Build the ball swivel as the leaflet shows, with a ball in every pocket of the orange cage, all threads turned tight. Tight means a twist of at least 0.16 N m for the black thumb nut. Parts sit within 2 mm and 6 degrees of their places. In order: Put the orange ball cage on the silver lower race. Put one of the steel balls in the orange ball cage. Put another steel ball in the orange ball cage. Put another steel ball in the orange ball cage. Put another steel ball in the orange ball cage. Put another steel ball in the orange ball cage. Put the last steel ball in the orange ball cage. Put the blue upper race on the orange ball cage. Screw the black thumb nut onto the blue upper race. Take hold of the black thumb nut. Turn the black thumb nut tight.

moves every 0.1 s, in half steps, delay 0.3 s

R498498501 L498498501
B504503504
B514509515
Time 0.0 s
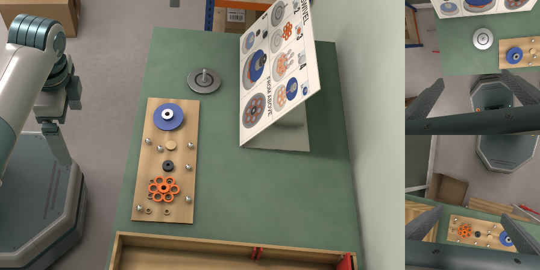C557 R442698376500600500499500600128e414643297 L492686482500600500501500400128e438631547

B526516526
B533520533
B532520531
B524515523
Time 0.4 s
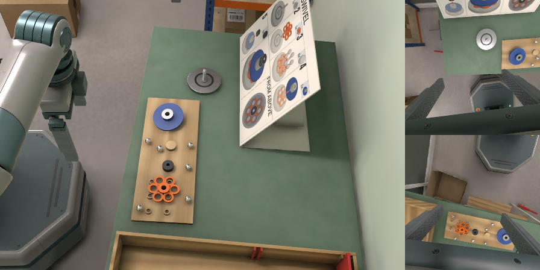C557 R449697384500600501494499600128e425643305 L495685491500600501505501400128e439631554

hold
hold
hold
hold
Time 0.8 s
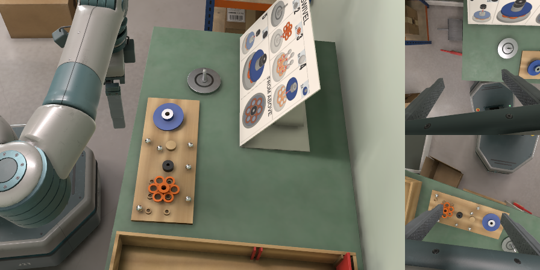C557 R464698401499600499488501599128e444642318 L503687511499600499512499401128e441631569

hold
hold
hold
hold
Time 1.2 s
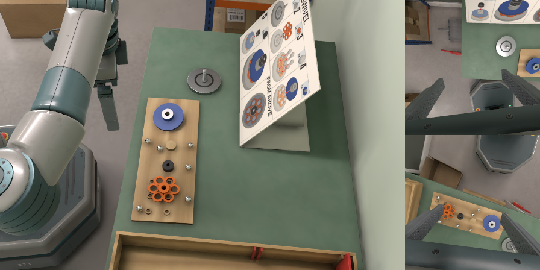C557 R462698398500600500488500599128e443643317 L501685509500600500512500401128e441631568

hold
hold
hold
hold
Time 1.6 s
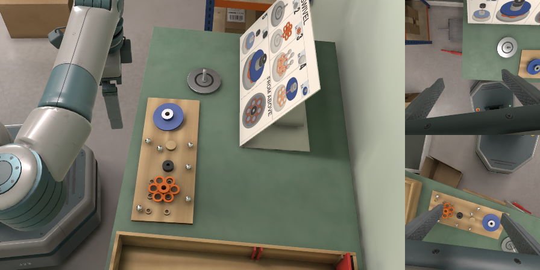C557 R462698399500600500488500599128e443643317 L501685509500600500512500401128e441631568

R508510492500504500460 L492498506
R518524480500508500460 L484496512
R535544462500514500460 L477496523
R549560451500520500460 L471498529
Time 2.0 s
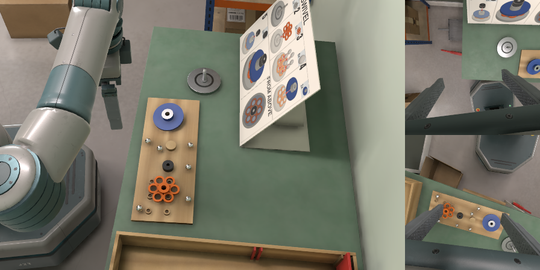C557 R463698399500600500488500599107e443643317 L502686509500600500512500401128e441631568

R559570442498524499472 L463500536
R564576441499524498500 L457500542
R562578440499524498500 L454498546
R560582440499524498500 L454498548
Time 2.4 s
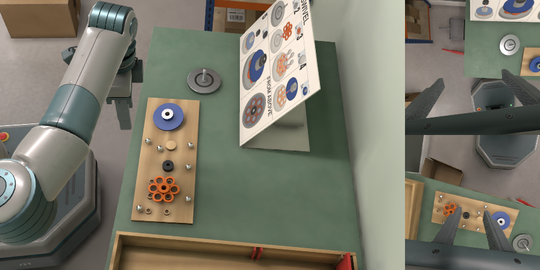C557 R471708391499600500499500600042e439649313 L497686514500600500512500401128e437632573

R559586443501526498500e485532488 L457498544
R556590447501526498500e493530496 L462498539
R543588458499524498500 L468498533
R529582471499520498500 L472498528
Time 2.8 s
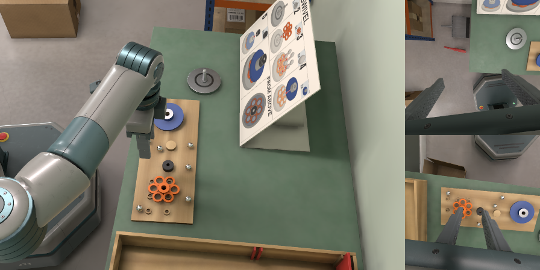C557 R482722381499600500514500599042e435655310 L490686522500600500512500401128e431633582

R514566485499516498500 L478498521
R506548493499510498500 L484498514
R502526501501506498500 L489498509
hold
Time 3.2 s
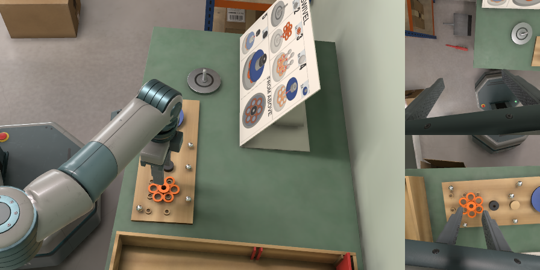C557 R488737375499600500527500596042e435661310 L485685527500600500512500401128e426633587

hold
R498498501
hold
hold
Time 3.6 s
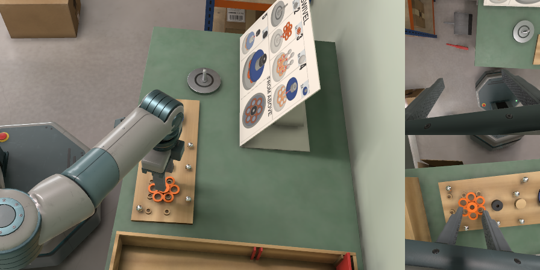C557 R489741374500600500529500596042e435662310 L484685528500600500512500401128e425633588

hold
R498496501
R496496501 L496498501
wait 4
R498512499
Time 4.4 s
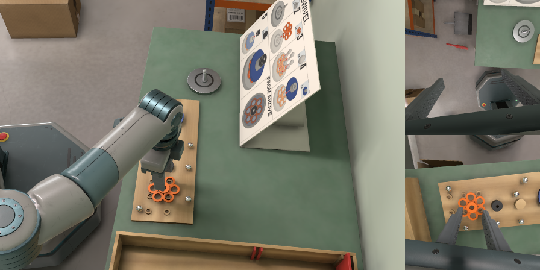C557 R489741374500600500529500596042e434662309 L484685528500600500512500401128e425633588

R498528499
R496542499498500499500
R496548499
R498544499
R498536499
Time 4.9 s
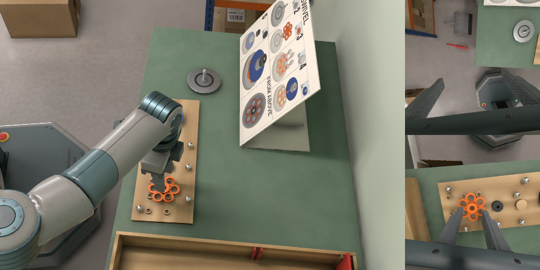C557 R489744374500600500529500596042e435664310 L484685528500600500512500401128e425633588

R498522499
hold
hold
hold
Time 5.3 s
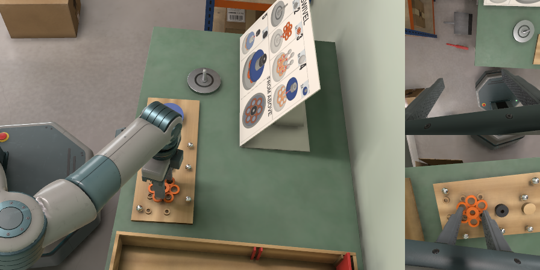C557 R488752374500600499529501596042e435667311 L484685528500600500512500401128e425633588

R498498501500500500460
R498498501500500500460
R498498499500500500473
hold
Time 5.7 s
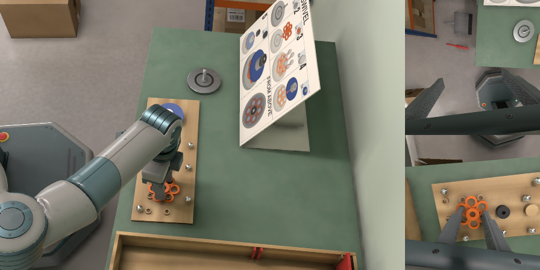C557 R488752374500600499529501596039e435667311 L484685528500600500512500401128e425633588

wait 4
R499476502
R500452506501502498500
R506434524501512498500
R510432546500526500500e534478526
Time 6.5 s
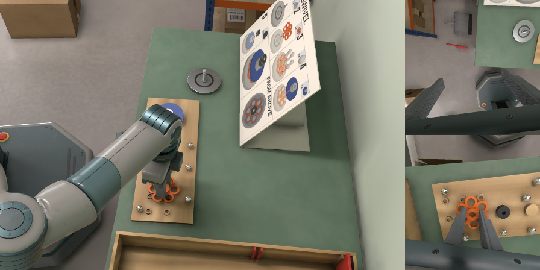C557 R488752374500600499529501596026e435667310 L484685528500600500512500401128e425633588

R516446571500536500500e554484546
R521460584500542500500e561492556
R525476592500544500500e564500563
R524484594500546500500e564504569
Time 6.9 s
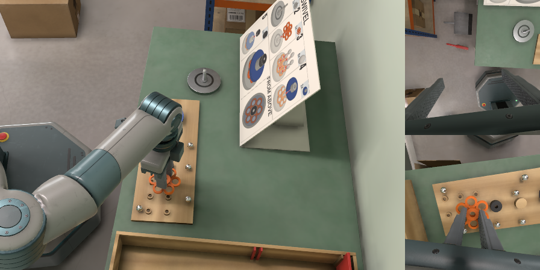C557 R490742379501600500538500592026e439663313 L483685528500600500512500401128e425633588

R524490594502546501500
R524494594502546499500
R524496594501546498500
R524498594501544498500
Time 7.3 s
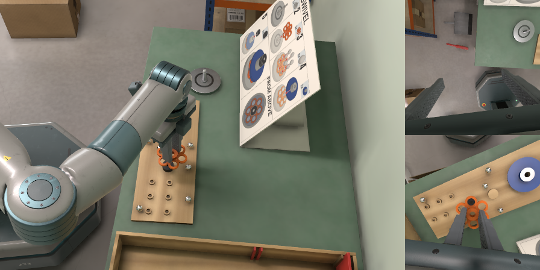C557 R494738395500600499562501579026e450663325 L484685528500600500512500401128e425633588

R524498594500544500500 L498498499
R524498594501544498500
R524498594501546498500
R524500594501546498500
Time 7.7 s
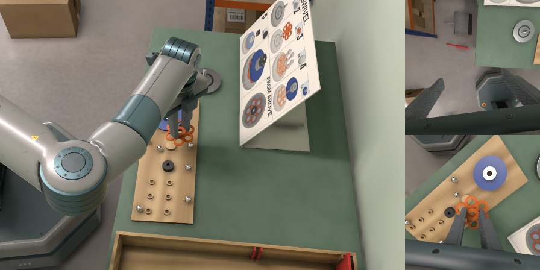C557 R499738411500600500581500559026e459665339 L484685528500600500512500401128e425633588

R525500592502546499500
R525498592502544499500
R525498592501544498500
R524498594501546498500e529500599
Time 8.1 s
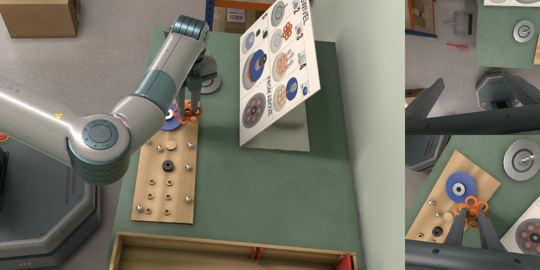C557 R503738428500600500594500534026e466667354 L484685528500600500512500401128e425633588

R524500594501546498500
R525498592501546498500
R525498592501544498500
R524498587501542498500
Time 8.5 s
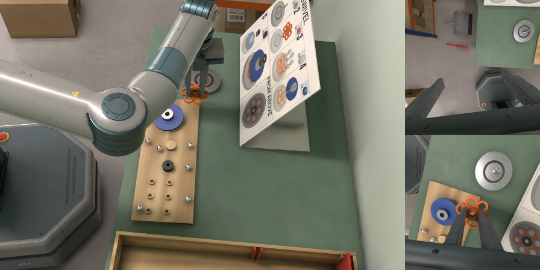C557 R508738444500600500600500506026e471667370 L484685528500600500512500401128e425633588

R519498574501536498500
R514498554501528498500
R508498531
hold
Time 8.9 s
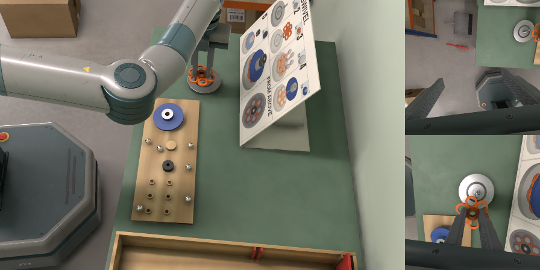C557 R512738461500600500598500479026e473667387 L484685528500600500512500401128e425633588

R500498500502502499500
hold
hold
R496498499500500500500
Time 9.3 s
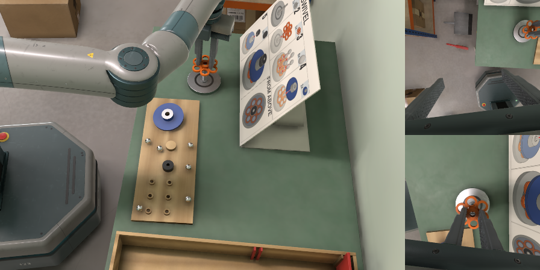C557 R514738467500600500595500470026e473667391 L484685528500600500512500401128e425633588

R498502499
R499506498
R499510498
R497512497499500502500
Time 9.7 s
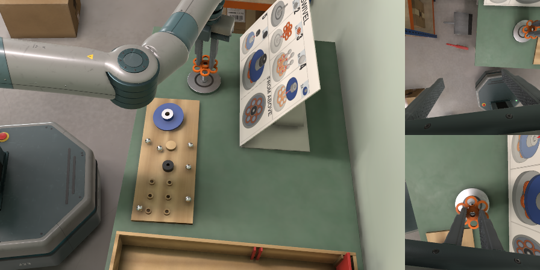C557 R514738466500600500595500470026e473667391 L484685528500600500512500401128e425633588

R497512497
R497512497
R499512498
R499512498
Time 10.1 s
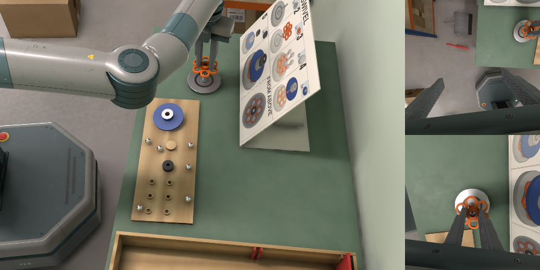C557 R514740466500600500595500470026e473669392 L484685528500600500512500401128e425633588

R499510498
R499510498
R499510498
R498512499
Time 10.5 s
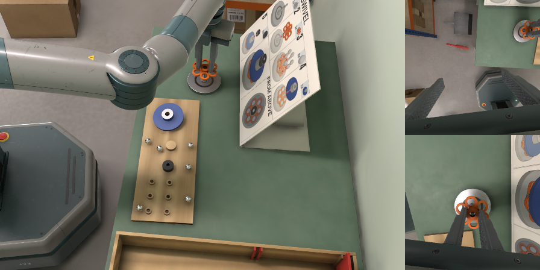C557 R514743466499600500595501470026e473670392 L484685528500600500512500401128e425633588

R498512499
R498512499
R499512498
R497512497
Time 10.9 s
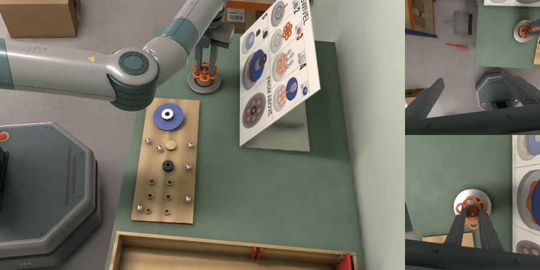C557 R514745466499600500595501470026e473671392 L484685528500600500512500401128e425633588

R497510497
R497510497
R499510498
R499512498
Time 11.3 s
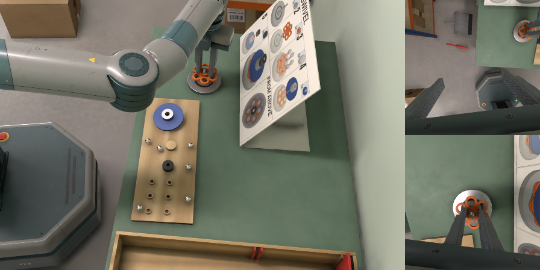C557 R514748466499600500595501470026e472673392 L484685528500600500512500401128e425633588

R498512499
R498512499
R498510499
R499510498
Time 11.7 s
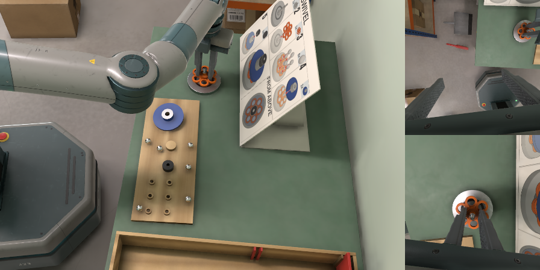C557 R514750466499600500595501470026e472674392 L484685528500600500512500401128e425633588

hold
hold
hold
hold
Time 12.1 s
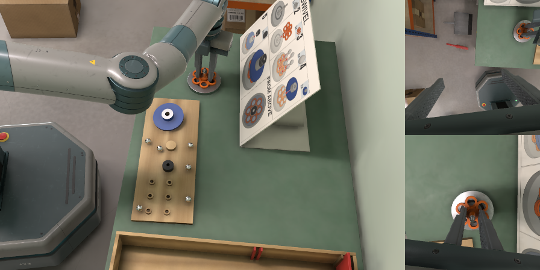C557 R514752466499600500595500470026e472675393 L484685528500600500512500401128e425633588

R497500497500500500512
hold
hold
hold
R498498499
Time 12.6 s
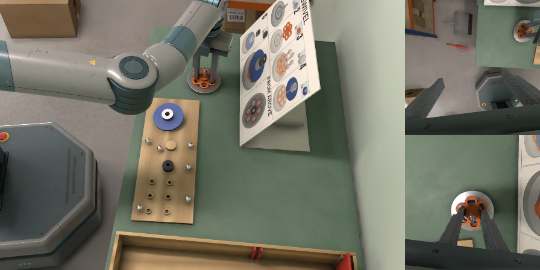C557 R514753466499600500595500470038e472675393 L484685528500600500512500401128e425633588

hold
hold
hold
R499498498
R499498496
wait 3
R497498497
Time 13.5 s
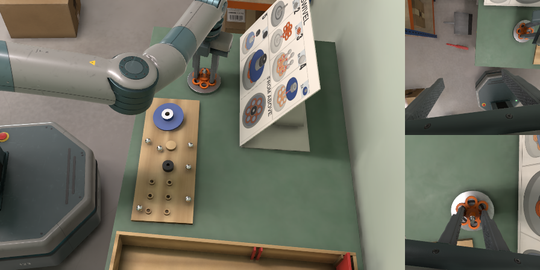C557 R514753466499600500595500470038e472675393 L484685528500600500512500401128e425633588

R497494497
R498476493
R496454484
R490444452501496498500
R482446412500492500500
R479462380500486500500
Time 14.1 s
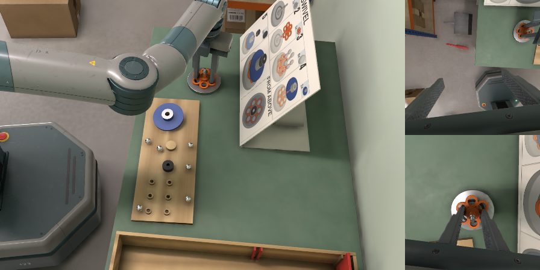C557 R514751466500600500595500470038e472673391 L484685528500600500512500401128e425633588

R477478365500484500500
R475490363500484500500
R473496362499484502500
R473500362499484502500
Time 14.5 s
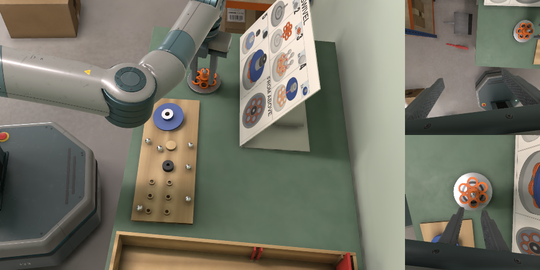C557 R511743451501600500597499475038e471669372 L484685528500600500512500401128e425633588

R475504363499484502500
R477506370499486502500
R478510382499486502500
R482516412499490502500
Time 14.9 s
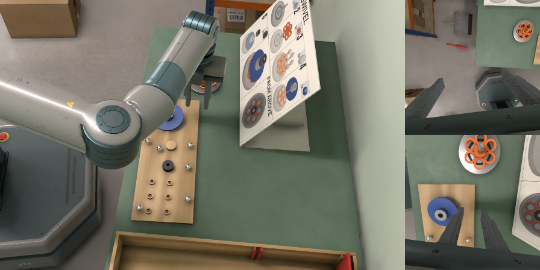C557 R508742427501600500599499485038e464669350 L484685528500600500512500401128e425633588

R488520445500492500500
R492516475
R496508491
hold
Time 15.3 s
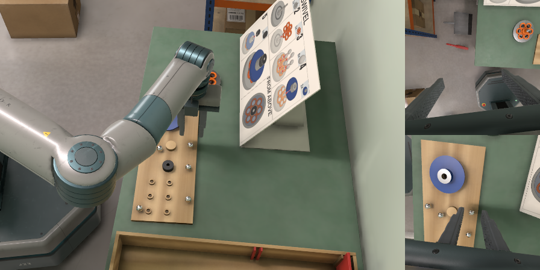C557 R505744407500600500600500492038e457669336 L484685528500600500512500401128e425633588

hold
hold
hold
hold
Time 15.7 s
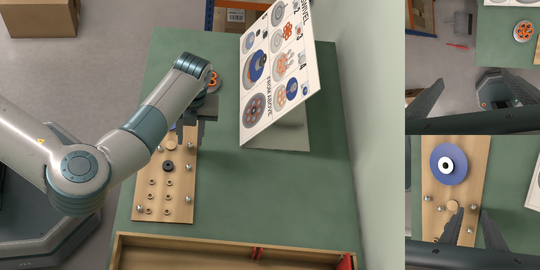C557 R504746405500600500600500494038e456670335 L484685528500600500512500401128e425633588

R499498502
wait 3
R498504499500500500485
R498510499
R500520500
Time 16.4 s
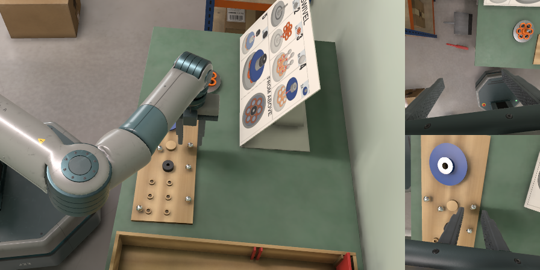C557 R504746406500600500600500494038e456670335 L484685528500600500512500401128e425633588

R499526502499500502500
R498528501
R498526499
R498520499
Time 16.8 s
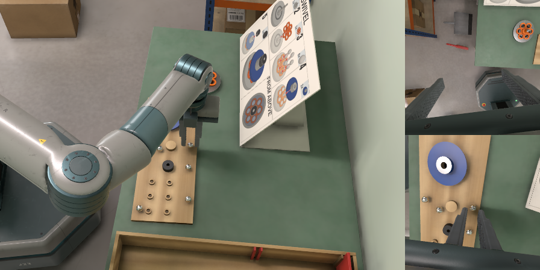C557 R505749406500600500600500494023e456671336 L484685528500600500512500401128e425633588

R498514499
R498508499
hold
hold
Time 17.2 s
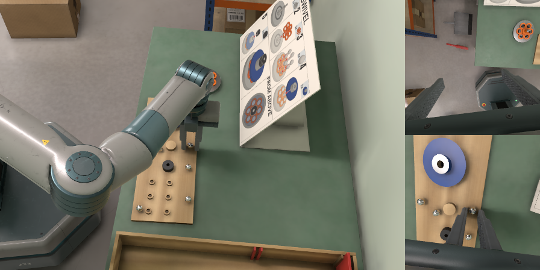C557 R504754406499600500600501494023e456673337 L484685528500600500512500401128e425633588

hold
R498498499498500499477
hold
hold
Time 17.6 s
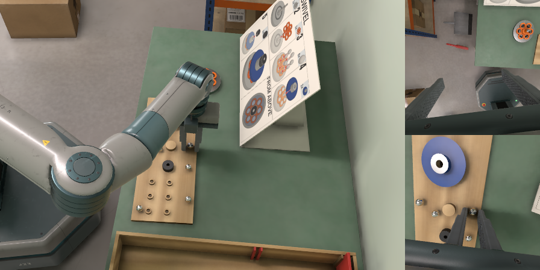C557 R505754406499600500600501494023e456674337 L484685528500600500512500401128e425633588

hold
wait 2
R498476499
R498456506
R503434528
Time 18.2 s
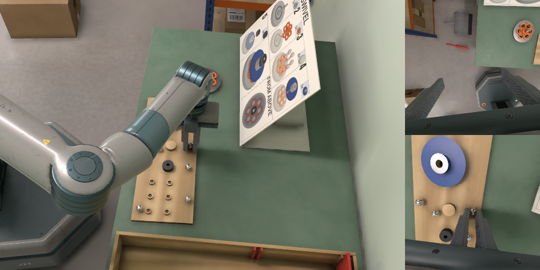C557 R505754406499600499600500494013e456674337 L484685528500600500512500401128e425633588

R507430558
R515438589e543474570
R518456610500500500500e550478590
R519474621e549488602
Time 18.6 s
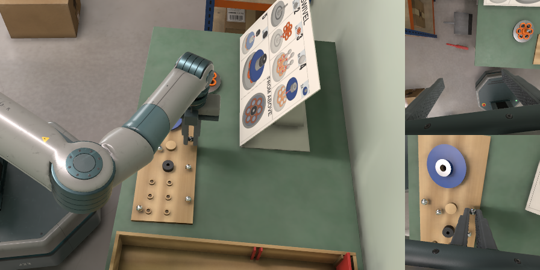C557 R505745410500600499600500494013e459670339 L484685528500600500512500401128e425633588

R520484624501500498500
R520490624
R520494624
R518496615
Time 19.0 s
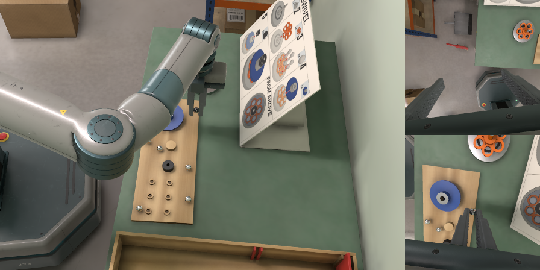C557 R509739430499600499600501494013e467667356 L484685528500600500512500401128e425633588

R517496604503500497500
R513496580
R510496556
R505498528
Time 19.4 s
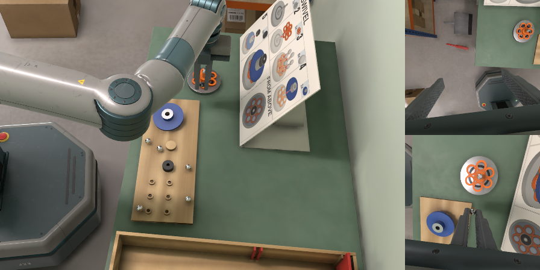C557 R512739451499600499600500494013e472667376 L484685528500600500512500401128e425633588

R501498511
hold
hold
hold
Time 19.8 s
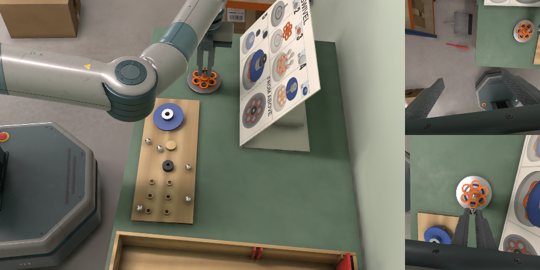C557 R514739458501600500600499494013e473667383 L484685528500600500512500401128e425633588

hold
R497498497
R497498495
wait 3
R498514499
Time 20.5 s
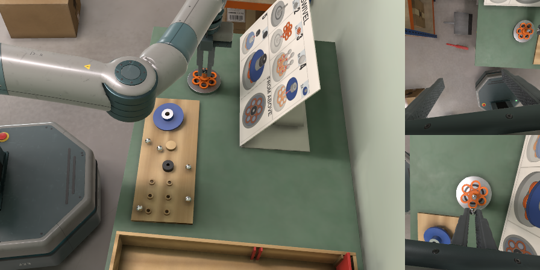C557 R514739458501600500600499494013e473667383 L484685528500600500512500401128e425633588

R498532499499500502500
R496550499
R499556498
R499552498
R499542498
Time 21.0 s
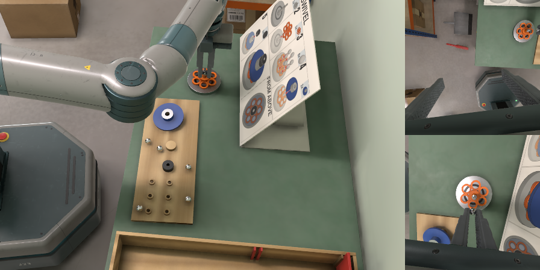C557 R513742458500600500600500494013e472670384 L484685528500600500512500401128e425633588

R496526499
hold
hold
R499498498
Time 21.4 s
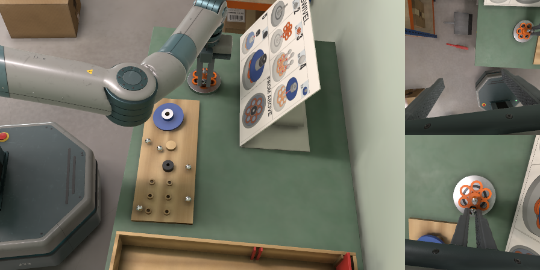C557 R513751458499600500600501494013e472674384 L484685528500600500512500401128e425633588

hold
R499498498500500500510
hold
hold
hold
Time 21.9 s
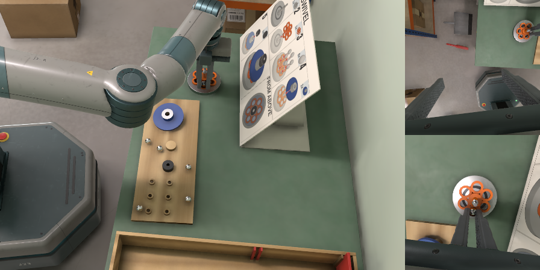C557 R513752458500600500600500494013e472674384 L484685528500600500512500401128e425633588

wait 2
R497476495
R491454489
R469442462
R444446433
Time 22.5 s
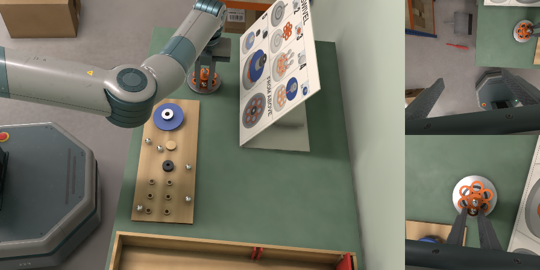C557 R513752458500600500600500494023e472674384 L484685528500600500512500401128e425633588

R424464407
R416476396
R413490393
R411498393
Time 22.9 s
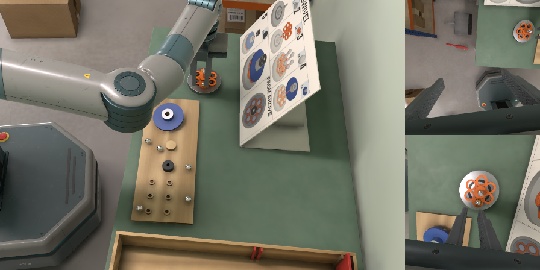C557 R508743451500600500600500494023e471670371 L484685528500600500512500401128e425633588

R411504393
R410506395
R415508400
R423512409499502502500
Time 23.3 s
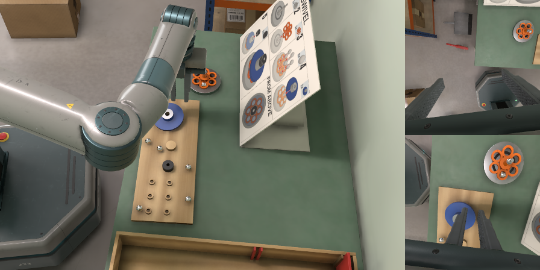C557 R493741433501600500600499494023e464669349 L484685528500600500512500401128e425633588

R442518432
R462522457
R481518480
hold
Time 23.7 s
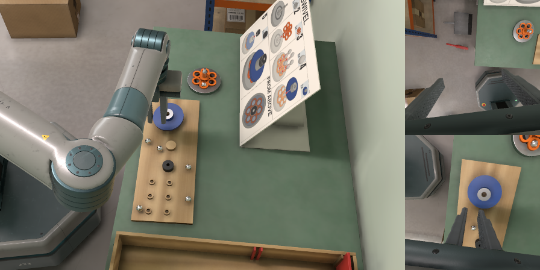C557 R479743415501600500600499493023e454670332 L484685528500600500512500401128e425633588

hold
hold
hold
hold
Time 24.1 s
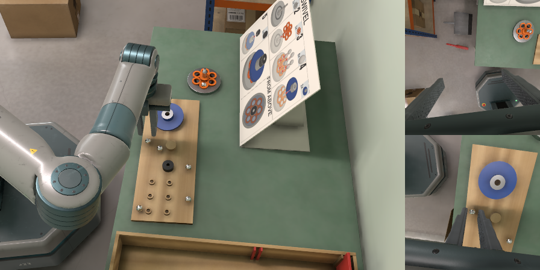C557 R476746412500600500600500493023e452671330 L484685528500600500512500401128e425633588

hold
R498498501
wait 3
R498516499
R498534499
R498544499
R499540498
R500526500500500500500
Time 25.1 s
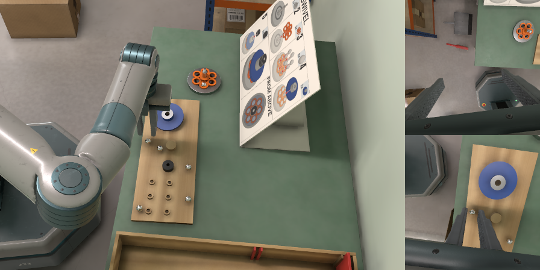C557 R476747412500600500600500493023e452673330 L484685528500600500512500401128e425633588

hold
R498502499
hold
hold
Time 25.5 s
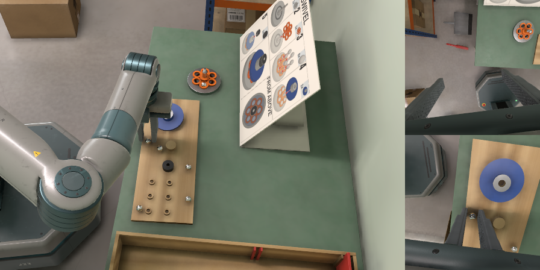C557 R476754412500600500600500493023e452676331 L484685528500600500512500401128e425633588

hold
R498498499500500500477
hold
hold
hold
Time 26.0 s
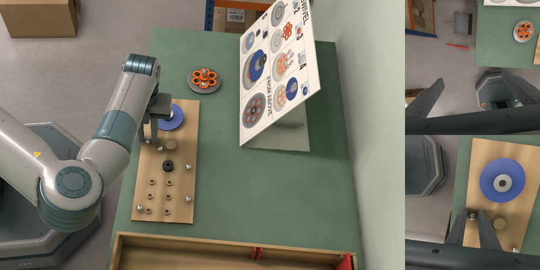C557 R476754412500600500600500493018e452676331 L484685528500600500512500401128e425633588

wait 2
R499476504e509482506
R505454512
R524438542
R545438572
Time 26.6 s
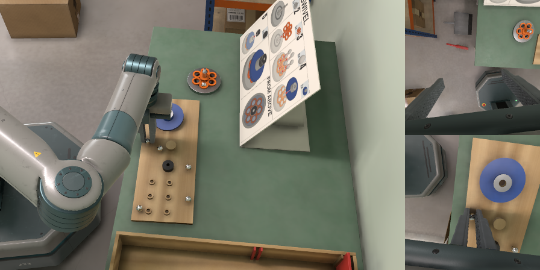C557 R476754412500600500600500493013e452675331 L484685528500600500512500401128e425633588

R560450599
R569460612498500499500
R570472616
R571478619
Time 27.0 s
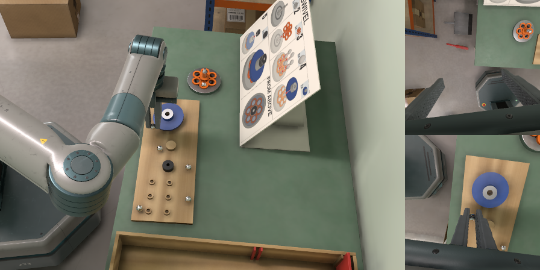C557 R483743422499600500600501493013e459670341 L484685528500600500512500401128e425633588

R569482618
R572484617
R572486617
R572488615
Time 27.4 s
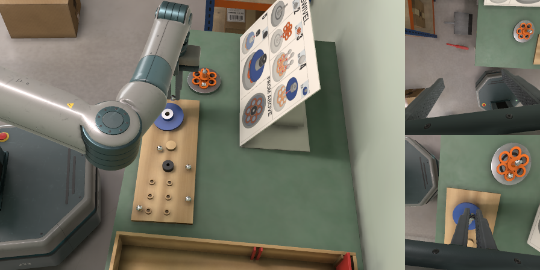C557 R495739443498600499600501493013e469669363 L484685528500600500512500401128e425633588

R567492612
R562496600
R546504575
R531512546
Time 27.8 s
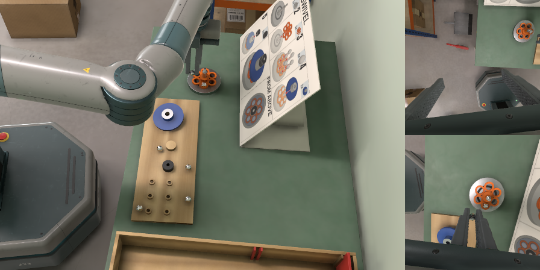C557 R508738464498600499600502493013e473667387 L484685528500600500512500401128e425633588

R515512521
hold
hold
hold
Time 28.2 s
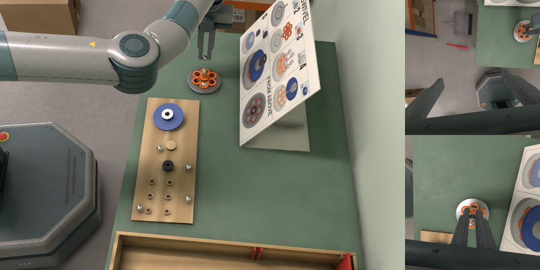C557 R514739475499600499600501493013e473667401 L484685528500600500512500401128e425633588

hold
hold
hold
R497498495
hold
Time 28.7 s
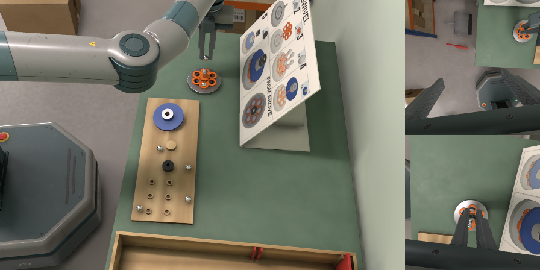C557 R514739475500600499600500493013e473668401 L484685528500600500512500401128e425633588

hold
R499498498
hold
hold
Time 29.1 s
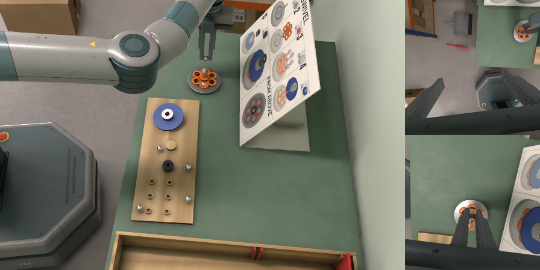C557 R515740474500600499600500493013e473668400 L484685528500600500512500401128e425633588

R499514498
R499530498
R499548498
R499554498502500499500
R497550497
R497538497
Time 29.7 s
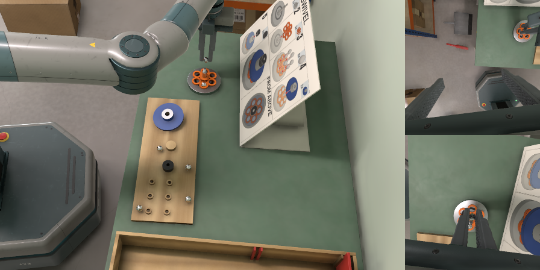C557 R515743475500600499600500493013e472670401 L484685528500600500512500401128e425633588

R497522497
hold
R499500498
hold
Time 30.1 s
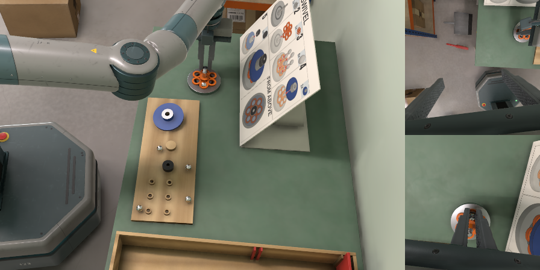C557 R515751474500600500600500493013e472674401 L484685528500600500512500401128e425633588

R499498498
R499498498500500500510
hold
hold
hold
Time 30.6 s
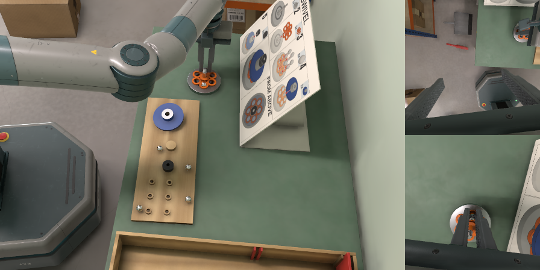C557 R515752474500600500600500493015e472675401 L484685528500600500512500401128e425633588

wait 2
R498474499
R495448495500502500500
R488422476500514500500
R476416450500528500500
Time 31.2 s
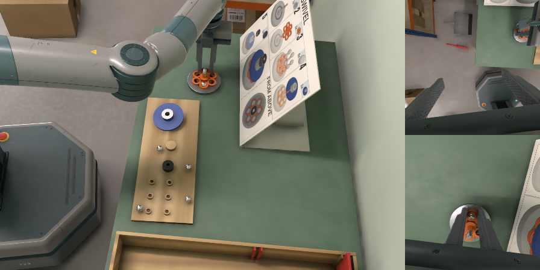C557 R515752474500600500600500493023e472674401 L484685528500600500512500401128e425633588

R462432419500540500500
R451458398500544500500
R445486383499548502500
R444504379499548502500
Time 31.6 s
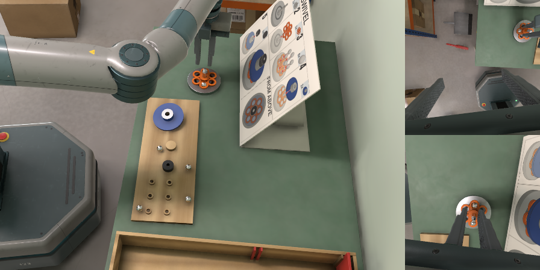C557 R512738468501600500598499480023e473668391 L484685528500600500512500401128e425633588

R444514379499548502500
R444520379499548502500
R442522378499548502500
R444522379499548502500
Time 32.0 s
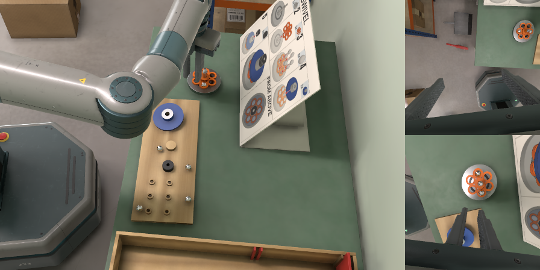C557 R503737447501600500588499453023e470669368 L484685528500600500512500401128e425633588

R443524381499548502500
R443522383499548502500
R446522386499546502500e439504396
R450520395499544502500
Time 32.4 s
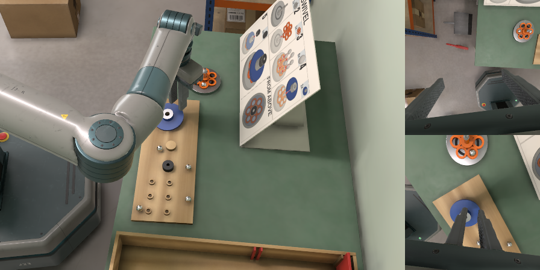C557 R493741426501600500571499429023e462672347 L484685528500600500512500401128e425633588

R459516416499534502500
R469512440499524502500
R482504466499514502500
R492500485
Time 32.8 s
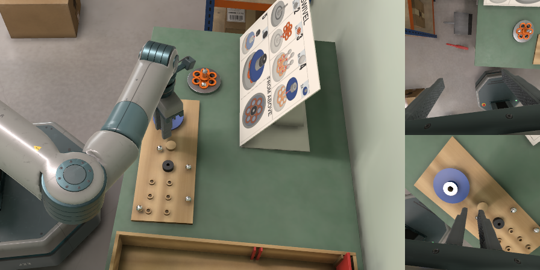C557 R485745408501600500549500413023e452672329 L484685528500600500512500401128e425633588

hold
hold
hold
hold
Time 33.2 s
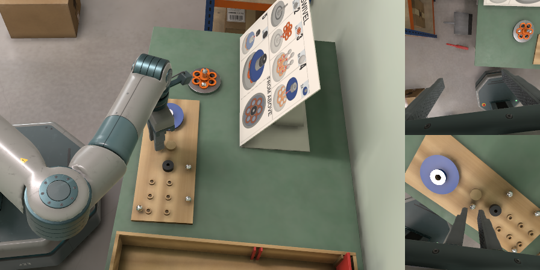C557 R483746403500600500544500410023e449672326 L484685528500600500512500401128e425633588

hold
hold
R499498502
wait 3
R498516499501500498500
R498534499
R496544499
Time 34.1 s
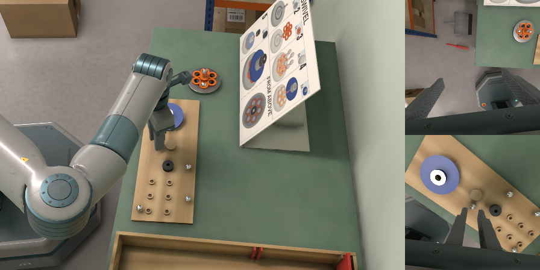C557 R483746404500600500544500410023e449672326 L484685528500600500512500401128e425633588

R498540501
R498526501
hold
hold
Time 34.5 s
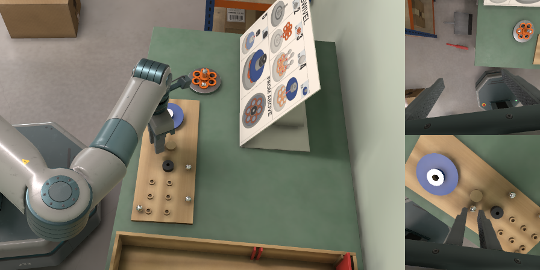C557 R483752403500600500544500410023e448676326 L484685528500600500512500401128e425633588

hold
R498498499500500500477
hold
hold
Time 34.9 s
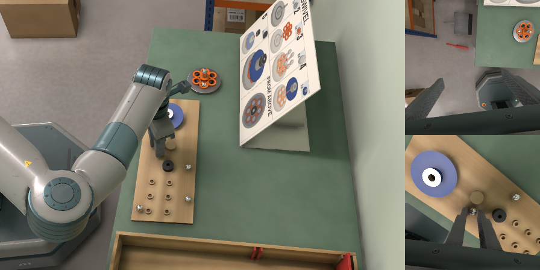C557 R483754404500600500544500410023e448677326 L484685528500600500512500401128e425633588

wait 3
R498478499
R499456504
R509436527
R519430553
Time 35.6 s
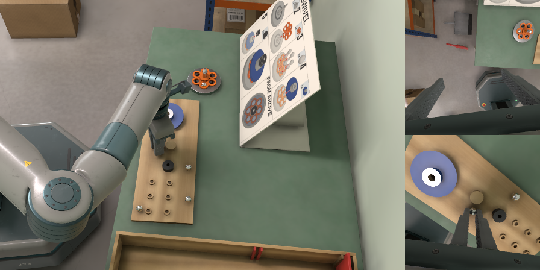C557 R483754404500600500544500410013e448676326 L484685528500600500512500401128e425633588

R533438584
R541456602e565486595
R546474612e566490607
R545484616
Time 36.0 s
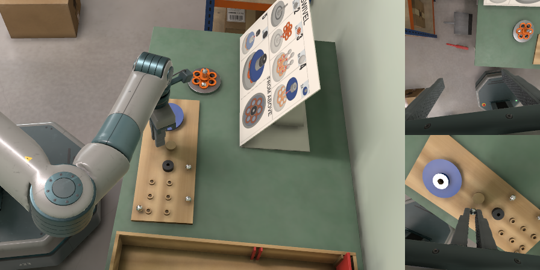C557 R485744409500600500544500410013e454672332 L483685528500600500512500401128e425633588

R545490616
R545494616
R545496616
R546496614
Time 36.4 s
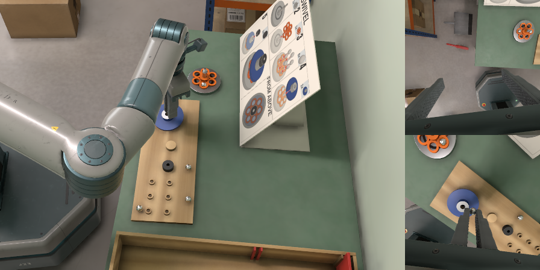C557 R493739429499600499544500410013e465671352 L484685528500600500512500401128e425633588

R543498607
R538498595
R530498572
R519498551
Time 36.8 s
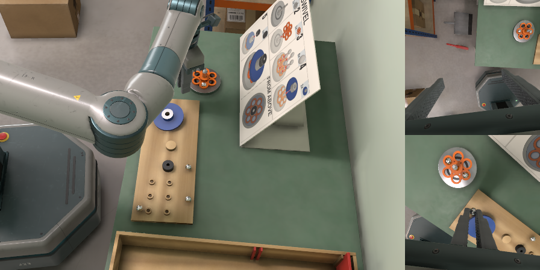C557 R501739449499600499544500410013e471671373 L484685528500600500512500401128e425633588

R512498526
hold
R500498500
hold
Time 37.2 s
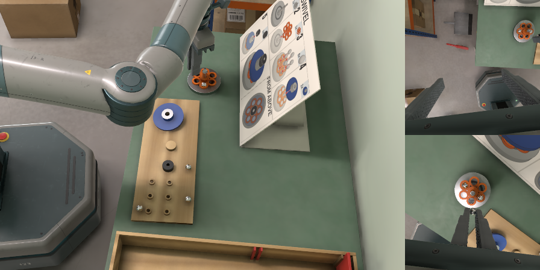C557 R506739462500600499544500410013e472671385 L484685528500600500512500401128e425633588

hold
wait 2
R499498496
hold
hold
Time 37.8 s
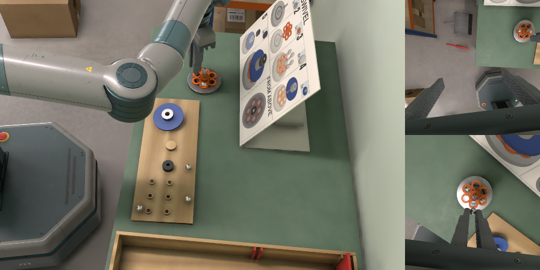C557 R507739463500600500544500410013e472671385 L484685528500600500512500401128e425633588

hold
R497514497
R497532497
R497550497
R499556498
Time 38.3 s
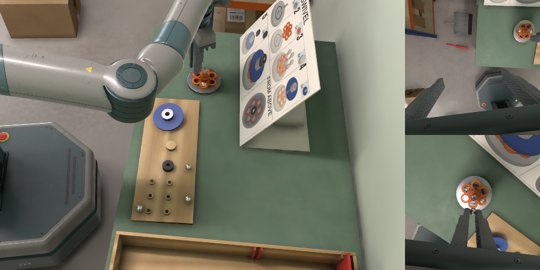C557 R507739463500600500544500410013e472671385 L484685528500600500512500401128e425633588

R501550498
R498540499
R498524499
hold
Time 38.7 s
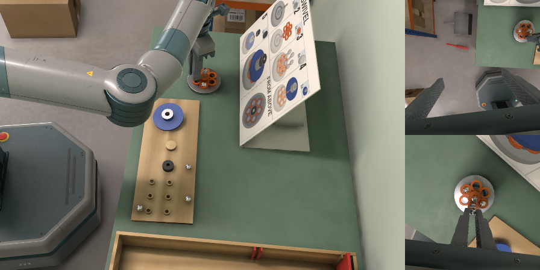C557 R507749463500600500544500410013e471676385 L484685528500600500512500401128e425633588

hold
hold
R499498498502500501510
hold
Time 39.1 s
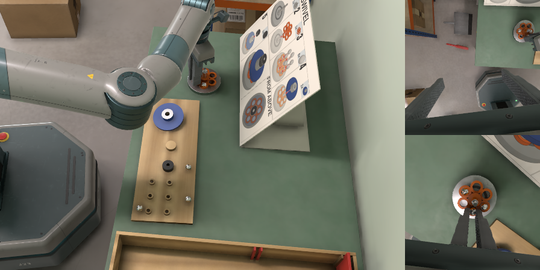C557 R507752463500600500544500410013e471678385 L484685528500600500512500401128e425633588

hold
R496498499500500500500
hold
hold
R499498498
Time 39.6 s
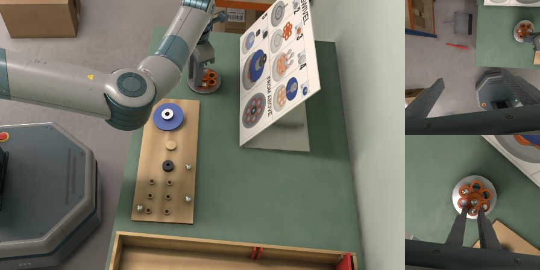C557 R507752463500600501544501410023e471678385 L484685528500600500512500401128e425633588

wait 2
R499476496
R497456487
R498442454
R495448414
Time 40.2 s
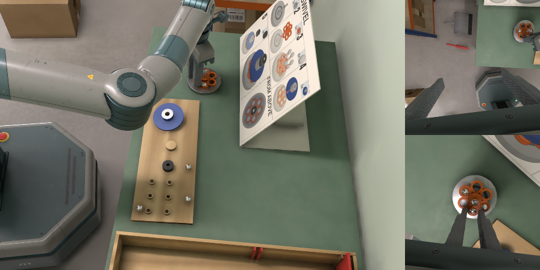C557 R507752463500600500544500410023e471678385 L484685528500600500512500401128e425633588

R495462382
R494478368
R494488364
R494494364
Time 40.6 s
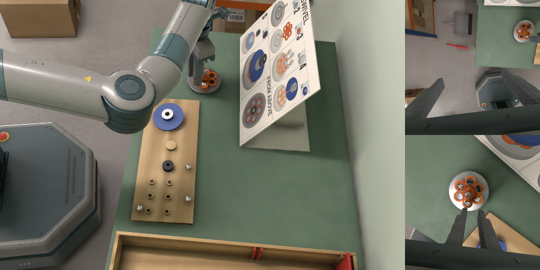C557 R506743454500600500544500410023e470673373 L484685528500600500512500401128e425633588

R494498364
R494502364
R494504364
R493506365
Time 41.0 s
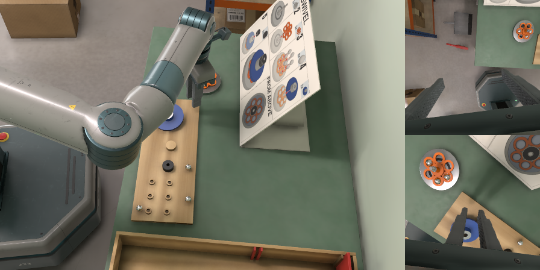C557 R506741430500600501544500410023e464672352 L484685528500600500512500401128e425633588

R493506374e453490421
R494510386
R496514416498500499500
R496520447
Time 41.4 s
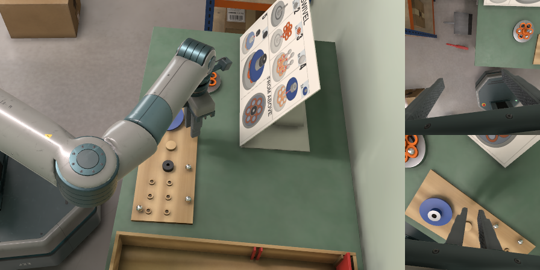C557 R505743406500600501544501410023e455671334 L484685528500600500512500401128e425633588

R499514475
hold
R499500498
hold
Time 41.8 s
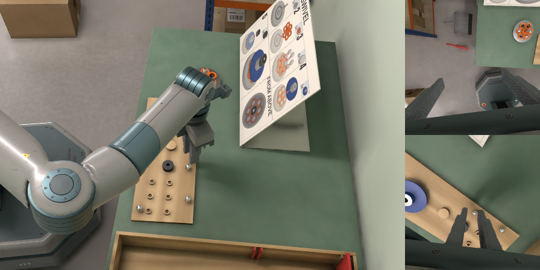C557 R505745392500600500544500410023e450671327 L484685528500600500512500401128e425633588

hold
hold
R498498501
R499498504
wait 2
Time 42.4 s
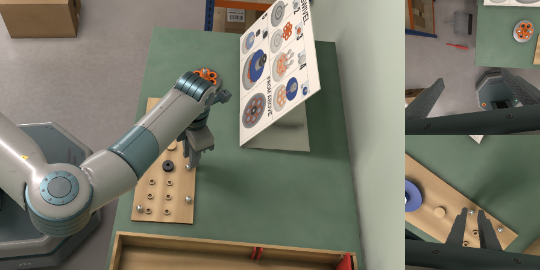C557 R505746391500600500544500410023e450671326 L484685528500600500512500401128e425633588

hold
R496516499
R496532499
R496544499499500502500
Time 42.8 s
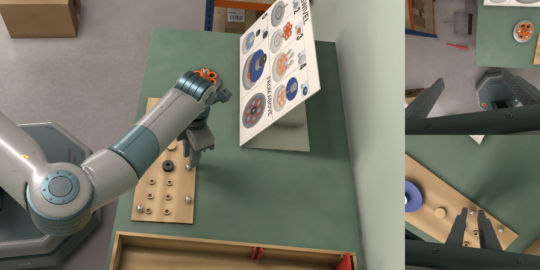C557 R505746391500600500544500410023e450671327 L484685528500600500512500401128e425633588

R498540501
R498526499
hold
hold
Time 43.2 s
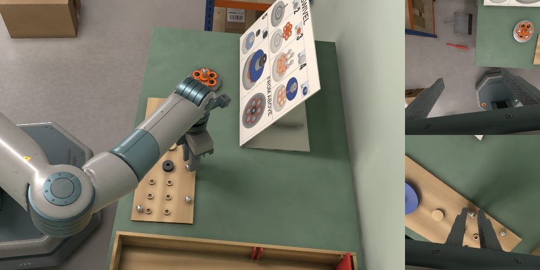C557 R505753391499600500544500410023e450674328 L484685528500600500512500401128e425633588

hold
hold
R498498501501500498477
hold
hold
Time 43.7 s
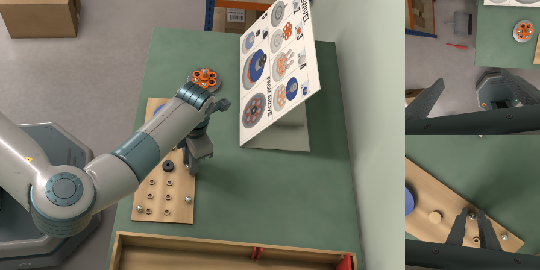C557 R505754391499600500544500410023e450675328 L484685528500600500512500401128e425633588

R498498499500500500500
hold
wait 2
R499476502
R500452506
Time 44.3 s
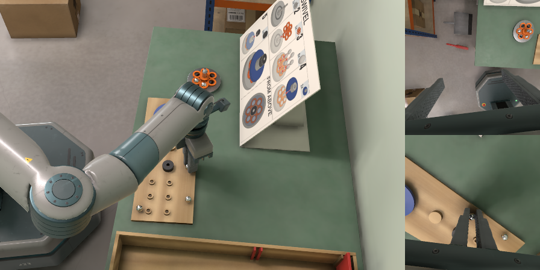C557 R505754391500600500544500410013e450675327 L484685528500600500512500401128e425633588

R506432533
R512428563
R519440598
R524458616
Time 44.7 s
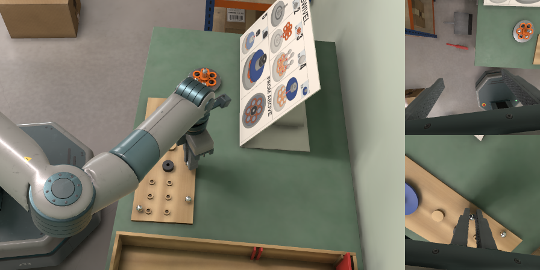C557 R505748393500600500544500410013e450672328 L484685528500600500512500401128e425633588

R526476627e562494606
R525486629e559494611
R525492629
R525496629
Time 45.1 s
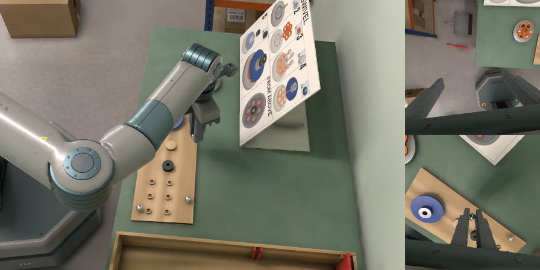C557 R509740412499600500544500410013e460670342 L484685528500600500512500401128e425633588

R525498629
R525498629
R527498630
R526498627
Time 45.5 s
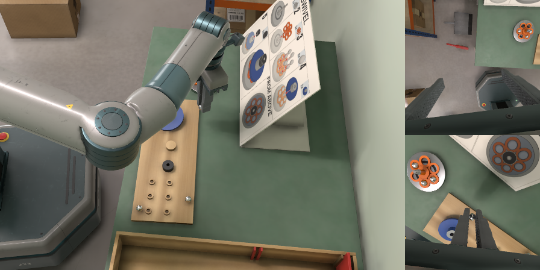C557 R514739434499600499544500410013e469669363 L484685528500600500512500401128e425633588

R525496621
R523496608
R517496583
R511498559
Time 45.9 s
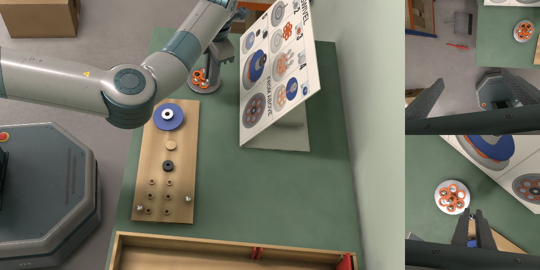C557 R519739457499600499544500410013e473669386 L484685528500600500512500401128e425633588

R506498531
hold
hold
hold
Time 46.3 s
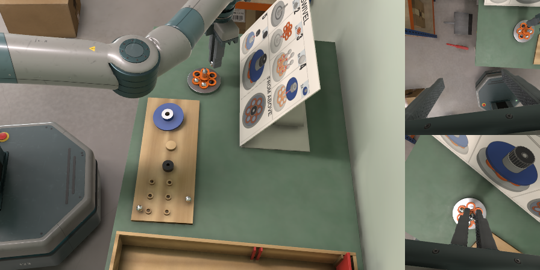C557 R521739470499600499544500410013e473668400 L484685528500600500512500401128e425633588

hold
R496498499
hold
R497506497
R497522497
R497540495
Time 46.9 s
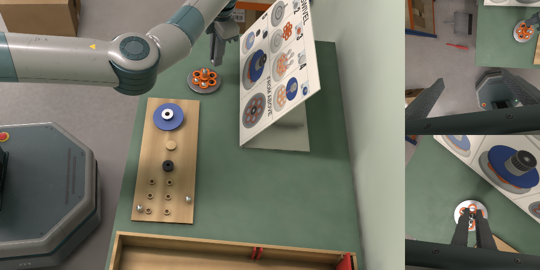C557 R521739470500600500544500410013e473668400 L484685528500600500512500401128e425633588

R497552497
R497552497
R497546497501500498500
R499532498
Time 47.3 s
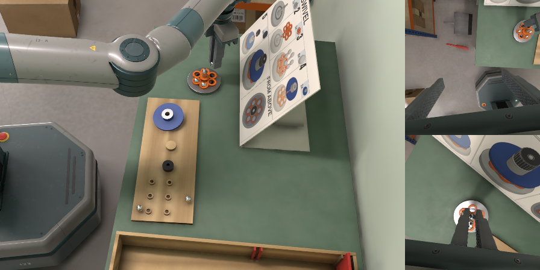C557 R521744470499600500544500410013e472672400 L484685528500600500512500401128e425633588

R499516498
hold
hold
hold
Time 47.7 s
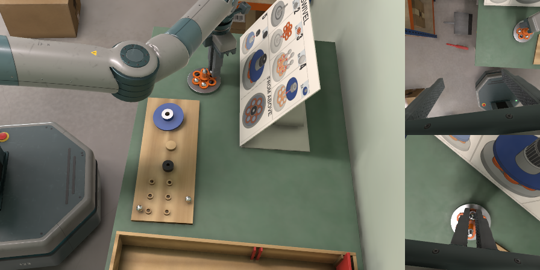C557 R521752470500600500544500410013e471675401 L484685528500600500512500401128e425633588

hold
hold
R497498495
hold
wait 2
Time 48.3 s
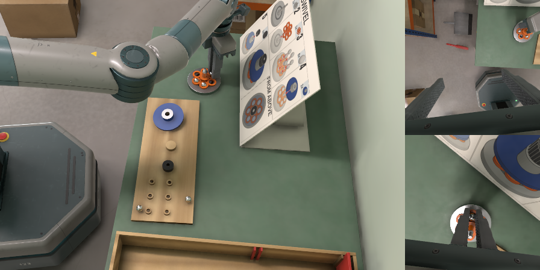C557 R521752470500600500544500410013e471675401 L484685528500600500512500401128e425633588

hold
R499496498500500500510
hold
hold
hold
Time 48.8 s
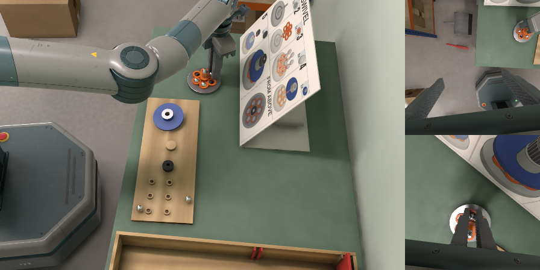C557 R521752470500600500544500410019e471676400 L484685528500600500512500401128e425633588

hold
hold
R499476498
R498450493
R495420474502510501500
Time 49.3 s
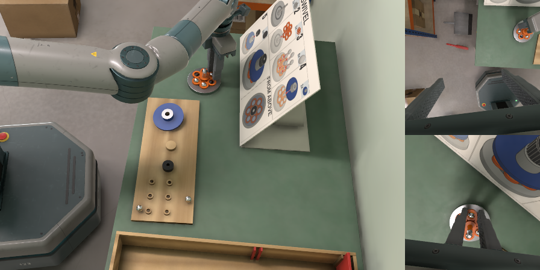C557 R521752469500600500544500410023e471675400 L484685528500600500512500401128e425633588

R488406445500522500500
R484414413500532500500
R481432387500536500500
R477458370501538502500
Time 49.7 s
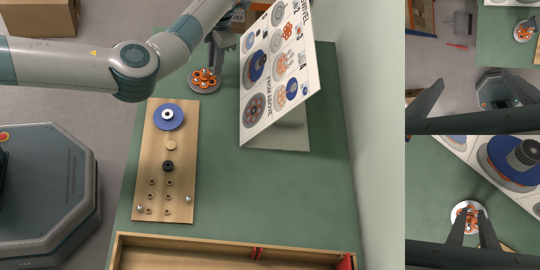C557 R521741466500600500539500408023e473670394 L484685528500600500512500401128e425633588

R477476365501538502500
R475492363499538502500
R476504361499538502500
R476512361499538502500
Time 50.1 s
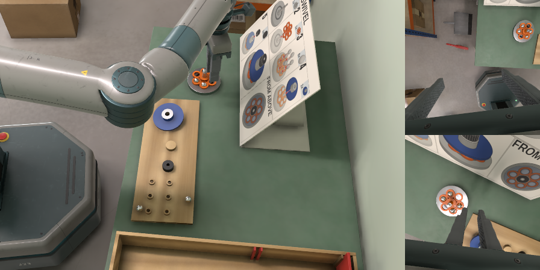C557 R518732445501600501518500402023e471666372 L484685528500600500512500401128e425633588

R475520363499538502500
R475524365499538502500
R476528367499538502500
R476530367499538502500
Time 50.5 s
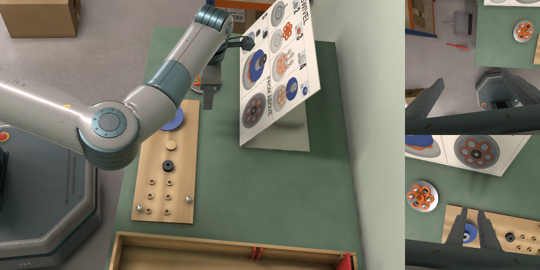C557 R514734421501600500495500400023e465668351 L484685528500600500512500401128e425633588

R476530367499538502500
R476530367499538502500
R476530369500536500500
R478530376500534500500
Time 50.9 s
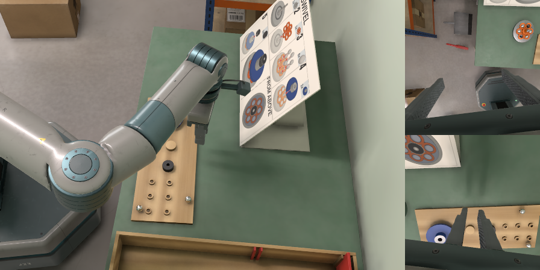C557 R510739397500600500472500404023e454670333 L484685528500600500512500401128e425633588

R479526387500532500500
R483520408500526500500
R489514435498518499500
R493508465498510499500
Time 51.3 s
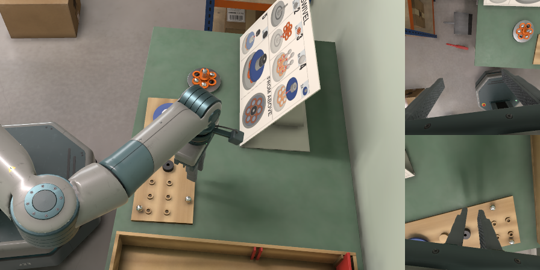C557 R507745375500600501452501412023e443671319 L484685528500600500512500401128e425633588

hold
R497498497
hold
hold
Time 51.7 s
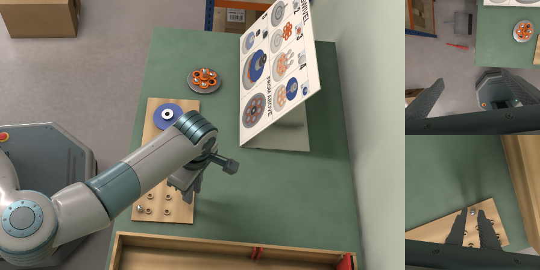C557 R506747367500600500444500417023e438671314 L484685528500600500512500401128e425633588

hold
hold
R499498504
hold
R499498504
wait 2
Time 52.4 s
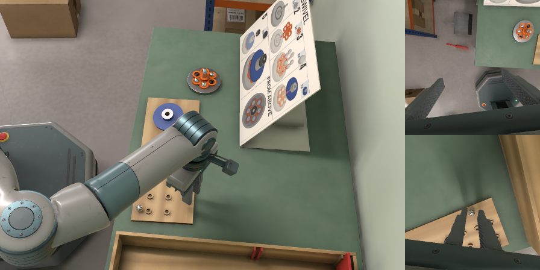C557 R505747367500600500444500417023e438671314 L484685528500600500512500401128e425633588

hold
R498514501
R496530501e506508508
R496540501
R498536501500500500500
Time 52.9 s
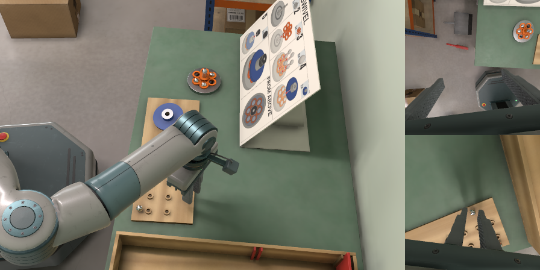C557 R506747367500600500444500417023e438672314 L484685528500600500512500401128e425633588

R498524501
hold
hold
hold
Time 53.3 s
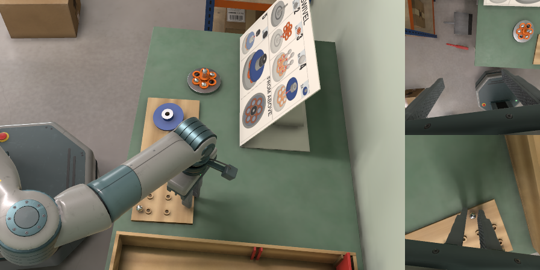C557 R505754367500600500445500417023e439673315 L484685528500600500512500401128e425633588

R498496499500500500477
hold
hold
hold
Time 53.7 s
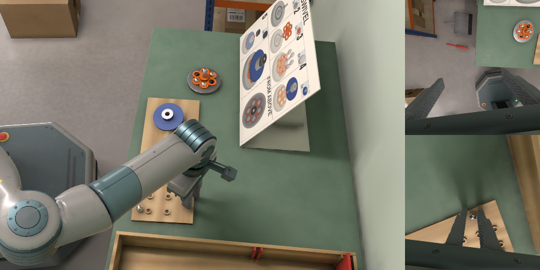C557 R505754367500600500445500417015e439674315 L484685528500600500512500401128e425633588

R498498501
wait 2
R498474501
R498452508
R505430536
R510428571
R517440604
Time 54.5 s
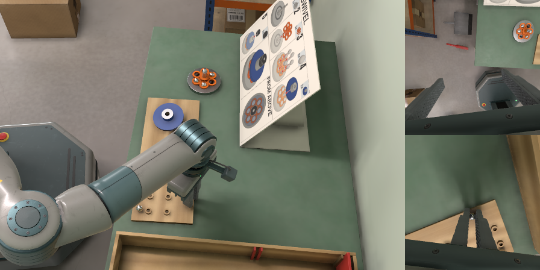C557 R505752367500600500445500417013e439672315 L484685528500600500512500401128e425633588

R520458624
R521478634
R521486636e573504597
R521492636e568502599
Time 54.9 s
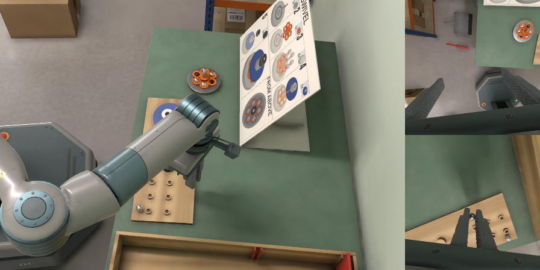C557 R507741380500600500445500417013e447670323 L484685528500600500512500401128e425633588

R521496636501500498500
R521498636
R521498636
R521498634
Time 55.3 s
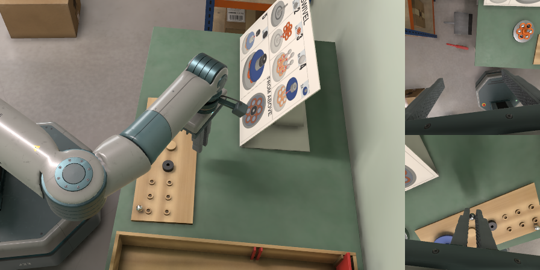C557 R511739404499600500444499417013e459671340 L484685528500600500512500401128e425633588

R521498634
R521498634
R520498634
R519496628
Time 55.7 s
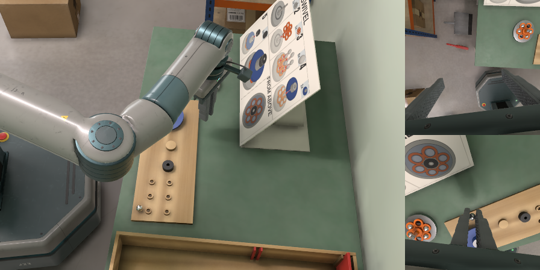C557 R515739428499600500445499417013e468672361 L484685528500600500512500401128e425633588

R517496614
R515496591
R509498565
R505498535
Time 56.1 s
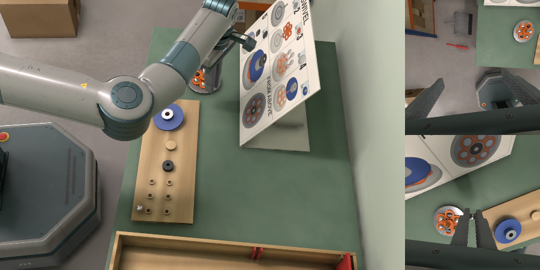C557 R519739451499600500444499417013e472672383 L484685528500600500512500401128e425633588

R501498513501502498500
hold
hold
hold
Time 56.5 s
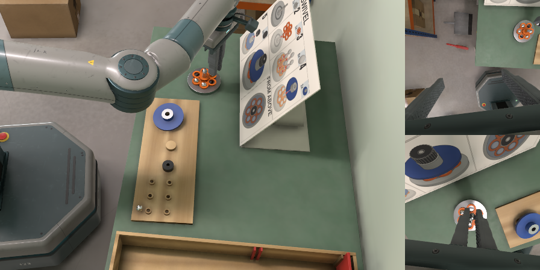C557 R521739462500600500444500417013e473671392 L484685528500600500512500401128e425633588

hold
hold
R497498495
hold
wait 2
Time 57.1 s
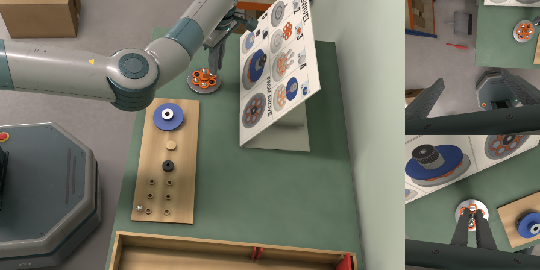C557 R521739462500600500444500417013e473671392 L484685528500600500512500401128e425633588

hold
R499516498500498500500
R497532497500496500500
R496550499500494500500
R498554499
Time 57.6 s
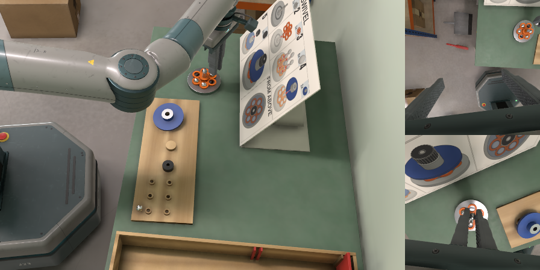C557 R521739462500600500444500417013e473671391 L484685528500600500512500401128e425633588

R498550499500496500500
R499540498
R499522498
hold
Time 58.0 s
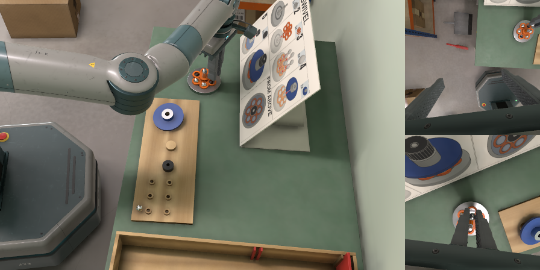C557 R521748462500600500446499416013e472676392 L484685528500600500512500401128e425633588

hold
R496498499
hold
R496498499500500500510
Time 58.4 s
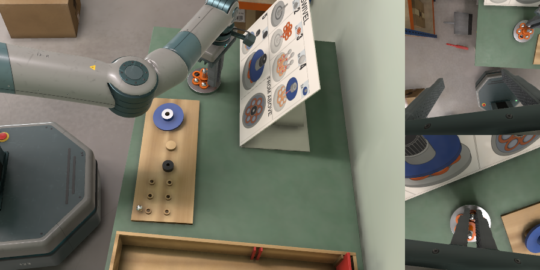C557 R521752462500600500447499415013e471678393 L484685528500600500512500401128e425633588

hold
hold
R499498498
hold
hold
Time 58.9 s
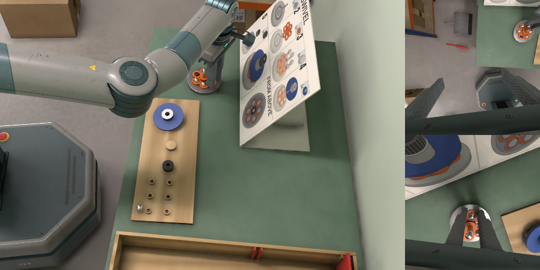C557 R521752462500600499447499415023e471678393 L484685528500600500512500401128e425633588

R497476495
R492454485
R477442454
R458448418
R445464390502500501500
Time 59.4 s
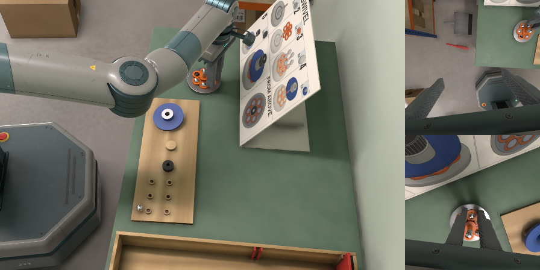C557 R520749461500600500447499415023e472676392 L484685528500600500512500401128e425633588

R439478375
R435490373
R435496373
R435500373
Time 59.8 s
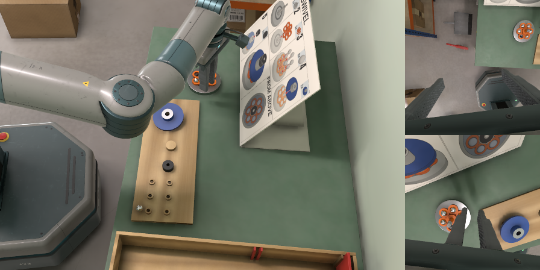C557 R513742445501600500447501415023e470674371 L484685528500600500512500401128e425633588

R435502373
R435502373
R435502373
R435502373e427488387
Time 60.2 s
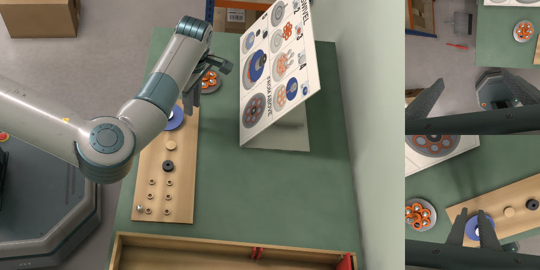C557 R502742423501600501447501415023e462674347 L484685528500600500512500401128e425633588

R435502373e422484392
R435502374
R437502375
R437504375
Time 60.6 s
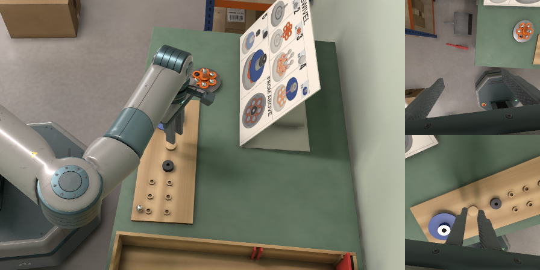C557 R491742401501600501447501415023e449673326 L484685528500600500512500401128e425633588

R438504377
R439506382
R445508396
R459516422
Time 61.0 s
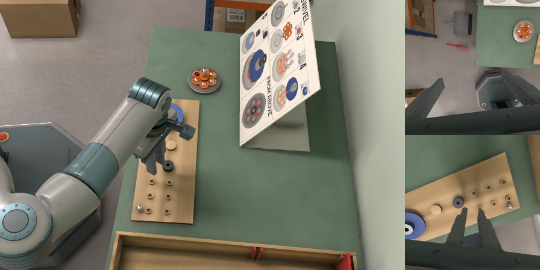C557 R481743378500600500447500415023e432670308 L484685528500600500512500401128e425633588

R474520449
R486516475500500500500
hold
hold
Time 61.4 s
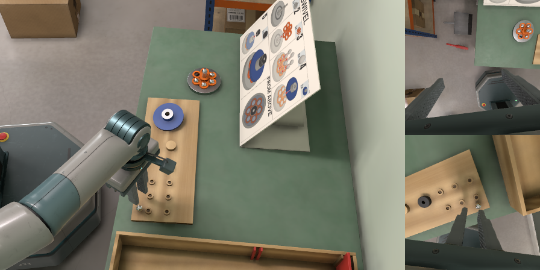C557 R473746363500600501447500415023e418667299 L483685528500600500512500401128e425633588

hold
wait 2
R499498504
hold
R499496504
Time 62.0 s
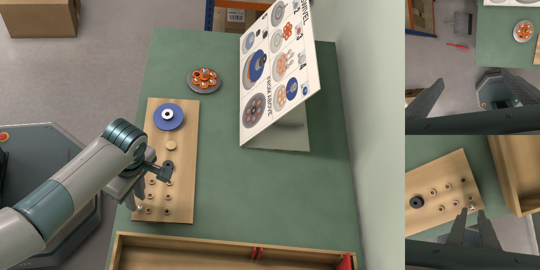C557 R472747362500600501447501415023e416667298 L484685528500600500512500401128e425633588

hold
hold
hold
R498516499
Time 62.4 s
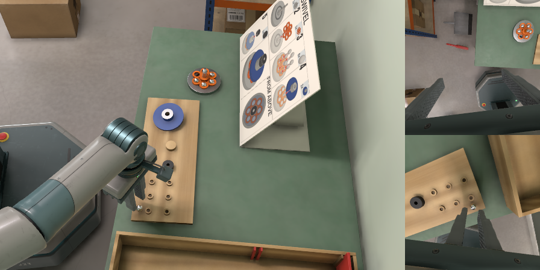C557 R473747362500600501447501415023e417667298 L484685528500600500512500401128e425633588

R498532499498500499500
R498540499
R498536501
R500522500
hold
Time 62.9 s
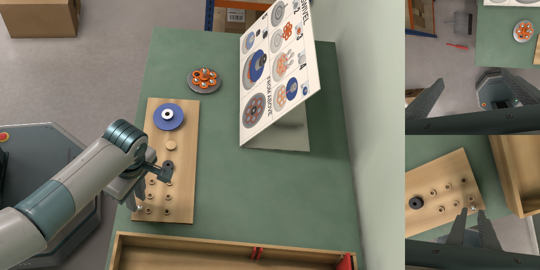C557 R473750362500600500447500415023e417669299 L484685528500600500512500401128e425633588

hold
R498498501
hold
R498498501500500500477
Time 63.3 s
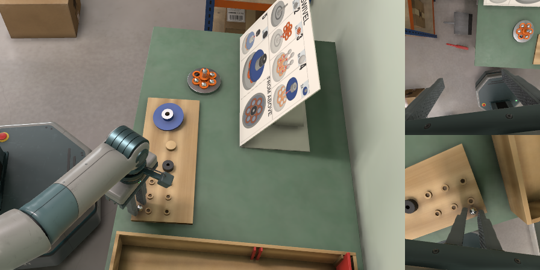C557 R473754362500600500447500415023e418670299 L484685528500600500512500401128e425633588

hold
hold
hold
hold
hold
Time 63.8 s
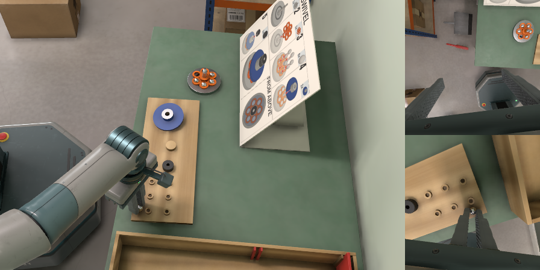C557 R473754362500600500447500415013e418670299 L484685528500600500512500401128e425633588

R498476501e502488499
R500454506e506480500
R508434531
R519428561
R529440593
R536456611
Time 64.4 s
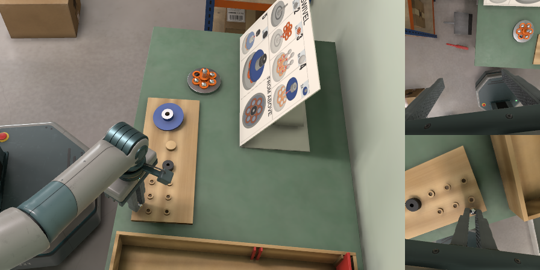C557 R473748363500600500447500415013e418667299 L484685528500600500512500401128e425633588

R537476622
R538484626
R538492626e598516595
R539496625e592512597
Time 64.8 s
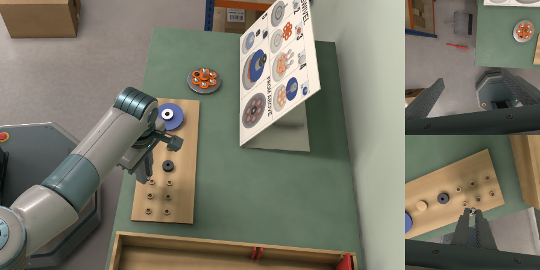C557 R479740381500600500447500415013e433669310 L484685528500600500512500401128e425633588

R539498625
R539498625
R538498626
R538496626
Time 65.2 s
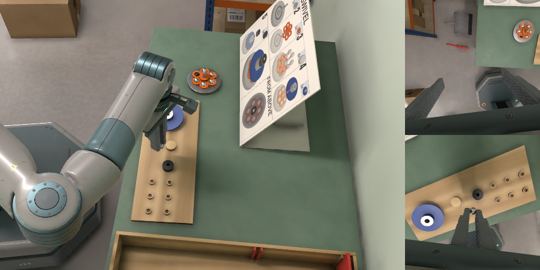C557 R486739403499600500447499415013e450672327 L484685528500600500512500401128e425633588

R538498626
R539498625
R539498623
R539498623
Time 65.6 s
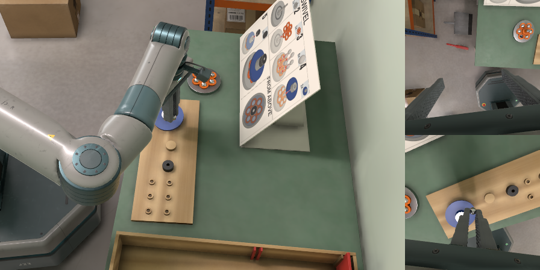C557 R493739426499600500447499415013e462674347 L484685528500600500512500401128e425633588

R539496625
R539496623
R537496616
R532498602
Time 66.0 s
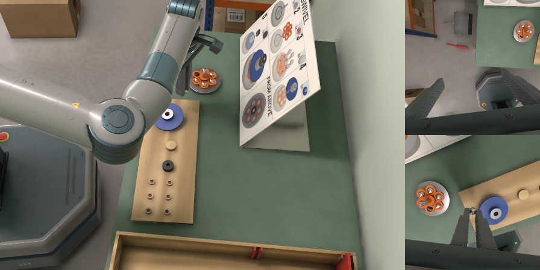C557 R500739448499600499447499415013e469675369 L484685528500600500512500401128e425633588

R526498580
R518498557
R511498530
hold
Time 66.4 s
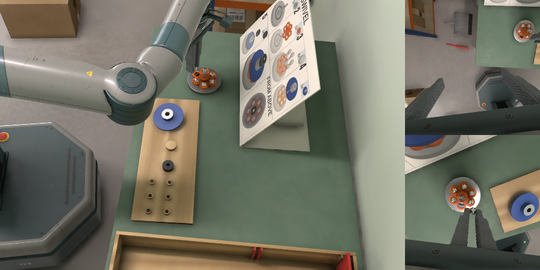C557 R506739467499600499447499415013e472674389 L484685528500600500512500401128e425633588

hold
hold
hold
hold
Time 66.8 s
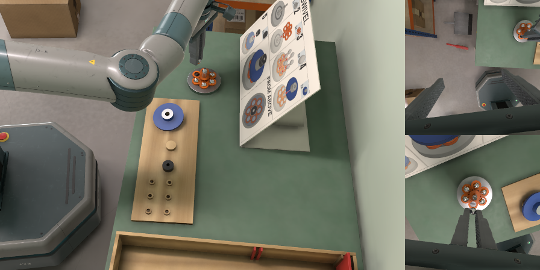C557 R507739471500600500447500415013e472673393 L484685528500600500512500401128e425633588

hold
R497498497
R497498495
hold
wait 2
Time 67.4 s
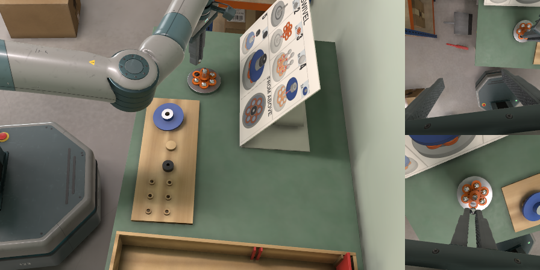C557 R507739471500600500447500415013e472673393 L484685528500600500512500401128e425633588

R499514498
R496530499
R496548499
R498554499
R499550498
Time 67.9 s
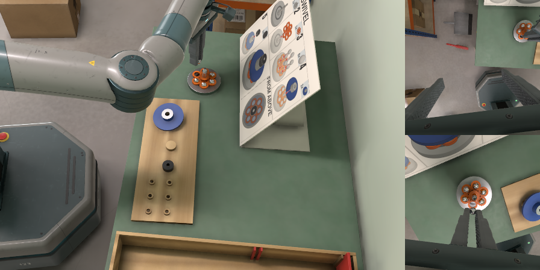C557 R507741470500600500447500415013e472675393 L484685528500600500512500401128e425633588

R499540498
R497524497
hold
hold
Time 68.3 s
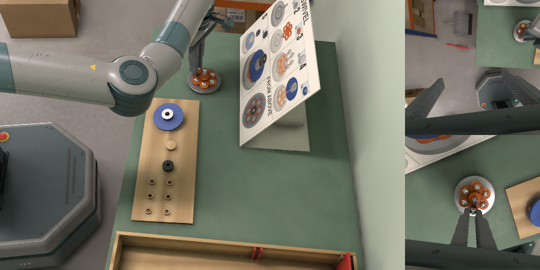C557 R507750471500600500447500415013e471679394 L484685528500600500512500401128e425633588

hold
R499498498500502500510
hold
hold
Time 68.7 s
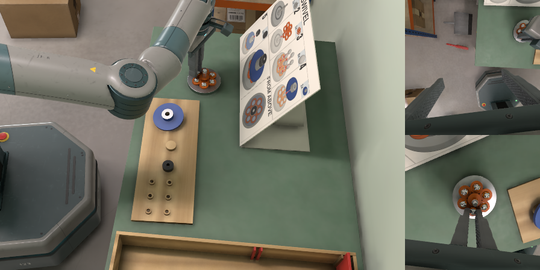C557 R507752470500600500447500415013e471680393 L484685528500600500512500401128e425633588

R498498499
hold
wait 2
R499474498502500501523
R496452491502498499500
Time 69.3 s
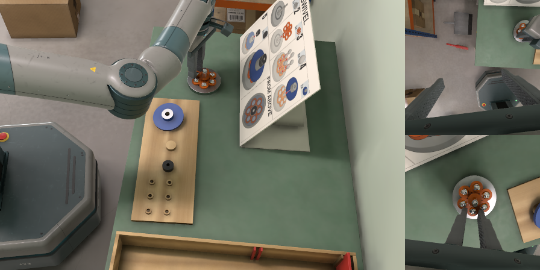C557 R507752471500600500446500416023e471680394 L484685528500600500512500401128e425633588

R483434464504494495500
R467436431504490493500
R453454400506486491500
R446474386509484490500e477494355
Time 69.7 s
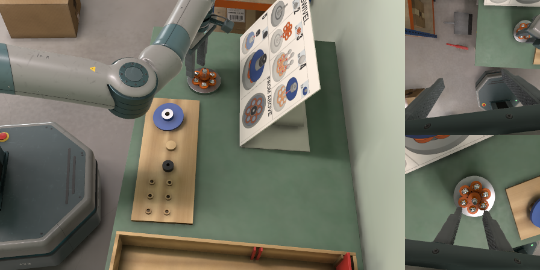C557 R507746469501600501447501415046e471677390 L484685528500600500512500401128e425633588

R442496378509484490500e463502345
R441506380511484491500
R442512385511484491500
R448512395508486492500
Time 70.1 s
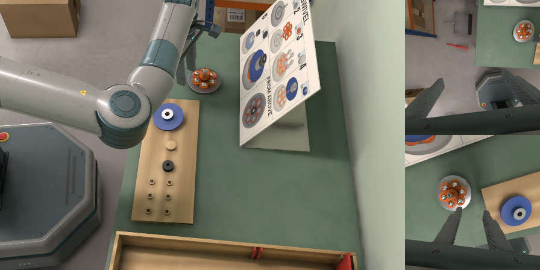C557 R498740451508600506455509411046e468675365 L484685528500600500512500401128e425633588

R459510416506488493500
R470506442505492497500
R482502468502494499500
hold
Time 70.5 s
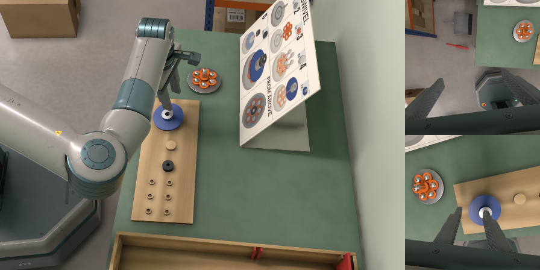C557 R490742432513598513464516408046e458677342 L484685528500600500512500401128e425633588

hold
hold
hold
R499518502498502499500
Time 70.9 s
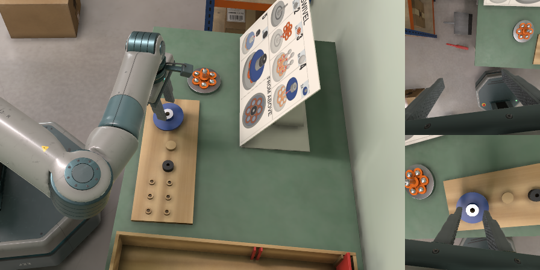C557 R488743428513598514467518407046e455677337 L484685528500600500512500401128e425633588

R500538506
R502550507
R504544507
R501528504
R499512502
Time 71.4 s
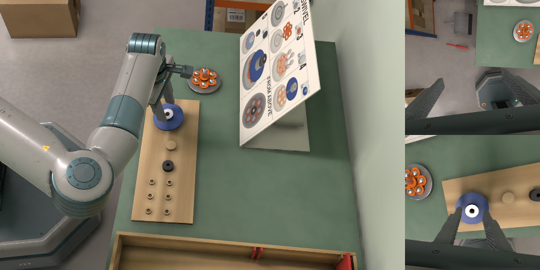C557 R488747429513598513466517408046e455680338 L484685528500600500512500401128e425633588

hold
hold
R498498499500500500460
R498498499500500500460
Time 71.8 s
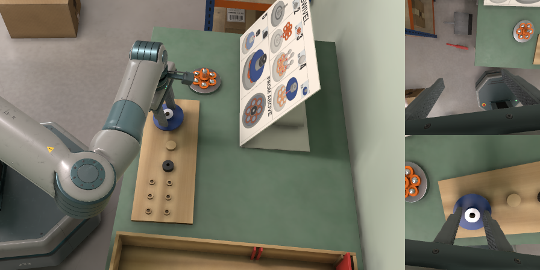C557 R489752430513598513466517408046e455682339 L484685528500600500512500401128e425633588

R499498498500500500471
hold
hold
R498498499
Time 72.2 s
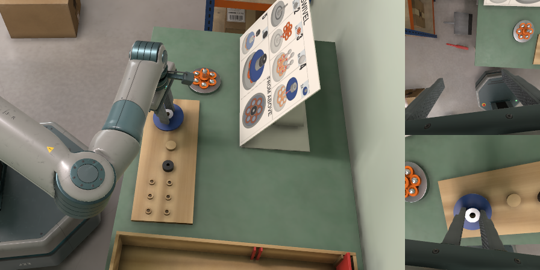C557 R489752430513598513466517408029e455682339 L484685528500600500512500401128e425633588

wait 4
R499498502
hold
hold
R499476502
R501454504500498500500e512472508
R513434522498488501500
R526430540495476505500
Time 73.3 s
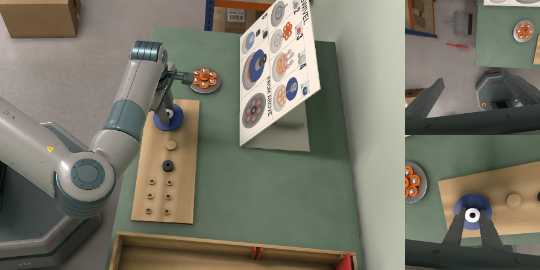C557 R489752430513598513466517408029e455682339 L484685528500600500512500401128e425633588

R539442562492464506500
R548460573492458506500
R551476578491456504500
R553486579491456504500
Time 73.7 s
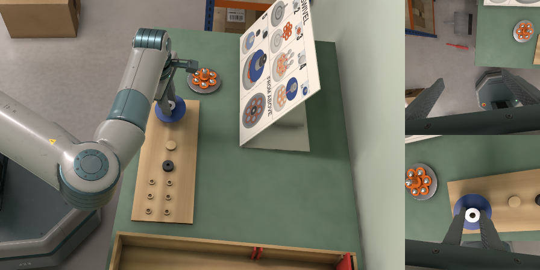C557 R492742434510599512474514405029e461675347 L483685528500600500512500401128e425633588

R553490579491456502500
R555494579491456502500
R556496577489456501500
R552498574489458501500
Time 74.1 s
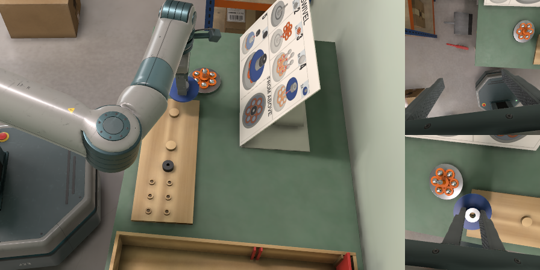C557 R501738448503600508500508400029e469672365 L484685528500600500512500401128e425633588

R543498562492464500500
R533498546494472498500
R518496524
hold
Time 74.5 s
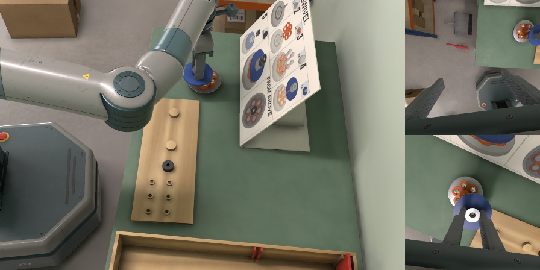C557 R511738462500600502526502404029e473669386 L484685528500600500512500401128e425633588

hold
R499496498
hold
hold
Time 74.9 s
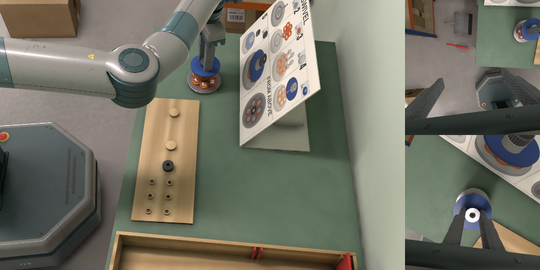C557 R514738467500600500535500406029e473668391 L484685528500600500512500401128e425633588

R497500497500498500500
R497504495499498502500
R497508495
R497510497
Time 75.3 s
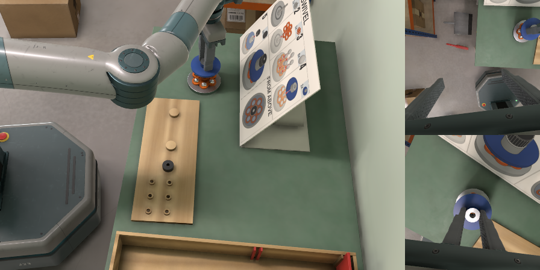C557 R514738467500600500535500406029e473668391 L484685528500600500512500401128e425633588

R496510499
R497510497
R499508498
R499508498
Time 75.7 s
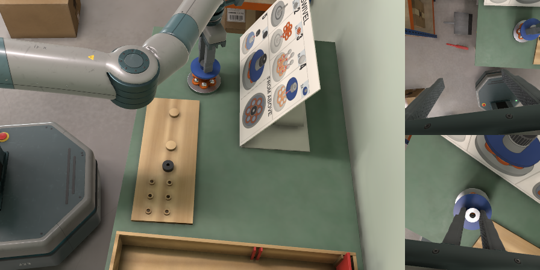C557 R514741466499600500536500407029e473669392 L484685528500600500512500401128e425633588

R499508498
R499510498
R499510498
R497510497
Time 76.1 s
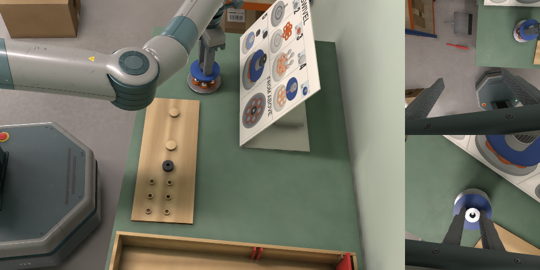C557 R514743466499600500536500407029e473671392 L484685528500600500512500401128e425633588

R499514498
R499510498
R498508499
R498508499
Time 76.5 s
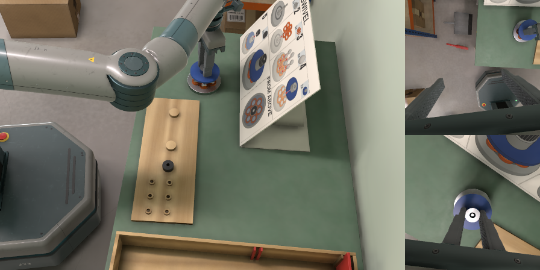C557 R514745466499600500536500407029e472672392 L484685528500600500512500401128e425633588

R498510499
R499508498
R499504498
hold
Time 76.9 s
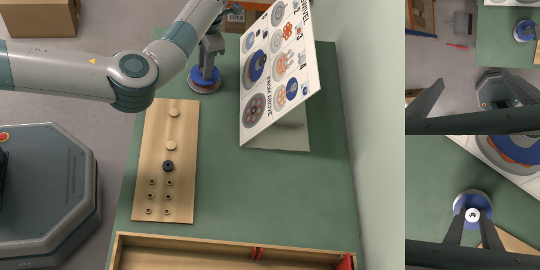C557 R514748466499600500536500407029e472673392 L484685528500600500512500401128e425633588

hold
R498500499500500500513
hold
hold
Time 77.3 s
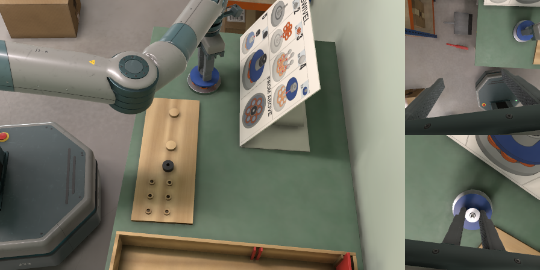C557 R514749466499600500536500407029e472674392 L484685528500600500512500401128e425633588

hold
R497498497
hold
hold
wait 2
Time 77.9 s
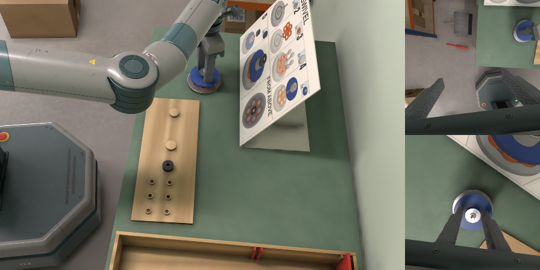C557 R514749466499600500536500407042e472674392 L484685528500600500512500401128e425633588

hold
hold
R497498495
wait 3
R499474498
R497452495500498500500
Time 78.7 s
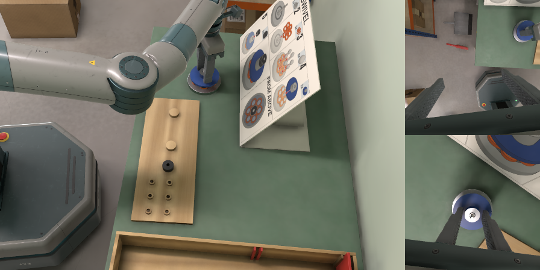C557 R514749466499600500536500407042e472674392 L484685528500600500512500401128e425633588

R494436478500486500500
R485442457500472500500
R479458438500460500500
R476472429502454501500
R475486425500454500500
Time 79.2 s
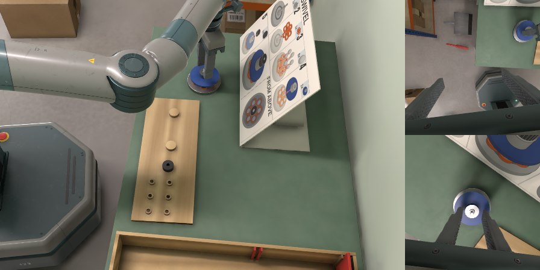C557 R513742464499600499540500408042e473669388 L484685528500600500512500401128e425633588

R475494423499452502500
R473500424499452502500
R473502424499452502500
R473506424499454502500
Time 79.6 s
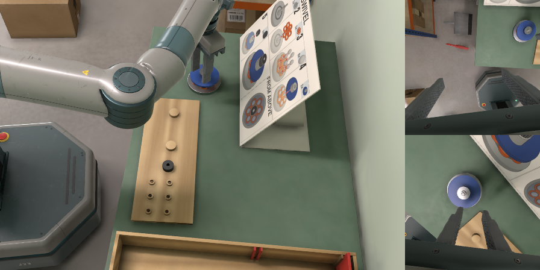C557 R510737452500600500563500423042e472667374 L484685528500600500512500401128e425633588

R475506425500454500500
R475508425500454500500
R475508425500452500500
R475510425499452502500
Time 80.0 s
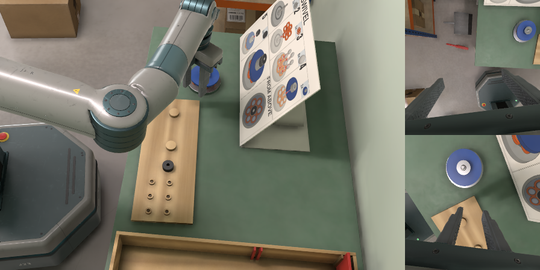C557 R505738439500600500583500444042e468667360 L484685528500600500512500401128e425633588

R475510425499452502500
R475508425499452502500
R475508425499454502500
R475508425500454500500
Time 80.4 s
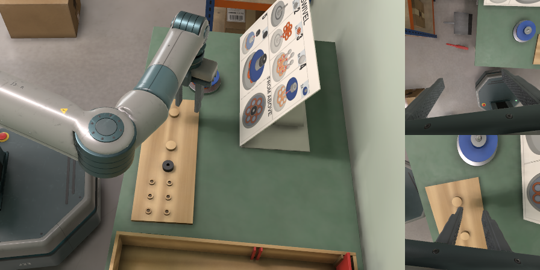C557 R501740426500600500596500471042e463667348 L484685528500600500512500401128e425633588

R473508424500454500500
R473508424500452500500
R474508427499452502500
R474510427499452502500e461492446
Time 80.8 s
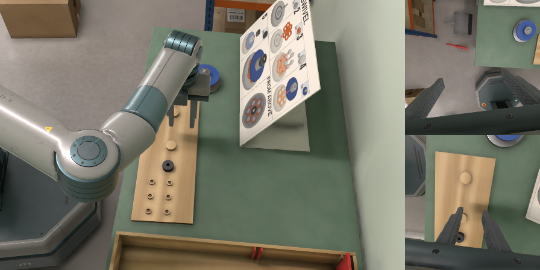C557 R498742413500600500600500500042e457667336 L484685528500600500512500401128e425633588

R476510429499454502500e460492448
R478508436500460500500e465490455
R481506447500466500500e470496465
R488500468
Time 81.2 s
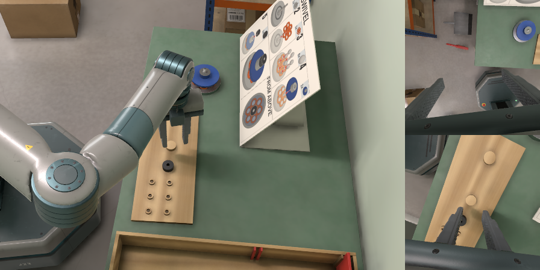C557 R493743399500600500596500529042e450666325 L484685528500600500512500401128e425633588

R494498486500490500500
hold
hold
hold
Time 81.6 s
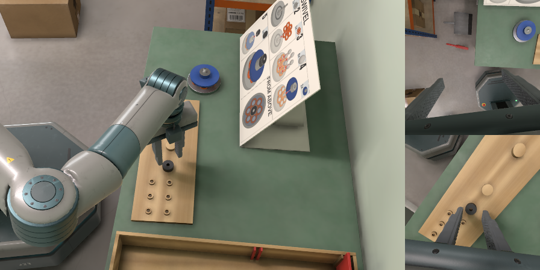C557 R491745391500600500589500546042e445665320 L484685528500600500512500401128e425633588

R498498499
hold
R496510499
R496528501
R495544503
R496548501
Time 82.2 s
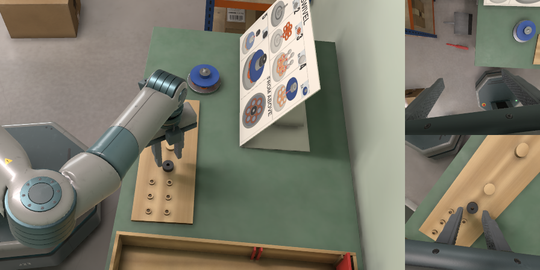C557 R491745391500600500588500547042e445665320 L484685528500600500512500401128e425633588

R498538501
hold
hold
hold
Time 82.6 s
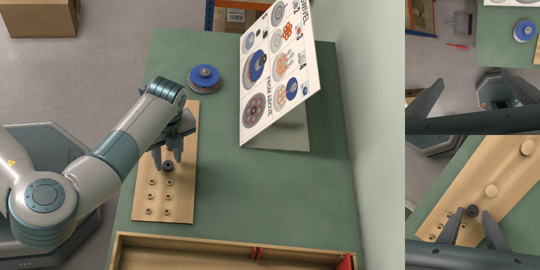C557 R490752391500600500588500547042e445669321 L484685528500600500512500401128e425633588

R498498499
hold
hold
R499498502
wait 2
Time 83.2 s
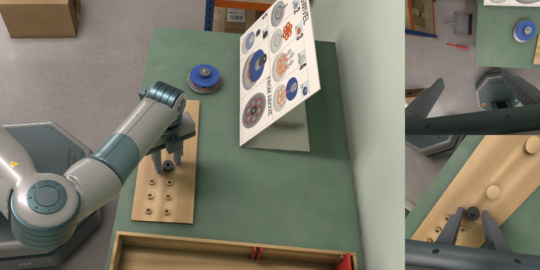C557 R490754391500600500588500547042e445669321 L484685528500600500512500401128e425633588

R498498501500500500460
R498498499500500500460
R498498499500500500470
hold
hold
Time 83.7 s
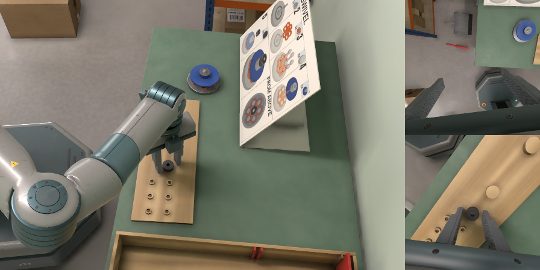C557 R490754391500600500588500547028e445669321 L484685528500600500512500401128e425633588

hold
R498476501
R500452506500498500500
R507432529500486500500
R514432554500472500500
R524444581500462500500
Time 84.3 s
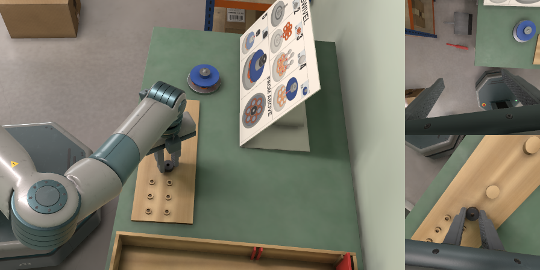C557 R490752391500600500588500547029e445668321 L484685528500600500512500401128e425633588

R530460595500456500500
R532476602498454499500e567486591
R532486604500454500500e563492596
R531490606500454500500
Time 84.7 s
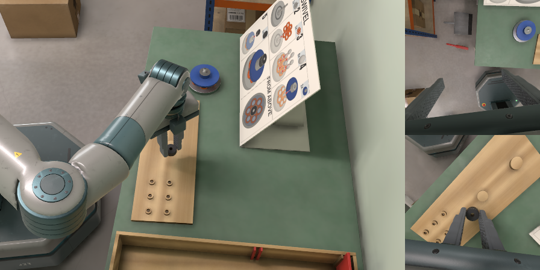C557 R493741401500600500579500561029e453665329 L484685528500600500512500401128e425633588

R531494606501454498500
R532496604501452498500
R532498604501452498500
R534498605501452498500
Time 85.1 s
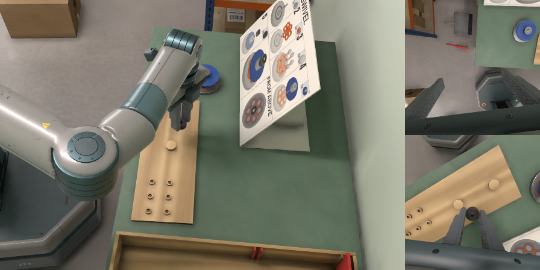C557 R499739419499600499559501581029e463663346 L484685528500600500512500401128e425633588

R534498605501454498500
R534498605502454499500
R532498604502454499500
R530496602501454498500
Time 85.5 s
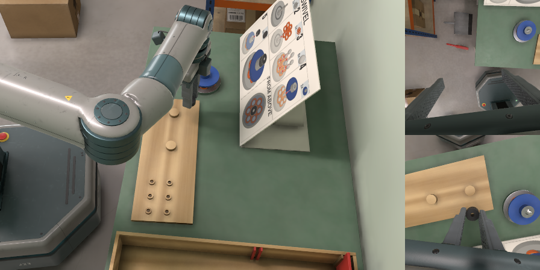C557 R505739438499600499533501594029e470664364 L484685528500600500512500401128e425633588

R530496597501456498500
R524496579501464498500
R517498559501474498500
R510498532501486498500
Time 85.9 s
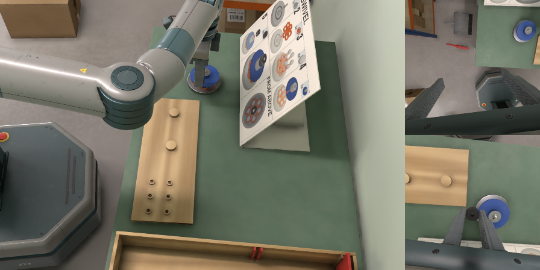C557 R511739457499600499505501600029e473664383 L484685528500600500512500401128e425633588

hold
hold
hold
hold
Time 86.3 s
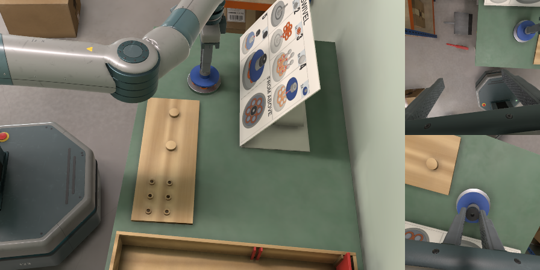C557 R514739467500600499490501600029e474664392 L484685528500600500512500401128e425633588

hold
hold
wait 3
R497500495
R495504495502498499500
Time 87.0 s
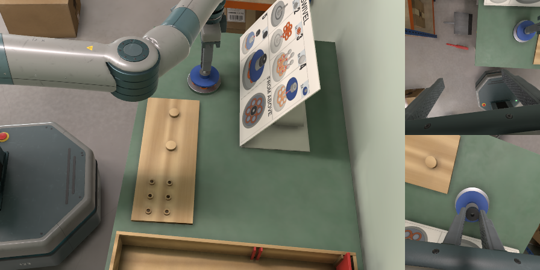C557 R514739467500600499490501600029e474664392 L484685528500600500512500401128e425633588

R495506495
R495508495
R497510497
R497512497
R498512499
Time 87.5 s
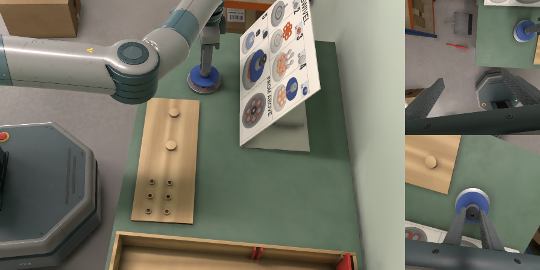C557 R514740466500600500489500599029e474664391 L484685528500600500512500401128e425633588

R498510499
R499508498
hold
hold
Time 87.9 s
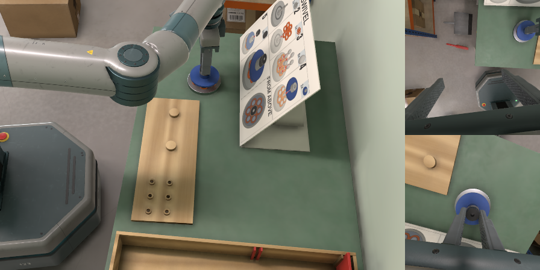C557 R514742466500600500490500599029e473666391 L484685528500600500512500401128e425633588

R497502497500546500500
R497502497500592500500 L499498498
R497502497500628500500
R497502497502636501500
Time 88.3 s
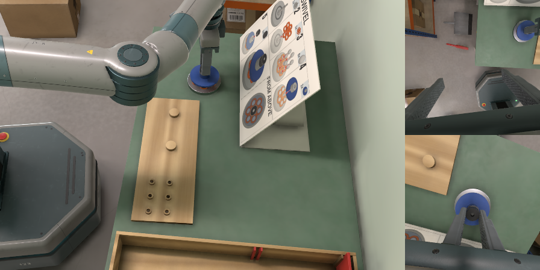C557 R514743466500600500495500600029e473666391 L483685528500600500512500401128e425633588

R497502497502638501500
R497502497502638501500
R497502497502638501500
R497502497502638501500
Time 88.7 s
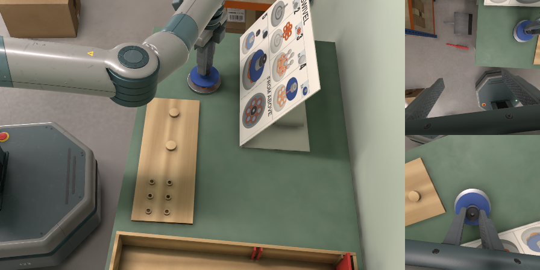C557 R514743466500600500567500574029e473667391 L484685528500600500512500401128e425633588

R497502497502638501500
R497502497500638500500
R497502497500638500500
R497502497500638500500
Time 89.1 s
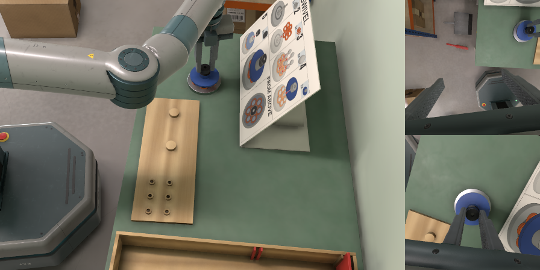C557 R514743466500600500600500500029e473669391 L484685528500600500512500401128e425633588

R497502497500638500500
R497502497500638500500
R497502497500640500500
R497502497500640500500
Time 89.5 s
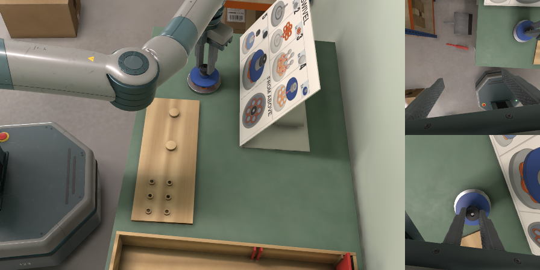C557 R514743466500600500567500426029e473670391 L484685528500600500512500401128e425633588

R497502497500638500500
R497502497500638500500
R497502497500638500500
R497502497502638501500
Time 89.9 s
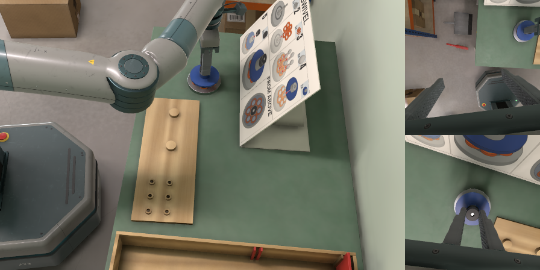C557 R514743466500600500489500401029e472673391 L484685528500600500512500401128e425633588

R497502497502638501500
R497502497500630500500
R497502497500592500500
R497502497500548500500
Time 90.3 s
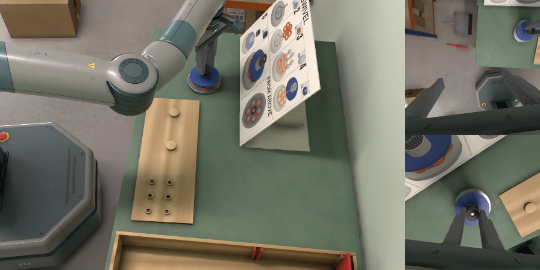C557 R514743466500600500419500441029e472675392 L484685528500600500512500401128e425633588

hold
hold
hold
R499498498
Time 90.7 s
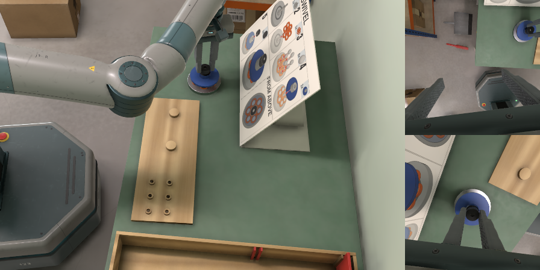C557 R514743466500600500403500478028e471677392 L484685528500600500512500401128e425633588

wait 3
R497500497500456500510
R497502497500412500509
R497502497500380500500
R499498498502372501500
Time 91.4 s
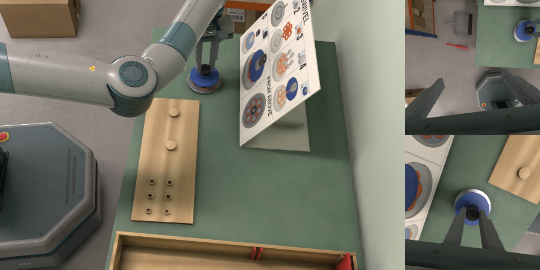C557 R514743466500600500404500473034e472676392 L484685528500600500512500401128e425633588

R499498498502370501500
R499498498501370498500
R498498499501370498500
R498498499500370500500
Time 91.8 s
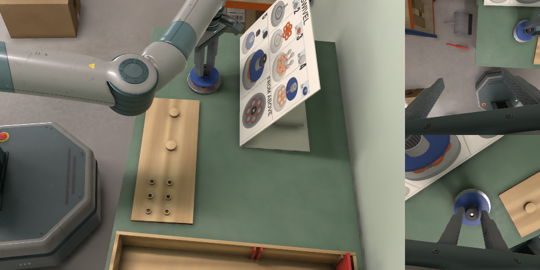C557 R514743466500600500449500414037e472674391 L484685528500600500512500401128e425633588

R499496498500370500500
R499498498500370500500
R497498497502370501500
R497498497500370500500
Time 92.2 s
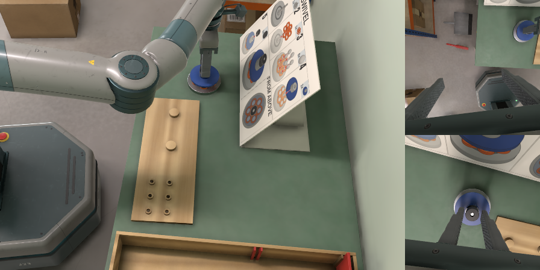C557 R514744466500600500525500403037e472672392 L484685528500600500512500401128e425633588

R499498498500370500500
R498498499500368500500
R498498499500368500500
R499498498500370500500
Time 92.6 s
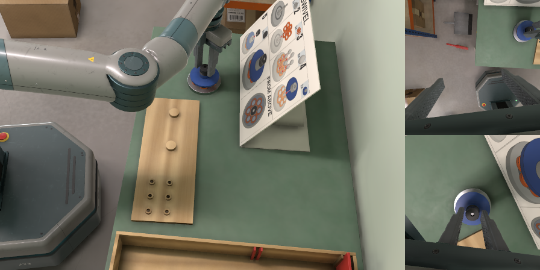C557 R514744466500600500587500450037e473670391 L484685528500600500512500401128e425633588

R499498498500370500500
R499498498500370500500
R497498497500370500500
R496498499502370501500
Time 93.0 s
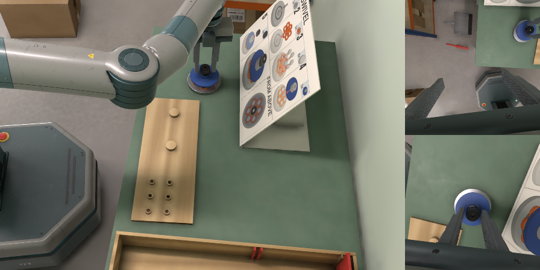C557 R514744466500600500596500528037e473668391 L484685528500600500512500401128e425633588

R498496499500370500500
R499496498500370500500
R499498498500370500500
R499498498500370500500
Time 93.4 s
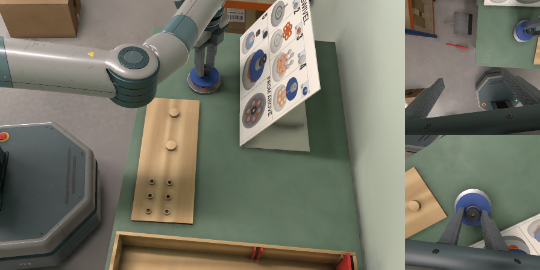C557 R514744466500600500547500588037e473667391 L484685528500600500512500401128e425633588

R499498498500370500500
R499498498500376500500
R496498499500414500500
R498498499500456500500
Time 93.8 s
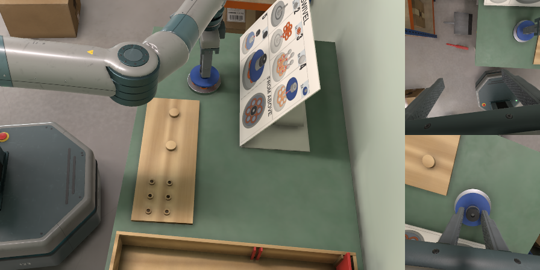C557 R514743466500600500470500595037e473666391 L484685528500600500512500401128e425633588

hold
R499498498
hold
R499498498501500498463
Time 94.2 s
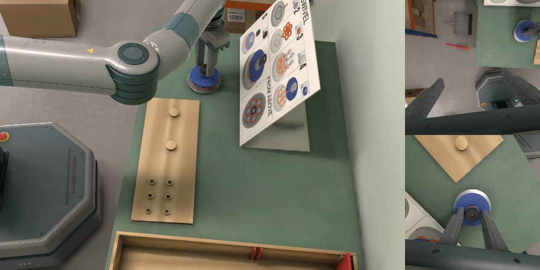C557 R514744466500600500436500577037e473665392 L484685528500600500512500401128e425633588

R499498498
hold
hold
hold
hold
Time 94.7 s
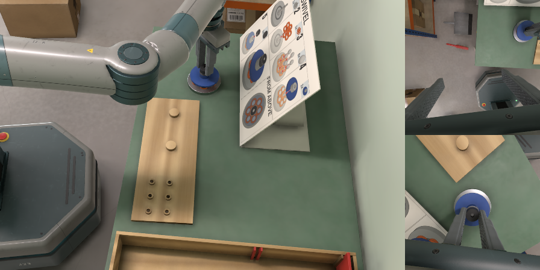C557 R514744466500600500436500577027e473665391 L484685528500600500512500401128e425633588

R499498498500546500500
R499498498500592500500
R499498498500626500500
R499498498500632500500
R499498498500634500500
R499498498500634500500
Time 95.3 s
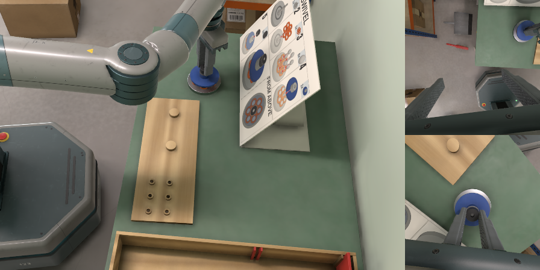C557 R514744466500600500465500594027e473666391 L484685528500600500512500401128e425633588

R499498498500636500500
R499498498500636500500
R497498495500634500500
R497498495500634500500
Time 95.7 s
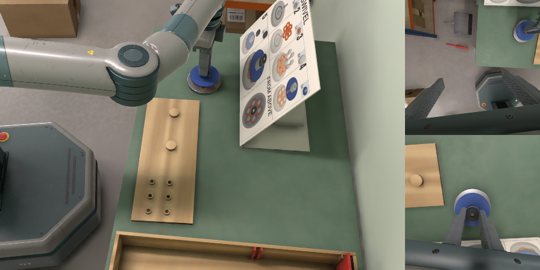C557 R514744466500600500544500590027e473667391 L484685528500600500512500401128e425633588

R497498495502634501500
R497498495500636500500
R497498497500634500500
R497498497500634500500
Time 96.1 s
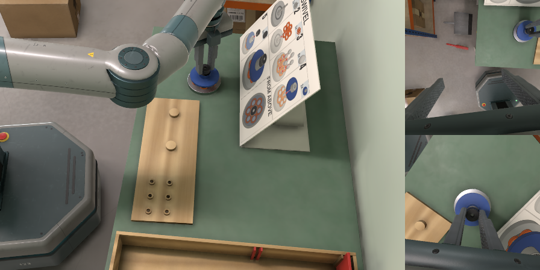C557 R514744466500600500596500529027e473668391 L484685528500600500512500401128e425633588

R497498497500634500500
R497498497500636500500
R497498497502636501500
R497498497502634501500
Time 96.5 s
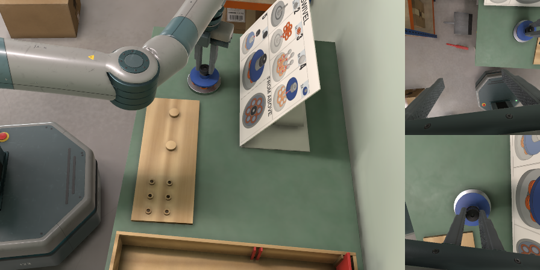C557 R514744466500600500586500449027e473670391 L484685528500600500512500401128e425633588

R497498497502634501500
R497498497500634500500
R497498497502636501500
R497498497502634501500
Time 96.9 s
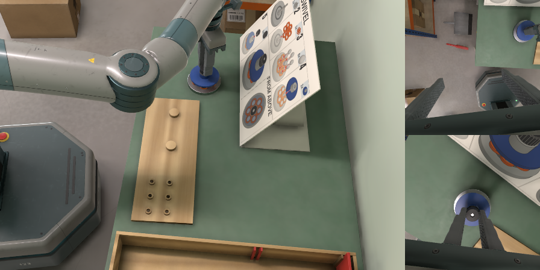C557 R514744466500600500521500402027e472672391 L484685528500600500512500401128e425633588

R497498497502634501500
R497498497500634500500
R497498497500636500500
R496498499500628500500
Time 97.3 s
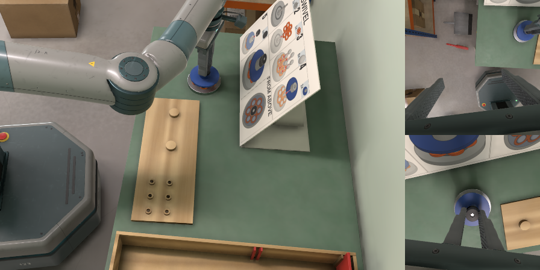C557 R514744466500600500443500418027e472674391 L484685528500600500512500401128e425633588

R496498499500590500500
hold
hold
hold
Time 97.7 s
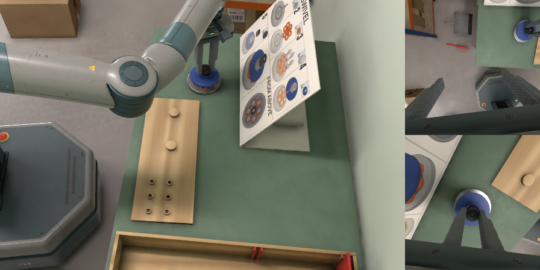C557 R514744466500600500401500483027e471677392 L484685528500600500512500401128e425633588

R497498497500500500500
R497498497500492500510
R497498497500454500500
R499498498500410500500
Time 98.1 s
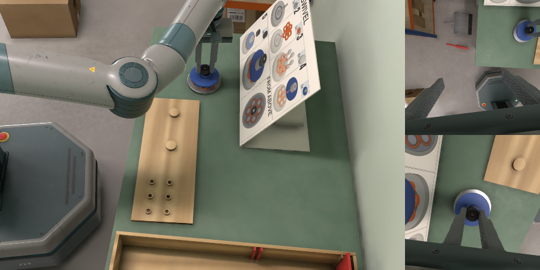C557 R514744466500600500400500495027e471677392 L484685528500600500512500401128e425633588

R501498498500380500500
R498498499500368500500
R498498499501366498500
R498498499501366498500
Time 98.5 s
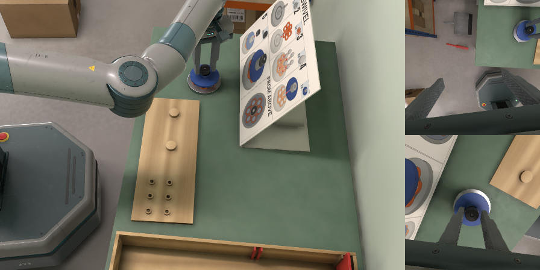C557 R514744466500600500411500453037e472675392 L483685528500600500512500401128e425633588

R499498498500366500500
R499496498500366500500
R499496498500364500500
R499498498502364501500
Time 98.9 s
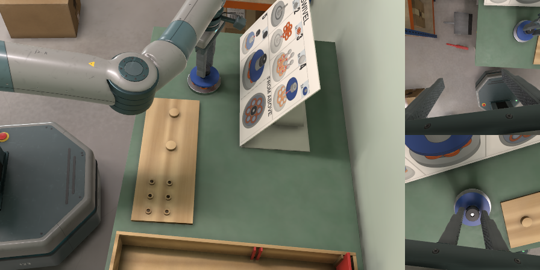C557 R514744466500600500473500404037e472673391 L484685528500600500512500401128e425633588

R497498497500366500500
R497498497500366500500
R499498498500366500500
R498498499500366500500
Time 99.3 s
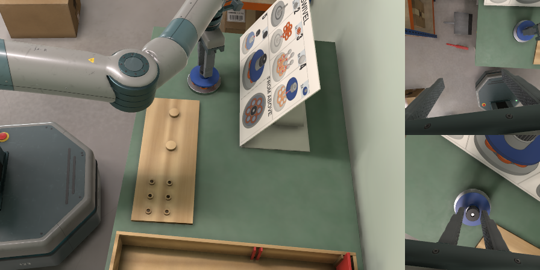C557 R514744466500600500553500415037e473671391 L484685528500600500512500401128e425633588

R498498499500366500500
R499498498500364500500
R499498498500364500500
R499498498500366500500
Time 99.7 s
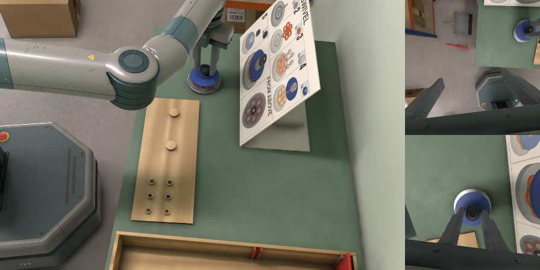C557 R514744466500600500598500481037e473669391 L484685528500600500512500401128e425633588

R499498498500366500500
R499496498500366500500
R497496497500364500500
R497498497500366500500
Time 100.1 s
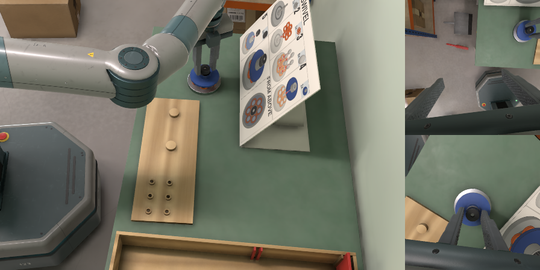C557 R514744466500600500581500559037e473667391 L484685528500600500512500401128e425633588

R497498497500366500500
R498498499500366500500
R498498499500364500500
R498498499500372500500
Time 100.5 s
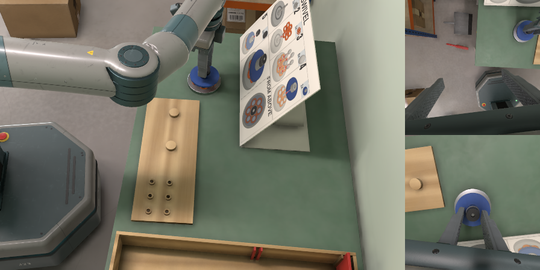C557 R514744466500600500511500599037e473666391 L484685528500600500512500401128e425633588

R499498498500410500500
hold
hold
hold
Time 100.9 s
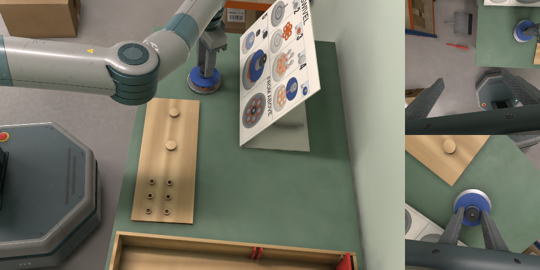C557 R514744466500600500440500580037e473665391 L484685528500600500512500401128e425633588

hold
R499498498500500500463
hold
hold
hold
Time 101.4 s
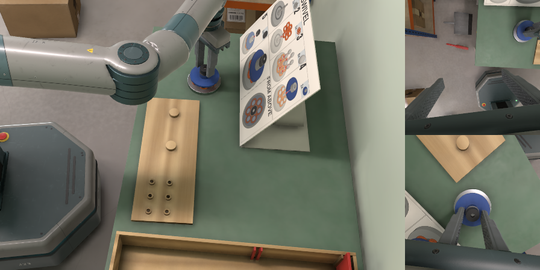C557 R514744466500600500436500577037e473665391 L484685528500600500512500401128e425633588

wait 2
R499498498500546500500
R499498498500592500500
R499498498500626500500
R499498498500632500500
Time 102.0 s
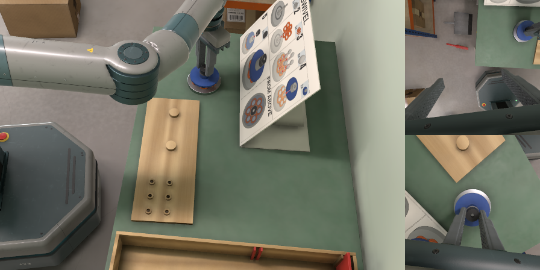C557 R514744466500600500441500580028e473665391 L484685528500600500512500401128e425633588

R499498498500634500500
R499498498500634500500
R499498498500636500500
R499498498500636500500
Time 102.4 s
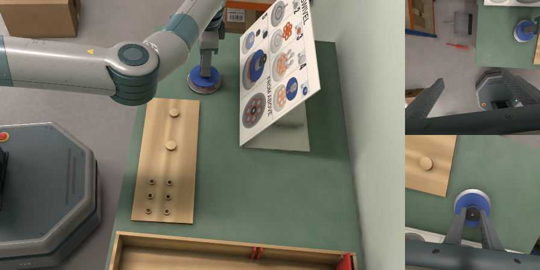C557 R514744466500600500514500599028e473666391 L484685528500600500512500401128e425633588

R499498498500634500500
R497498497500634500500
R497498497500634500500
R497498497500636500500
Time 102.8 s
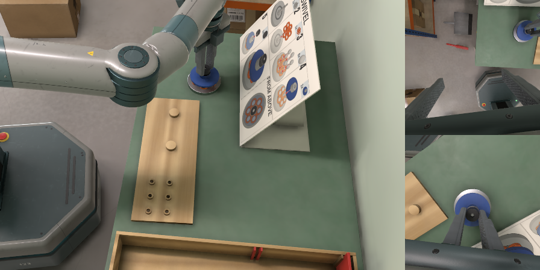C557 R514744466500600500582500557028e473667391 L484685528500600500512500401128e425633588

R497498497500636500500
R497498497500636500500
R497498497500634500500
R497498497500634500500
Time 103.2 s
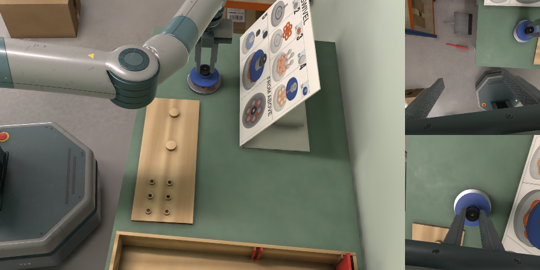C557 R514744466500600500597500478028e473669391 L484685528500600500512500401128e425633588

R497498497500634500500
R497498497500634500500
R497498497500636500500
R497498497500636500500
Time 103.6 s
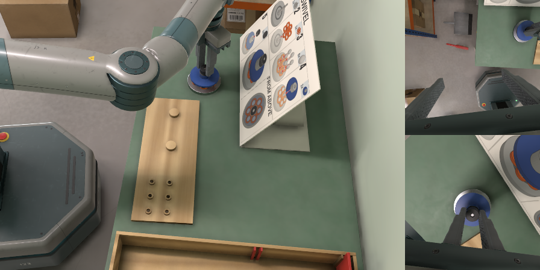C557 R514744466500600500550500413028e473670391 L484685528500600500512500401128e425633588

R497498497500636500500
R497498497500634500500
R497498497500634500500e495522505
R496498499500634500500
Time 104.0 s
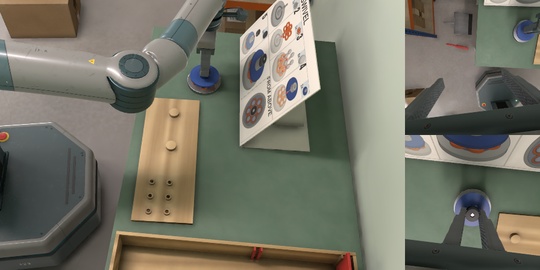C557 R514744466500600500470500405028e472672391 L484685528500600500512500401128e425633588

R496498499500634500500
R496498499500628500500
R496498499500590500500
hold
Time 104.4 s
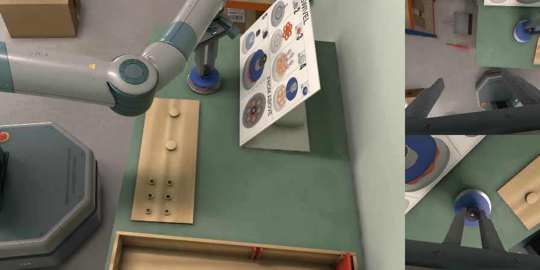C557 R514744466500600500410500457028e472676392 L484685528500600500512500401128e425633588

R496498499500514500500
hold
hold
R496498499500454500510
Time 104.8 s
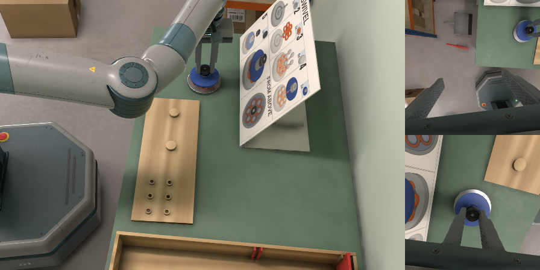C557 R514744466500600500400500495028e471677392 L484685528500600500512500401128e425633588

R496498499500408500509
R499498498500374500500
R499498498500366500500
R499498498500364500500
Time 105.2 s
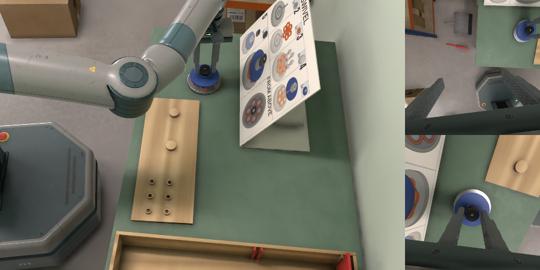C557 R514744466500600500404500473038e471676392 L484685528500600500512500401128e425633588

R499498498502364499500
R499498498502366501500
R499498498500366500500
R499496498500366500500
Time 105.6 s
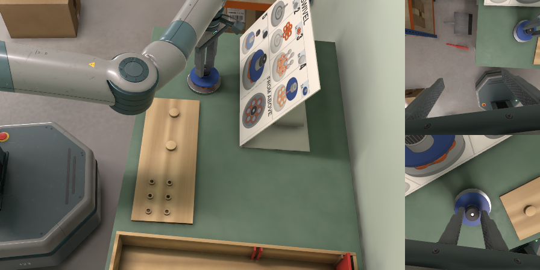C557 R514744466500600500455500411037e472674392 L484685528500600500512500401128e425633588

R499498498501366498500
R499498498502366501500
R499498498500364500500
R499496498500364500500
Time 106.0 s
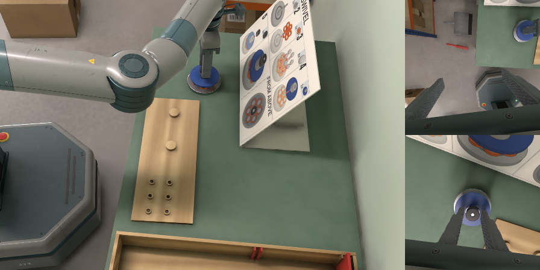C557 R514744466500600500534500406037e473671391 L484685528500600500512500401128e425633588

R498496499500366500500
R497498497500366500500
R499498498500366500500
R499498498500364500500
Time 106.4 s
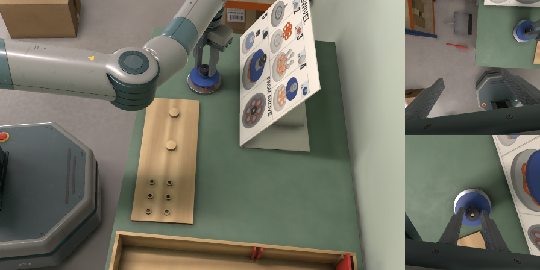C557 R514744466500600500592500462037e473669391 L484685528500600500512500401128e425633588

R499498498500366500500
R496498499500366500500
R498498499502366501500
R498498499500364500500
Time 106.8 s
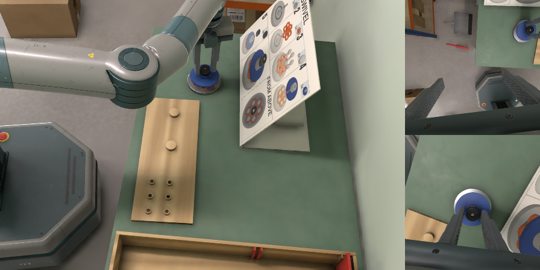C557 R514744466500600500591500542037e473668391 L484685528500600500512500401128e425633588

R499498498500364500500
R499498498500366500500
R499498498500366500500
R499498498500366500500
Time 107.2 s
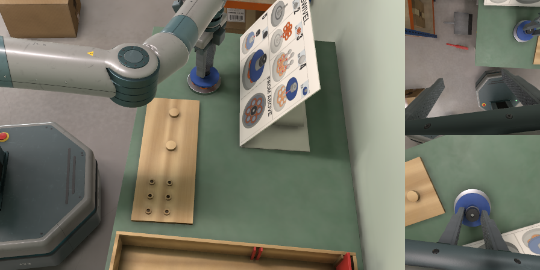C557 R514744466500600500531500595037e473667391 L484685528500600500512500401128e425633588

R497498497500372500500
R497498497500410500500
hold
hold
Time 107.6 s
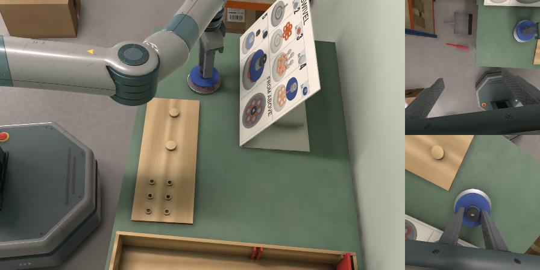C557 R514744466500600500452500588037e473665391 L484685528500600500512500401128e425633588

hold
hold
R498498499500500500463
hold
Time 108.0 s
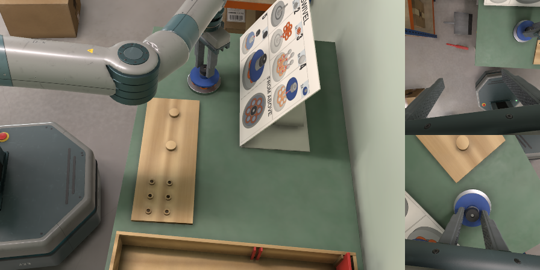C557 R514744466500600500436500577037e473665391 L484685528500600500512500401128e425633588

hold
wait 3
R499498498500546500500
R499498498500592500500
R499498498500624500500
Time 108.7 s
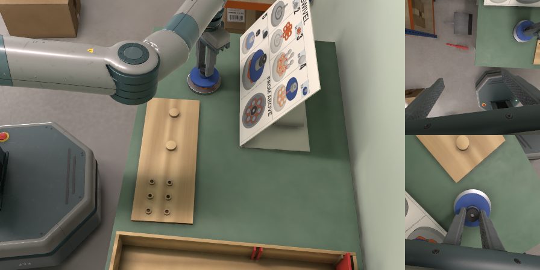C557 R514744466500600500436500577029e473665392 L484685528500600500512500401128e425633588

R499498498500632500500
R499498498500634500500
R499498498500636500500
R499498498500636500500
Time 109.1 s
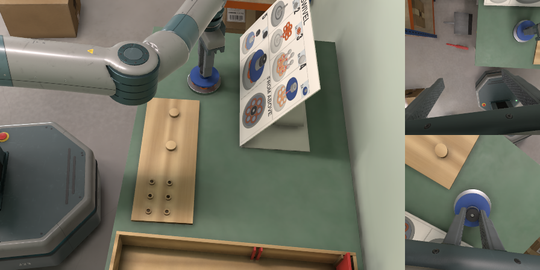C557 R514744466500600500484500599029e473666391 L484685528500600500512500401128e425633588

R499498498500636500500
R499498498500634500500
R499498498500634500500
R499498498500634500500
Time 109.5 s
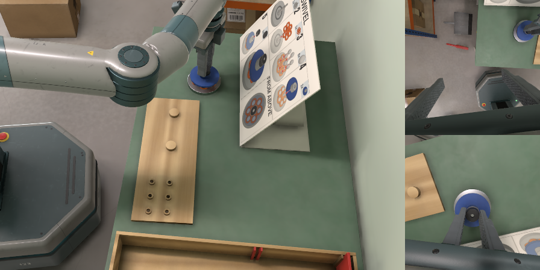C557 R514744466500600500561500579029e473667391 L484685528500600500512500401128e425633588

R497498497500636500500
R497498497500636500500
R497498497500634500500
R497498497500634500500
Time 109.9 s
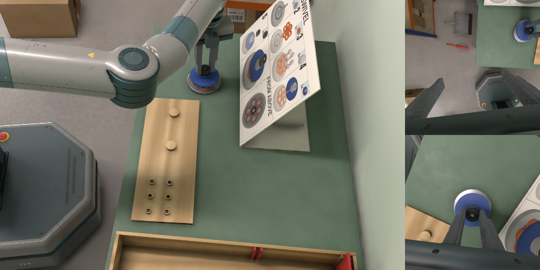C557 R514744466500600500600500509029e473669391 L484685528500600500512500401128e425633588

R497498497500634500500
R497498497500636500500
R497498497500636500500
R497498497500636500500
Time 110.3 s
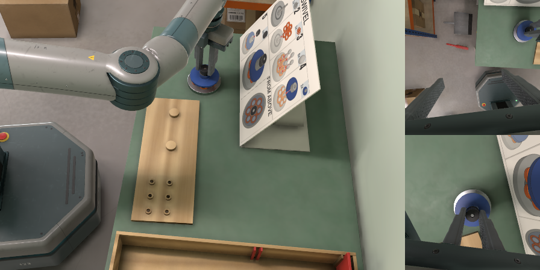C557 R514744466500600500574500433029e473670391 L484685528500600500512500401128e425633588

R497498497502634501500
R497498497502634501500
R497498497500634500500
R496498499500634500500
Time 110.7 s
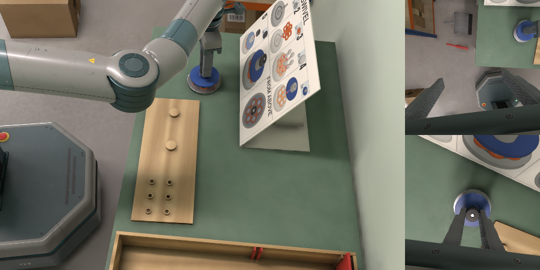C557 R514744466500600500501500400029e472672391 L484685528500600500512500401128e425633588

R496498499500634500500
R496498499502636501500
R496498499502628501500
R496498499500590500500
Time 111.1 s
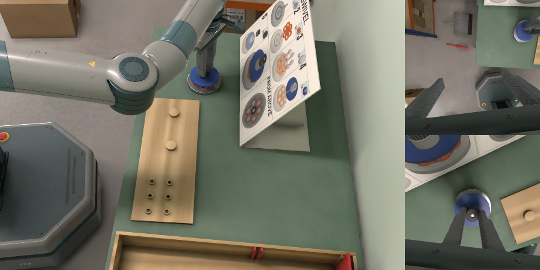C557 R514745466500600500427500431029e472675392 L484685528500600500512500401128e425633588

hold
R496498499500514500500
hold
hold
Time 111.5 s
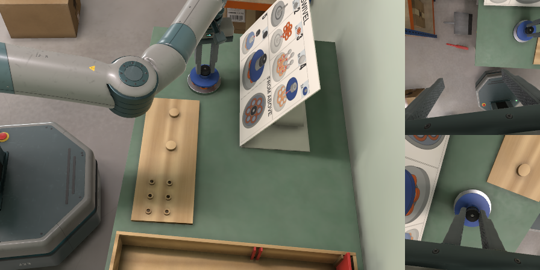C557 R514745466500600500400500492029e471677392 L484685528500600500512500401128e425633588

R496498499500452500510
R496498499500406500508
R498498499500372500500
R499496498502364501500
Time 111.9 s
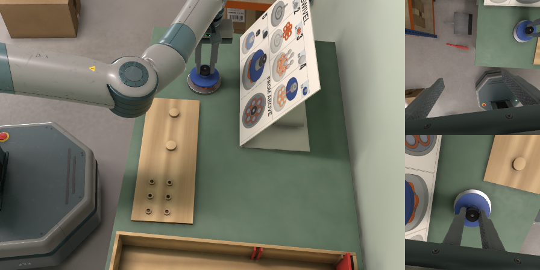C557 R514745466500600500400500495029e471676392 L484685528500600500512500401128e425633588

R501496498502364501500
R499498496500364500500
R499498498501364498500
R499498498501362498500
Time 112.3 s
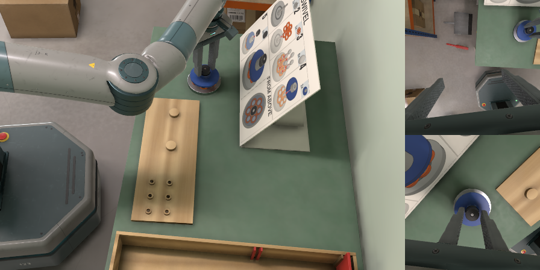C557 R514744466500600500430500428037e472674392 L483685528500600500512500401128e425633588

R499498498502362501500
R499498498500364500500
R499498498500364500500
R498498499500364500500
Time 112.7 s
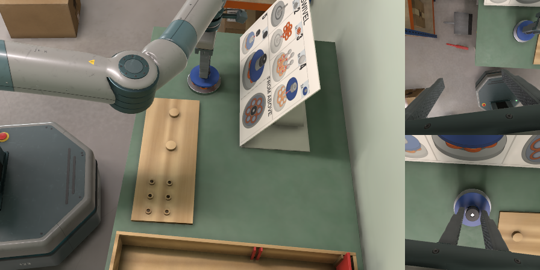C557 R514744466500600500507500400037e472671391 L484685528500600500512500401128e425633588

R498496499500364500500
R496498499500364500500
R497498497502364501500
R499498498502362501500
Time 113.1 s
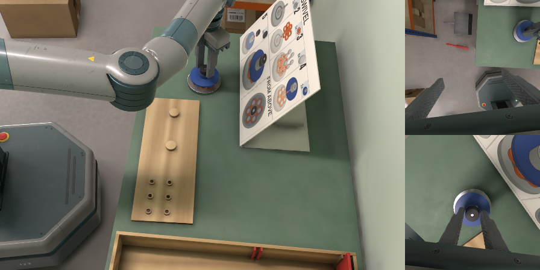C557 R514745466500600500578500438037e473670392 L484685528500600500512500401128e425633588

R499498498500362500500
R499498498500362500500
R496498499500364500500
R499496498500364500500
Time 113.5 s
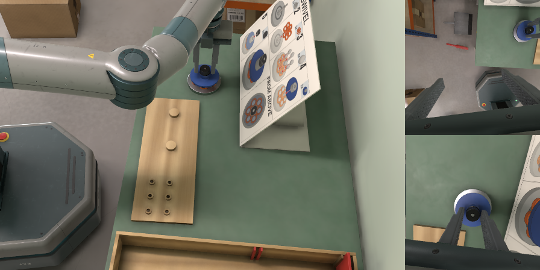C557 R514745466500600500599500517037e473668391 L484685528500600500512500401128e425633588

R499496498500364500500
R499498498500364500500
R499498498500364500500
R499498498500370500500
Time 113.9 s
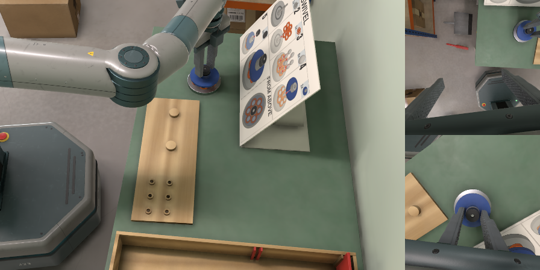C557 R514744466500600500554500584037e473667391 L484685528500600500512500401128e425633588

R498498499500410500500
R496498499500454500500
hold
R499498498
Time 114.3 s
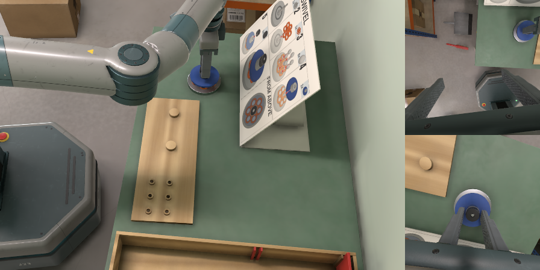C557 R514744466500600500476500597037e473666392 L484685528500600500512500401128e425633588

hold
R499498498500500500463
hold
hold
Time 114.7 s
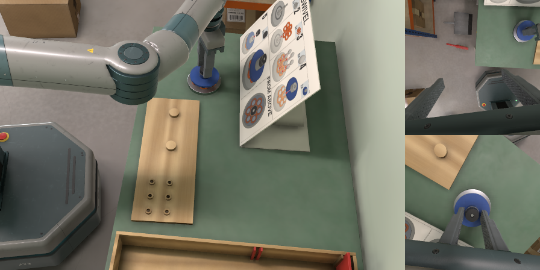C557 R514744466500600500465500594037e473666392 L484685528500600500512500401128e425633588

hold
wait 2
R499498498501546498500
R499498498501590498500
R499498498502624501500
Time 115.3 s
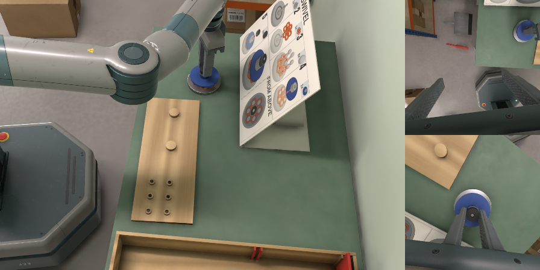C557 R514744466500600500465500594028e473666392 L484685528500600500512500401128e425633588

R499498498502632501500
R497498497502634501500
R497498497500634500500
R497498497500634500500
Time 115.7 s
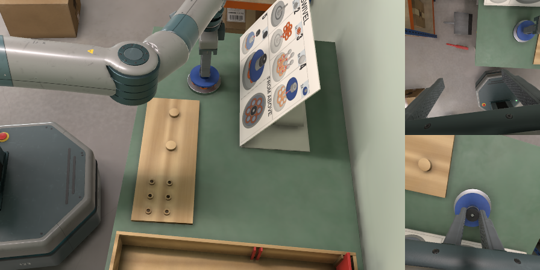C557 R514745466500600500517500599028e473666392 L484685528500600500512500401128e425633588

R497498497500634500500
R497498497500634500500
R497498497500634500500
R497498497500634500500
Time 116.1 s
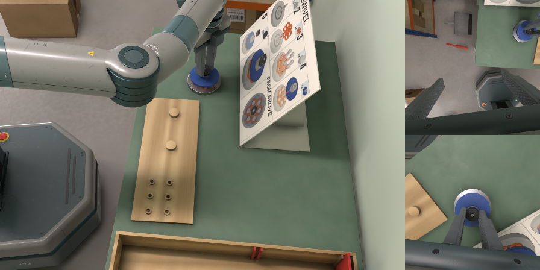C557 R514745466500600500584500555028e473668391 L484685528500600500512500401128e425633588

R497498497500634500500
R497498497500634500500
R497498497500634500500
R497498497500634500500
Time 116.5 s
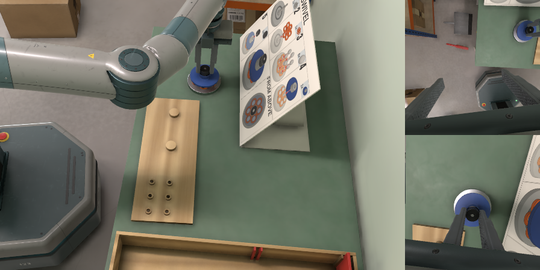C557 R514745466500600500597500476028e473669391 L484685528500600500512500401128e425633588

R497498497500632500500
R497498497500632500500
R497498497500634500500
R497498497500634500500
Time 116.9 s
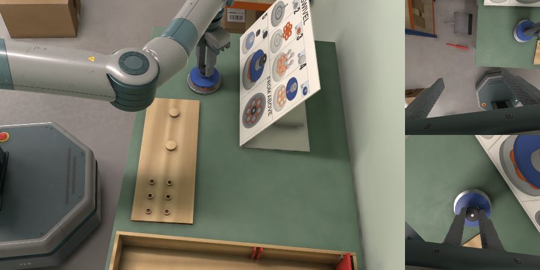C557 R514745466500600500549500413028e473671391 L484685528500600500512500401128e425633588

R497498497500626500500
R497498497500588500500
R497498497500546500500
hold
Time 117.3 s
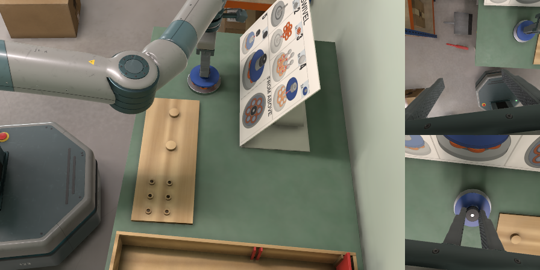C557 R514745466500600500471500404028e472673391 L484685528500600500512500401128e425633588

hold
hold
R497500497500512500500
R497502497500526500500
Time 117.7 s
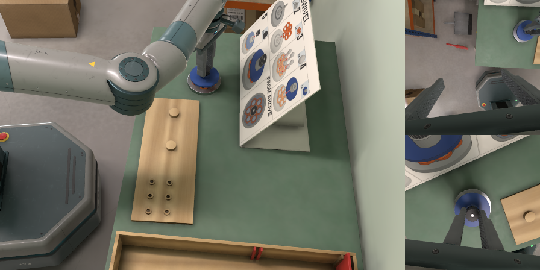C557 R514745466500600500444500417028e472674391 L484685528500600500512500401128e425633588

R497502497500536500500
R497504497500540500500
R497504497500540500500
R497504497500542500500
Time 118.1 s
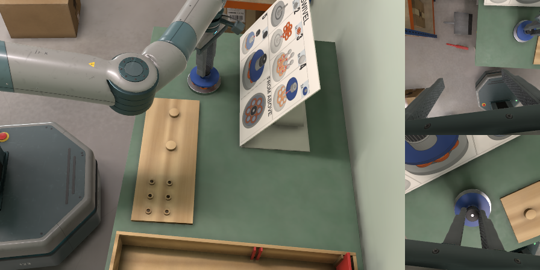C557 R514745466500600500436500423028e472674391 L484685528500600500512500401128e425633588

R497504497500542500500
R497504497500540500500
R497504497500528500500
hold
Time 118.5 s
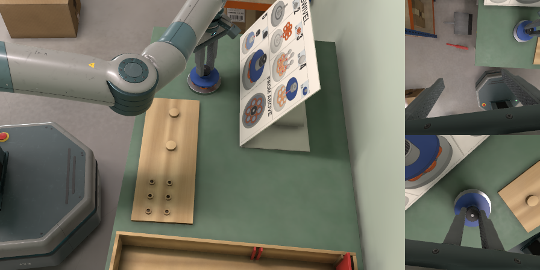C557 R514745466500600500420500441028e472675391 L484685528500600500512500401128e425633588

hold
hold
R499498498500500500500
hold
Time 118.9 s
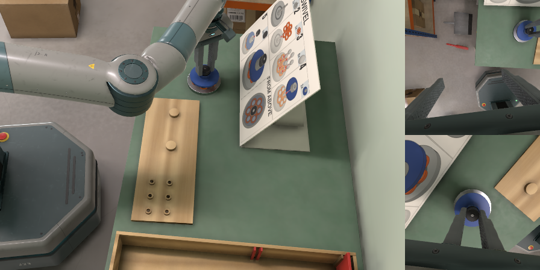C557 R514745466500600500412500453028e472675391 L484685528500600500512500401128e425633588

hold
hold
R499498498500500500532
hold
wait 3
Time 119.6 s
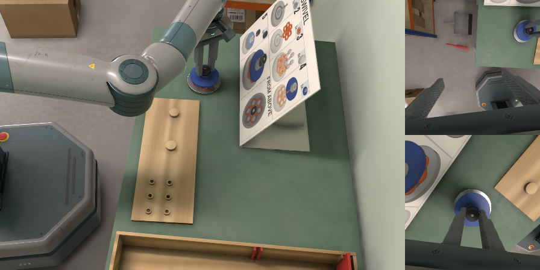C557 R514745466500600500412500453057e472675392 L484685528500600500512500401128e425633588

R496486499
R496470499
R498440499
R499416498
R499402498
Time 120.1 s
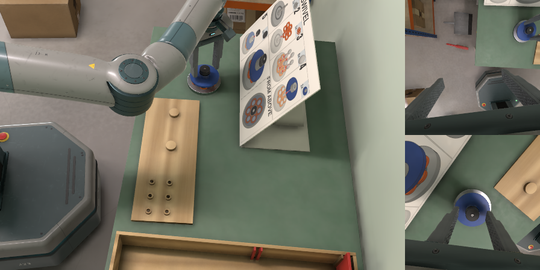C557 R514743466500600500412500453060e472674391 L484685528500600500512500401128e425633588

R497404497
R497422497
R497444497
R498466499
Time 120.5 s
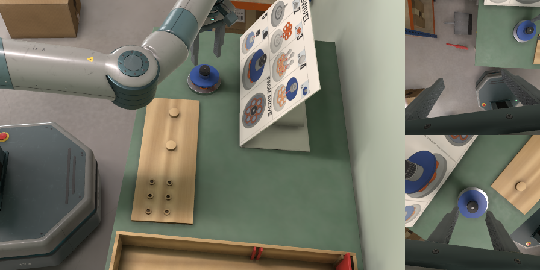C557 R514728466500600500412500453060e473666391 L484685528500600500512500401128e425633588

hold
hold
hold
hold
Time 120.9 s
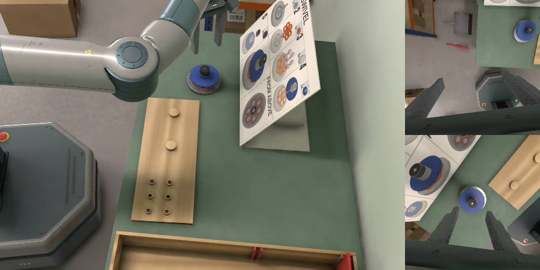C557 R514720466500600500412500453060e474662391 L484685528500600500512500401128e425633588

hold
hold
hold
hold
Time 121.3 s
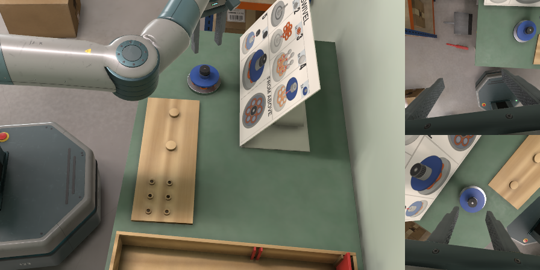C557 R514720466500600500412500453060e474662391 L484685528500600500512500401128e425633588

hold
hold
hold
hold
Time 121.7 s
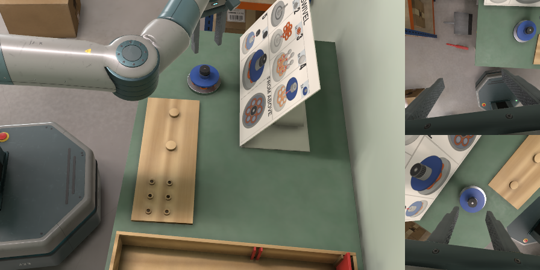C557 R514720466500600500412500453060e474662391 L484685528500600500512500401128e425633588

done
